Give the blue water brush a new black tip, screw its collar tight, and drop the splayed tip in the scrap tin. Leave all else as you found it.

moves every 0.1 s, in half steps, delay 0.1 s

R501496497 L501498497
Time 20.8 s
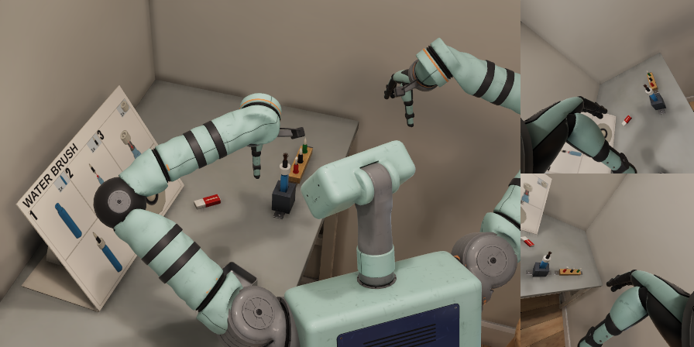C542 R577772612500600500468500595081t513490603i520589604m505590605e652755574 L499782581500600500532500405081t513510603i518411604m503410605e444758522

hold
Ri501500500
Rm501500500
Ri502500500m502500500
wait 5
R500490496 L500488496e504484491
R500474493503500501500e496494512 L500472493503500501500e509454472
R502462492e495488515 L502462492e513440467
R502470496500500500500e495484510 L502468496500500500500e512448477
R499488503e493494511 L499486503e507470489
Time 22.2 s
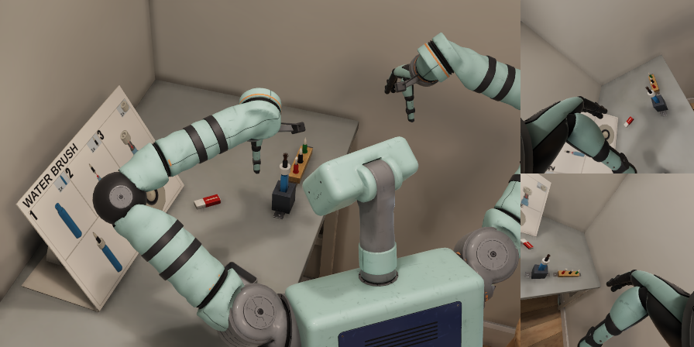C542 R577767611500600501468499595081t513490603i520589604m505590605e652752575 L499776580500600501532501405081t513510603i518411604m503410605e446746516

R497500507497500499500e493504511 Le502492499
R498502504 L498502504
hold
hold
L500494493500500500500
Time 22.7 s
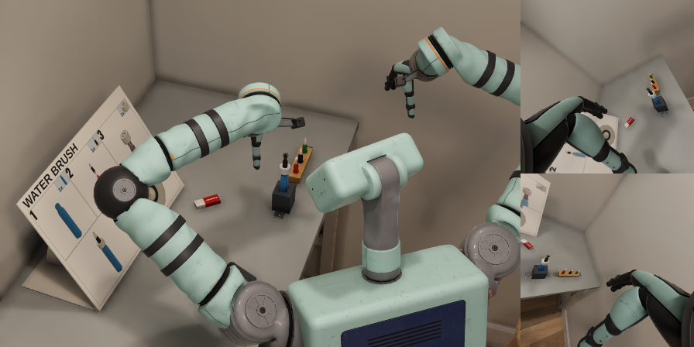C542 R576767612500600499468501595081t513490603i520589604m505590605e651753576 L498776582500600500532500405081t513510603i518411604m503410605e446745515

B501498504
B503494514
B505487527
B508481539
B511476550
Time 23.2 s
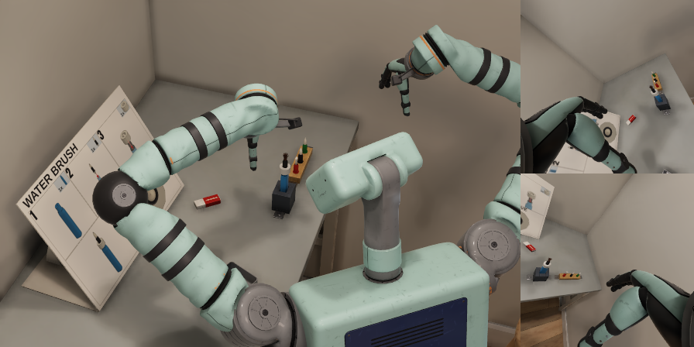C542 R571766615500600500462500593081t513490603i520589604m505590605e648753587 L495776580500600500538500407081t513510603i518411604m503410605e448745510

B514472560
B515469568
R500498500 B516467572
L501498497 B517466574
B517466574
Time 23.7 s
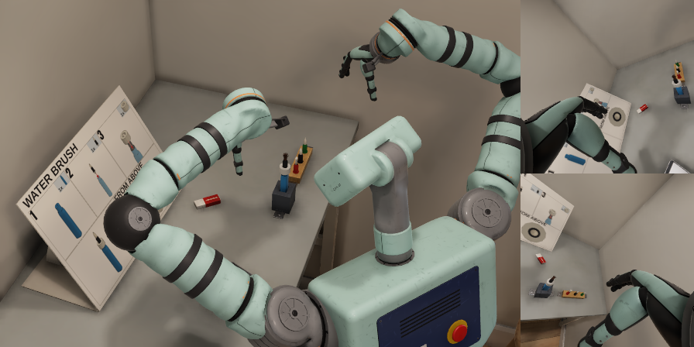C542 R550767626500600499441500581081t513490603i520589604m505590605e630753618 L485776574500600500559500419081t513510603i518411604m503410605e456745493

B516467570
B515470564
B513474556
B510479546
B507484534
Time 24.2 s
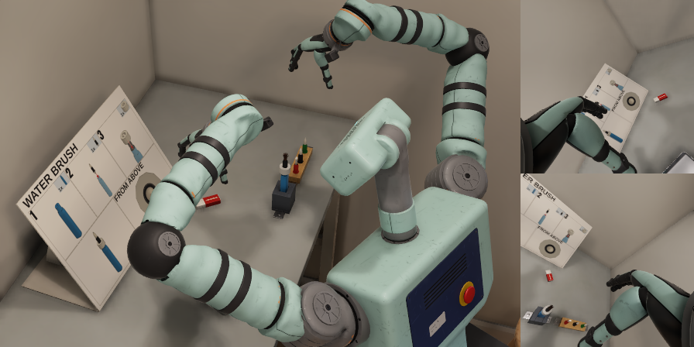C542 R527767632500600499423501564081t513490603i520589604m505590605e608753642 L476776566500600500577500436081t513510603i518411604m503410605e467745481

B504490521
hold
hold
hold
hold
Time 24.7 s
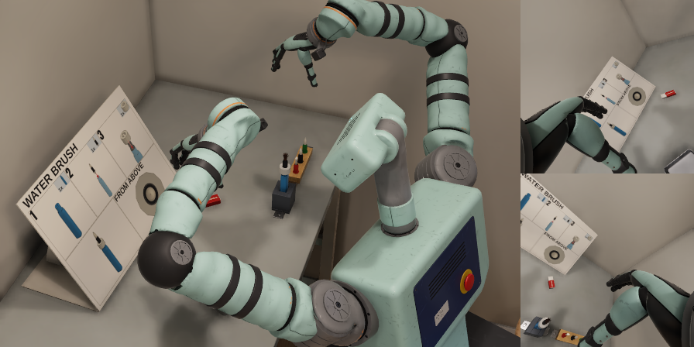C542 R522767632500600500420500560081t513490603i520589604m505590605e604753645 L475776563500600500580500440081t513510603i518411604m503410605e469745479

hold
hold
hold
hold
hold
Re504492495
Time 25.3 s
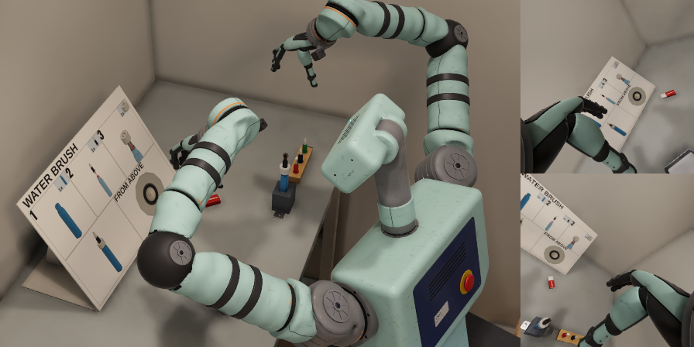C542 R522767632500600500420500560081t513490603i520589604m505590605e604753645 L475776563500600500580500440081t513510603i518411604m503410605e469745479

Re510482489
Re511480487
Re509482488
hold
hold
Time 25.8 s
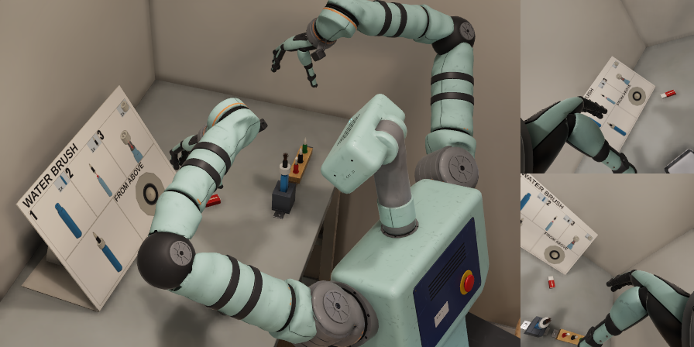C542 R522767632500600500420501560081t513490603i520589604m505590605e607748642 L475776563500600500580500440081t513510603i518411604m503410605e469745479

hold
R496510489500502500500t500503501i500494501m500496500
R490522476500506500500t500509501i500488501m500491500
R487526471501508502500t500511501i500486501m500488500
R487524471501506502500t500512500i500489500m500488500
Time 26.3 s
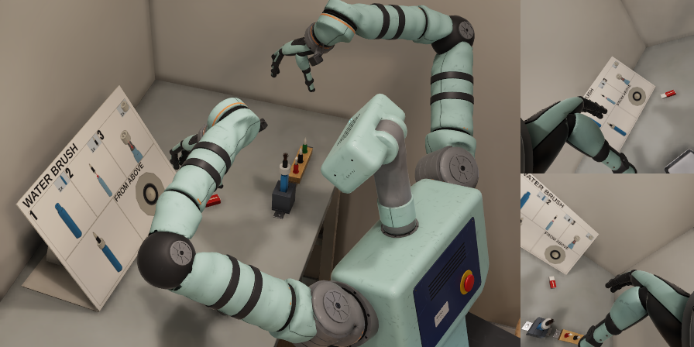C542 R520770629500600500422500562073t513496605i520579606m505583605e604748642 L475776563500600500580500440081t513510603i518411604m503410605e469745479

R493514481t500511500i500489500m500488500
R499502491500502500500t500511500i500495500m500488500
Rt500505500i500496500m500495500
Rt500504500i500497500m500496500
R502498499t500503500i500498500
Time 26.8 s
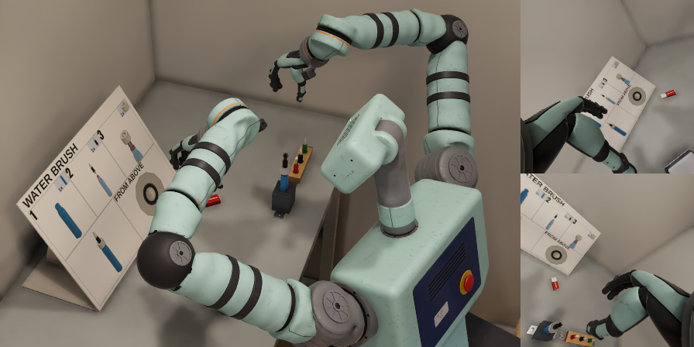C542 R519773626500600500423500564046t513510605i520568606m505568605e603748642 L475776563500600500580500440081t513510603i518411604m503410605e469745479

Rt501517498i499492499m500491498
R502496499t500501500i500499500m500499500
Rt500498500
hold
R502496496
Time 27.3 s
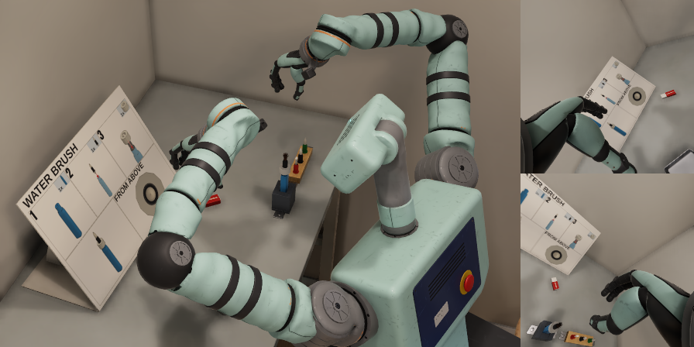C542 R519773626500600500423500564038t513515604i520565606m505565605e603748642 L475776563500600500580500440081t513510603i518411604m503410605e469745479

hold
hold
R502532499500510500500t500501500i500499500m500499500
R502568499500520500500
R502588499500528500500
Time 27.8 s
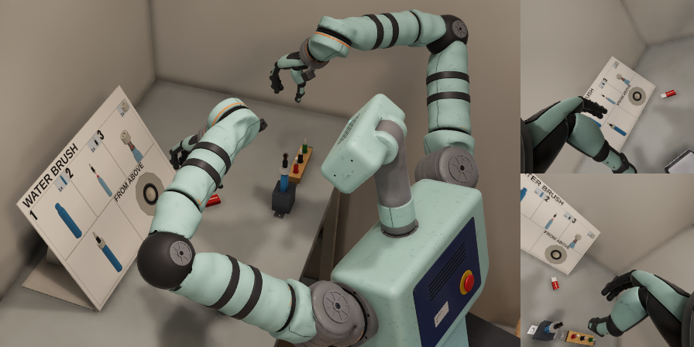C542 R519778626500600500427500568039t513513604i520565606m505565605e602750643 L475776563500600500580500440081t513510603i518411604m503410605e469745479

R502598499500532500500
R502602499500534500500
R501600497500540500500
R501582497500564500500
R501560497500588500500
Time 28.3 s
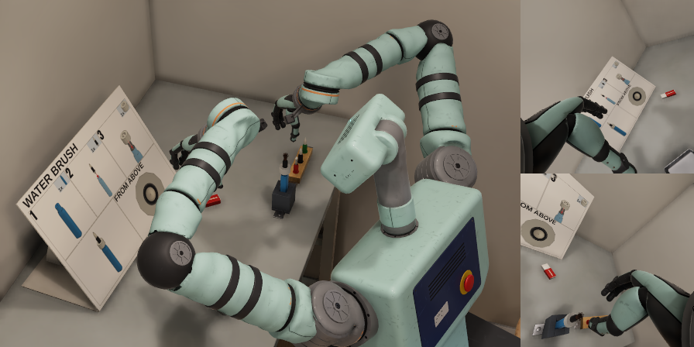C542 R519808626500600500463500593038t513514604i520564606m505565605e590754645 L475776563500600500580500440081t513510603i518411604m503410605e469745479

R501542497500600500500
R501530497500604500500
R502524499502604499500
R502522499502604499500
R502520499500602500500e449520484
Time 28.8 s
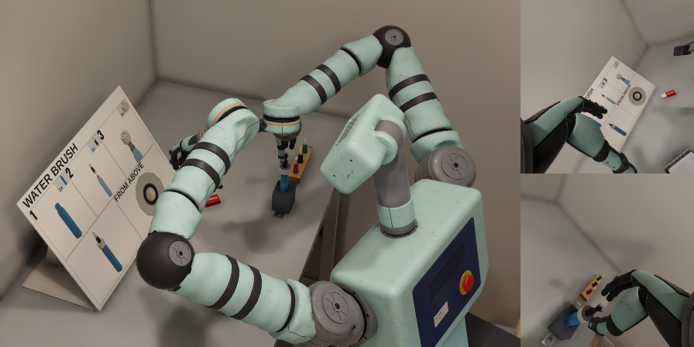C542 R519817626500600500548500588038t513514604i520564606m505565605e568756640 L475776563500600500580500440081t513510603i518411604m503410605e469745479

R502518499500602500500e463524492
R502516499500602500500e475530501
R502516499500602500500e485536509
R502516499500602500500e498548520
R503514501501602502500
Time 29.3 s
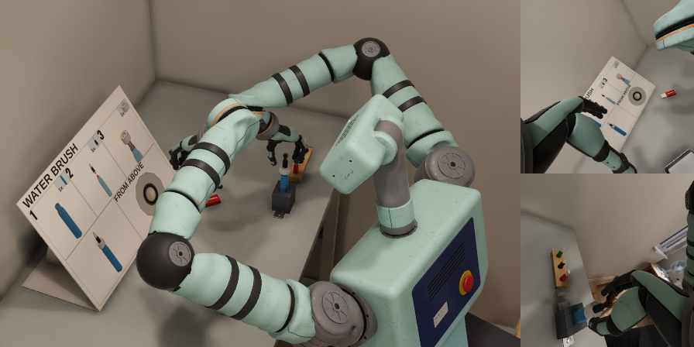C542 R518822626500600500600500509038t513514604i520564606m505565605e563765641 L475776563500600500580500440081t513510603i518411604m503410605e469745479

R504514500500602500500
R503514501500602500500
R503512501500602500500
R504508500499604503500
R503506498499604503500
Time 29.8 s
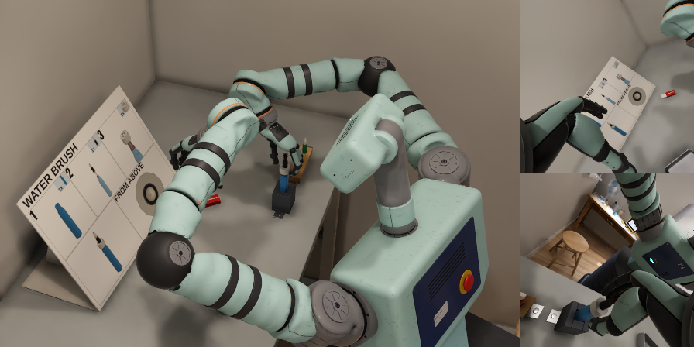C542 R519827626500600500555500416038t513514604i520564606m505565605e575785652 L475776563500600500580500440081t513510603i518411604m503410605e469745479

R502504499499602503500e567568523
R502500499499602503500
R502498499498604501500
R502496499500604500500
R502496499501602502500
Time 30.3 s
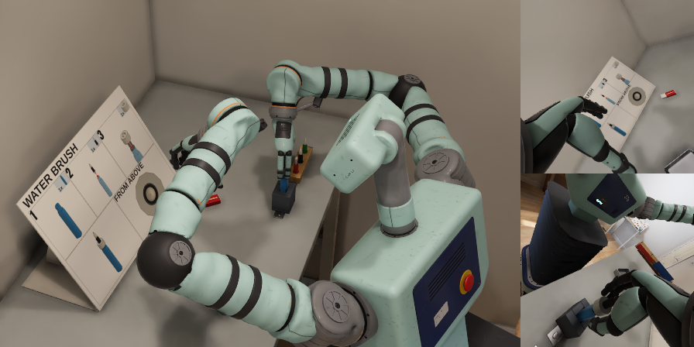C542 R519828626501600500470500405038t513514604i520564606m505565605e595798656 L475776563500600500580500440081t513510603i518411604m503410605e469745479

R501496497500592504500
R500496496500578504500
R500496496499546503500
R501496497
hold
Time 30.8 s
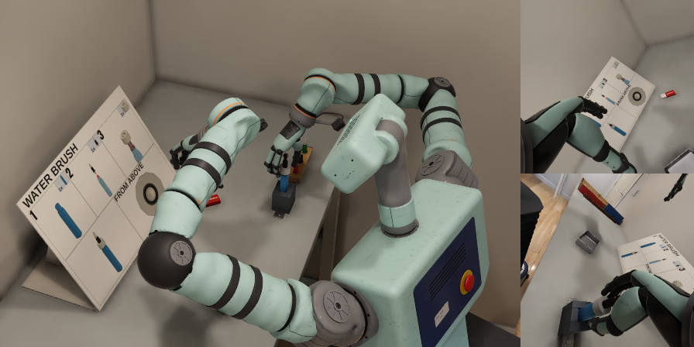C542 R519828626500600499417500444038t513514604i520564606m505565605e606798656 L475776563500600500580500440081t513510603i518411604m503410605e469745479

hold
hold
hold
R502496496
hold
hold
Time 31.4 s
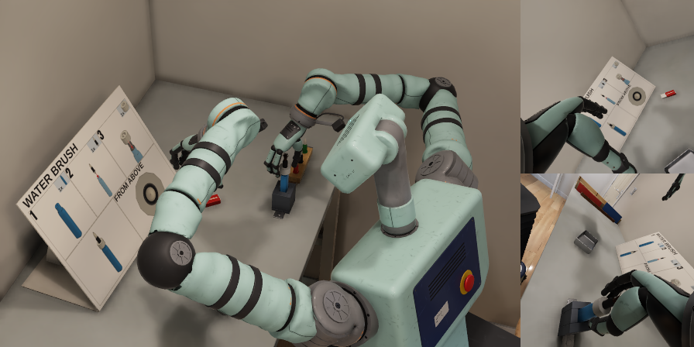C542 R519828626500600499418499443038t513514604i520564606m505565605e607798656 L475776563500600500580500440081t513510603i518411604m503410605e469745479

R502494499t500503500i500496500m500497500
Rt500505500i500494500m500495500
Ri500494500m500495500
Rt500504500i500494500m500495500
R501496497502498499500t500504500i500494500m500495500
Rt500504500i500494500m500495500
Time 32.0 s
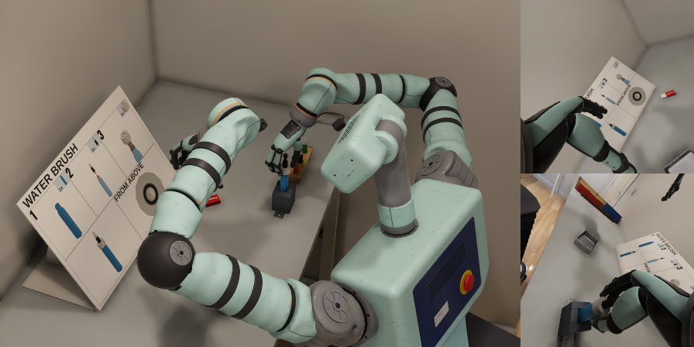C542 R519827626500600500418500443026t513519605i520557606m505558605e606798656 L475776563500600500580500440081t513510603i518411604m503410605e469745479

R501498497500498500500t500504500i500494500m500495500
R502498496500496500500t499500500i500499500m500495500
R503498498500494500500i500499499m500495500
R502498499500490500500t500505499i500495499m500499499
R502498499500478500500t501512497i499492498m500497498
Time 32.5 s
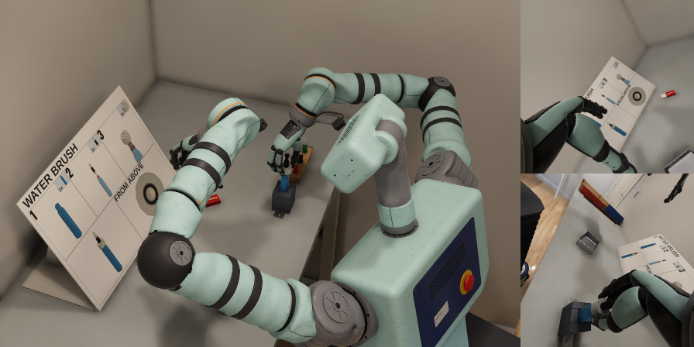C542 R519827626500600500420500440021t513520605i520553606m505552606e606798656 L475776563500600500580500440081t513510603i518411604m503410605e469745479

R502496499500462500500t501515497i499491498m500496498
R502496499500432500500m500496498
R502498499500406500500i498490497m500496498
R502498496500394500500m500495498
R502496496501388502500t496512496i498488496
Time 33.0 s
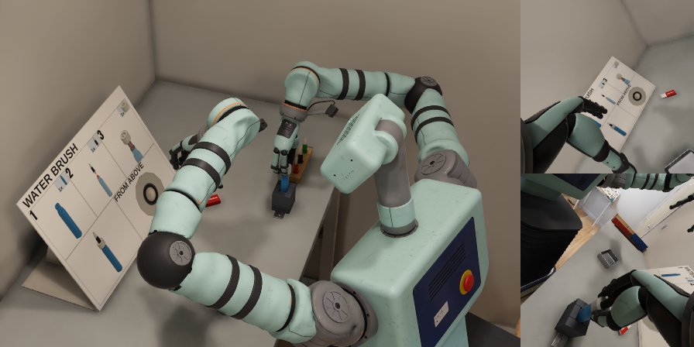C542 R519827626500600499468500405017t516523605i521554606m505552605e592797656 L475776563500600500580500440081t513510603i518411604m503410605e469745479

R503496498503388501500t496514496i498488496m500494498
R502498499503390501500t498516495i497488496m500493497
R501496497502390499500t501516495i497489496
R501496497502390499500
R501496497503390501500
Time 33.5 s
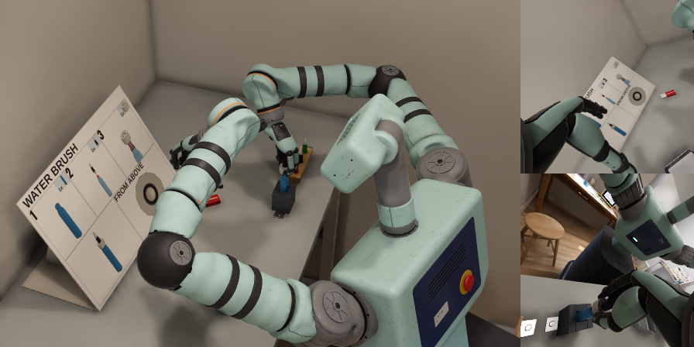C542 R519827626500600499566499425017t512523604i520553606m505552605e571782650 L475776563500600500580500440081t513510603i518411604m503410605e469745479

R502496499501390502500
R502496499503390501500
R502496499503388501500
R502496499503388501500
R502498499501388502500
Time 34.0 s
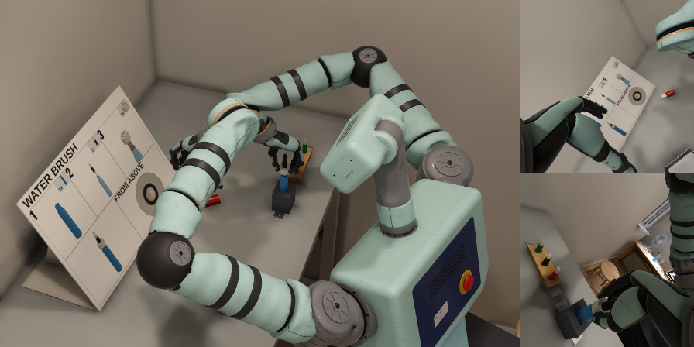C542 R519827626500600500598500519017t512523604i521553606m505552605e562763640 L475776563500600500580500440081t513510603i518411604m503410605e469745479

R502498499501388502500
R502496499501388502500
R502496499500388500500e536480509
R502496499500390500500
R502498499501390502500
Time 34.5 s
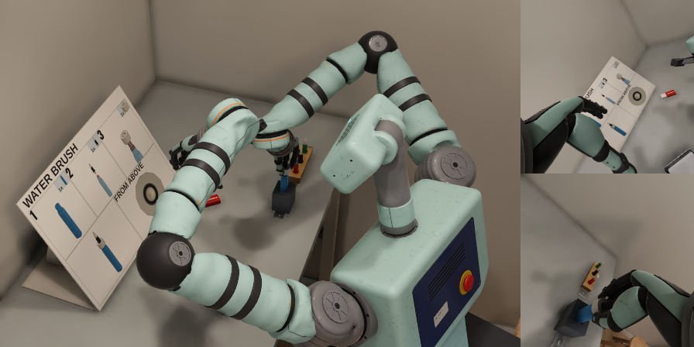C542 R519827626501600500532500595017t512522604i521552606m505552605e571755641 L475776563500600500580500440081t513510603i518411604m503410605e469745479

R503498498498390501500
R503496498498390501500
R503498498498390501500
R502498496498388501500
R503498498498392501500
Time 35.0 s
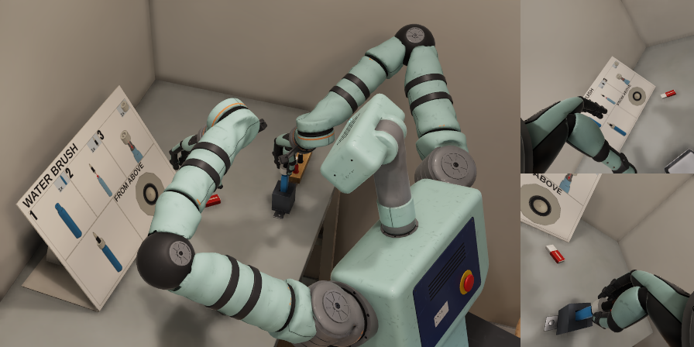C542 R519827626501600500434501575017t512523604i521553606m505552605e595759649 L475776563500600500580500440081t513510603i518411604m503410605e469745479

R502496499499402503500t502516495i498488496
R502496499498418504500
R502496499497452502500
hold
R501496497498498501500t501514496i497489496m501495498
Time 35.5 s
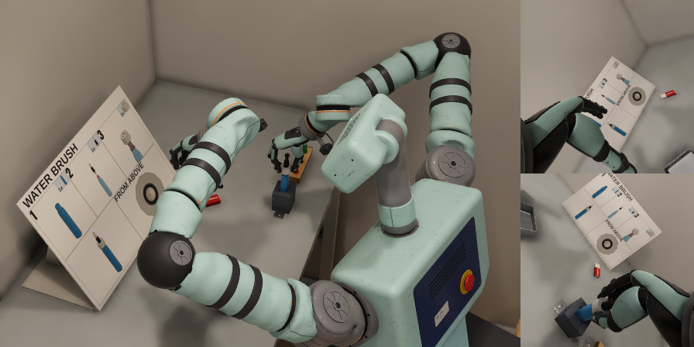C542 R519827626500600501401500515017t513523604i521552606m505552605e608764650 L475776563500600500580500440081t513510603i518411604m503410605e469745479

Rt501511497i497491497m501496499
Rt501508498i498493498m500497499
R502498499500502500500t500503499i500497499m500499499
R502498499500506500500t500501500i501500500m499500500
R501496497500518500500t500499500i500501500m500501500
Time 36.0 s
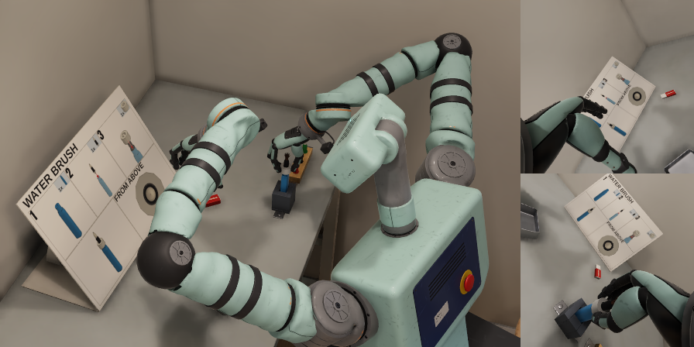C542 R519827626500600500401500516019t513521604i522553606m505553605e608764650 L475776563500600500580500440081t513510603i518411604m503410605e469745479

R501496497500536500500t500499500i500502500m500502500
R501498497500568500500t500498500i500502500m500503500e451482497
R501498497500596500500t500495500i500507500m500506500
R499496498502608499500t500496500i499507499
R501496497502610499500t500499500i498505499
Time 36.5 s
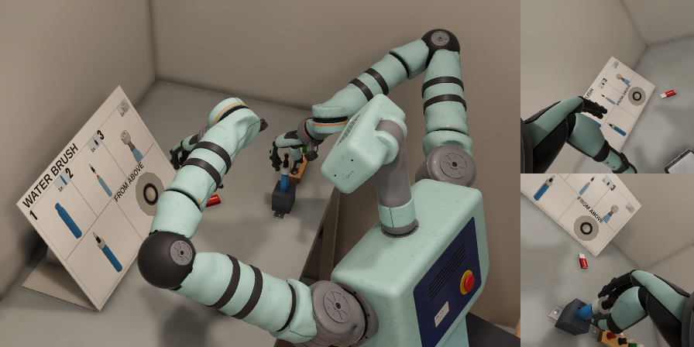C542 R519827626500600499428501569028t513518605i522558606m505558605e593759648 L475776563500600500580500440081t513510603i518411604m503410605e469745479

R501496497502610499500t500501500i499501500m501502500
R501496497502610499500i499500500
R502496496502610499500
R503498498502610499500
R502498499502610499500
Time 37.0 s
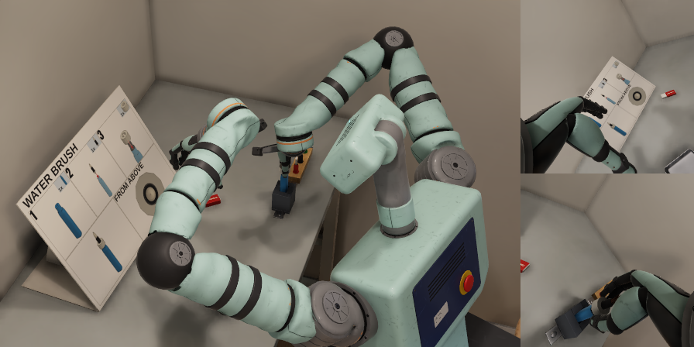C542 R519827626499600499523501597031t513518605i520561605m506561605e570757641 L475776563500600500580500440081t513510603i518411604m503410605e469745479

R502498499501610497500
R502498499499610498500
R502498499500608500500
R502498499500608500500
R502498499500608500500
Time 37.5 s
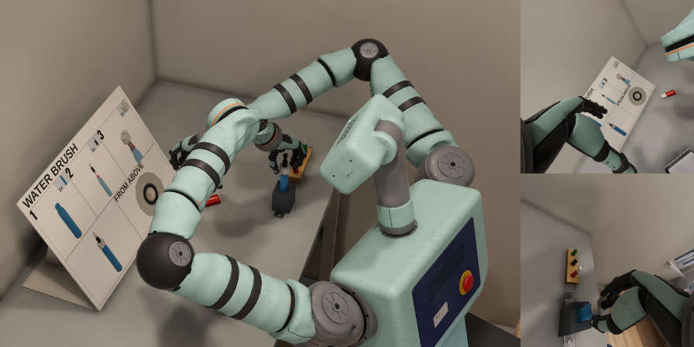C542 R519827626500600500596500528031t513518605i520561605m506561605e562765641 L475776563500600500580500440081t513510603i518411604m503410605e469745479

R503498501500608500500
R503498501500608500500e533576539
R504498500500608500500
R504500500500608500500
R502500499499610503500
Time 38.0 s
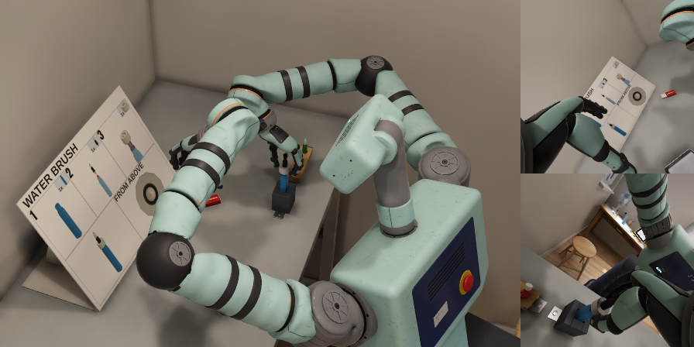C542 R519827626500600500573500431031t513518605i520561605m506561605e572785651 L475776563500600500580500440081t513510603i518411604m503410605e469745479

R502498499499610503500
R503496498498610501500
R502498499500610500500
R502498499501610502500
R501496497500608504500
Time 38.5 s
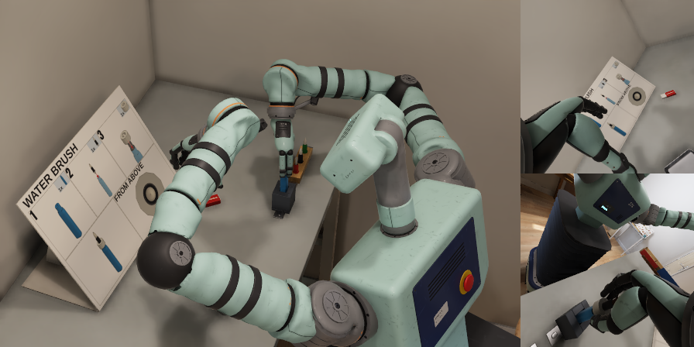C542 R519827626501600501476501403031t513518605i520561605m506561605e594799656 L475776563500600500580500440081t513510603i518411604m503410605e469745479

R501496497499602503500
R501496497499588503500
R500496496500552504500
R500496496499518503500
hold
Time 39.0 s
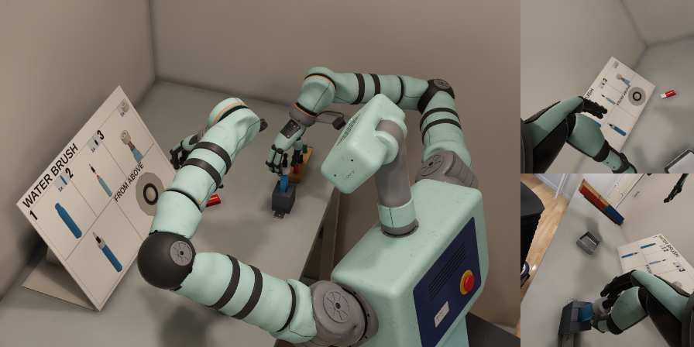C542 R519827626500600500417500444031t513518605i520561605m506561605e606799656 L475776563500600500580500440081t513510603i518411604m503410605e469745479

hold
R501498497t500503500i500497500m500497500
R499500498t500505500i500495500m500495500
R499500498502498499500t500505500
R502498499502496499500t500505500i500495500m500495500
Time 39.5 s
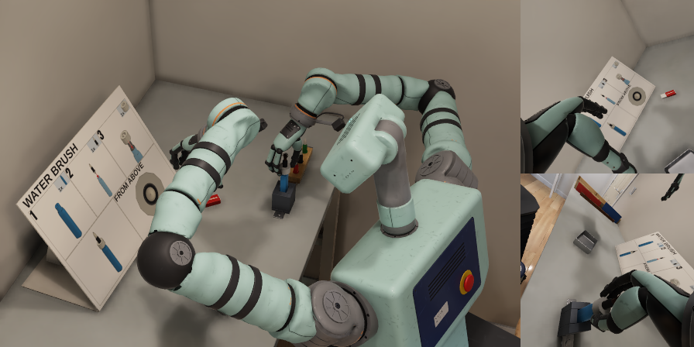C542 R518827626500600500417500444024t513521605i520557605m506557605e606800656 L475776563500600500580500440081t513510603i518411604m503410605e469745479

R502496499500494500500t500504500i500495500m500495500
R501496497500490500500t500501500i500499500m499500500
R502496496501478502500t500507498i500498499m500498499
R502496496501462502500t501514496i499495498m500496498
R501496497500432500500t501517495i499492498m500493497
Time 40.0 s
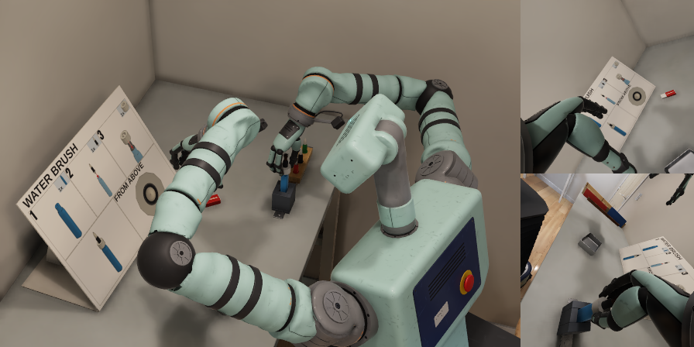C542 R519827626500600500426500433020t513523605i520556605m505555605e603800656 L475776563500600500580500440081t513510603i518411604m503410605e469745479

R501496497502404499500t501515495
R501496497500392500500t501515495i499490497m499492497
R501496497500390500500
R501496497502390499500m500492497
R502496496502390499500
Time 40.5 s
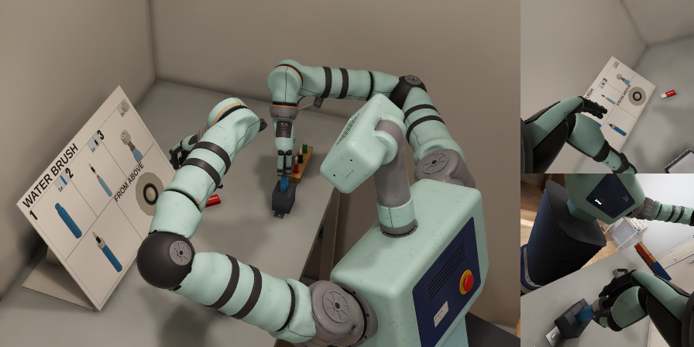C542 R519827626500600499520499402018t513524604i521555605m505554605e583793654 L475776563500600500580500440081t513510603i518411604m503410605e469745479

R502496496503390501500
R501496497503390501500
R502496499502390499500
R502496499503390501500
R502496499503390501500
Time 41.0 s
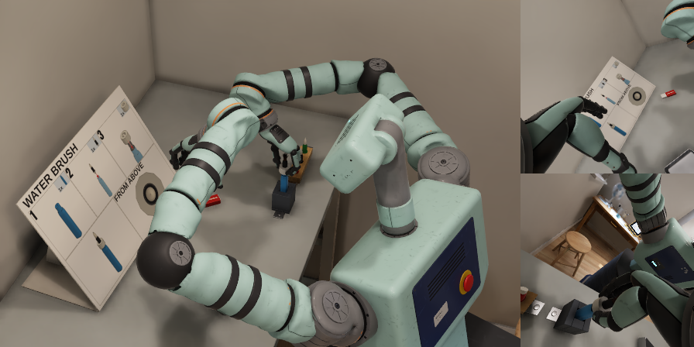C542 R518827626500600499591500458018t513524604i521555605m505554605e565774646 L475776563500600500580500440081t513510603i518411604m503410605e469745479

R503496498504390500500
R504496500503390501500
R503496501503388501500
R502496499503388501500
R502496499500390500500e523472500
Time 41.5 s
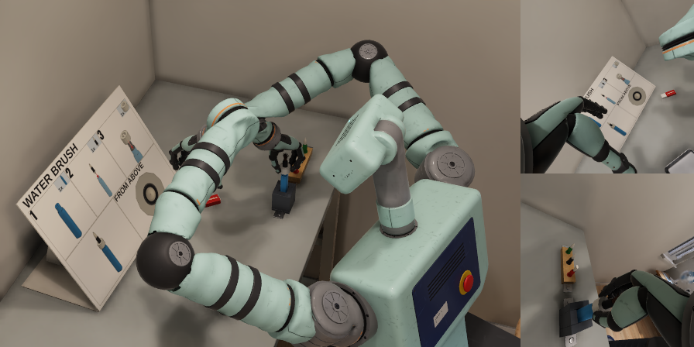C542 R519827626500600500582500558018t513524604i521555605m505554605e563759639 L475776563500600500580500440081t513510603i518411604m503410605e469745479

R502496499500392500500
R503496501501392502500
R502496499500390500500
R502496499500390500500
R502496499498392501500
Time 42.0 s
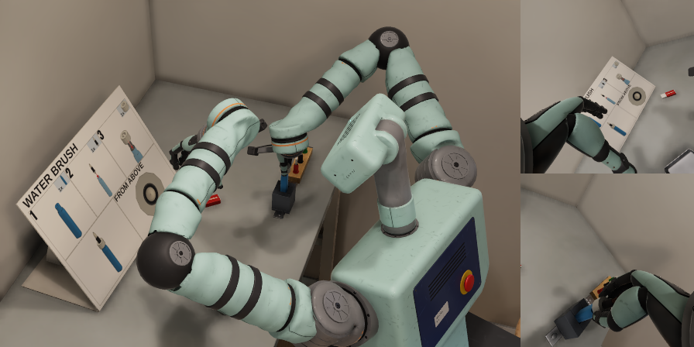C542 R519827626500600500480500598018t513524604i521555605m505554605e579755644 L475776563500600500580500440081t513510603i518411604m503410605e469745479

R502498499498392501500
R503498501498392501500
R503496501498394501500
R503496501498402501500
R500496500498418501500
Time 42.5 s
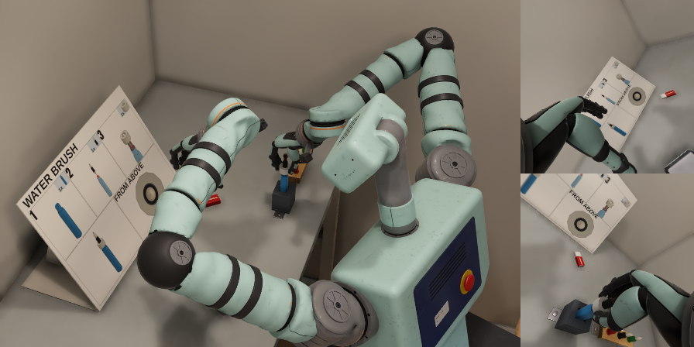C542 R519827626501600501410500543018t513524604i521555605m505554605e605762650 L475776563500600500580500440081t513510603i518411604m503410605e469745479

R500496500498454501500
R500496500498486501500
R500496500498498501500
Rt502516495i497491497
hold
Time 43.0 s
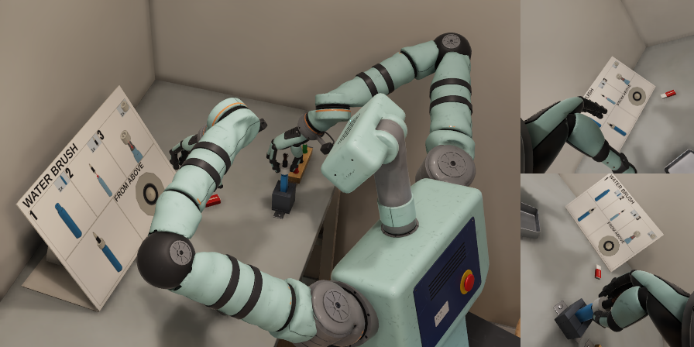C542 R519827626500600500401500515018t513524604i520555605m505554605e608764650 L475776563500600500580500440081t513510603i518411604m503410605e469745479

Rt502512497i498493498m500495498
R501498497500502500500t500504499i501497499m500498499
R501498497500506500500t500499500i501500500m500501500
R502496499500520500500t500499500i501501500m500501500
R503496498500538500500t500499500i500502500m500502500
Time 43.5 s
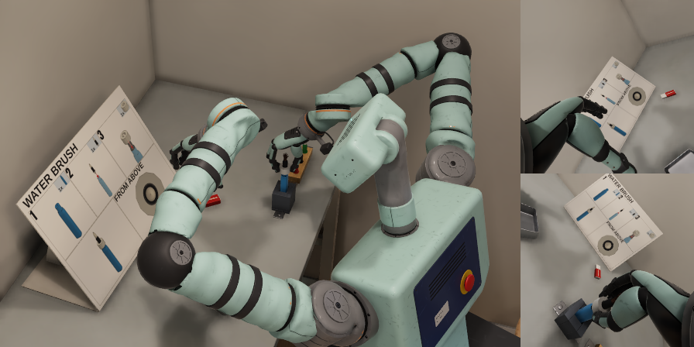C542 R519827626500600500402500519021t513522604i521556605m505555605e608764650 L475776563500600500580500440081t513510603i518411604m503410605e469745479

R502498496500568500500t500498500i500503500m500503500
R501498497500594500500t500497500i500504500m500504500e417474489
R499496498500608500500i500503500
R499496498502610499500
R501496497502610499500m500501500
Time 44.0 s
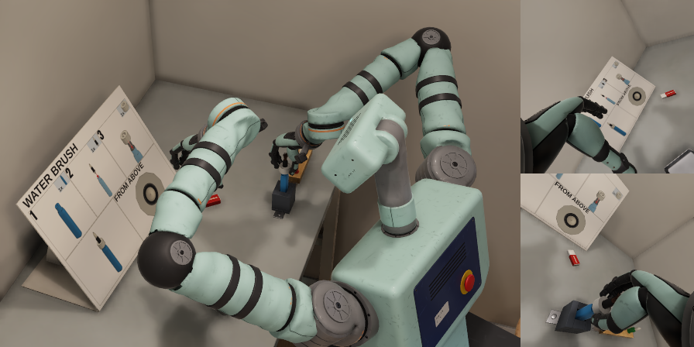C542 R519827626499600499443501582028t513519604i521560605m506559605e588758647 L475776563500600500580500440081t513510603i518411604m503410605e469745479

R501496497502612499500t500499500m500501500
R501498497502612499500i499500500
R503498498501610497500
R503498498501610497500
R502498499500610500500
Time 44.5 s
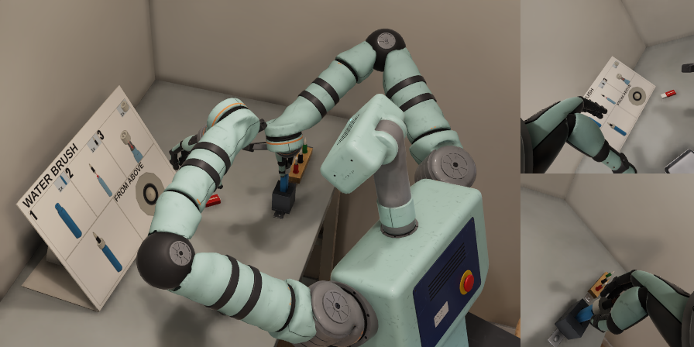C542 R519827626499600500543501590029t513518604i520560605m506560605e566758640 L475776563500600500580500440081t513510603i518411604m503410605e469745479

R502498499500608500500
R502498499499608498500
R503498498500608500500
R503498498500608500500
R503498501500608500500e518570534
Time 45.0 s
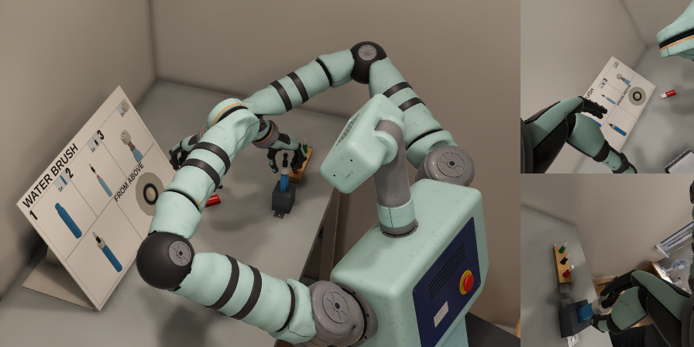C542 R519827625500600500600500497030t513518604i520560605m506560605e563768642 L475776563500600500580500440081t513510603i518411604m503410605e469745479

R503500501500608500500
R503500501500608500500
R503500501498608501500
R503498501499610503500
R503498498501610502500
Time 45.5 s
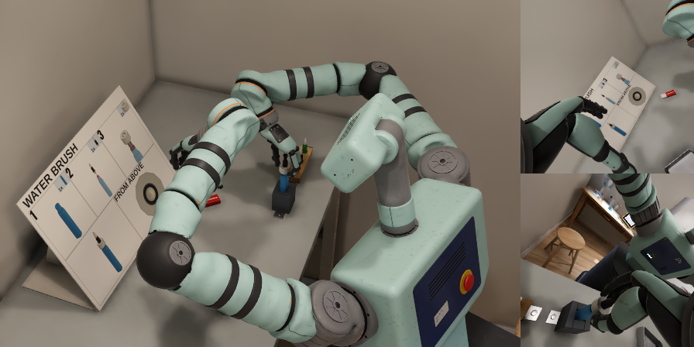C542 R518827626500600500557500418030t513518604i520560605m506560605e576790652 L475776563500600500580500440081t513510603i518411604m503410605e469745479

R503498498500610500500
R502498499499610503500
R501498497499610503500
R501496497499608503500
R501496497499602503500
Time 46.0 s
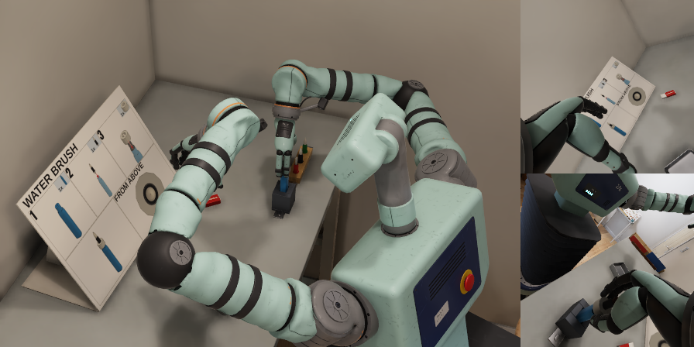C542 R519827626501600500457501410030t513518604i520560605m506560605e598802655 L475776563500600500580500440081t513510603i518411604m503410605e469745479

R501496497499588503500
R500496496499554503500
hold
R499498498501502502500
hold
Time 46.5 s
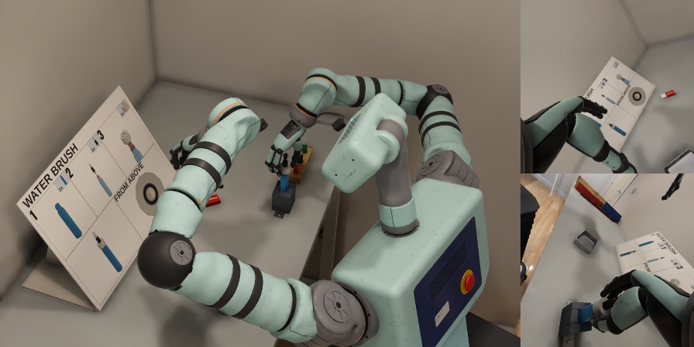C542 R519827626500600500417500444030t513518604i520560605m506560605e605803655 L475776563500600500580500440081t513510603i518411604m503410605e469745479

Rt500503500i500498500m500498500
R502494499t500505500i500496500m500495500
R502494499500498500500t500505500i500496500
Rt500504500i500496500m500495500
R502496499500496500500t500499500i500495500m500495500
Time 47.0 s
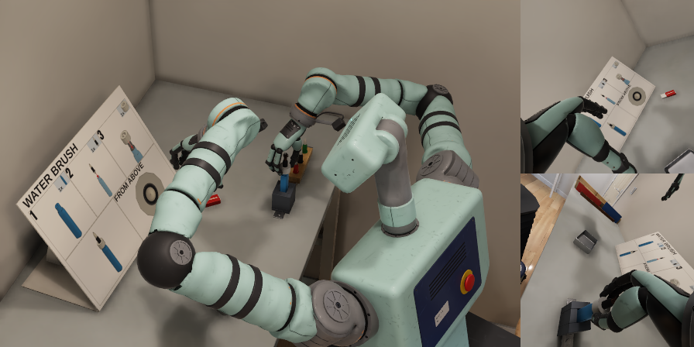C542 R519827626500600500418500443022t513522605i520557605m506557605e605803655 L475776563500600500580500440081t513510603i518411604m503410605e469745479

R502496499500494500500t500502500i500499500m500499500
R501498497500490500500t501509498i500498499m500498499
R501498497500478500500t501517495i499496498m500496497
R501498497500462500500t501517495i499494498m499493497
R501498497502432499500t501516495i499492498m499492497
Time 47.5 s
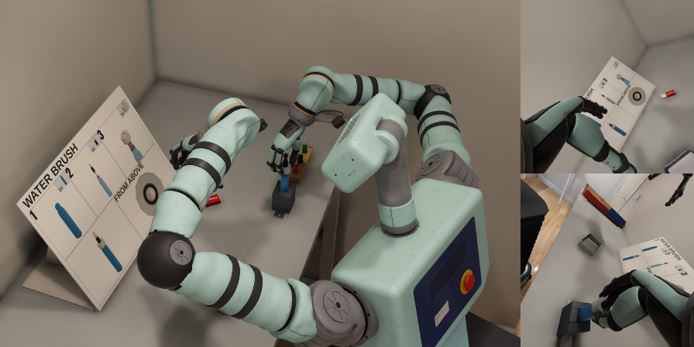C542 R519827626500600499429500429019t513525604i520556605m505556605e602803655 L475776563500600500580500440081t513510603i518411604m503410605e469745479

R501496497503406501500i499491498
R501496497500394500500t501514496
R501496497500390500500
R501496497501388502500
R502496496503390501500
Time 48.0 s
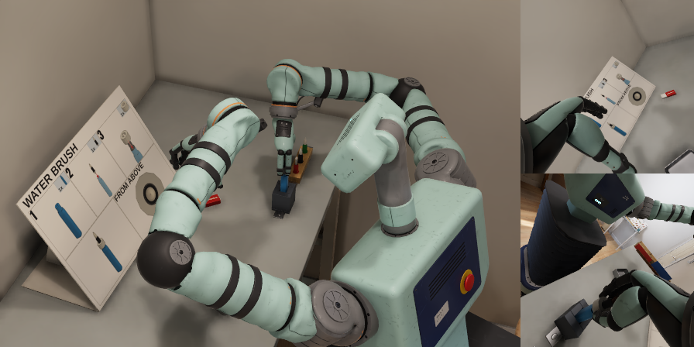C542 R519827626500600499509500400018t513524604i520555605m505555605e582794654 L475776563500600500580500440081t513510603i518411604m503410605e469745479

R502496496502390499500
R501496497502390499500
R501496497503390501500
R503496498503390501500
R503496498503390501500
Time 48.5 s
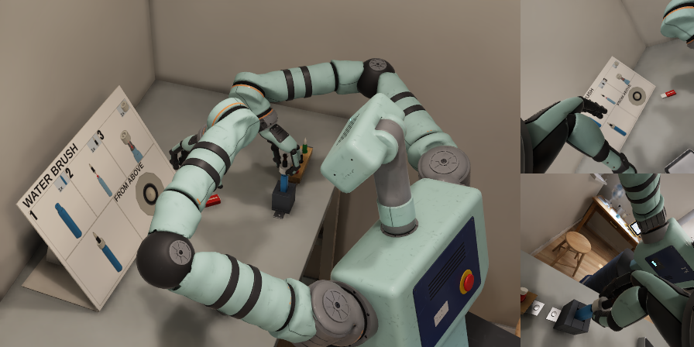C542 R518827626499600499591500458018t514524604i520555605m505555605e566774646 L475776563500600500580500440081t513510603i518411604m503410605e469745479

R502498499503388501500
R503498501503388501500t500515495
R503496501503390501500
R503496501502390499500e510466489
R502498499500390500500
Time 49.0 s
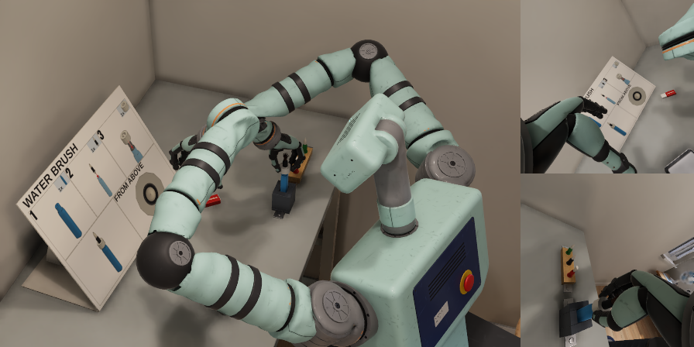C542 R519827626500600500582500557018t513524604i520555605m505555605e563760639 L475776563500600500580500440081t513510603i518411604m503410605e469745479

R502498499500390500500
R502496499501390502500
R503496498500390500500
R502498499500392500500
R503498501498392501500
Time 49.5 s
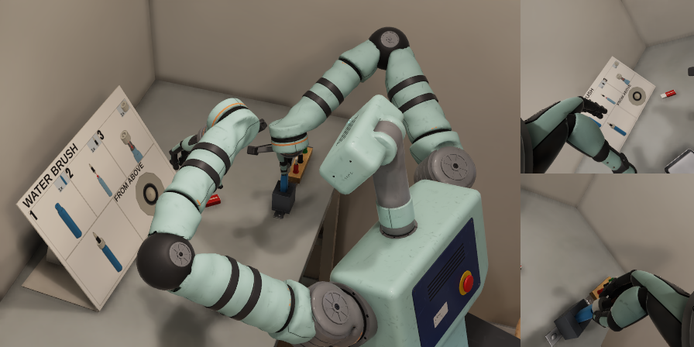C542 R519827626500600501490500600018t513524604i520555605m504555605e579755644 L475776563500600500580500440081t513510603i518411604m503410605e469746479

R503498501498392501500
R503498501498392501500
R502498499498394501500
R502498499498402501500
R501496502498418501500
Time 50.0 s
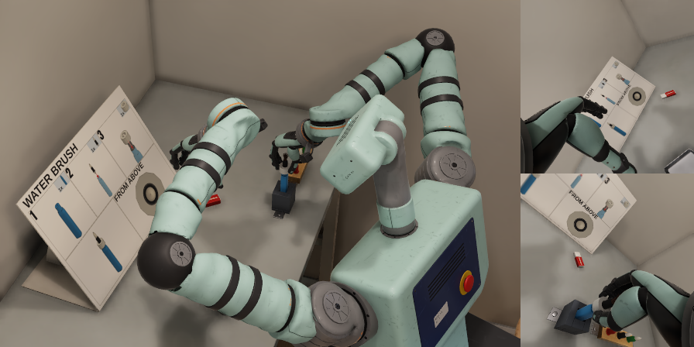C542 R519827625501600501410500544018t513525604i520555605m504555605e605763650 L475776563500600500580500440081t513510603i518411604m503410605e469746479

R501496502498452501500
hold
hold
hold
Rt500507498i499496499m501496499
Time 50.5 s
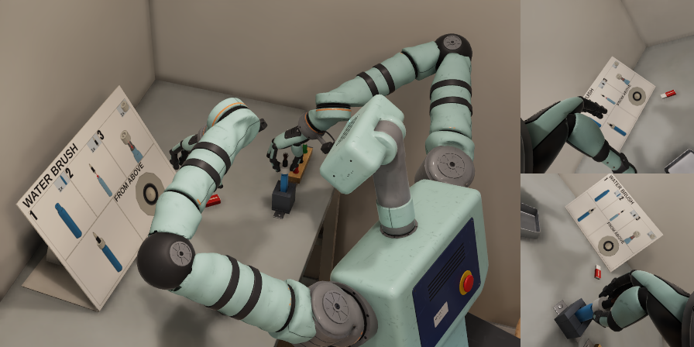C542 R519827626500600500401500515018t513525604i520555605m504555605e609765650 L475776563500600500580500440081t513510603i518411604m503410605e469746479

R501498497500506500500t501500500i500499500m500499500
R501498497500520500500t500499500i500501500m500501500
R502498499500538500500t500499500i500502500m499502500
R502498499499568498500t500499500i500503500m500503500e449480496
R501498497500596500500t500498500i500503500m500503500
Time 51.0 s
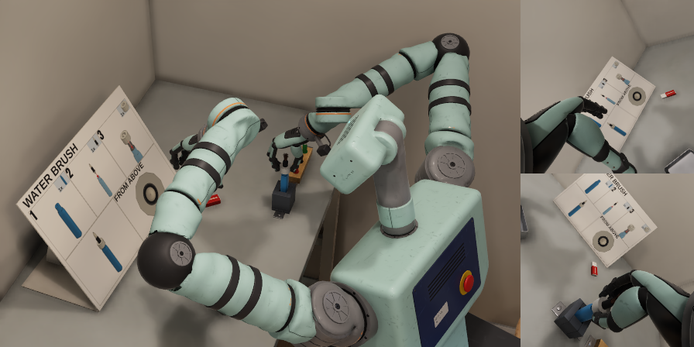C542 R519827626501600499410501544023t513522604i520558605m504557605e603763650 L475776563500600500580500440081t513510603i518411604m503410605e469745479

R499496498501608502500t500497500i500503500m500503500
R499496498502610499500t500497500m500502500
R499496498502610499500
R501496497502610499500m501501500
R502496496502612499500t500499500
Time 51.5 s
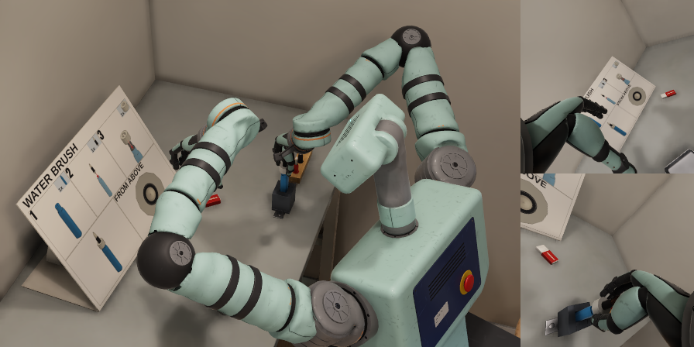C542 R519827626499600499481501598028t513519604i520560605m504560605e577757644 L475776563500600500580500440081t513510603i518411604m503410605e469745479

R502496496502612499500
R501496497502610499500
R502498499499610498500
R502498499499610498500
R502498499500608500500
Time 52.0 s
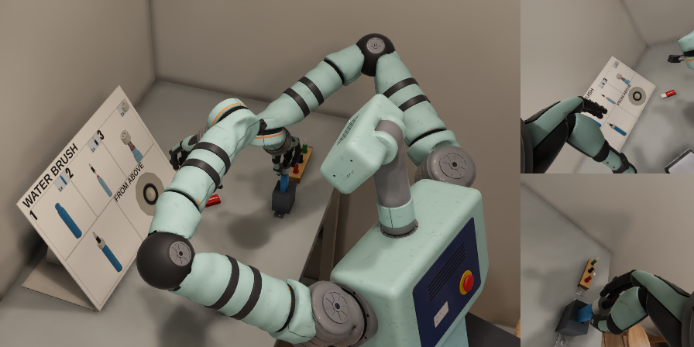C542 R518827626500600500583500556029t513519604i520560605m505560605e563761639 L475776563500600500580500440081t513510603i518411604m503410605e469745479

R503498498500608500500
R504498500500608500500
R503498501500608500500
R503498501500608500500e529576536
R503500501500608500500
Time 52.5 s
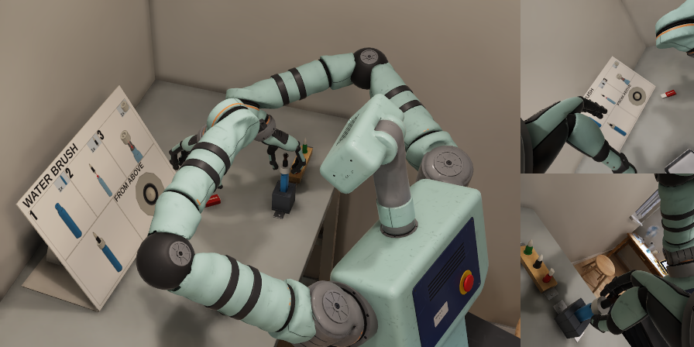C542 R518826626500600500590500457029t513519604i520560605m505560605e566776647 L475776563500600500580500440081t513510603i518411604m503410605e469745479

R503500501500610500500
R503500498498610501500
R503498498499608503500
R502498499501608502500
R502498499498610501500
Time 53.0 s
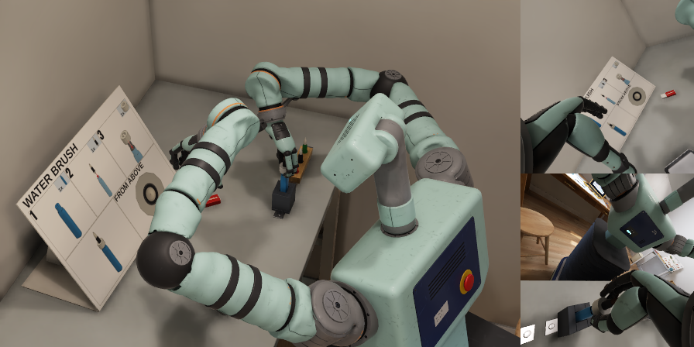C542 R519827626500600501519501402029t513519604i520560605m505560605e584796654 L475776563500600500580500440081t513510603i518411604m503410605e469745479

R502496499499610503500e577552507
R501496497501608502500
R501496497499602503500
R501496497499590503500
R500496496499554503500
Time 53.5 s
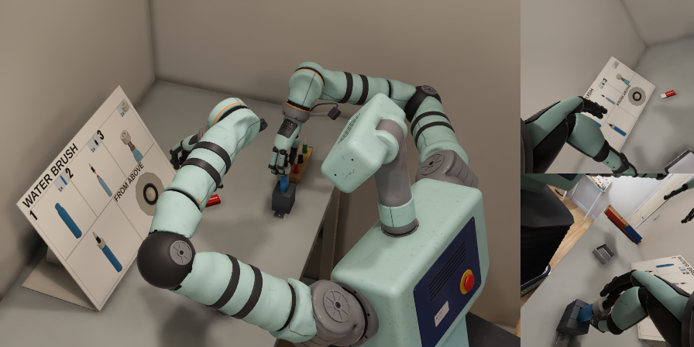C542 R519827626501600500427501432029t513518604i520560605m505560605e603804655 L475776563500600500580500440081t513510603i518411604m503410605e469745479

hold
R499498498501502502500
hold
hold
R503496498t500502500i500497500m500497500
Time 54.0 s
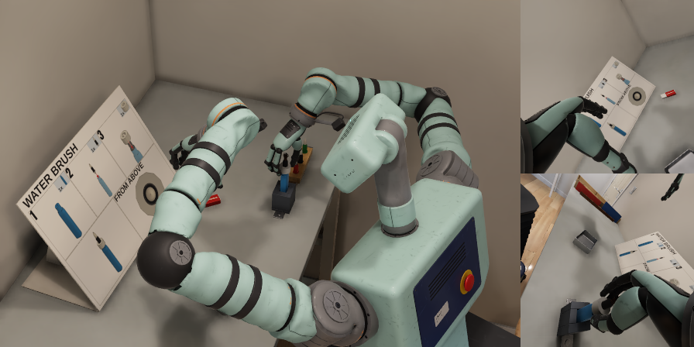C542 R518827626500600500417500444029t513518604i520560605m505560605e605805655 L475776563500600500580500440081t513510603i518411604m503410605e469745479

R503496498500498500500t500505500i500494500m500495500
R503496498m500495500
R502496499500496500500t500504500i500494500m500495500
R502496499500494500500t500501500i499494500m500499500
R501498497500490500500i499499500m500499500
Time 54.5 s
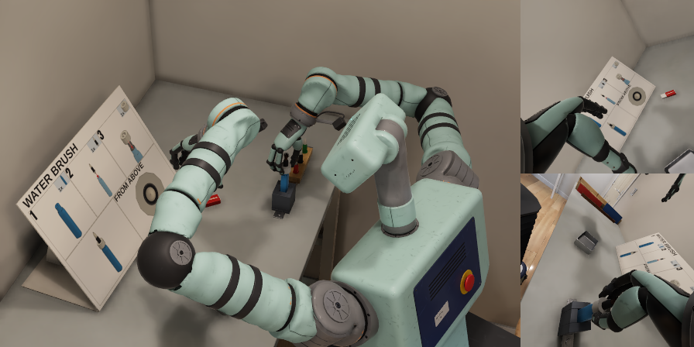C542 R519827626500600500419500442020t513522605i521554606m505556606e605805655 L475776563500600500580500440081t513510603i518411604m503410605e469745479

R501498497500478500500t501507498i499497498m500497498
R501496497500462500500t501514497i499495498m500494498
R501498497502432499500t501513497
R501498497502406499500t501513496i499494498m500494498
R501496497500394500500t500513496i499492498m499493497
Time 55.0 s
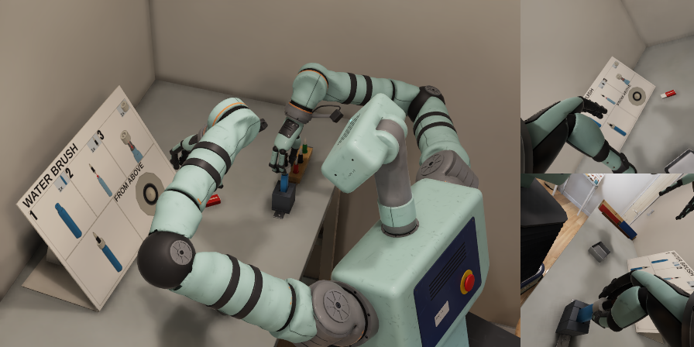C542 R519827626500600500449500414018t513524604i520554605m506555605e595802655 L475776563500600500580500440081t513510603i518411604m503410605e469745479

R501496497501390502500t500514496m499492497
R501496497501388502500
R501496497502390499500
R501496497502390499500
R501496497503390501500
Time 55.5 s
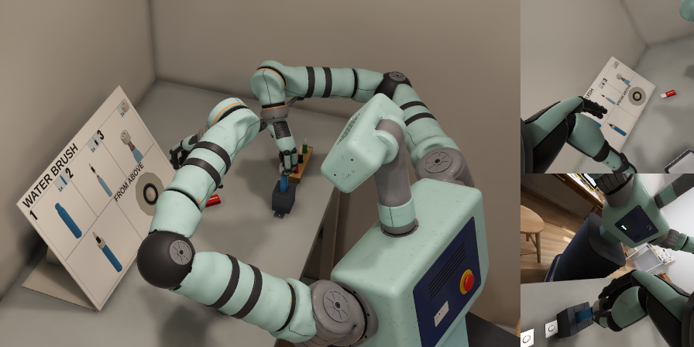C542 R519827626500600499558499418017t513524604i520553605m505554605e574787652 L475776563500600500580500440081t513510603i518411604m503410605e469745479

R501496497503390501500
R502496496503390501500
R502496496503390501500
R502496499503388501500
R502498499502388499500
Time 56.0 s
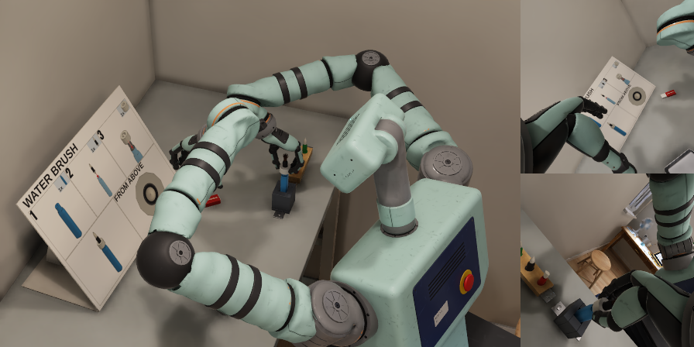C542 R519827626499600500600501508017t513524604i520553605m505554605e563767642 L475776563500600500580500440081t513510603i518411604m503410605e469745479

R503498498502388499500
R503496498501388502500e510466489
R502496499501390502500
R503498501501390502500
R503498498500390500500
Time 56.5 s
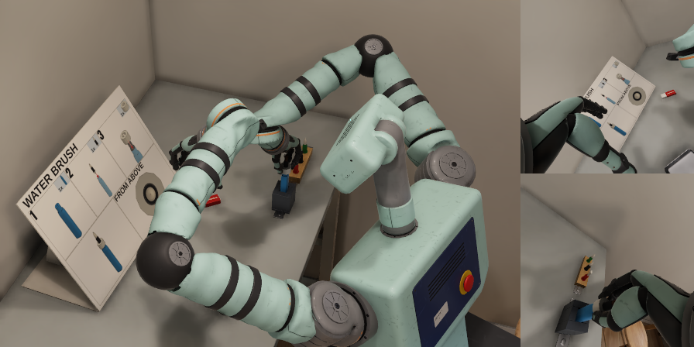C542 R519827626500600500552500586017t513524604i520553605m505554605e568756640 L475776563500600500580500440081t513510603i518411604m503410605e469745479

R503496498500390500500t499514495
R502498499500390500500
R502498499498390501500
R503498498498390501500
R503498498498390501500
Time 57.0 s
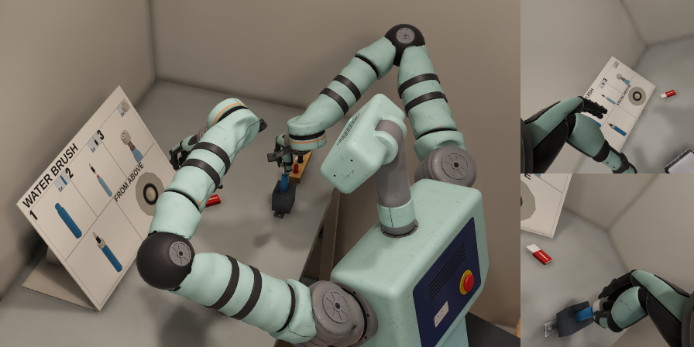C542 R519827626501600500452500588017t513524604i520553605m505554605e590757647 L475776563500600500580500440081t513510603i518411604m503410605e469745479

R502498499498392501500
R503498501497402502500
R503496501498416504500
R500496500498450504500
hold
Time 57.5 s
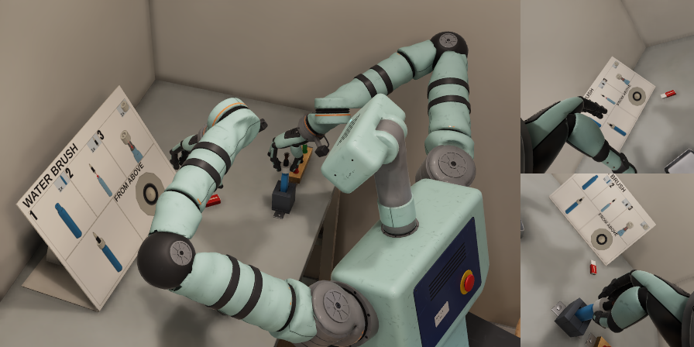C542 R519827626500600501402500518017t513524604i520553605m505555605e609764650 L475776563500600500580500440081t513510603i518411604m503410605e469745479

hold
hold
R503496498500502500500t499507498i499497499m500496499
R503498498500506500500t501500500i500501500m500499500
R501498497500520500500t500499500m500501500
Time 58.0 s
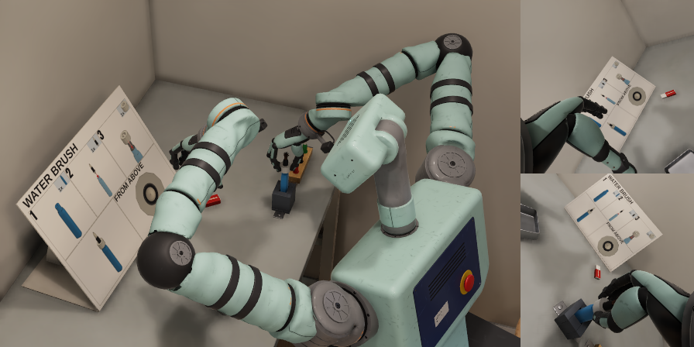C542 R519827626500600500401500517019t512523604i520553605m505555605e609764650 L475776563500600500580500440081t513510603i518411604m503410605e469745479

R501496497500536500500t500499500i500501500m500502500
R502496499499568498500t500499500i500502500m500502500
R501498497499596498500t500498500i500503500m500503500
R501498497502608499500t500496500i500504500m500504500e396466483
R501496497503610501500m500503500
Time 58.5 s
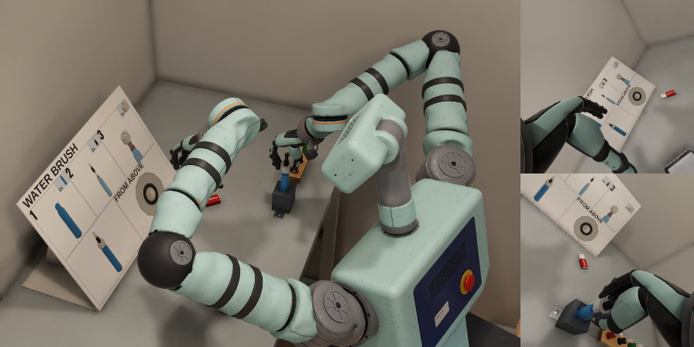C542 R519827626500600498428501569024t512521604i520557606m505558606e594760649 L475776563500600500580500440081t513510603i518411604m503410605e469745479

R501494497503610501500t500498500i500504500
R501496497502610499500
R502498499501610497500i500501500m501500500
R502498499501610497500
R501498497501610497500
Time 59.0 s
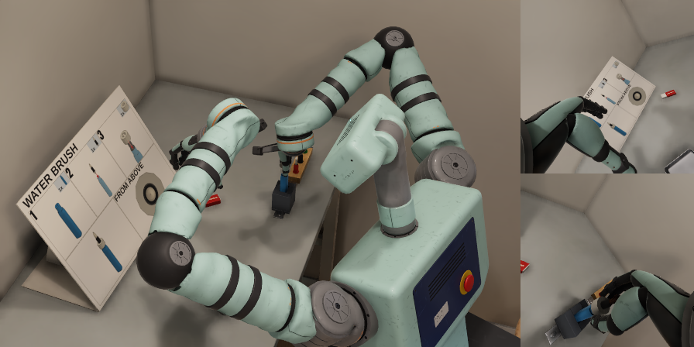C542 R519826626499600499523501597030t512518604i520561606m505561606e570757641 L475776563500600500580500440081t513510603i518411604m503410605e469745479

R501498497502610499500
R502498499500610500500
R503498498500608500500
R503498498500608500500e489552516
R503498501500608500500
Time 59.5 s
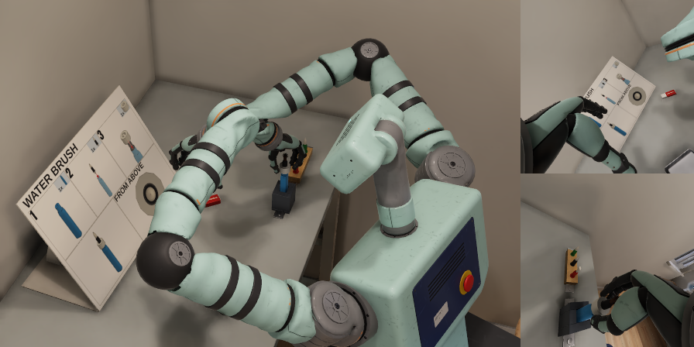C542 R519826625500600500596500528030t512518604i520560606m506561606e562766641 L475776563500600500580500440081t513510603i518411604m503410605e469745479

R503498501500608500500
R503498501500608500500
R503500501498608501500
R504500500498610501500
R504498500500610500500e560590529
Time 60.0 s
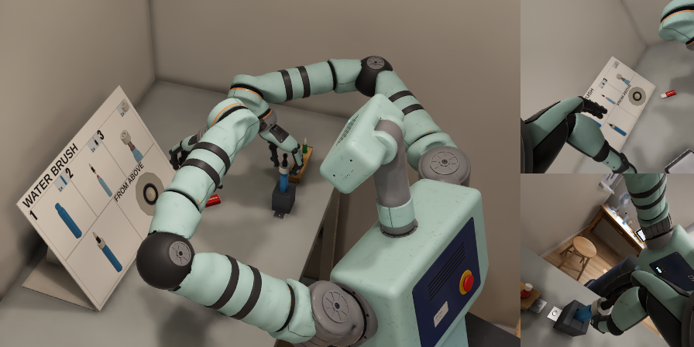C542 R519826626500600500573500431030t512518604i520560606m506561606e573785651 L475776563500600500580500440081t513510603i518411604m503410605e469745479

R502498499501608502500
R502498499499610503500
R502498499499610503500
R502498499499610503500
R501498497499606503500
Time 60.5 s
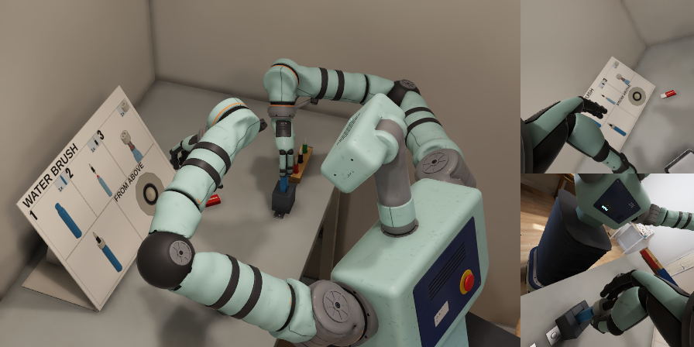C542 R519827626501600501477501403030t512518604i520560606m506561606e593803655 L475776563500600500580500440081t513510603i518411604m503410605e469745479

R500496496499584503500
R500496496499558503500
R501496497499530503500
R501496497500510500500
hold
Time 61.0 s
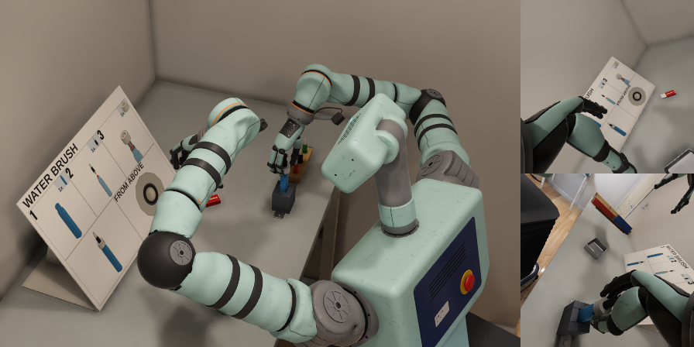C542 R519826626500600500427500432030t512518604i520560606m506561606e602806655 L475776563500600500580500440081t513510603i518411604m503410605e469745479

R501498497
hold
hold
R499496498t500504501i500494500m500494500
hold
R500498500501498502500t500504501i500494500m500494500
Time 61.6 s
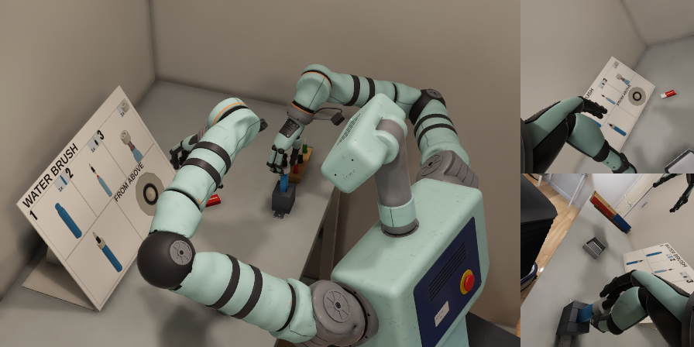C542 R519826626500600500427500432023t512520605i520556606m506557606e601806655 L475776563500600500580500440081t513510603i518411604m503410605e469745479

R502498499501496502500t500505500i500494500m500494500
R501496497500494500500t500502499i500497499m500499499
R501498497500490500500t501508498i499497499m500497498
R502498499500478500500t501515496i499495498m499494497
R503496498500462500500t502519495i498492498m499492497
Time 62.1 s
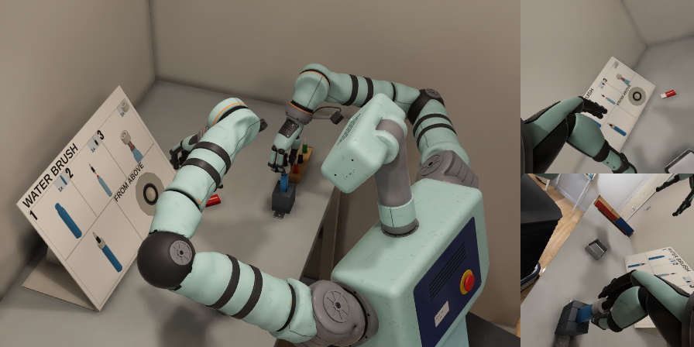C542 R519827626500600500435500424019t513522605i520554605m505554605e600806655 L475776563500600500580500440081t513510603i518411604m503410605e469745479

R501496497500432500500t502517495
R501498497502404499500t501517495i499491497m500492497
R501496497502392499500i499490497
R501496497500392500500
R501496497500390500500
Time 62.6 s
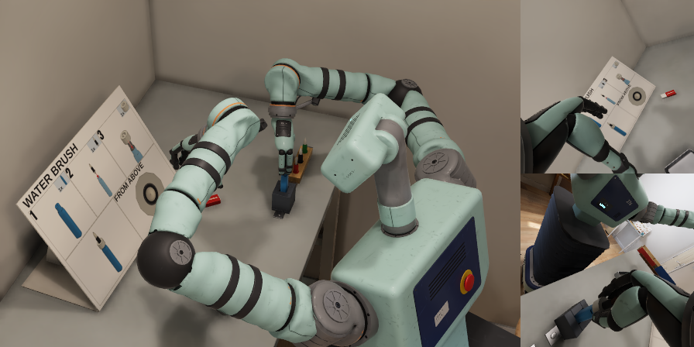C542 R519827626500600499514499401018t513523605i521554606m505554605e583796654 L475776563500600500580500440081t513510603i518411604m503410605e469745479

R502496496503390501500
R502496496503390501500
R501496497502390499500
R502496499502390499500
R502496499503390501500
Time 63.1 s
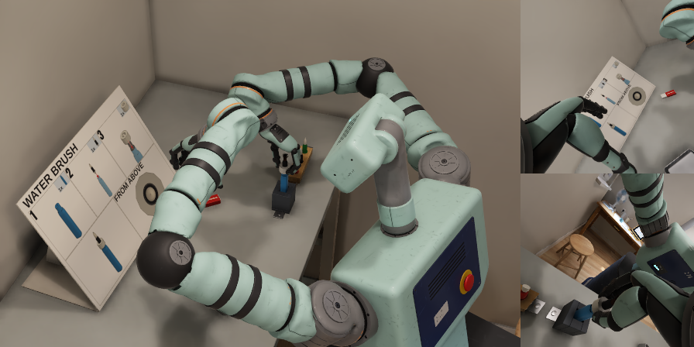C542 R518827626500600499593500463018t513523605i521554606m505553605e566775646 L475776563500600500580500440081t513510603i518411604m503410605e469745479

R503496498503390501500
R503496501503390501500
R502498499503390501500
R502496499501388502500e510464489
R502496499500390500500
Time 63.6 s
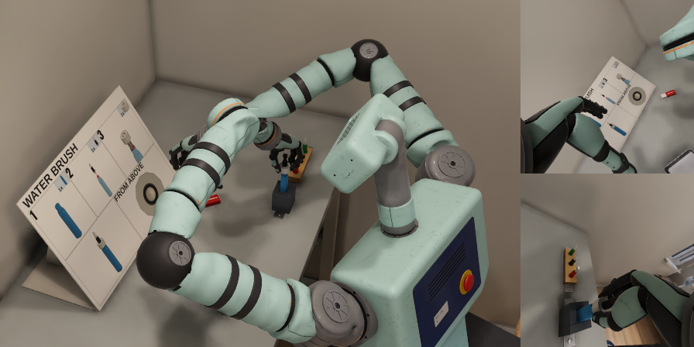C542 R519826626500600500579500562018t513523605i521554606m505553605e563760639 L475776563500600500580500440081t513510603i518411604m503410605e469745479

R502498499500392500500
R502496499501390502500
R502496499501390502500
R503498501500392500500
R503498501500392500500
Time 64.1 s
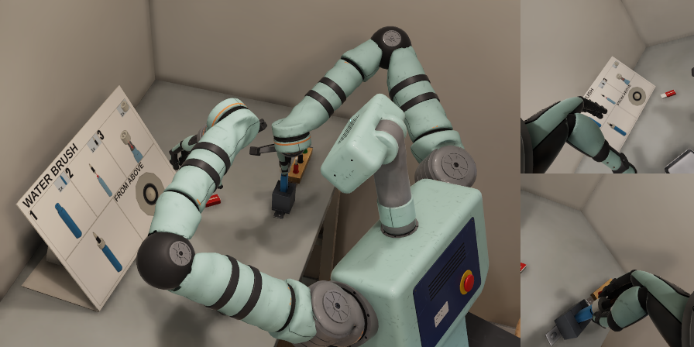C542 R518826626500600500485500599018t512523605i521553606m505553605e578755643 L475776563500600500580500440081t513510603i518411604m503410605e469745479

R503498498498392501500
R503498498498392501500
R503498501498392501500
R503498501498398501500
R501496502498420501500
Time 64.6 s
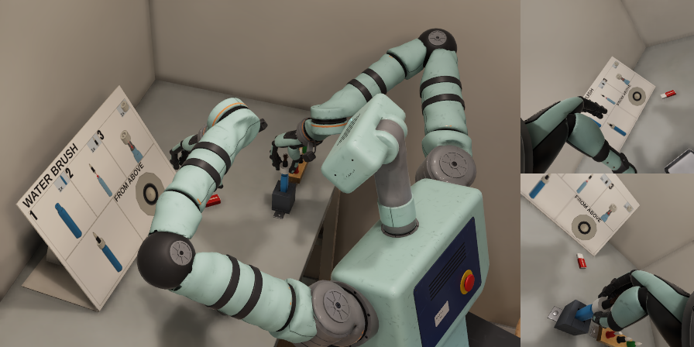C542 R519826625500600501408500539018t512523605i521553606m505553605e604763650 L475776563500600500580500440081t513510603i518411604m503410605e469745479

R501496502498448501500
R500496500498476501500
R500492500498494501500t502514496i498491497m500494498
R502486499t501512497i498493498m500495499
R502480499
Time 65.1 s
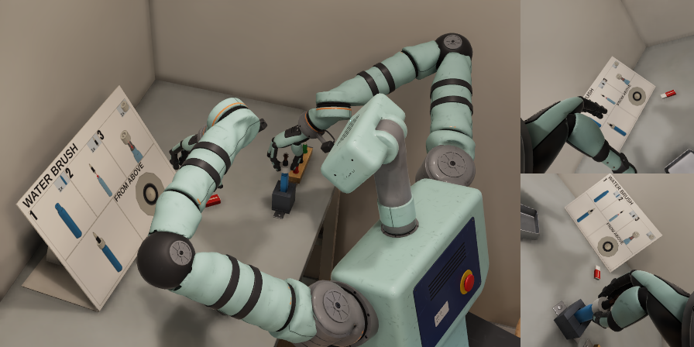C542 R519825626500600500401500515018t512523605i520554606m505554605e609764650 L475776563500600500580500440081t513510603i518411604m503410605e469745479

R501474497
R501470497m500495498
R502470499
R502474499
R502484499
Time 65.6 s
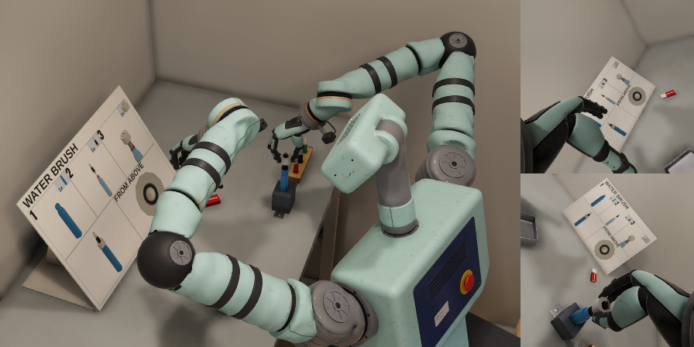C542 R519819626500600500401500515018t512523605i520554606m506554606e611762649 L475776563500600500580500440081t513510603i518411604m503410605e469745479

hold
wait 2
R501496497
R501494497 Lt500498501i500502501m500503500
R501478497 Lt500492501i500508501m500508500
R502460499 Lt500489501i500511501m500512500
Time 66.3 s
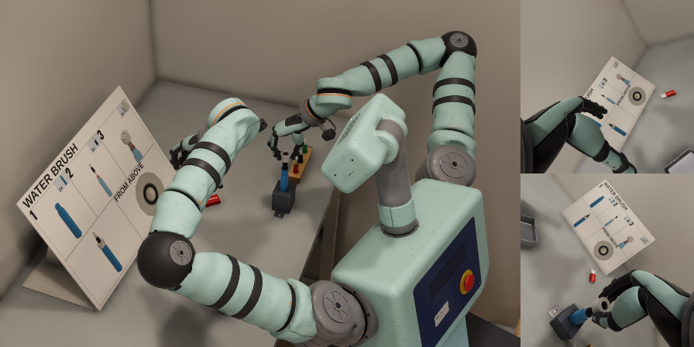C542 R519816626500600500401500515018t512523605i520554606m506554606e611762649 L475776563500600500580500440081t513507604i518414605m503414605e469745479

R500450504 Lt500487500i500512500m500512500
R498454513500502500500 L503498501t500489500i500511500m500512500
R496480528500504500500 L513506513500502500500t500488500i500511500m500512500
R493510546500508500500 L524514532500504500500t500492500i500511500m500512500
R491534566500510500500 L539524553500508500500t500487499i500506500m500503500
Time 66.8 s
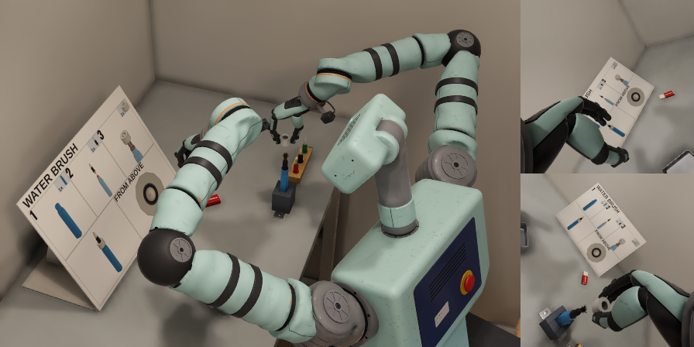C542 R518810632500600500402500519018t512523605i520554606m506554606e612761648 L477778566500600500579500439044t513489605i518433606m504433605e469745483

R490550581500512500500 L549532571500510500500t500499500i500501500m500501500
R490556585500512500500t502514496i499491497m500494497 L557536580500510500500t500499500i500502500m500501500
R488556584503514501500t502516495i499490497m499493497e482514509 L561536582502512499500t501485497i500513497m500508498
R488554584503514501500t502517495 L561536582503512501500t500499500i500502500m500502500
R488554582503514501500 L560538581503512501500t500492499i500505500m500503500
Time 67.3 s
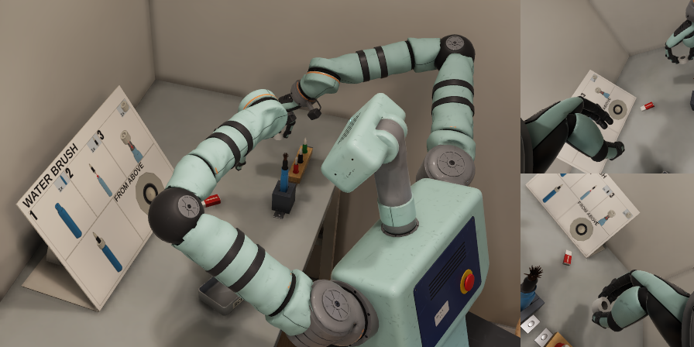C542 R514825655500600499405500530018t512523605i520553606m505553605e609766651 L492788588500600499573500432024t513478603i518443604m504439604e472745507

R489562579501512502500 L560538581502512499500t499506501i500495501m500498501
R488568570501510502500 L560538581503512498500m500499500
R492578545503508501500 L559538583504512500500i500496500
R498580520503504501500 L558538582503512501500
R500566504 L558536577503512501500
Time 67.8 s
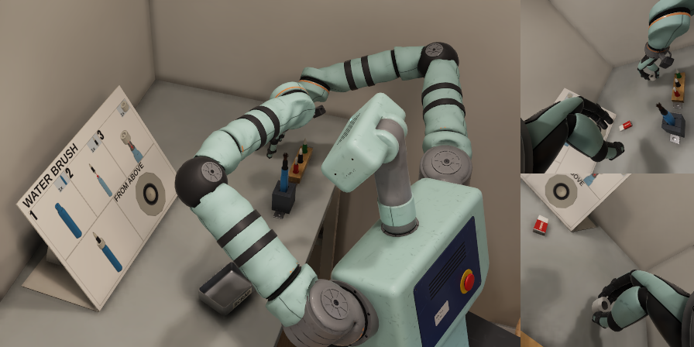C542 R512846671500600500407500537018t512523605i520553606m505553605e602774654 L509799611500600499565499424033t512483604i518438605m504437605e482751531

R501546497 L555534572503510501500
R500530496t502514496i498491497m500494498 L544526558504508500500
R500520496t501512497i498492498m501496499e482506501 L532518541504506500500
R500508496 L515508521502504499500
Rm500495498 Le501516509
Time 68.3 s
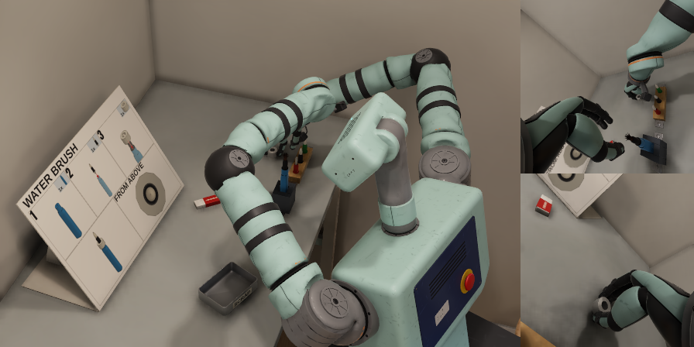C542 R512855671500600500407500538018t512523605i520554606m506554606e599777654 L519806626500600499560499420034t512483604i518438605m504437605e492758544

Ri499492497
L500496496503500501500
hold
hold
L501496497
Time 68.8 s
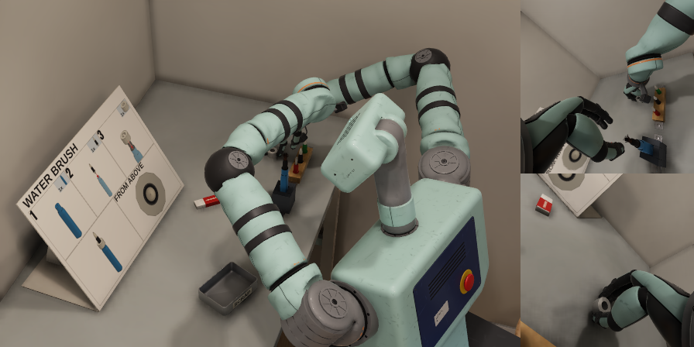C542 R512855671500600500407500538018t512523605i520554605m505553605e600777654 L519806626500600500559500420034t512483604i518438605m504437605e491759544

hold
hold
R500496496
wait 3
Rt501506499i499496499m500498499 Lt501497500i500501500
R501496497t500501500i500499500m500499500 Lt501492499i500504500m500502500
Rt500499500i500501500m500501500 Lt501497500i500501500m500501500
Rt500499500i500502500m500502500 Lt500502500m500501500
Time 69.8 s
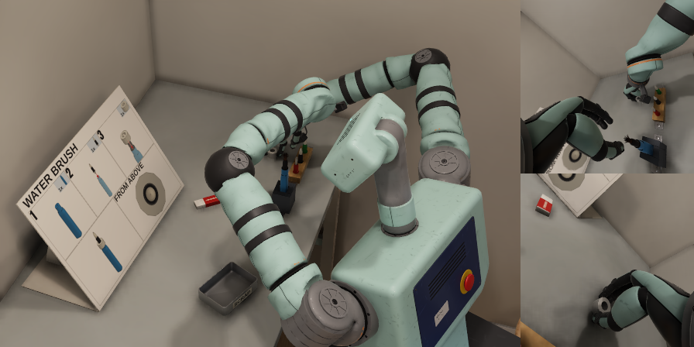C542 R512855671500600500407500538020t512521605i520554606m505554606e599777654 L519806626500600500559500420028t513479604i518440605m504438605e491759544

Rt500498500i500502500m500503500
Rt500498500i500503500m500503500
Rt500496500i500505500m500506500
hold
Rt501498500m500503500
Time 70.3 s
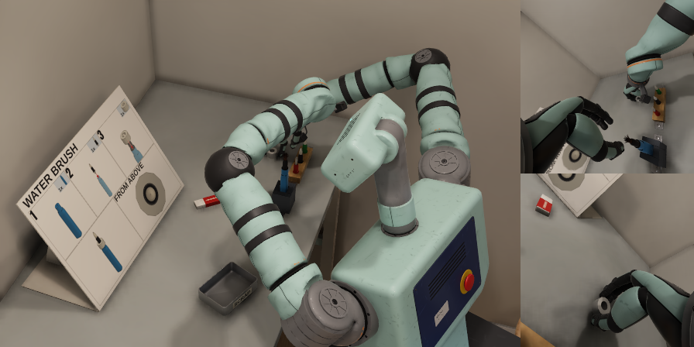C542 R512855671500600500407500538030t512517605i520560606m505561606e599777654 L519806626500600500559500420031t513482604i518439605m504438605e491759544

hold
Rt501500500
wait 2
R501494497
hold
R501492497
R501480497
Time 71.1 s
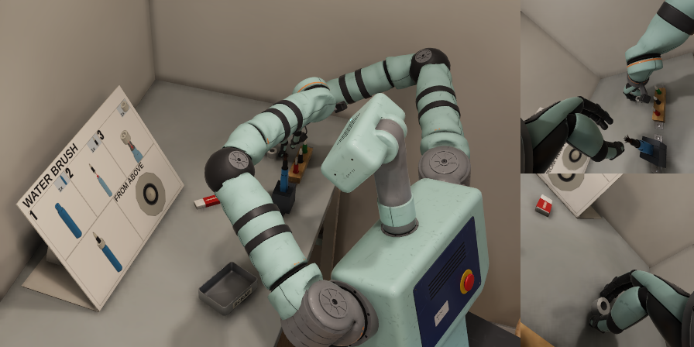C542 R512854671500600500407500538032t513517605i520561606m505561606e600777654 L519806626500600500559500420031t513482604i518439605m504438605e491759544

R500464496
R505444492500502500500
R513426490
R528426481500506500500 L501506497
R552444466500514500500 L501522497
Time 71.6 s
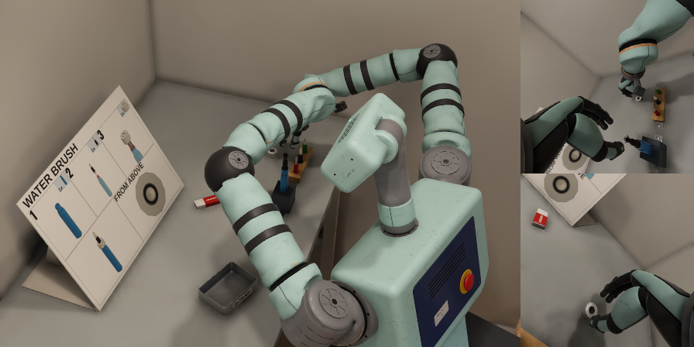C542 R515839669500600500408499540032t513517605i520561606m505561606e607771653 L519807626500600500560500420031t513482604i518439605m504438605e491759544

R566462458500516500500 L501534497
R566476458499514498500 L501538497
R550500467499512498500 L501540497
R529532478 L499542498
R512550488499502498500 L499540498
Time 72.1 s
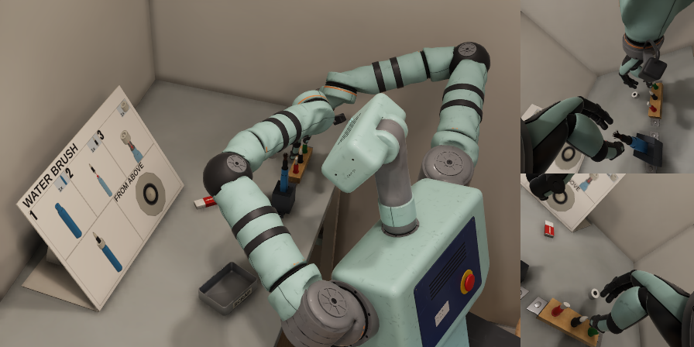C542 R529836661499600501414499550032t513517605i520561606m505561606e620770649 L519817626500600500560500420031t513482604i518439605m504438605e489765546

R504552495 L499534498
R502544496 L500522496
R502532496e483504506
R502518496 L502498496
R501506497
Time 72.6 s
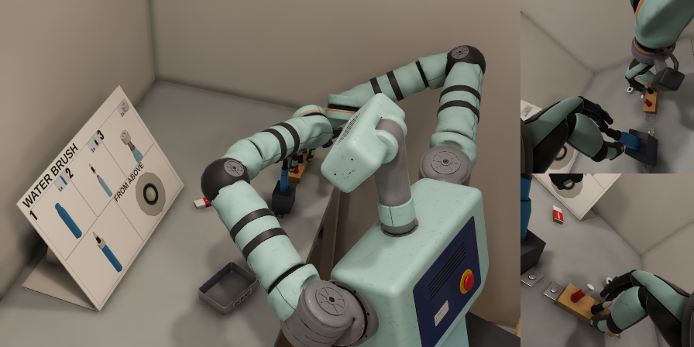C542 R529848660500600500414500550032t513517605i520561606m505561606e617773651 L519824626500600500560500420031t513482604i518439605m504438605e489768547

R501500497
hold
hold
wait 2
L501494495
L500492493
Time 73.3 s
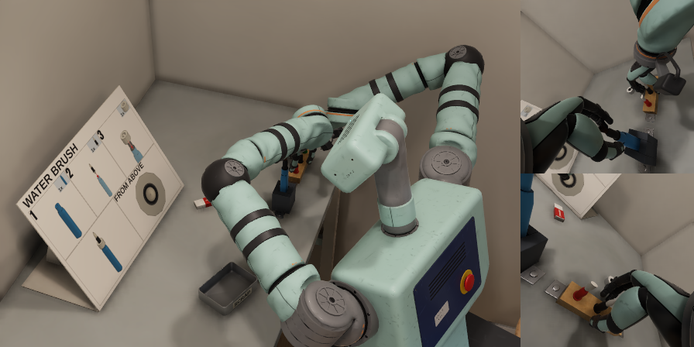C542 R529849660500600500414500550032t513517605i520561606m505561606e617773651 L519824626500600500559500420031t513482604i518439605m504438605e489767546

L500494496
hold
hold
Rt500503500i500497500m500498500 L502498499t500499500i500501500m500501500
Rt500507500i500494500m500494500 L500500500t500496500i500505500m500504500
Ri500494500 Lm500504500
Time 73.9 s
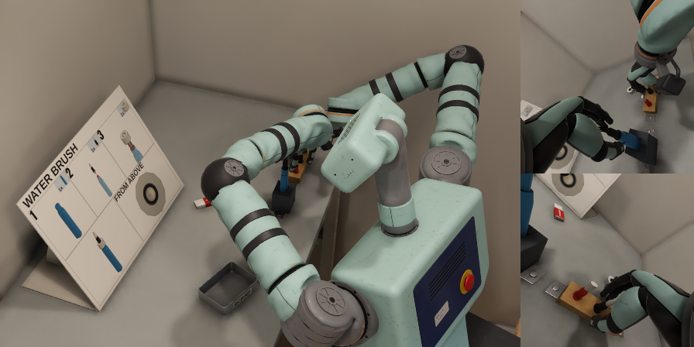C542 R529849660500600500414500550029t513518605i520559606m505560606e617773651 L519824626500600500559500420030t513482604i518439605m504439605e489768547

Rt500506500i500494500m500494500 L501498497t500496500i500505500m500504500
Rt500505500i500494500m500494500 Lt500497500i500505500m500504500
Rt500506500i500494500m500494500 Lt500497500i500505500m500504500
Rt500506500i500493500m500494500 Lt500497500i500505500m500504500
Rt500506499i500493499m500494499 Lt500497500i500505500m500504500
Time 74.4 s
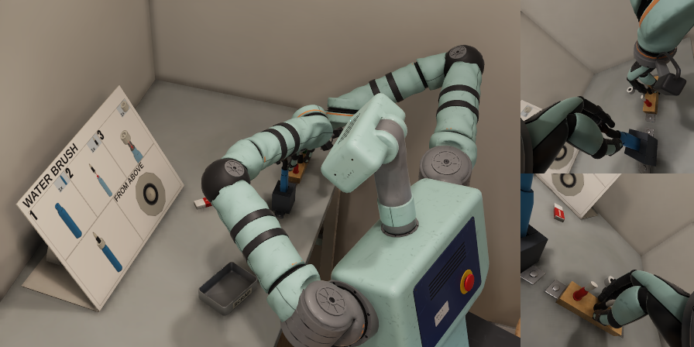C542 R529849660500600500414500550010t513528605i520550606m505551606e617773651 L519824626500600500559500420018t513477604i518448605m504446605e489768547

Ri500493499m500494499 Lt500497500i500505500m500504500
R501494497t500505498i499498499m500498499 L501494497t500496500i500505500m500504500
R501486497t500509497i499497499m500497498 L501484497t500496500i500505500m500505500
R501474497t501514495i498496498m500496497 L501472497t500496500i500506500m500505500
R501462497i498495498m500495497 L500458496t499500500m500505500
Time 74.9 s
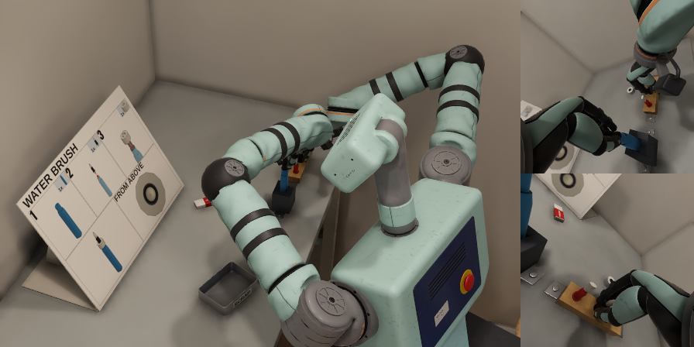C542 R529848660500600500414500550005t513530605i521546606m505548606e618772651 L519822626500600500559500420007t513472604i518454606m504452605e489766546

R501452497t501512496 L498450492t500497499i500503498m500500499
R500434496t501511497i499494498 L490454480500498500500t501492497i499503497m500501498
R497418490 L480466463t501487496i499504498m500502498
R490418468 L464484440500496500500t500493498i499500500
R484424447 L452502419500492500500m500504498
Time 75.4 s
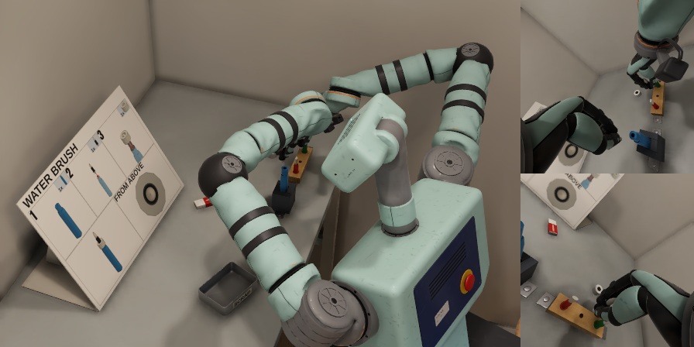C542 R529829658500600500414500550004t513531605i521546606m506548605e622768648 L514812619500600501561501421001t514468603i517459604m503451605e484760539

R480434432 L444512407500492500500i500503499
R479444426 L442514404497492499500t499495498i500504498m501505498
R482458436 L442514404497492499500t499494498i500504498
R488470453e474480499 L444514403498492501500t499493498
R494482475 L444514403498492501500m500505498
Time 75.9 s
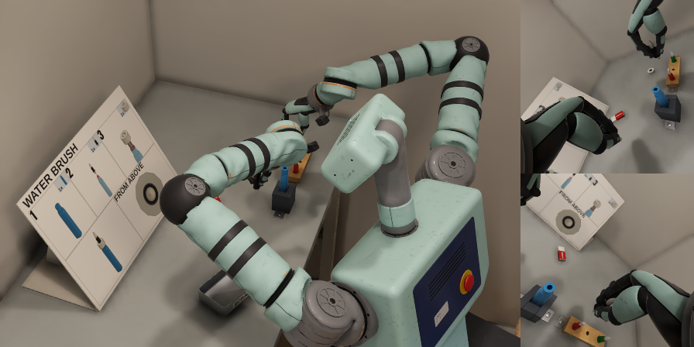C542 R524817642500600500414500550004t513531605i521546606m506548605e616763648 L500816596500600501566501425001t513469603i517460604m504452605e469757517

L442514404497492499500i500503499
R501498497 L445514409497492499500
L451514418497492499500
R501496497 L464510436
L475506454498496501500
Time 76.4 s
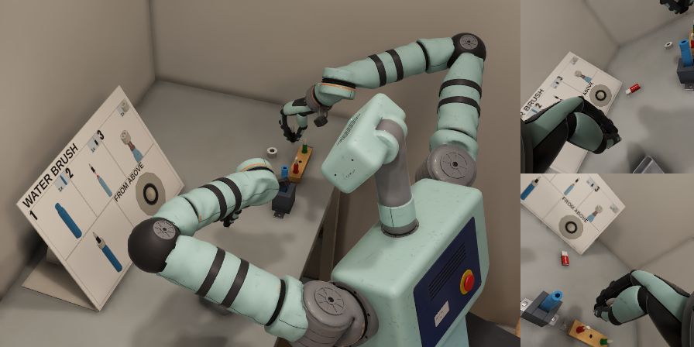C542 R523816641500600500414500550004t513531605i521546606m506548605e616763648 L485820573500600501571500429001t513469604i517460604m503452605e461760493

L488500477
L498498492t499496499i500502500
hold
hold
Lt499495498
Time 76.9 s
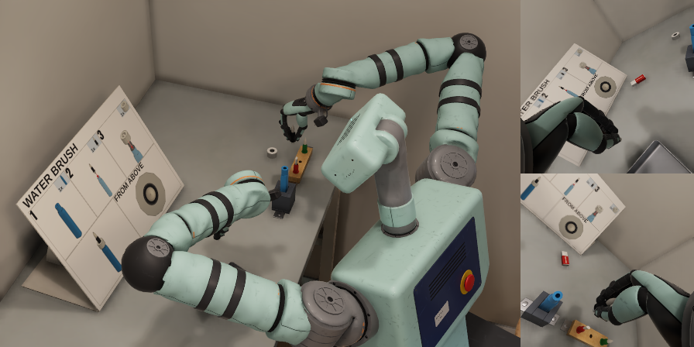C542 R523816641500600500414500550004t513531605i521546606m506548605e616763648 L483821569500600500572500430001t513470604i517460604m503452605e460761490

hold
R498496489
R494496475
R489496458
R483496445
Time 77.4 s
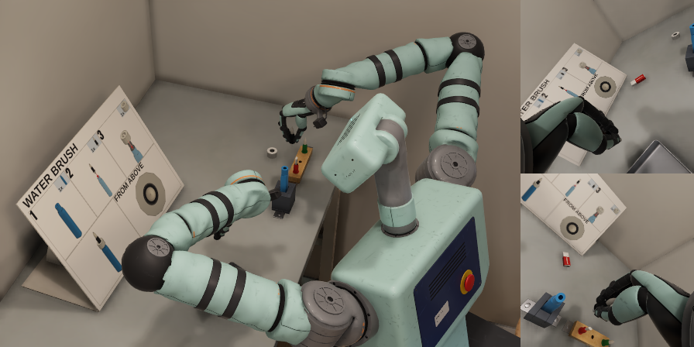C542 R522816637500600500414500550004t513531605i521546606m506548605e612762648 L483821569500600500572500430001t513470604i517460604m503452605e460761490

R484498442
R488502453t502511496
R493508469
R496514486
R500514496
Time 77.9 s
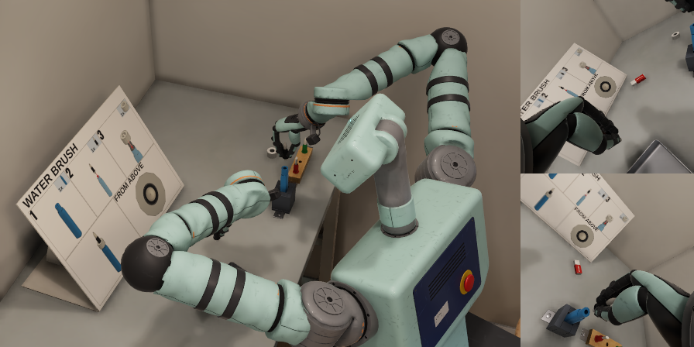C542 R519817626500600500414500551004t514531605i521546606m506548605e604760649 L483821569500600500572500430001t513470604i517460604m503452605e460761490

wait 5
R502498499
hold
hold
hold
R503500498
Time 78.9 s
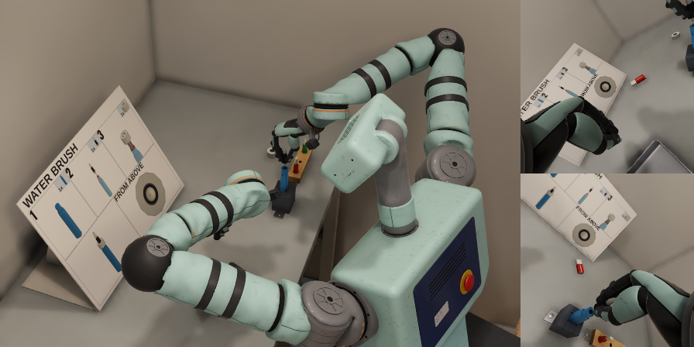C542 R518819626500600500414500550004t514531604i521546606m506548605e604760649 L483821569500600500572500430001t513470604i517460604m503452605e460761490

R503504498
R501506497
R501504497
R502504499
R502504499
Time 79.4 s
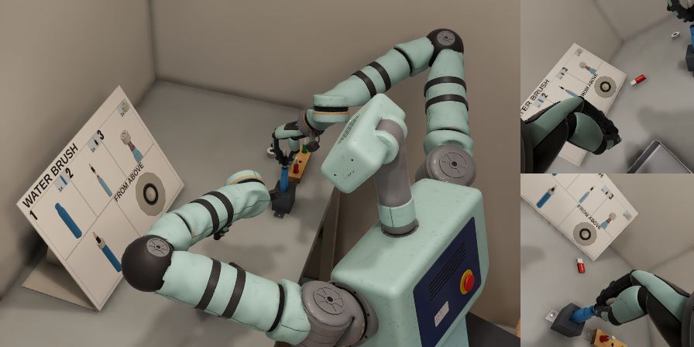C542 R519821626500600500414500550004t514531604i521546606m506548605e604761649 L483821569500600500572500430001t513470604i517460604m503452605e460761490

R502502499
R501502497
R501502497
hold
R502496499
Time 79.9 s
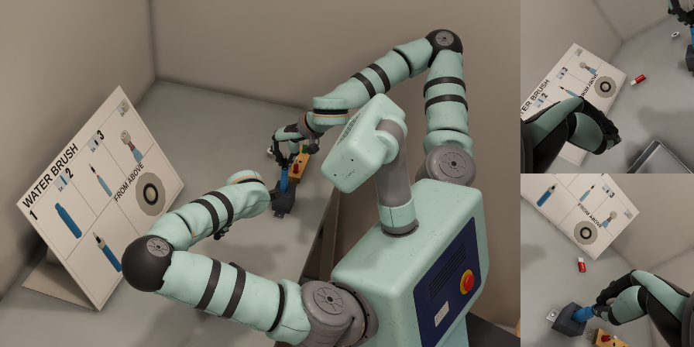C542 R519822626500600500414500550004t514531604i521546606m506548605e603762650 L483821569500600500572500430001t513470604i517460604m503452605e460761490

hold
hold
R501502497
R502506499
R502506499
hold
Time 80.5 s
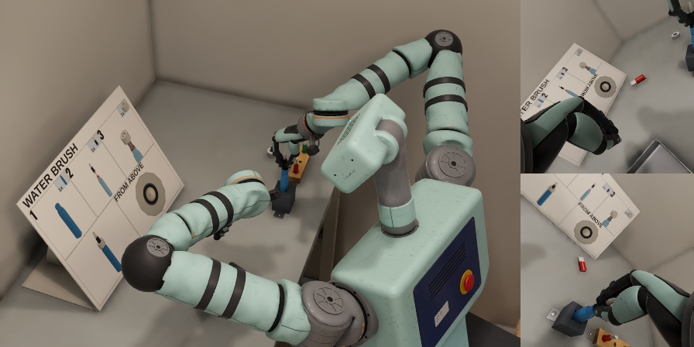C542 R519824626500600500414500550004t514531604i521546606m506548605e603762650 L483821569500600500572500430001t513470604i517460604m503452605e460761490

R502500496
hold
hold
Lt498495499m500505498
Rt501508497i498495498m499496498
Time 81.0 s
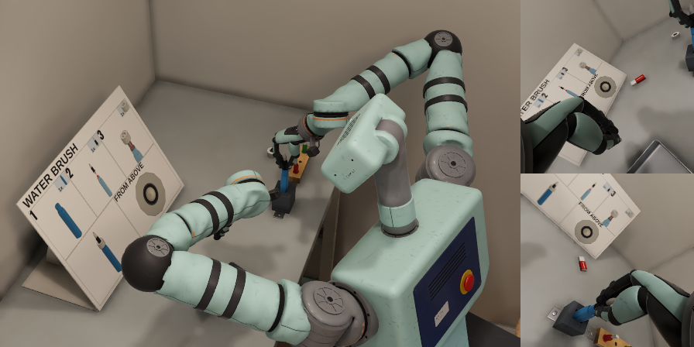C542 R519824626500600500414500550004t514531604i521546606m506548605e603762650 L483821569500600500572500430001t513470604i517460604m503452605e460761490

Rt500503499i499498499m500499499
Rt500499500i500501500m500501500
R502496499t500499500i500501500m500502500
Rt500498500i500502500m500502500
Rt500498500i500502500m500502500
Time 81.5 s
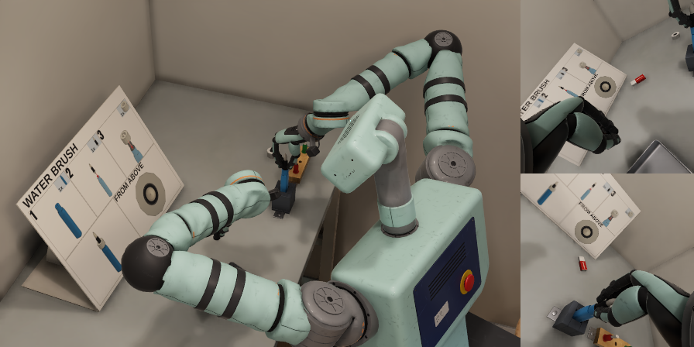C542 R519824626500600500414500550008t513529605i521548606m506550605e603762650 L483821569500600500572500430001t513470604i517461604m503453605e460761490

Rt500495500i500507500m500505500
Rt500490500i500512500m500510500
Rt500486500i500515500m500514500
Rt500486500i500514500m500514500
Rm500508500
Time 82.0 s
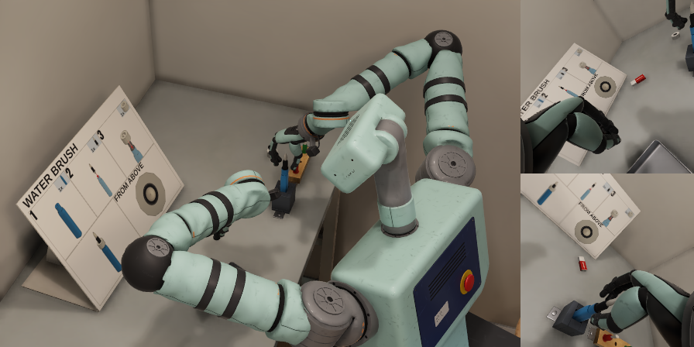C542 R519824626500600500414500550037t513515605i521564606m506565605e603762650 L483821569500600500572500430001t513470604i517461604m503453605e460761490

Rm500504500
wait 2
Ri499500500
hold
R501496497
R501494497
R502488499
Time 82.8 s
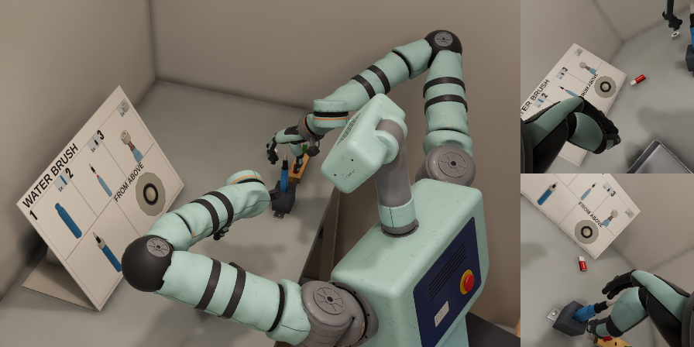C542 R519824626500600500414500550046t513510605i520568606m506569605e603762650 L483821569500600500572500430001t513470604i517461604m503453605e460761490

R502472499
R502456499e507482491
R502440499
R500434500
R498452513
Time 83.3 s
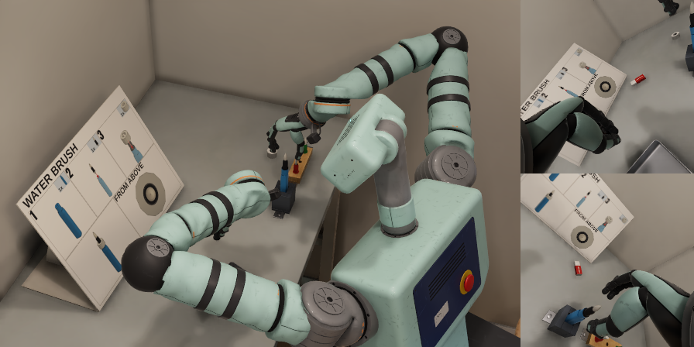C542 R519812626500600500414500550046t513510605i520568606m506569605e606758648 L483821569500600500572500430001t513470604i517461604m503453605e460761490

R495482531500498500500
R493514554500496500500
R490536569500494500500
R488548582501492502500
R489552586501492502500
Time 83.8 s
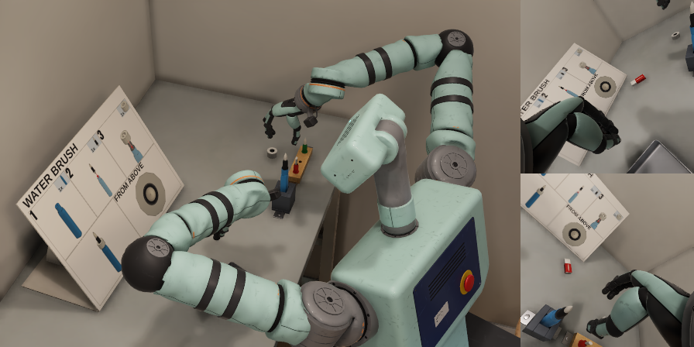C542 R516817642500600499411500546046t513510605i520568606m506569605e609763649 L483821569500600500572500430001t513470604i517461604m503453605e460761490

R488554589501492502500
R488554589501492502500
R487556587503492501500
R487560583503492501500e467524511
R490570562e467526511
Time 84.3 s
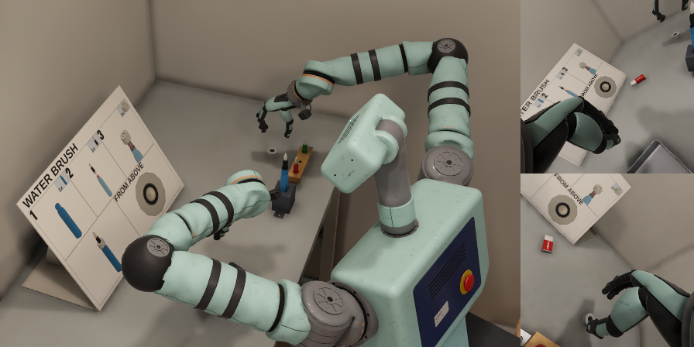C542 R513833666500600500408500539046t513510605i520568606m506569605e606770652 L483821569500600500572500430001t513470604i517461604m503453605e460761490

R494576536501498502500e467530511
R499568514
R501552502
R501526497
hold
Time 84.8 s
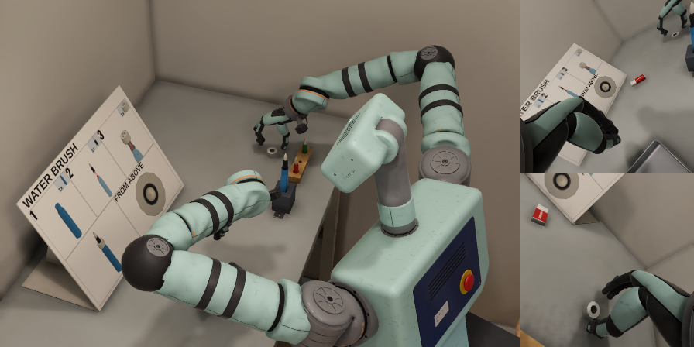C542 R512849672500600500408500538046t513510605i520568606m506569605e601775654 L483821569500600500572500430001t513470604i517461604m503453605e460761490

hold
hold
R500504496t499503500i500497500m500497500 Lt498494498i500502499
R501512495t499505500i500495500m500495500
R502518496m500495500
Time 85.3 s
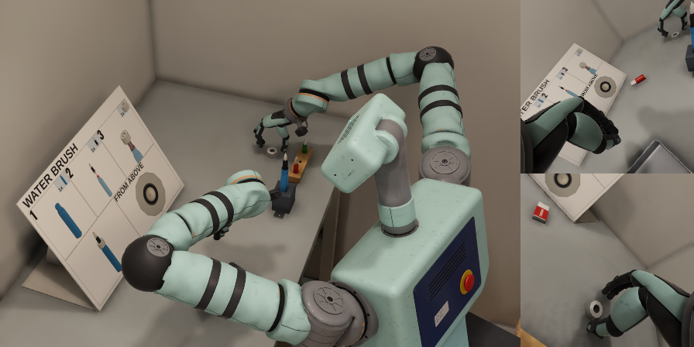C542 R512851671500600500408500538041t513512605i520566606m506566605e601776654 L483821569500600500572500430001t512470604i518461604m503452605e460761490

R501520497t500505500i500494500m500495500
R501514497t500505500i500494500m500495500
R501506497i500493500m500495500
Rt500505500i500493500m500495500
R501498497t500505500i500493500m500495500
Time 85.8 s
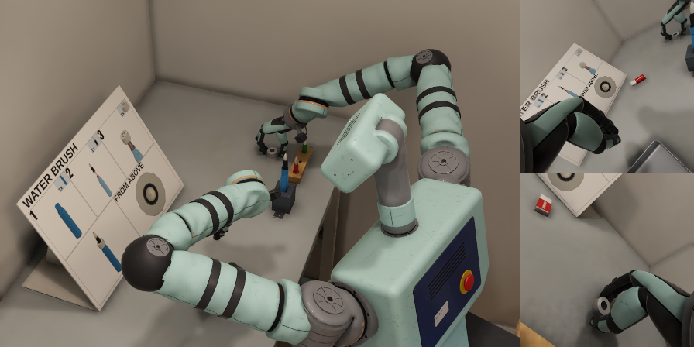C542 R512854671500600500408500538026t513519605i520556606m506559605e600778654 L483821569500600500572500430001t512470604i518461604m503452605e460761490

Rt500505500i500493500m500495500
Rt500501500i500498499m500495500
Rm500495500
R501494497t501503499i500496499m500499500
R501482497t501510498i499493499m500498499
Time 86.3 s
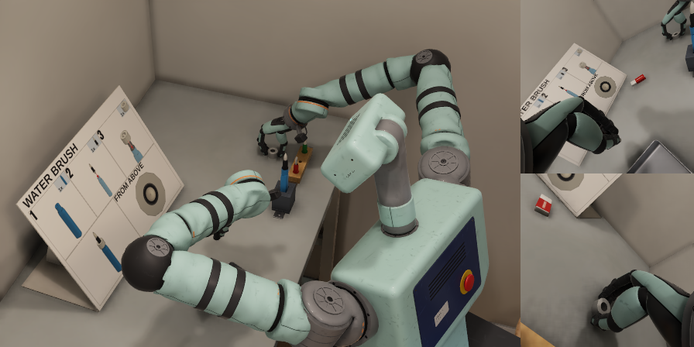C542 R512854671500600500408500538021t512520605i520553605m506553606e600778654 L483821569500600500572500430001t512470604i518461604m503452605e460761490

R501462497t501515496i499491498m499496497
R502438496
R504418491t502514496m500495498
R505410474500506500500
R507412454499512498500t502515496i498490497
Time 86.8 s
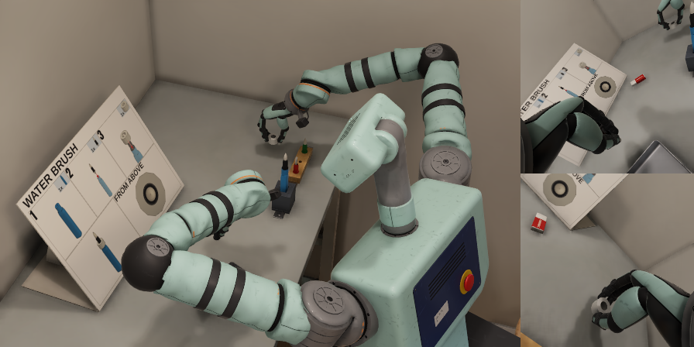C542 R513835668499600500409499541018t512522604i521552606m506553605e605771653 L483821569500600500572500430001t512470604i518461604m503452605e460761490

R509424434499518498500t502517496i498489497m499494498
R513436420500524500500t502518495i498489496m499493497
R515442412500526500500t503518495
R514444410499526498500i497488496e487466489
R514444410499526498500e476462487
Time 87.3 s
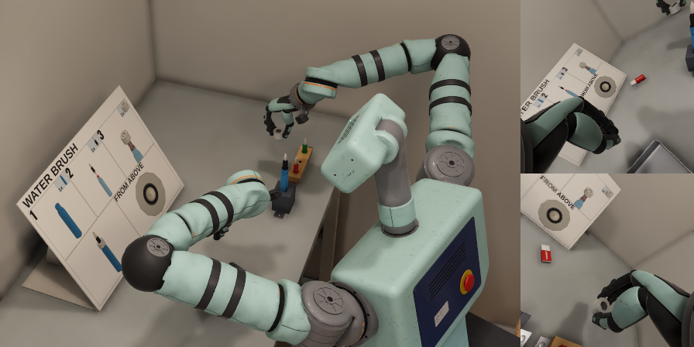C542 R516819646499600500420499560018t512522604i520552606m505552605e607763650 L483821569500600500572500430001t512470604i518461604m503452605e460761490

R514444410499524498500
R513448417499522498500
R511454428499522498500
R508474444502516499500
R507494461502510499500
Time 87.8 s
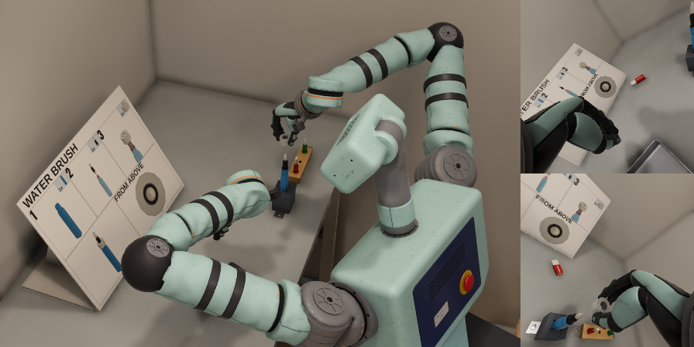C542 R518809628499600500432499574018t512522604i520552606m505552605e601754646 L483821569500600500572500430001t512470604i518461604m503452605e460761490

R504510479t502515496i499489496m500495498
R500520493497502499500t502513497i499490497m500497499
R501514497
R502502499
hold
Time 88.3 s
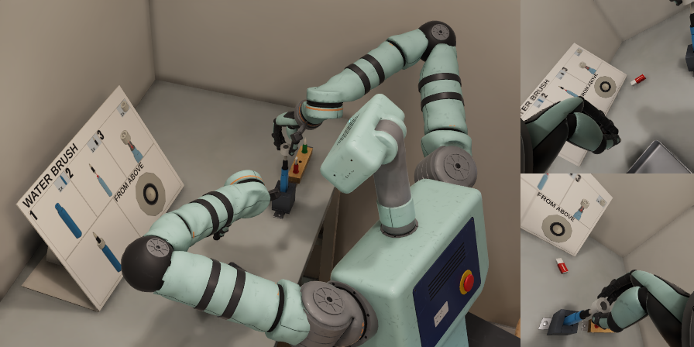C542 R519812626500600500434500575018t512522605i521552606m505552605e598754646 L483821569500600500572500430001t512470604i518461604m503452605e460761490

hold
R502500499500486500500
R500506500500472500500
R499512503500458500500
R499518503500444500500
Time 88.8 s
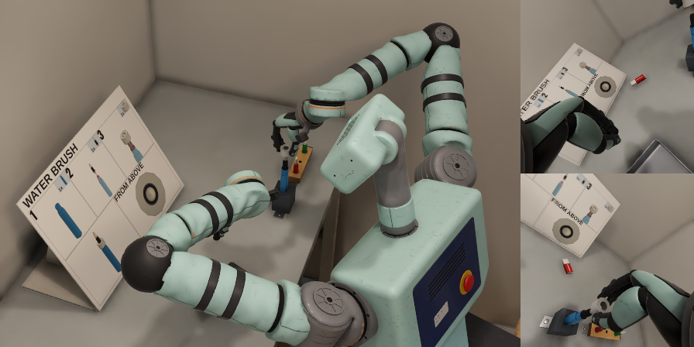C542 R518814626500600500421501561018t512522605i521552606m505552605e602757648 L483821569500600500572500430001t512470604i518461604m503452605e460761490

R500524500501438502500m500496499
R502526499501440502500t502516496i497489496m500495498
R502522499498452501500t502517495i497488496
R502514499498468501500t503518495m500494498
R501506497500484500500t503516496i498489496m500496498
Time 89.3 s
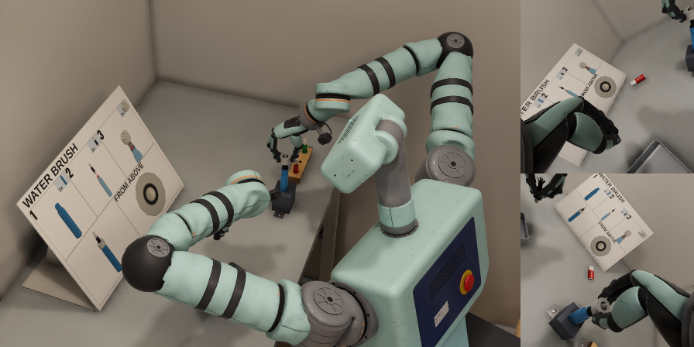C542 R518821626500600500401500516018t512522605i520552606m505552605e610764650 L483821569500600500572500430001t512470604i518461604m503452605e460761490

R501500497500494500500t502513497i499490497m500497499
hold
hold
R502502499e495494499
R501508497
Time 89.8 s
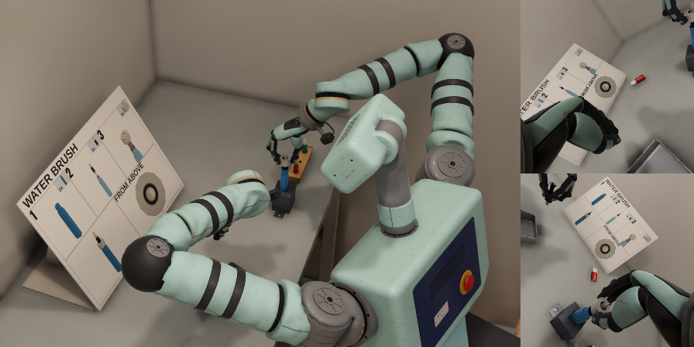C542 R518821626500600500401500515018t512522605i521552606m505552605e610763650 L483821569500600500572500430001t512470604i518461604m503452605e460761490

R501510497
R501510497
R501508497
R502506499
R502506499
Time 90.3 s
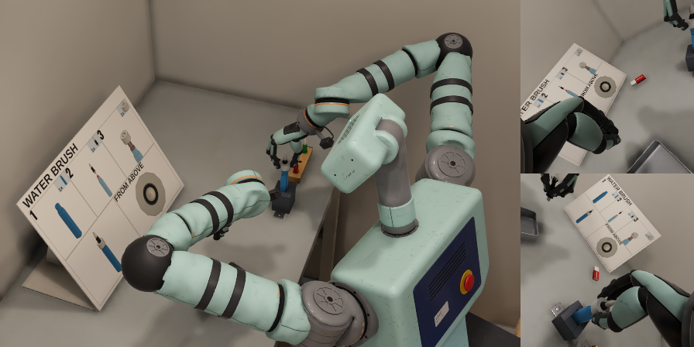C542 R518825626500600500401500515018t512522605i521552606m505552605e609764650 L483821569500600500572500430001t512470604i518461604m503452605e460761490

R501506497
R501506497t503514496i497490496
R502508499t503516496i497489496m500495498
R502504499
Rt503517495
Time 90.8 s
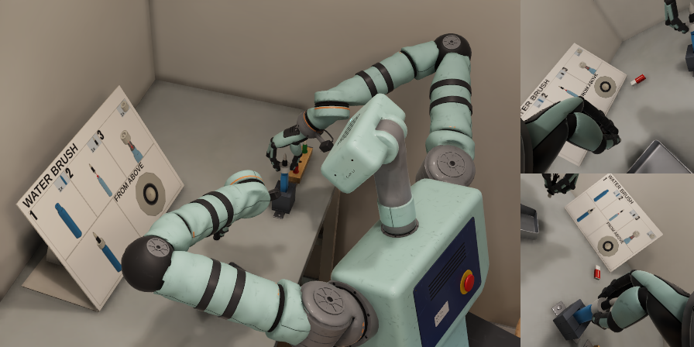C542 R518826626500600500401500515018t512522605i520552606m505552605e608765650 L483821569500600500572500430001t512470604i518461604m503452605e460761490

Rt503518495i498488496m500495498
hold
R502500499500502500500
R502500499500510500500
R502500499500520500500
R501500497500530500500
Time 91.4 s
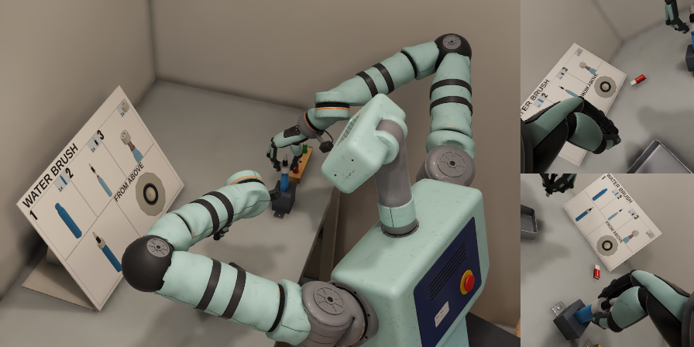C542 R518826626500600500402500522018t512522605i520552606m505552605e608764650 L483821569500600500572500430001t512470604i518461604m503452605e460761490

R501500497500542500500
R502500499502568499500
R502500499501596497500
R499500498500608500500e392470479
R499500498502610499500
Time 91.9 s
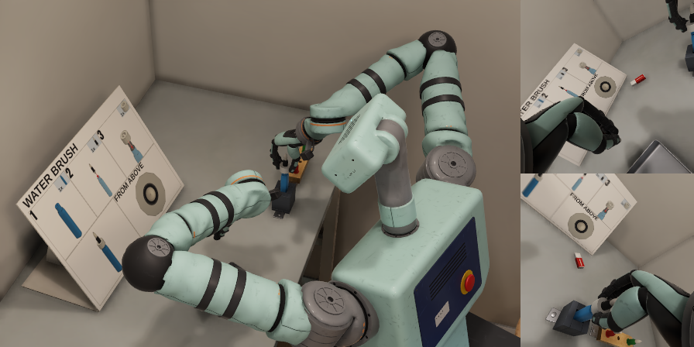C542 R518826626500600499432501574018t512522605i520552606m505552605e592760649 L483821569500600500572500430001t512470604i518461604m503452605e460761490

R501498497502612499500
R502500496502612499500
R503500498502612499500
R502500499502612499500
R501500497502610499500
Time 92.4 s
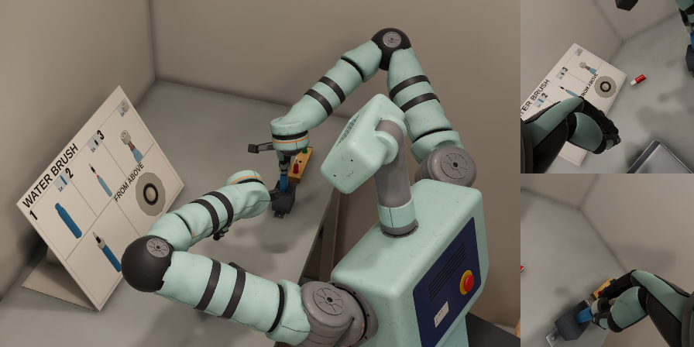C542 R518826626499600500540501592018t511522605i520552606m505552605e568757641 L483821568500600500572500430001t512470604i518461604m503452605e460761490

R501500497501610497500
R501500497499612498500
R502500499500610500500
R502500499500610500500
R500500500500610500500
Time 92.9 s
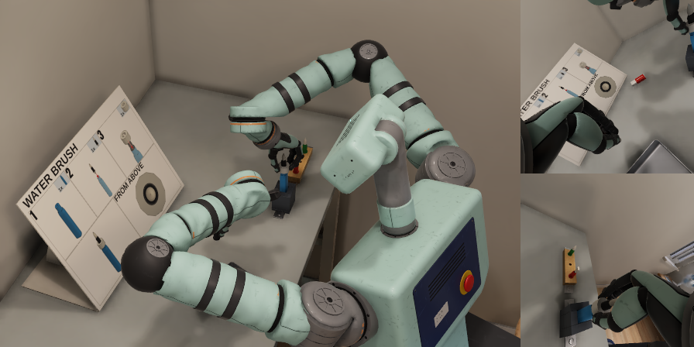C542 R518826626500600500597500522018t511522605i520552606m505552605e562766641 L483821568500600500572500430001t512470604i518461604m503452605e460761490

R500500500500610500500
R500500500498612501500
R500500500498612501500
R501500502500612500500
R503500501500612500500
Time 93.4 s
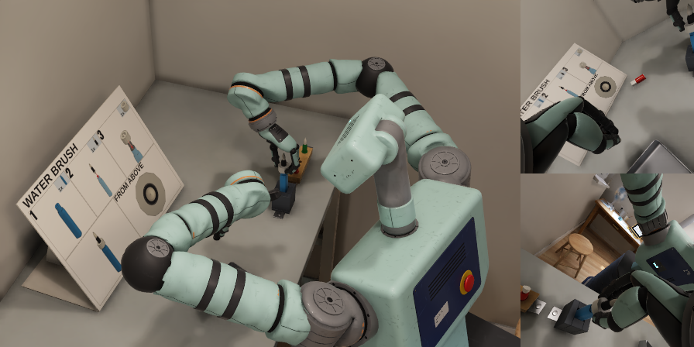C542 R518826626500600500568500427018t512522605i520552606m506553605e573786651 L483821569500600500572500430001t512470604i518461604m503452605e460761490

R503500501499612503500
R503500501499610503500
R503500501498612501500
R501500502498612501500
R500498500498610501500
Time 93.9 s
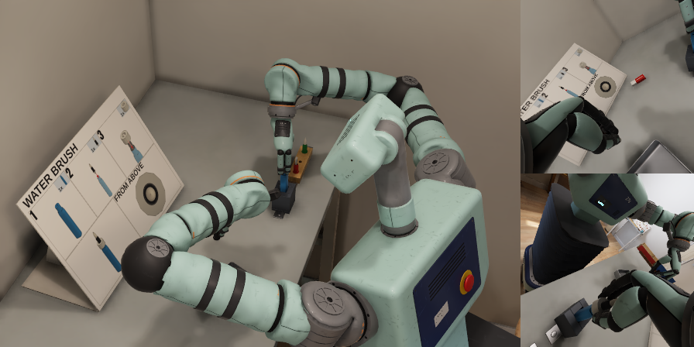C542 R518827626500600501471501404018t512522605i520552606m506553605e594800656 L483821569500600500572500430001t512470604i518461604m503452605e460761490

R502498499498596501500
R502498499499578503500
R502498499499546503500
hold
hold
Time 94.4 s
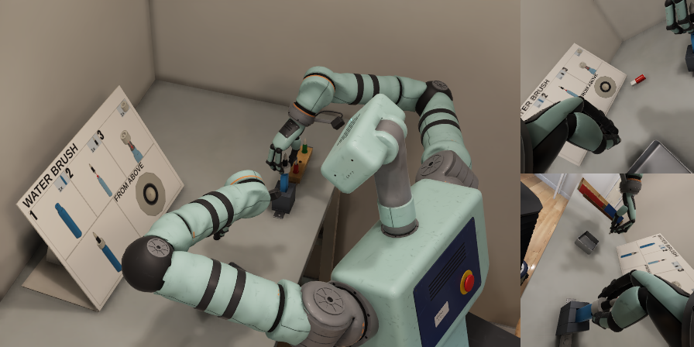C542 R518827626500600500417500444018t512522605i520552606m506553605e605801656 L483821569500600500572500430001t512470604i518461604m503452605e460761490

hold
R502498499500498500500t502509498i499493498m500497499
R502498499500494500500t499500500i500499500m500499500
R503498498500480500500t500499500i500501500m500501500
R502498496500462500500t500499500i500502500m500502500
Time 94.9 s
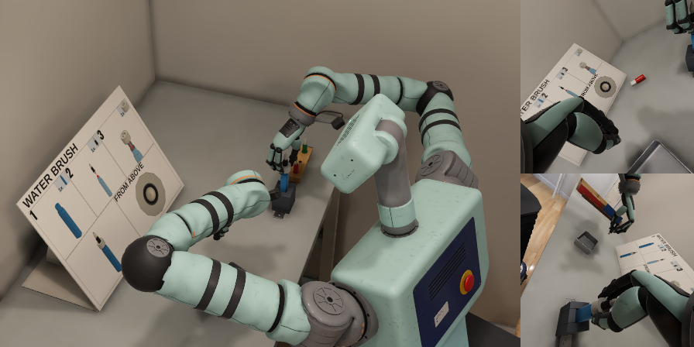C542 R519827626500600500424500435021t512520605i520554606m506553605e605801656 L483821569500600500572500430001t512470604i518461604m503452605e460761490

R501498497502432499500t500499500i500502500m500503500
R502498499502406499500t500498500i500503500m500503500
R501498497500394500500t500495500i499508499m500506500
R501496497500390500500t501497499i499508498
R501496497501390502500t501500499i500504499
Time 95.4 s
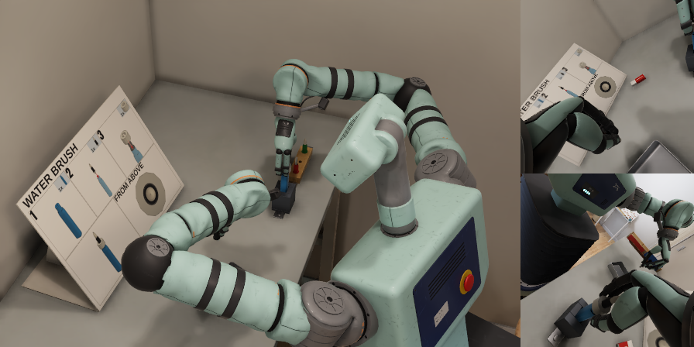C542 R519827626500600499506499400032t512517604i520562605m506560605e588796655 L483821569500600500572500430001t512470604i518461604m503452605e460761490

R500496496503390501500t501501500i501500500
R501496495502390499500i500498500
R501494497502390499500
R502496499503390501500
R502496499503390501500
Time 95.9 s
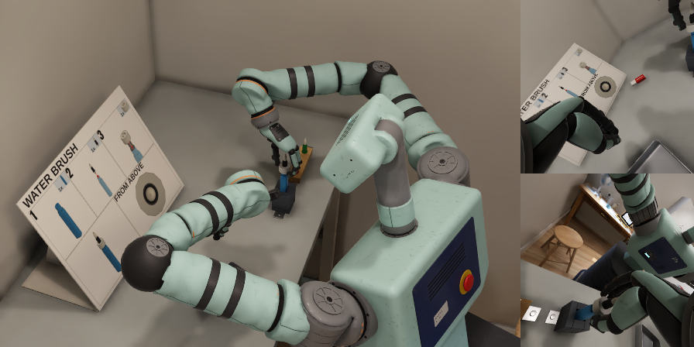C542 R518827626500600499589500454030t513518605i520561605m506560605e568779648 L483821569500600500572500430001t512470604i518461604m503452605e460761490

R502496499503390501500
R502496499503390501500
R503496498503388501500
R503496498503388501500
R503496501503390501500
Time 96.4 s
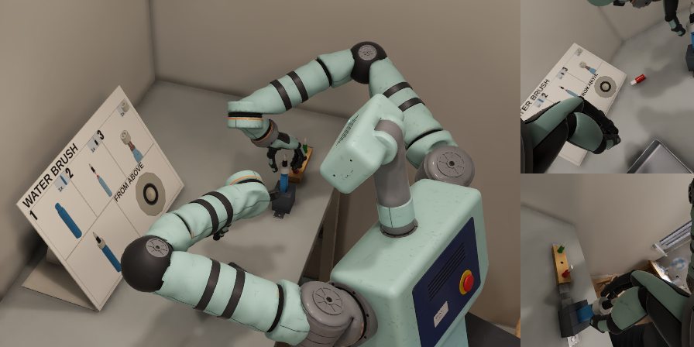C542 R518827626500600500589500546030t513518605i520561605m506560605e562761639 L483821568500600500572500430001t512470604i518461604m503452605e460761490

R503498501500392500500e522476501
R502498499500392500500
R502498499501390502500
R502496499500390500500
R502496499500392500500
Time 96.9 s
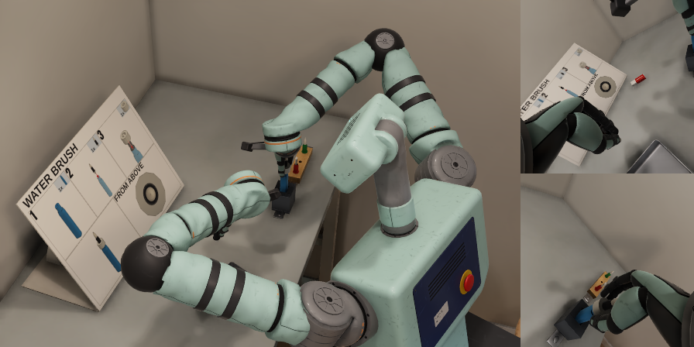C542 R518827626500600500504500600030t513518605i520561605m506560605e574755642 L483821569500600500572500430001t512470604i518461604m503452605e460761490

R502496499498392501500
R503496498498392501500
R503496501498392501500
R503498501498394501500
R503498501498400501500
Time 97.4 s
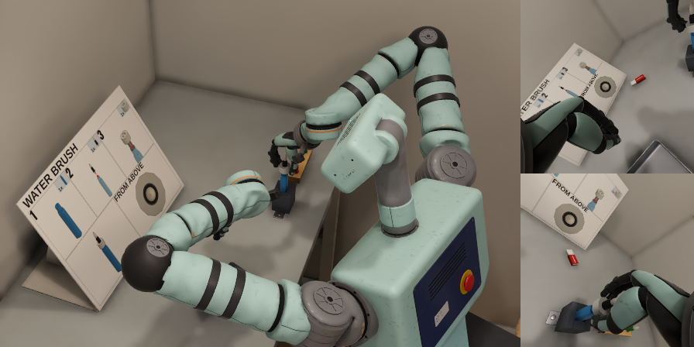C542 R519827626501600501416500555030t513518605i520561605m506560605e600761649 L483821569500600500572500430001t512470604i518461604m503452605e460761490

R501496502498412501500
R498496501498446504500
R498496501
hold
hold
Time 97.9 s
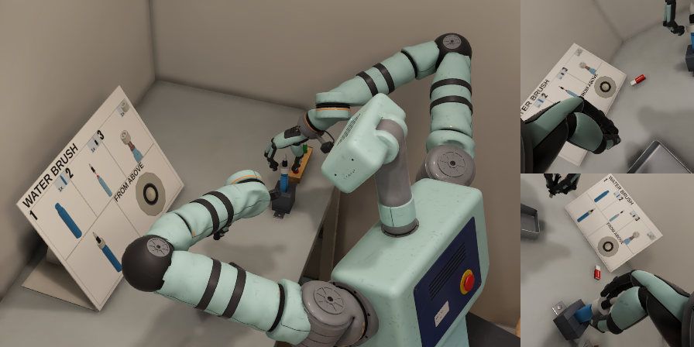C542 R518827626499600500401499515030t513518605i520561605m506560605e609764650 L483821569500600500572500430001t512470604i518461604m503452605e460761490

Rt500503500i500498500m500497500
Rt500505500i500496500m500495500
R502498499499502498500t500505500
R502498499500504500500t500505500i500496500m500495500
R501498497500506500500t500505500i500496500m500495500
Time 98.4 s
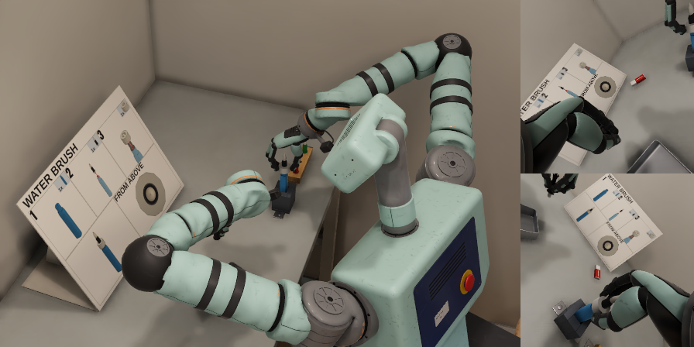C542 R518827626500600500401500516022t513522605i520557605m506556605e609764650 L483821569500600500572500430001t512470604i518461604m503452605e460761490

R501498497500510500500t500500499m500499500
R502496496502522499500t500506498i500499500m500498499
R504498495502538499500t501513496i499497499m499496498
R502498496500568500500t502518495i499495498m499493497e449482496
R501496497500596500500i499494498
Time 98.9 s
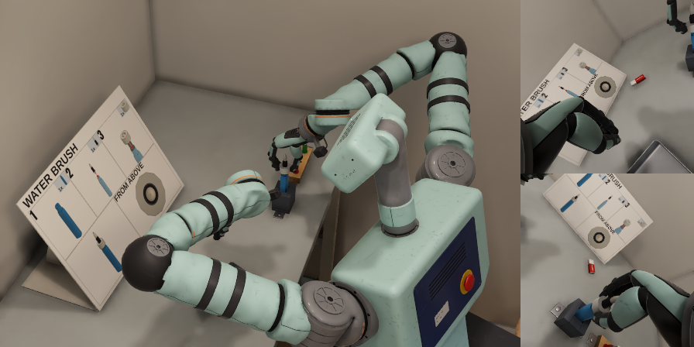C542 R519827626500600499417501556018t512525604i520556605m505554605e603762650 L483821569500600500572500430001t512470604i518461604m503452605e460761490

R499496498500608500500i499493498m500492497
R499496498502610499500i499492498
R499496498502610499500
R501496497502610499500
R501496497502612499500
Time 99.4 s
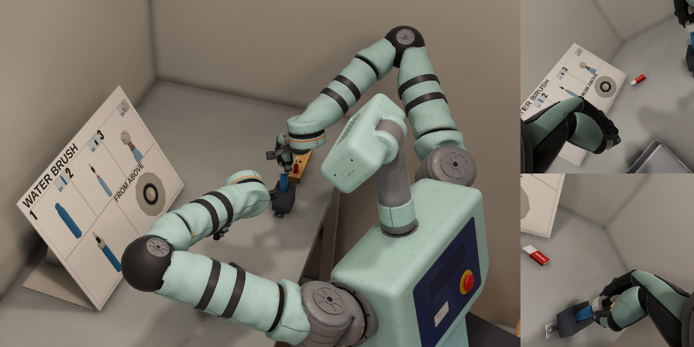C542 R519827626499600499495501600018t512525604i520556605m505554605e577757644 L483821569500600500572500430001t512470604i518461604m503452605e460761490

R501496497502612499500
R501496497502610499500
R501498497499610498500
R502498499499610498500
R502498499500608500500
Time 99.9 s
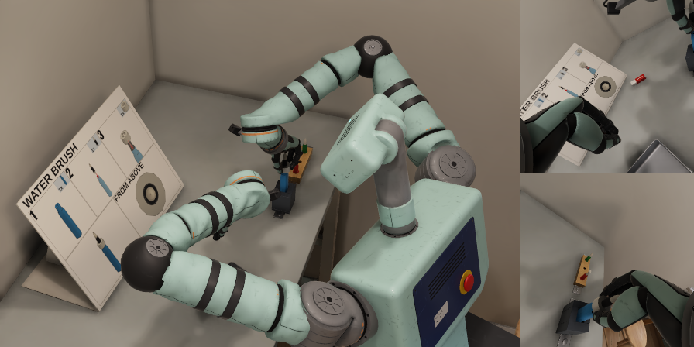C542 R519827626500600500585500553018t512525604i520556605m505554605e563761639 L483821568500600500572500430001t512470604i518461604m503452605e460760490

R502498499500608500500
R504498500500608500500
R503498501500608500500
R502498499500610500500
R503498498500610500500e544586539
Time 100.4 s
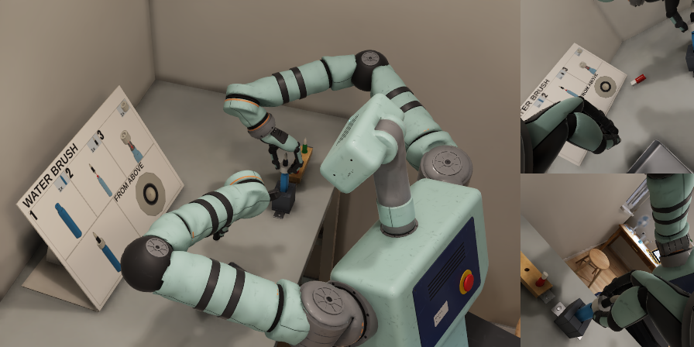C542 R518827626500600500589500454018t513525604i520556605m505554605e567776647 L483821569500600500572500430001t512470604i518461604m503452605e460760490

R504498500498608501500
R504498500499608503500
R503498498501610502500
R502498499498610501500
R502498499499610503500
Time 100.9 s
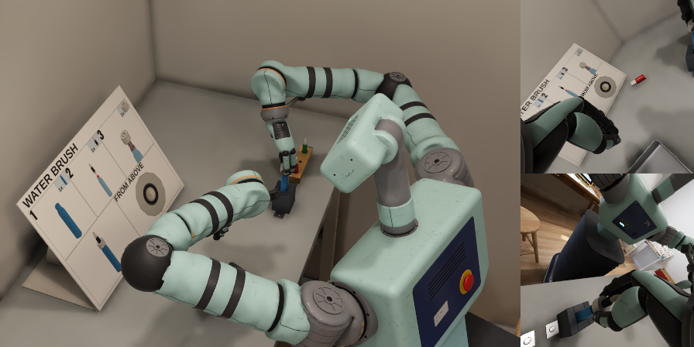C542 R519827626501600500494500400018t513525604i520556605m505554605e585797655 L483821569500600500572500430001t512470604i518461604m503452605e460760490

R502498499499610503500
R501496497499608503500e574536502
R501496497499598503500
R501496497499582503500
R501496497501548502500
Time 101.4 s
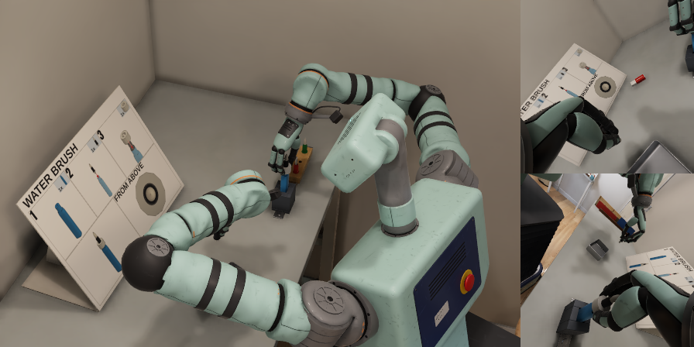C542 R519827626501600499422500438018t513525604i520556605m505554605e604804655 L483821569500600500572500430001t512470604i518461604m503452605e460761490

R501496495501516502500
hold
R501496497
Rt502511497i499494498m500495498
R501496497501498502500t501504499i500498499m500498499
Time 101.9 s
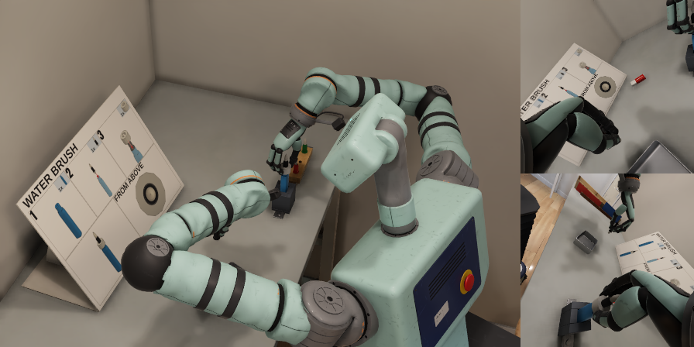C542 R519827626500600500417500444018t513524604i520556605m505554605e605804655 L483821569500600500572500430001t512470604i518461604m503452605e460761490

R501496497501494502500t500499500i500501500m500501500
R501496497500480500500i500501500m500501500
R502498496500462500500t499499500i500502500m500502500
R502498499502434499500t500498500i500502500m500502500
R502498499502406499500t500496500i500503500m500504500
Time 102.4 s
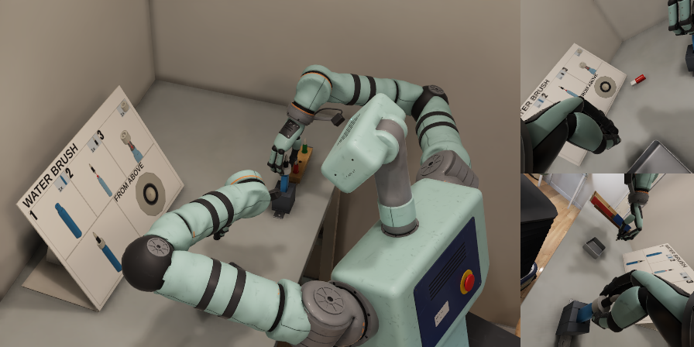C542 R519827626500600500446500416024t513522604i520559605m505557605e600803655 L483821569500600500572500430001t512470604i518461604m503452605e460761490

R501496497500392500500t500497500i500503500
R501496497500390500500
R501496497500390500500t500499500i500499500m500502500
R500496496503390501500t500499500i500499500
R500496496503390501500
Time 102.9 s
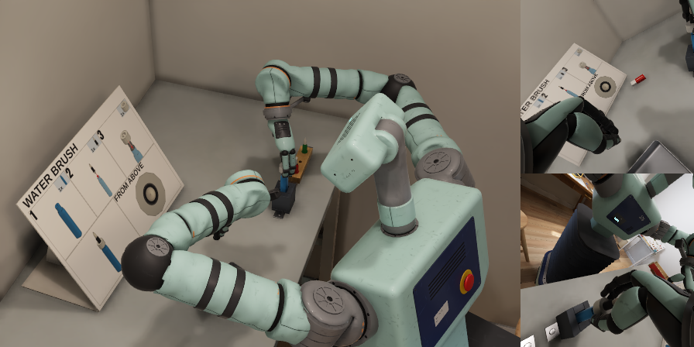C542 R519827626500600499536500407029t513519604i520560605m505560605e579792653 L483821569500600500572500430001t512470604i518461604m503452605e460760490

R501496497502390499500t500499500
R502496499503390501500
R502496499503390501500
R503496498503390501500
R503496498503390501500
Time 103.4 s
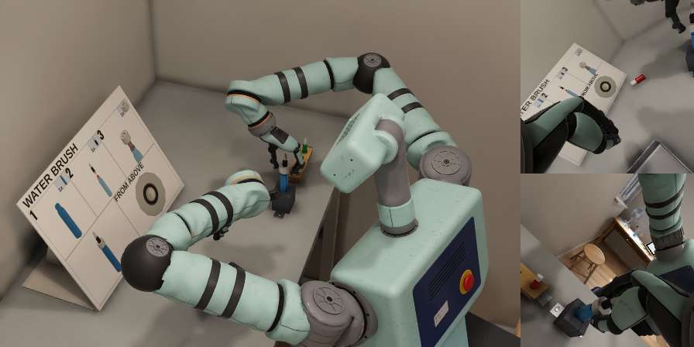C542 R519827626499600499600500494029t513518604i520560605m505561605e564771644 L483821569500600500572500430001t512470604i518461604m503452605e460760490

R502496499503388501500
R502496499503388501500
R502496499502390499500e509462488
R503496501502392499500
R503498501500392500500
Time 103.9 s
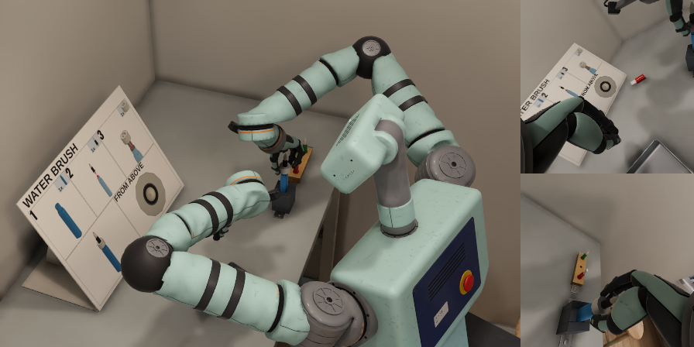C542 R519827626500600500563500578029t513518604i520560605m505561605e565758639 L483821568500600500572500430001t512470604i518461604m503452605e460761490

R502498499500392500500
R503498498500392500500
R503496498498392501500
R502496499498392501500
R502496499498392501500
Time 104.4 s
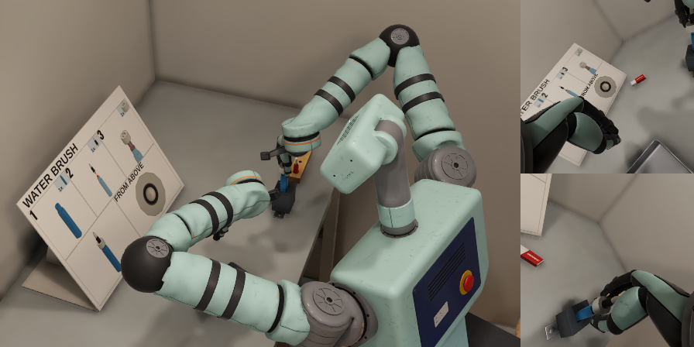C542 R519827625501600500454500589030t513518604i520560605m505561605e583756645 L483821569500600500572500430001t512470604i518461604m503452605e460761490

R503498501498392501500
R503498501498392501500
R503496501498398501500
R501496502497412502500
R499496503498448504500
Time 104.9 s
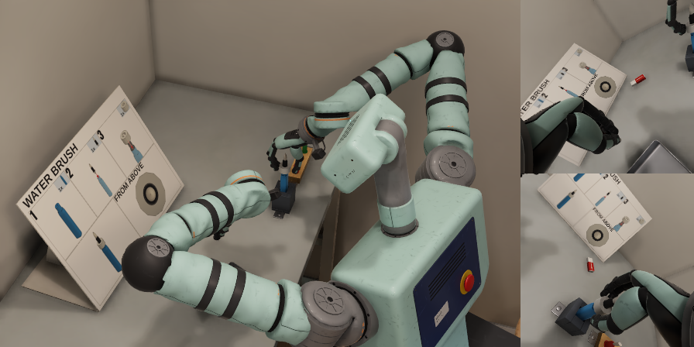C542 R519827626500600501402500518030t513518604i520560605m505561605e607764650 L483821569500600500572500430001t512470604i518461604m503452605e460761490

R498496501
hold
hold
Rt500502500i500498500m500497500
R500496500t500505500i500496500m500495500
R500496500499502498500
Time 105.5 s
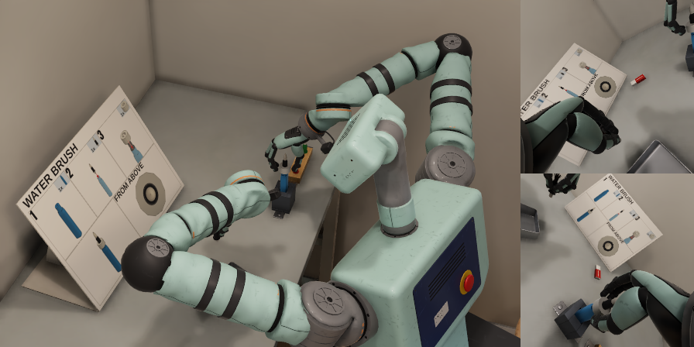C542 R519827626499600500401499515027t513519604i520559605m505559605e609764650 L483821569500600500572500430001t512470604i518461604m503452605e460761490

R499498498500504500500t500504500i500496500m500495500
R499498498500506500500t500504500i500496500m500495500
R502496499500510500500t500499500i500496500m500499500
R503498498500522500500t501504499i500499500m500499499
R502498496500538500500t501511497i499498499m500496498
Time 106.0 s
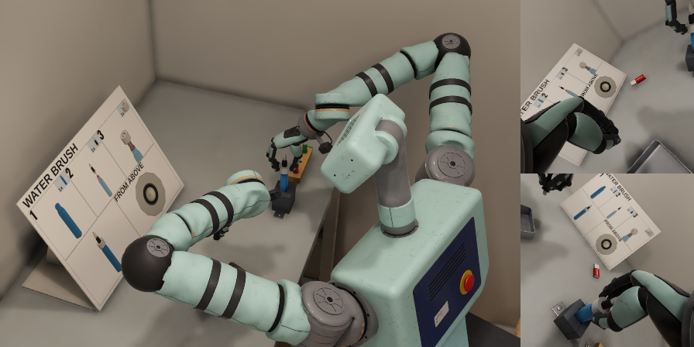C542 R519827626500600500403500525021t512521605i520555605m505555605e607764650 L483821569500600500572500430001t512470604i518461604m503452605e460761490

R501498497502568499500t502517495i499495498m500493497
R501498497502594499500t502516495i499494498e415474490
R501496497500608500500t502516495i499493498m500492497
R501496497500610500500
R499496498502610499500t502515496
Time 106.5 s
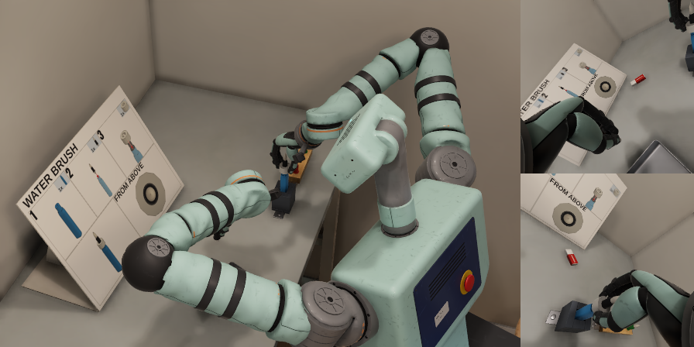C542 R519827626500600499446501584018t512524604i520555605m506554605e587758647 L483821569500600500572500430001t512470604i518461604m503452605e460761490

R501496497503610498500
R501496497502612499500
R501496497502612499500
R501498497502610499500
R501498497500610500500
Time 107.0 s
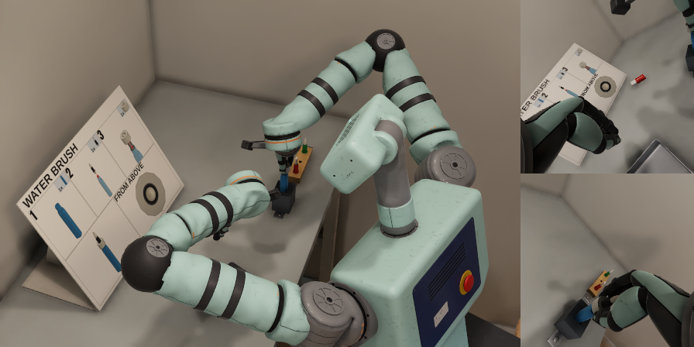C542 R519827626499600500546500589018t512524604i520555605m506554605e566758640 L483821568500600500572500430001t512470604i518461604m503452605e460761490

R502498499500610500500
R502498499499610498500
R502498499499608498500
R502498499500608500500
R502498499501608502500e522574536
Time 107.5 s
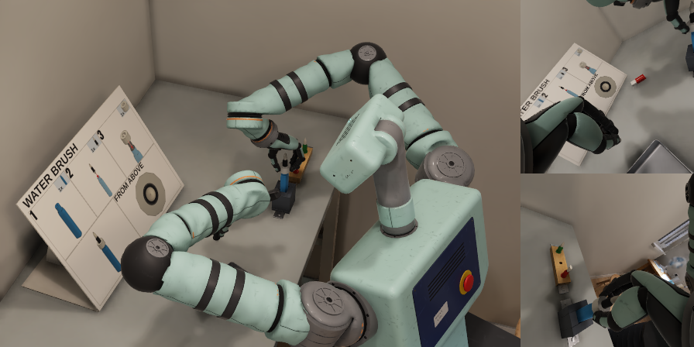C542 R518827626500600500600500493018t512524604i520555605m506554605e563769643 L483821569500600500572500430001t512470604i518461604m503452605e460761490

R504498500500608500500
R504498500498610501500
R504498500498610501500
R503498501500610500500
R502498499500610500500
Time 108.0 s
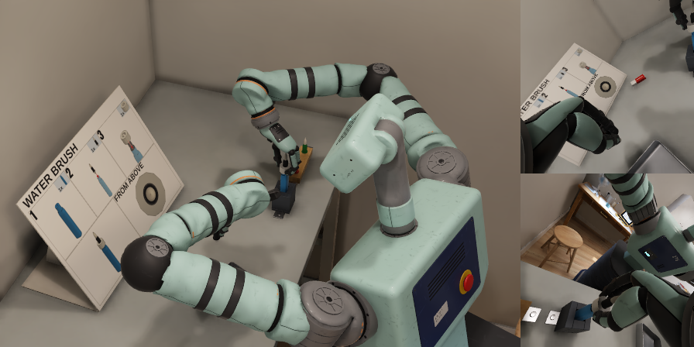C542 R518827626500600500554500416018t512524604i520555605m506554605e576791652 L483821569500600500572500430001t512470604i518461604m503452605e460761490

R502498496499608503500
R503498498499610503500
R502498499501610502500
R501498497501608502500
R501496497499598503500
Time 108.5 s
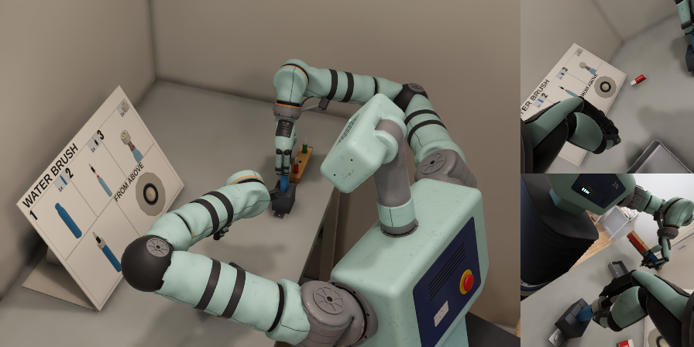C542 R519827626501600501454501411018t512524604i520555605m506554605e597805655 L483821569500600500572500430001t512470604i518461604m503452605e460761490

R501496497499582503500
R500496496499548503500
R500496496499516503500
R501496497501502502500
hold
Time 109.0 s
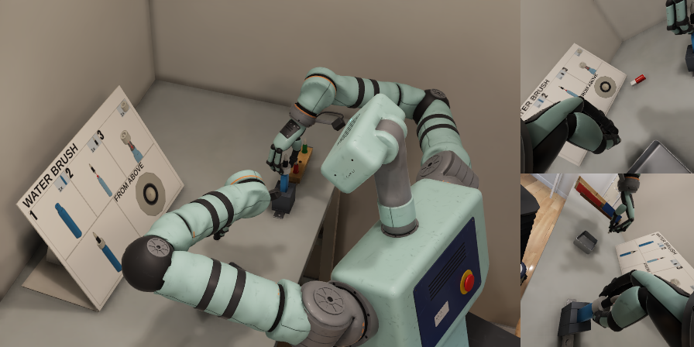C542 R519827626500600500417500444018t513524604i520555605m506554605e604806655 L483821569500600500572500430001t512470604i518461604m503452605e460761490

Rt502511497i499494499m499494498
R502496496500498500500t501504499i500498499m500498499
R502496496500494500500t500499500i500501500m500501500
R501498497500480500500t500499500i500501500
R501498497500462500500t500498500i500502500m500502500
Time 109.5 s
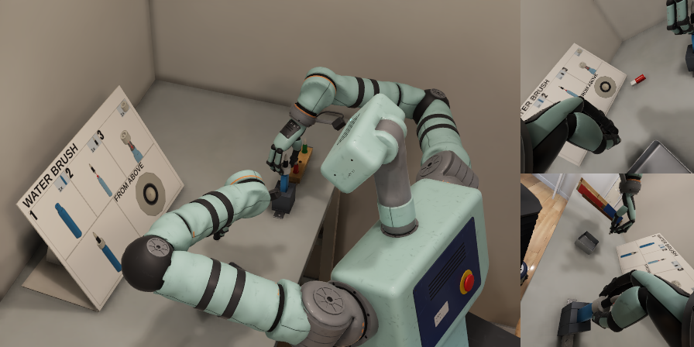C542 R519827626500600500424500435022t513522604i520557605m506556605e603806655 L483821569500600500572500430001t512470604i518461604m503452605e460761490

R502498499500432500500t500498500i500502500m500502500
R502496499501406502500t500497500i500503500m500504500
R499496498501394502500t500497500i500502500
R500496496502390499500
R500496496502390499500i500501500m500501500
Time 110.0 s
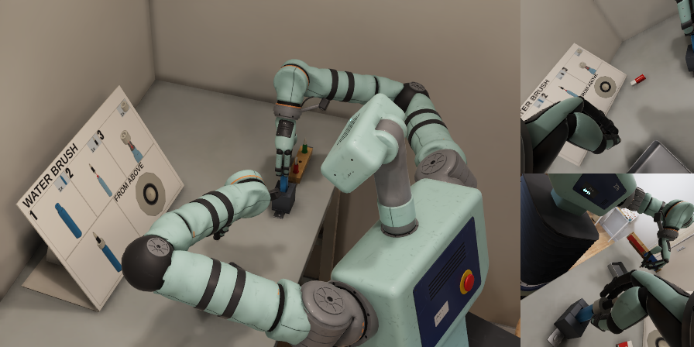C542 R519827626500600500495500400028t513519604i520560605m506560605e587799655 L483821569500600500572500430001t512470604i518461604m503452605e460761490

R501496497503390501500t500499500m500501500
R501496497503390501500
R502496496502390499500
R502496496502390499500
R502496499503390501500
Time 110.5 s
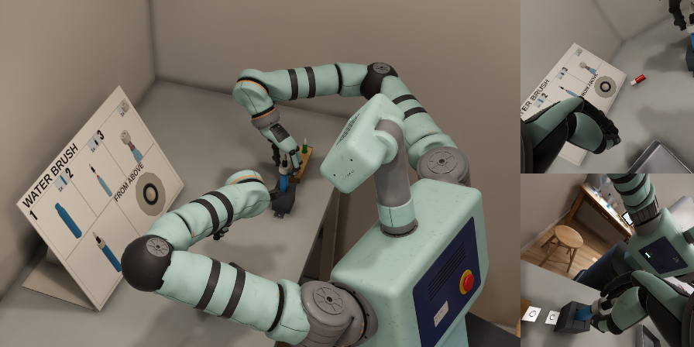C542 R519827625500600499584500446030t512518604i520560605m506561605e568780648 L483821569500600500572500430001t512470604i518461604m503452605e460761490

R502496499503390501500
R502496499503390501500
R503496501503388501500
R503498501503388501500
R503498498503390501500e508468490
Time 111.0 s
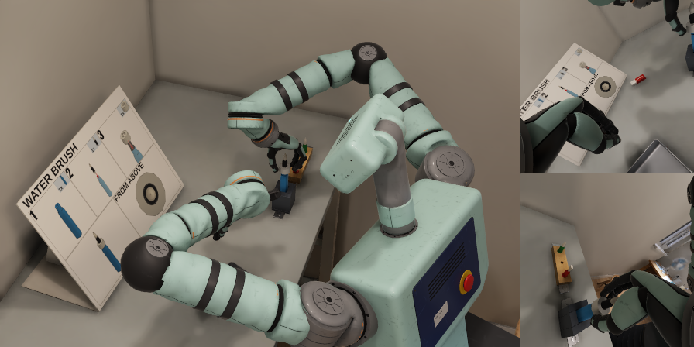C542 R519827626500600500589500546030t512518604i520560605m506561605e563762640 L483821568500600500572500430001t512470604i518461604m503452605e460761490

R502496499502392499500
R502496499500392500500
R502496499500392500500
R502496499500392500500
R502498499500392500500
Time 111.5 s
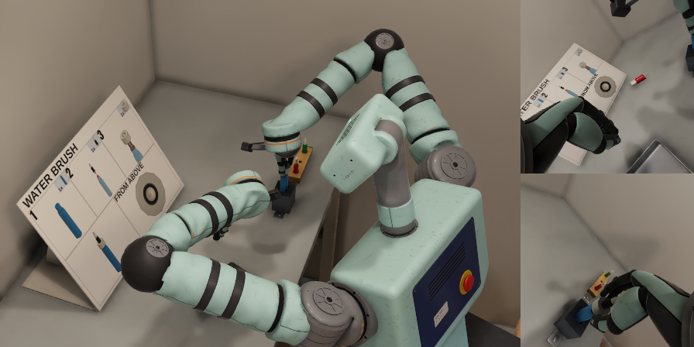C542 R518827626501600500494500600030t512518604i520560605m506561605e573756642 L483821568500600500572500430001t512470604i518461604m503452605e460761490

R503498501498390501500
R504496500498392501500
R504496500498392501500
R502498499498394501500
R500498500498400501500
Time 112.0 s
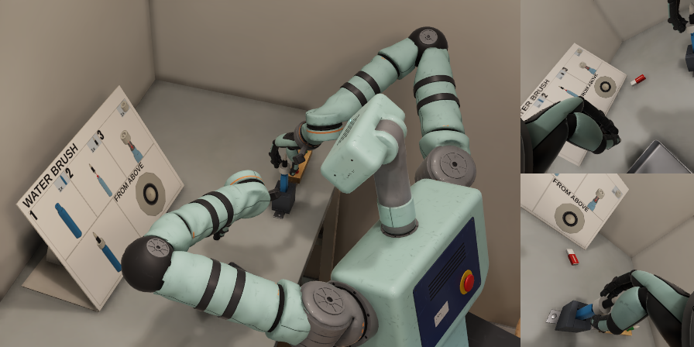C542 R519827625501600501411500546030t512518604i520560605m506561605e600761650 L483821569500600500572500430001t512470604i518461604m503452605e460761490

R501496502498412501500
R499496503498446504500
hold
R500496500
hold
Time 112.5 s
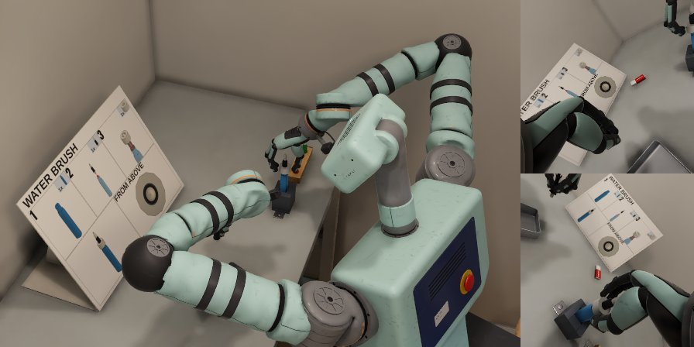C542 R519827626499600500401499515030t512518604i520560605m506561605e609765650 L483821569500600500572500430001t512470604i518461604m503452605e460761490

Rt500503500i500498500m500497500
R502498499t500505500i500495500m500495500
R502498499499502498500m500495500
R502498499t500504500i500495500m500495500
R502498499500504500500t500499500i500495500m500495500
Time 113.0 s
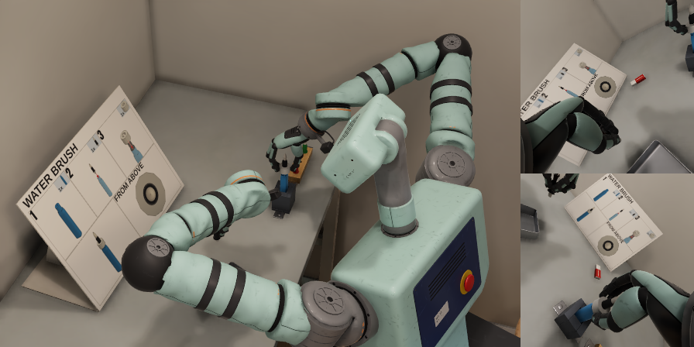C542 R519827626500600500401500516021t513522605i520555605m506555606e609765650 L483821569500600500572500430001t512470604i518461604m503452605e460761490

R502498499500506500500t500502500i500499500m500499500
R501498497500510500500t501509498i499498499m500497499
R501498497500522500500t502517495i499496498m499496497
R502498496500538500500t502517495i499494498m499493497
R501498497502568499500t502516495i499492498m499492497e447480497
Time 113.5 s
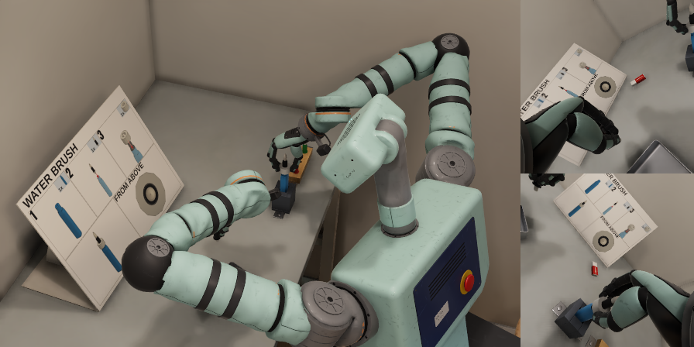C542 R519827626500600499406500533018t513524604i520555605m505555605e606764650 L483821569500600500572500430001t512470604i518461604m503452605e460761490

R501496497502594499500m500492497
R501496497502608499500
R501496497502610499500i498491498
R501496497502610499500
R501496497502610499500
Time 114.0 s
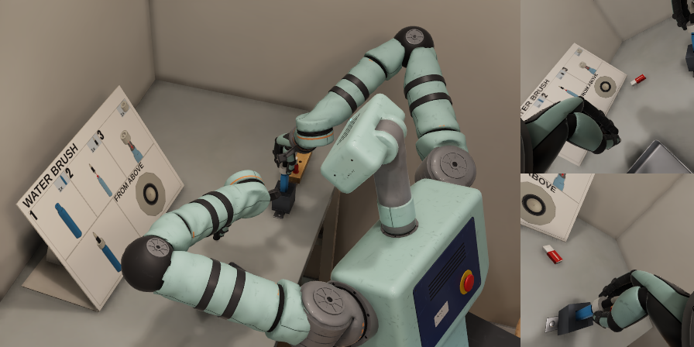C542 R519827626500600499485501599018t513524604i520555606m505554605e581757646 L483821569500600500572500430001t512470604i518461604m503452605e460761490

R501496497502612499500
R501498497502612499500
R501498497502610499500
R502498499499610498500
R502498499499610498500
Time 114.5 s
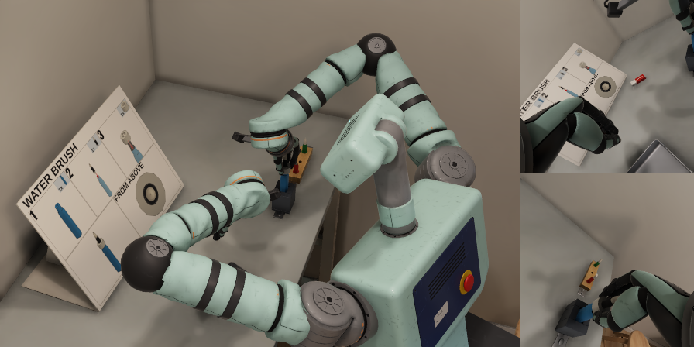C542 R519827626500600500572500570018t513524604i520555606m505554605e564760640 L483821568500600500572500430001t512470604i518461604m503452605e460761490

R502498499500608500500
R503496498500608500500
R503496498500610500500
R502498499500608500500e521574534
R502498499500608500500
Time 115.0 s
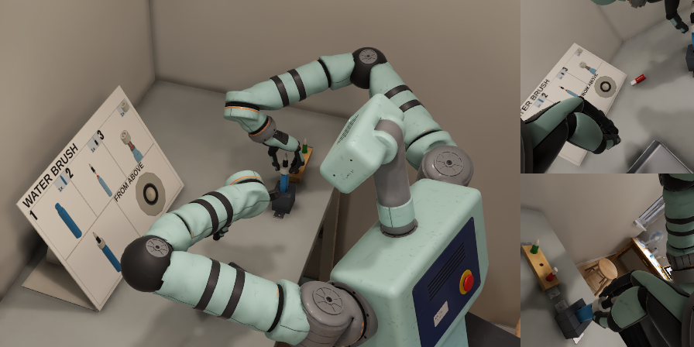C542 R518827625500600500596500473018t513524604i520555606m505554605e565774645 L483821569500600500572500430001t512470604i518461604m503452605e460760490

R503498501500608500500
R504500500499608503500
R503500498499610503500
R503498498498610501500
R502498499500610500500
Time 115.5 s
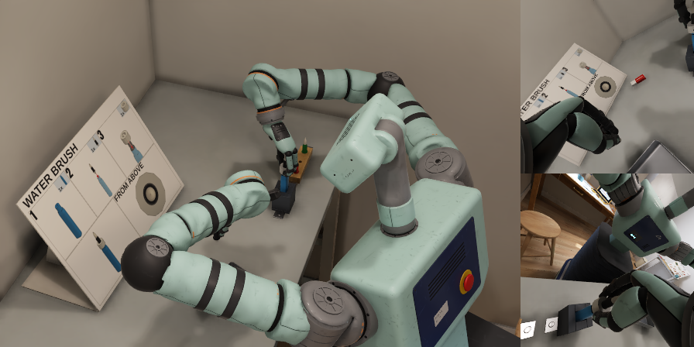C542 R519827626500600500525500403018t512524604i520555606m505554605e580796653 L483821569500600500572500430001t512470604i518461604m503452605e460760490

R502498499501610502500
R502498499499610503500
R501496497499608503500
R501496497499598503500
R501496497499582503500
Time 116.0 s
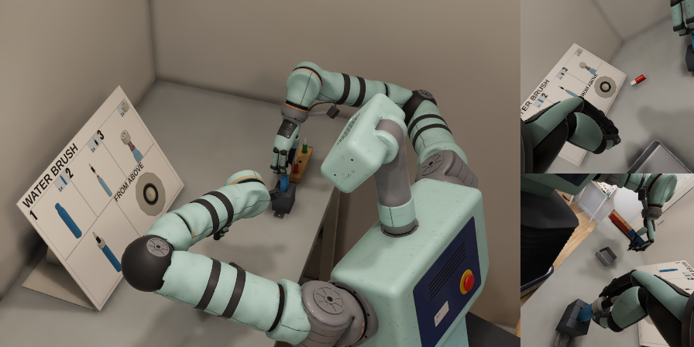C542 R519827626501600500431500427018t512524604i520555606m505554605e600808655 L483821569500600500572500430001t512470604i518461604m503452605e460761490

R501496497501548502500
R500496496501516502500
hold
R501496497
Rt501511497i499493498m500495498
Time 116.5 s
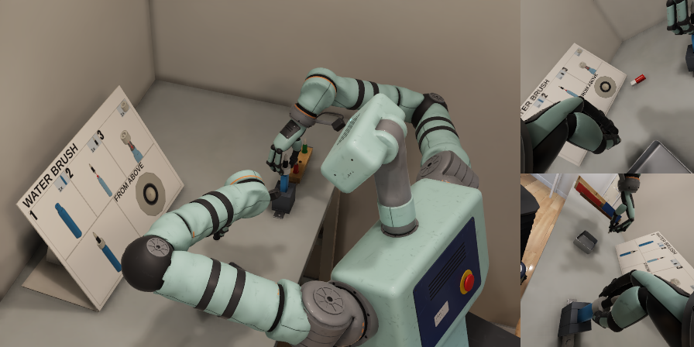C542 R519827626500600499417500444018t513524604i520555606m505554605e603809654 L483821569500600500572500430001t512470604i518461604m503452605e460761490

R501496497501498502500t500504499i500498499m500498499
R501496497501494502500t500499500i500501500m500501500
R502498499500480500500t500499500m500501500
R502498499502462499500t500499500i500502500m500502500
R501498497502434499500t500498500i500503500m500502500
R501498497500406500500t500496500i500504500m500504500
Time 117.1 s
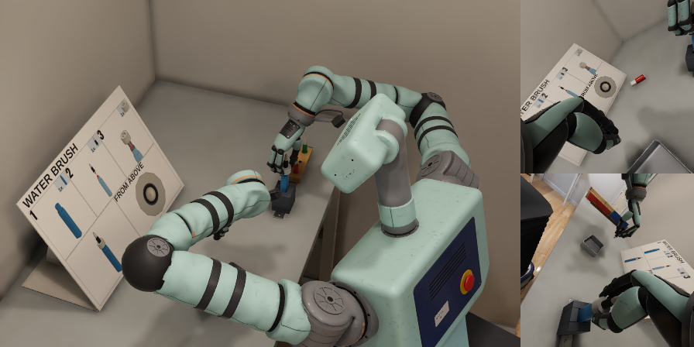C542 R519827626500600500432500427023t512522604i520557606m505556605e599807655 L483821569500600500572500430001t512470604i518461604m503452605e460761490

R501496497500392500500t500497500
R501496497500390500500i500502500
R501496497500390500500m500501500
R501494497503390501500m500501500
R502494496503390501500
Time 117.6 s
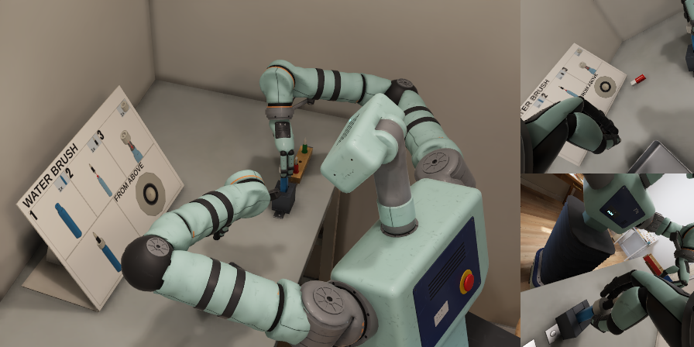C542 R519827626500600499526499404029t512519604i520561606m505560605e579793653 L483821569500600500572500430001t512470604i518461604m503452605e460760490

R502496496503390501500
R501496497503390501500
R501496497503390501500
R502496499503390501500
R502496499503390501500
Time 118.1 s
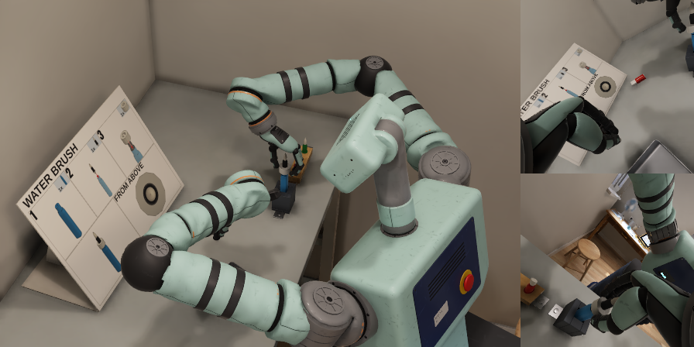C542 R519827626499600499597501474030t512518604i520561606m505561605e564772644 L483821569500600500572500430001t512470604i518461604m503452605e460760490

R503496498502388499500
R503498498503388501500
R503498501503390501500e507466489
R503496501502392499500
R502496499500390500500
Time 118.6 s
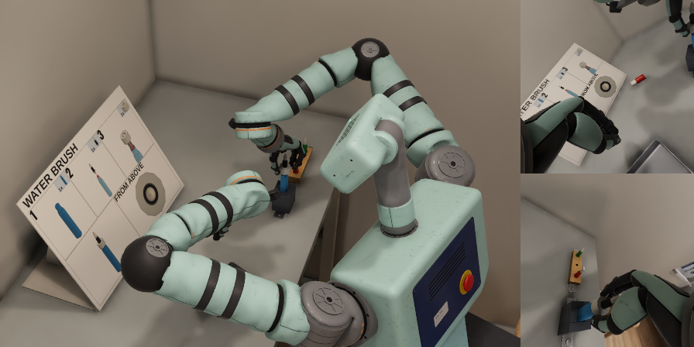C542 R519827626500600500563500578030t512518604i520561606m505561605e565759640 L483821568500600500572500430001t512470604i518461604m503452605e460761490

R502496499500390500500
R502496499500392500500
R502498499498392501500
R502498499498392501500
R504496500498392501500
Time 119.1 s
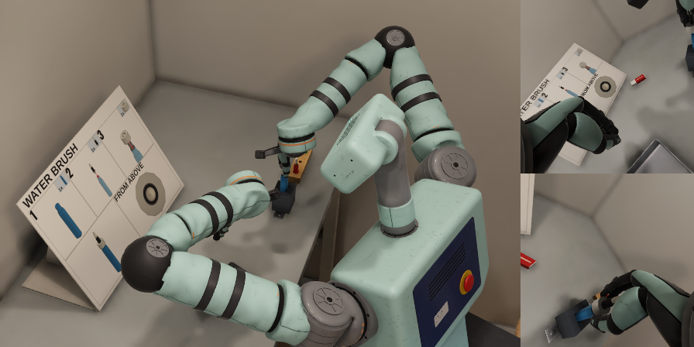C542 R519827626501600500463500593030t512518604i520561606m505561605e583756646 L483821568500600500572500430001t512470604i518461604m503452605e460761490

R503496501498392501500
R503498501498394501500
R503498501498400501500
R500496500499412503500
R498496501498448504500
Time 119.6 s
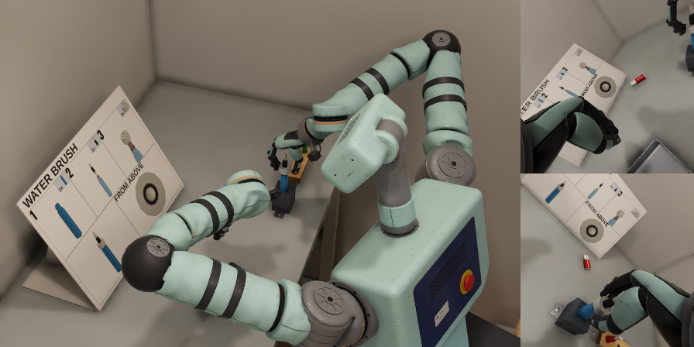C542 R519827625501600501405501530030t512518604i520561606m505561605e607764650 L483821569500600500572500430001t512470604i518461604m503452605e460761490

R500496500497482502500
hold
hold
R500498500t500502500i500496500m500497500
R499498503500502500500t500505500i500494500m500495500
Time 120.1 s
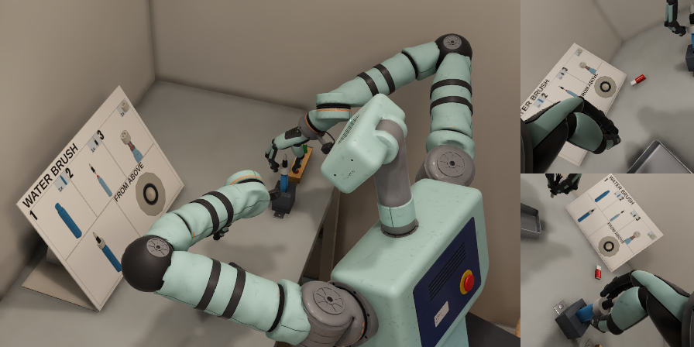C542 R519827626499600500401499515029t512519604i520561606m505560605e609765650 L483821569500600500572500430001t512470604i518461604m503452605e460761490

R500498500500504500500i500494500m500495500
R501498497500504500500t500504500i500494500m500495500
R501498497500506500500t500499500i500498499m500495500
R502498499500510500500m500495500
R502498499500522500500t501505499i499496499m500499499
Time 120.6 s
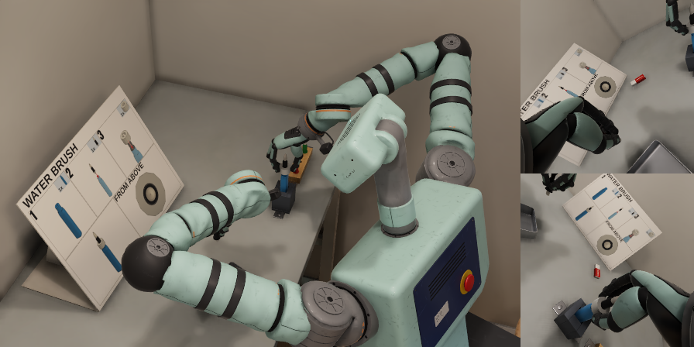C542 R519827626500600500402500519021t512520605i520554605m505553605e608765650 L483821569500600500572500430001t512470604i518461604m503452605e460761490

R501496497500538500500t502512497i499494499m500498498
R501498497499568498500t502514497i499493499m500497498
R502498496502596499500t502513497m500496498e416474492
R501496497502608499500t502513497i499491498m499495498
R500496496502610499500t502515496i498490497m499494498
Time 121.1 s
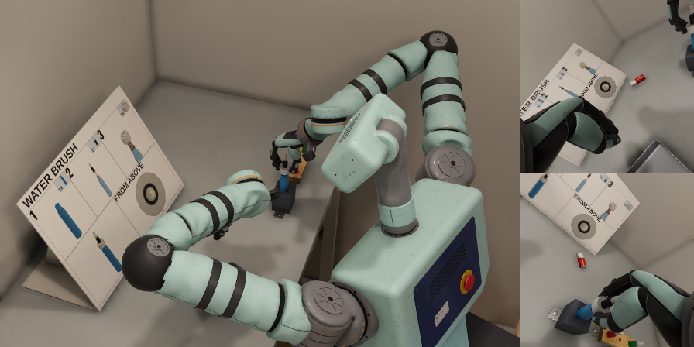C542 R519827626500600499430500571018t512523604i520554606m506554605e592760649 L483821569500600500572500430001t512470604i518461604m503452605e460761490

R501498497502610499500m499493498
R501498497502612499500
R501496497502610499500
R501496497502610499500
R502498499501612497500
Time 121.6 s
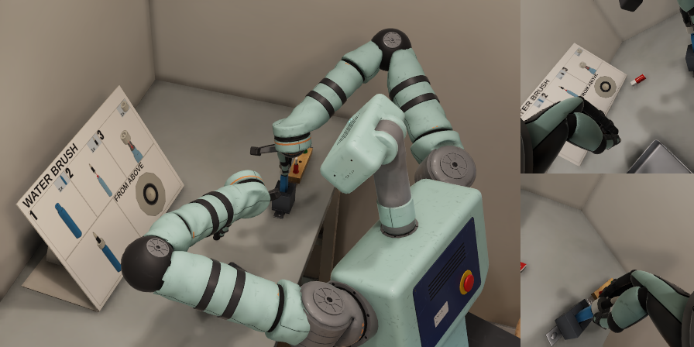C542 R519827626499600500527500596018t511523604i520553606m505553605e569758641 L483821569500600500572500430001t512470604i518461604m503452605e460761490

R502498499499610498500
R502498499500610500500
R502498499500610500500
R502498499500608500500
R502498499500606500500
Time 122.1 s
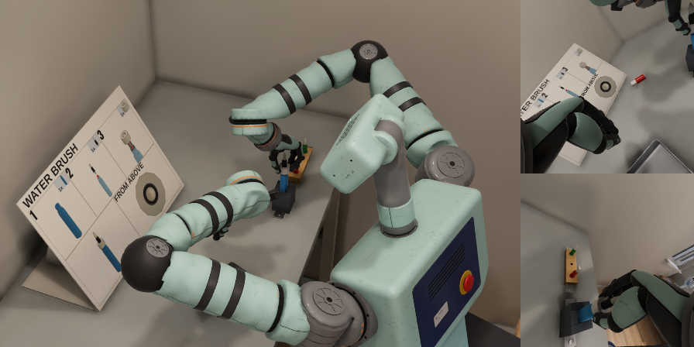C542 R518827626500600500599500514018t511523604i520553606m505553605e562767642 L483821569500600500572500430001t512470604i518461604m503452605e460761490

R502498499500592500500
R502498499498572501500
R504498500500548500500
R503498498500528500500
R501498497500518500500
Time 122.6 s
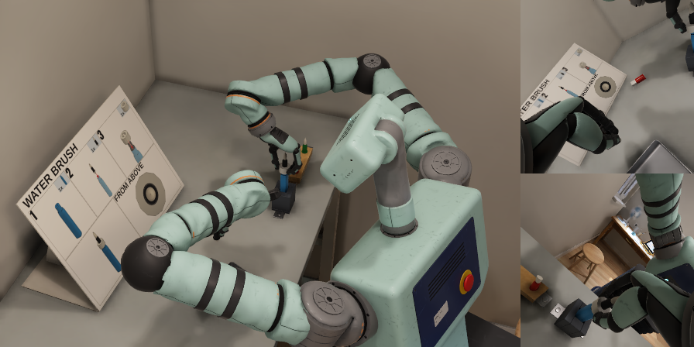C542 R519827626500600500590500457018t511523604i520553606m505552605e567777647 L483821569500600500572500430001t512470604i518461604m503452605e460761490

R502498499500518500500
R502498499500518500500e504504502
R502496499498518501500
R502496499499518503500
R502498499501518502500
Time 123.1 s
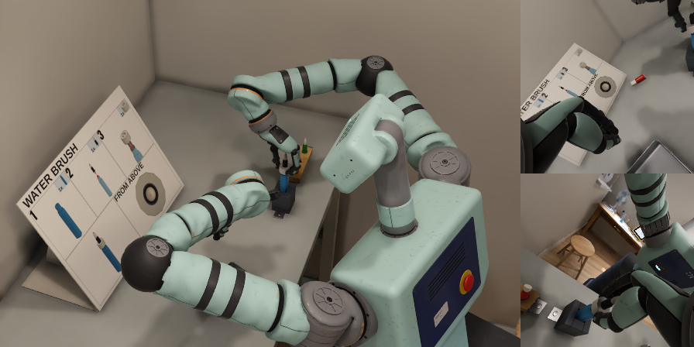C542 R519827626500600500582500442018t511523604i520553606m505553605e569779649 L483821569500600500572500430001t512470604i518461604m503452605e460761490

R503498498500518500500
R502496499500518500500
R502496499500518500500
R502498499500518500500
R502498499500518500500
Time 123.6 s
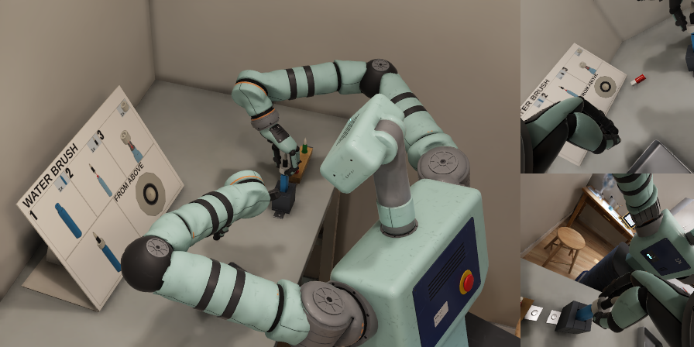C542 R519827626500600500570500429018t511523604i520553606m505553605e572783650 L483821569500600500572500430001t512470604i518461604m503452605e460761490

R503496498500518500500
R503498498500518500500
R502496499500518500500
R502496499500518500500
R502498499500518500500
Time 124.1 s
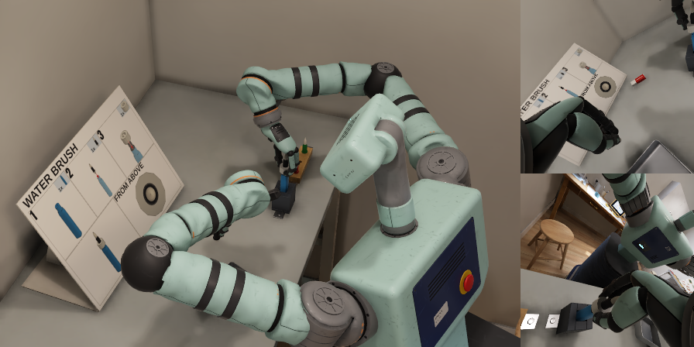C542 R519827626501600500556500417018t511523604i520553606m505552605e575786652 L483821569500600500572500430001t512470604i518461604m503452605e460761490

R502498499501518502500
R503496498500518500500
R502496499500518500500
R502498499500518500500
R501498497500518500500
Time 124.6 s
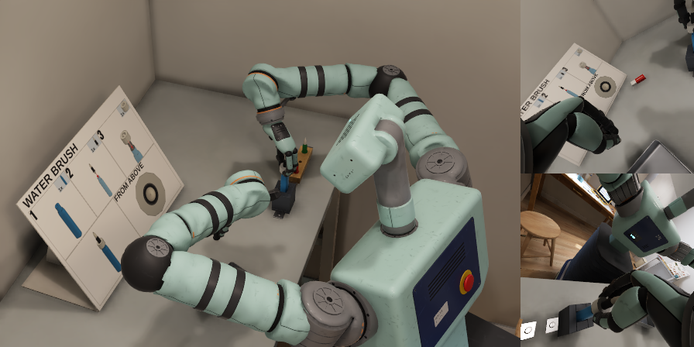C542 R519827626500600500542500409018t511523604i520553606m505553605e578789653 L483821569500600500572500430001t512470604i518461604m503452605e460761490

R502498499498518501500
R502496499501518502500
R503496498501518502500e511518503
R503498498500518500500
R502498499500518500500
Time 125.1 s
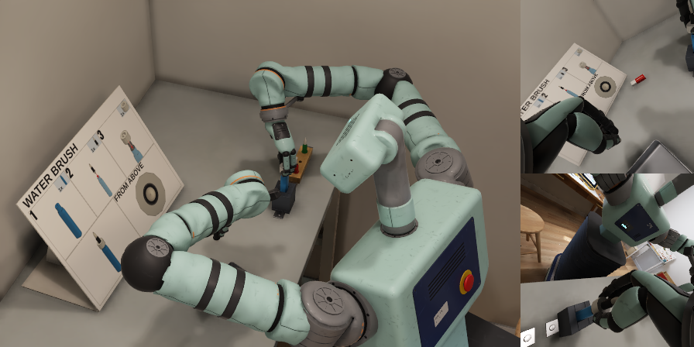C542 R519827626500600500526500403018t511523604i520553606m505552605e582792654 L483821569500600500572500430001t512470604i518461604m503452605e460760490

R502496499500518500500 Lt500494498m501506497
R502496499500518500500
R501498497500518500500
R501496497500520500500
R502496499500522500500
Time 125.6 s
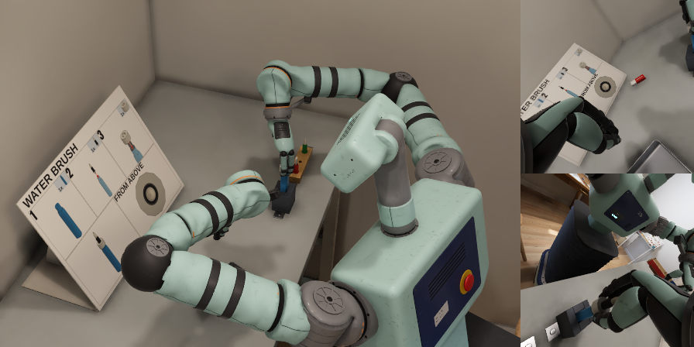C542 R518827626500600500506500400018t511523604i520553606m505552605e585794655 L483821569500600500572500430001t513470604i518461604m504453605e460760490

R503498498500524500500
hold
R502496499500504500500
hold
hold
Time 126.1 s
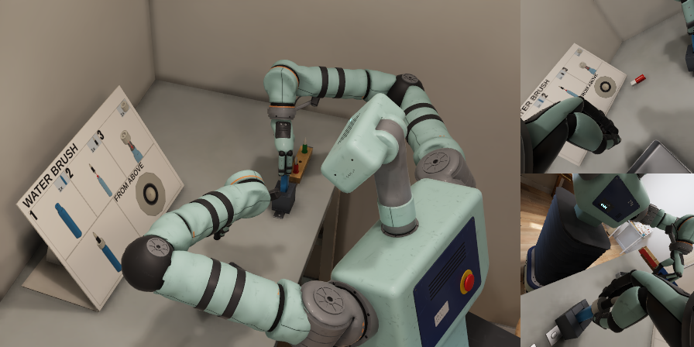C542 R519827626500600500495500400017t511523604i520553606m505552605e588796655 L483821569500600500572500430001t513470604i518461604m504453605e460760490

R503496498501514502500
R503496498501528502500
R503498498500532500500
R501498497500532500500
R502496499500532500500
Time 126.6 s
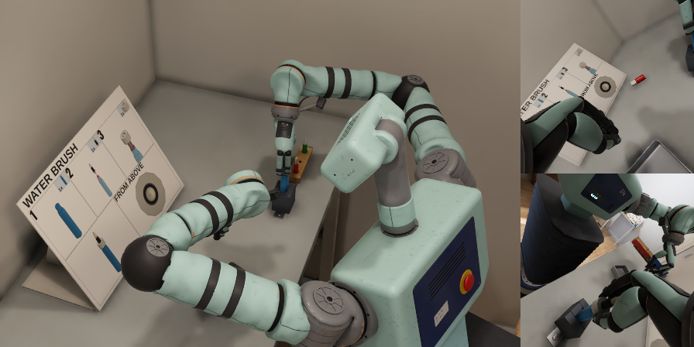C542 R519827626500600500476500403017t511523604i520553606m505552605e593797656 L483821569500600500572500430001t513470604i518461604m504453605e460760490

R502496499498532501500
R501498497498532501500
R502496499500532500500
R503496498500532500500
R502498496500530500500
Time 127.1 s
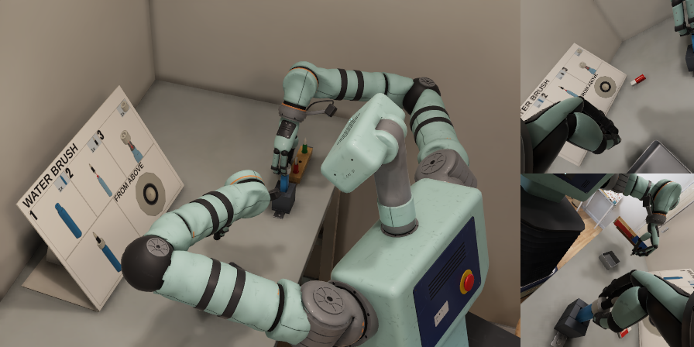C542 R519827626500600500448500415017t511523604i520553606m505552605e600799656 L483821569500600500572500430001t513470604i518461604m504453605e460760490

R501496497500518500500
Rt504516495
hold
hold
Rt502508498i500495498m500497498 L506510487493500492500
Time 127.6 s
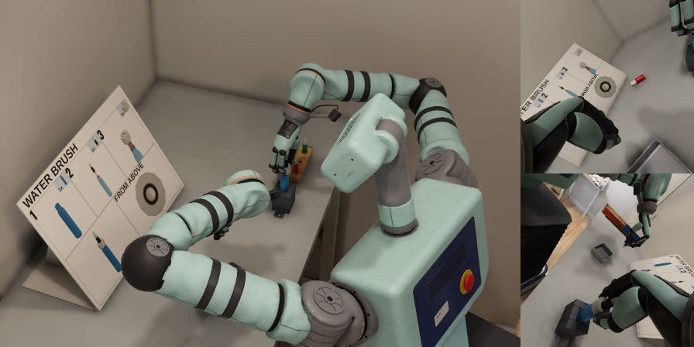C542 R518827626500600499439500421017t511523604i520553606m505553605e601799656 L483821569500600500572500430001t513470604i518461604m504453605e460761490

Rt499500500i500499500m500499500 L512526474485498483500
Rt500499500i500501500m500501500 L517542462476496475500
R503494498t500499500i499502500m500502500 L521554453470496469500
R502492499t500499500i499502500m500502500 L519556458474498472500t499493498
R501490497t500498500i500503500m500503500 L515554470482498478500t499492498i499503499
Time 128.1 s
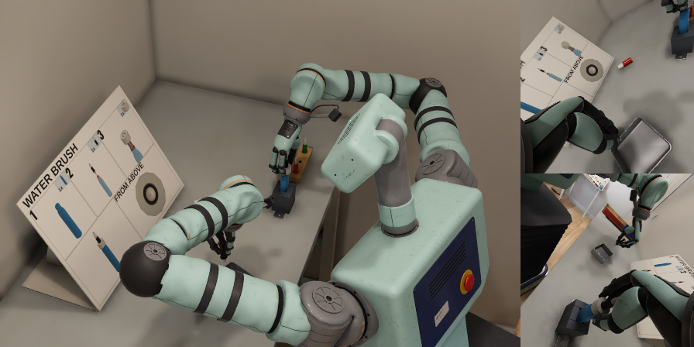C542 R519827626500600500439500421022t510521604i519556606m505555605e601798656 L488833558522595479570470435001t513470604i518461604m504453605e458765489

R501478497t501492500i500509500m500509500 L509548483490498487500t499491498
R502462499t502492500i500510500m500510500 L504540491
R502442499t502495500m501507500 L502524496
R502426496i500503499 L502506499500500500500t499494498i500502499m500506498
R502416496
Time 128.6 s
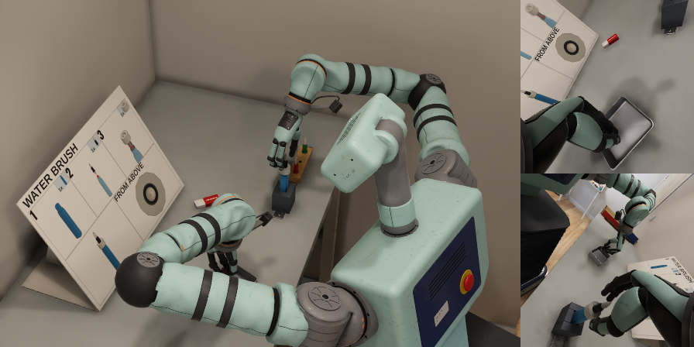C542 R519817626500600500439500421039t512513604i519566606m505565605e599793656 L489842556528593475569463438001t513470605i517461604m504453605e457771490

R503416498
R504432500
R504450500
R502472499
hold
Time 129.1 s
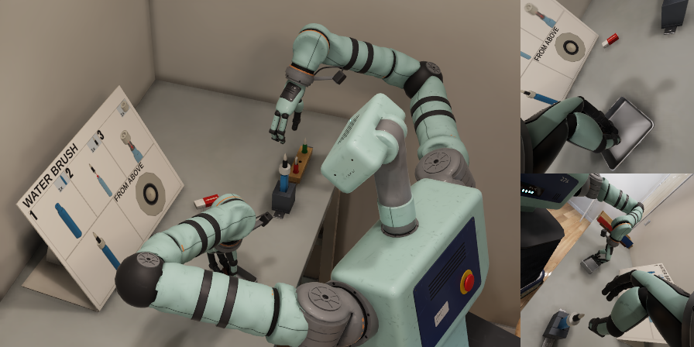C542 R519800626500600500439500421040t512513604i519566605m506565605e597786656 L489842556528593475569463438001t513470605i517461604m503453605e457771490

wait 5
L502498499
hold
hold
L502512499
L501526497
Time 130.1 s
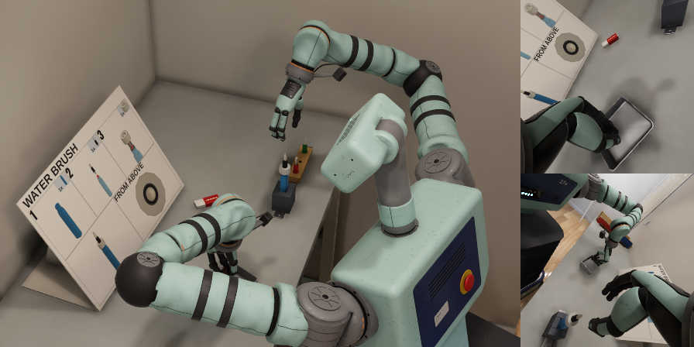C542 R519800626500600500439500421040t512513604i519566605m506565605e597786656 L489843557528593475569463438001t513470605i517461604m503453605e457771491

L501528497
L502522499
L502512499
R503496498
hold
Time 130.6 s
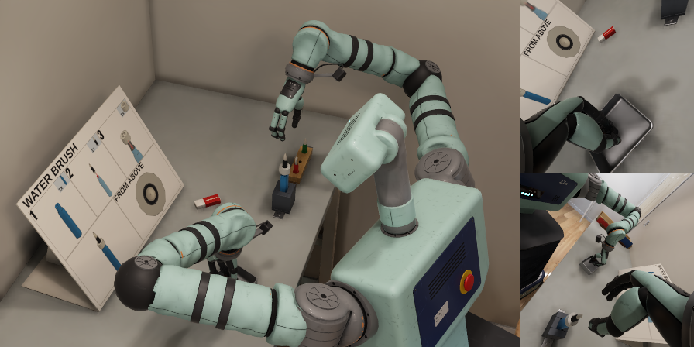C542 R519800626500600500439500421040t512513604i519566605m506565605e597786656 L489849557528593475569463438001t513471605i517461604m503453605e456775492

hold
Lt499495498m500504498
Lt500498500i500501500m500501500
L501496497t500501500i500499500m500499500
Lt500501500i500498500m500499500
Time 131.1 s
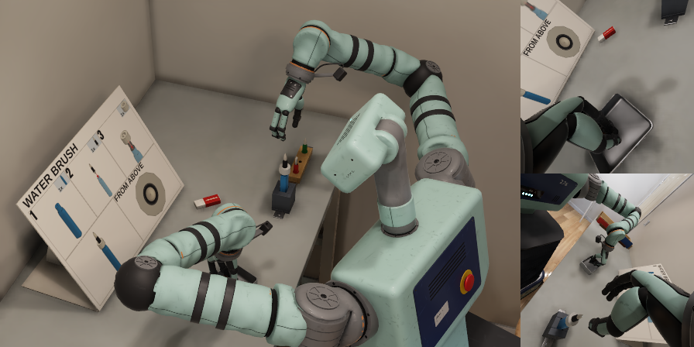C542 R519800626500600500439500421040t512513604i519566605m506565605e597786656 L489849556528593475569463438002t513471605i517461604m503452606e456775492

Lt500502500i500497500m500498500
Lt500502500i500497500m500498500
Lt500505500i500492501m500495500
Lt500510500i500484501m500490500
Lt500512500i500480501m500487500
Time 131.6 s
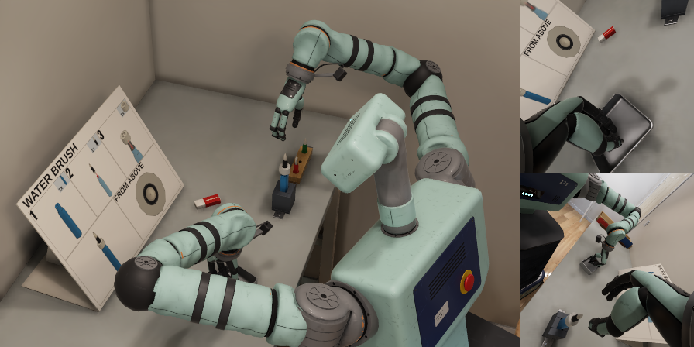C542 R519800626500600500439500421040t512513604i519566605m506565605e597786656 L489849556528593475569463438016t513477605i517452605m503446606e456775492

Lt500508500
hold
Li501497500m501497499
hold
hold
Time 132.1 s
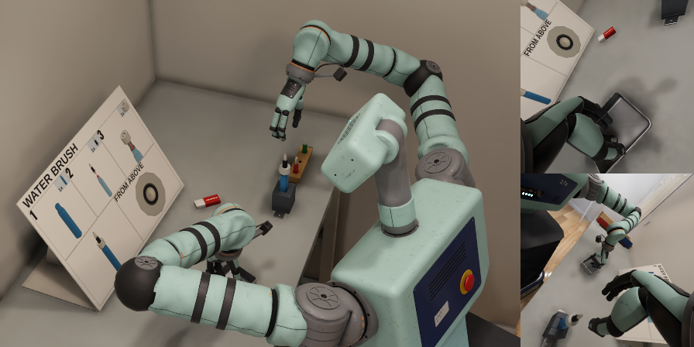C542 R519800626500600500439500421040t512513604i519566605m506565605e597786656 L489849556528593475569463438036t513485605i518437605m504436605e456775492

Lm500499500
hold
L502496499
L502494499
L501492497
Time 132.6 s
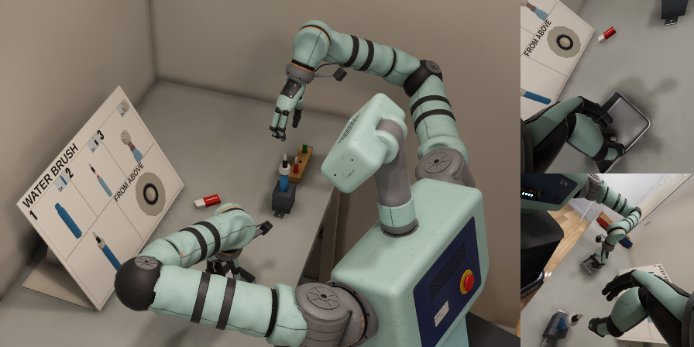C542 R519800626500600500439500421040t512513604i519566605m506565605e597786656 L489848557528593475569463438037t513485605i518437605m504436605e456775492

L501482497m500500501
L502470499
L502456499m500501500
L502442499
L502424499
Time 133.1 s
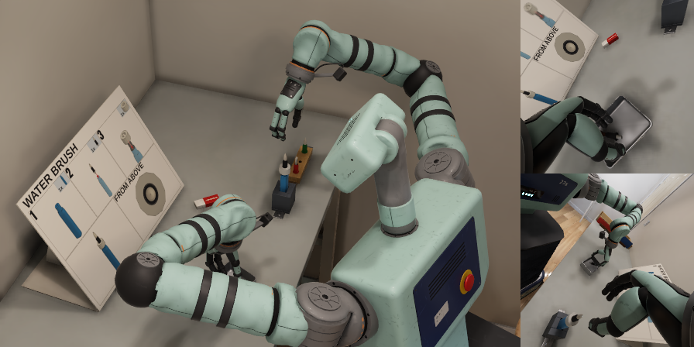C542 R519800626500600500439500421040t512513604i519566605m506565605e597786656 L489837556528593475569463438036t513485605i518437605m504436605e457769490

L501412497
L501420497
L502438499
L502464499
hold
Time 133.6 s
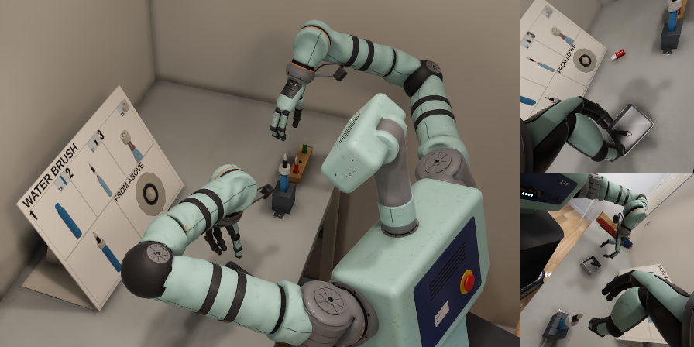C542 R520800626500600500439500421040t512513604i519566605m506565605e597786656 L489822556528593475569463438036t513485605i518437605m504436605e461759486

hold
hold
hold
hold
hold
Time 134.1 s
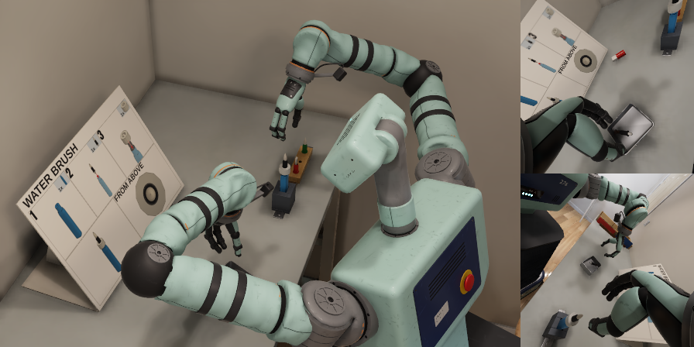C542 R519800626500600500439500421040t512513604i519566605m506565605e597786656 L489822556528593475569463438036t513485605i518437605m504436605e461759486

hold
hold
hold
hold
hold
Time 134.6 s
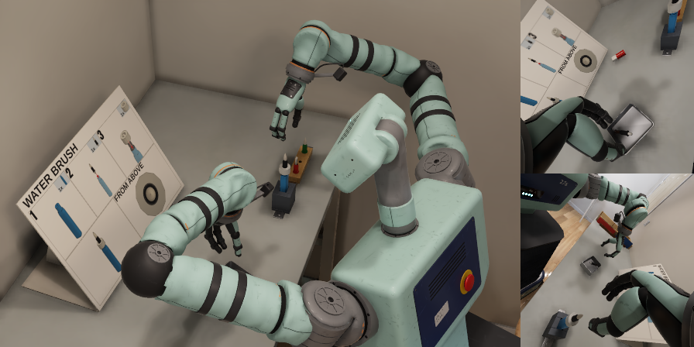C542 R519800626500600500439500421040t512513604i519566605m506565605e597786656 L489822556528593475569463438036t513485605i518437605m504436605e461759486

done
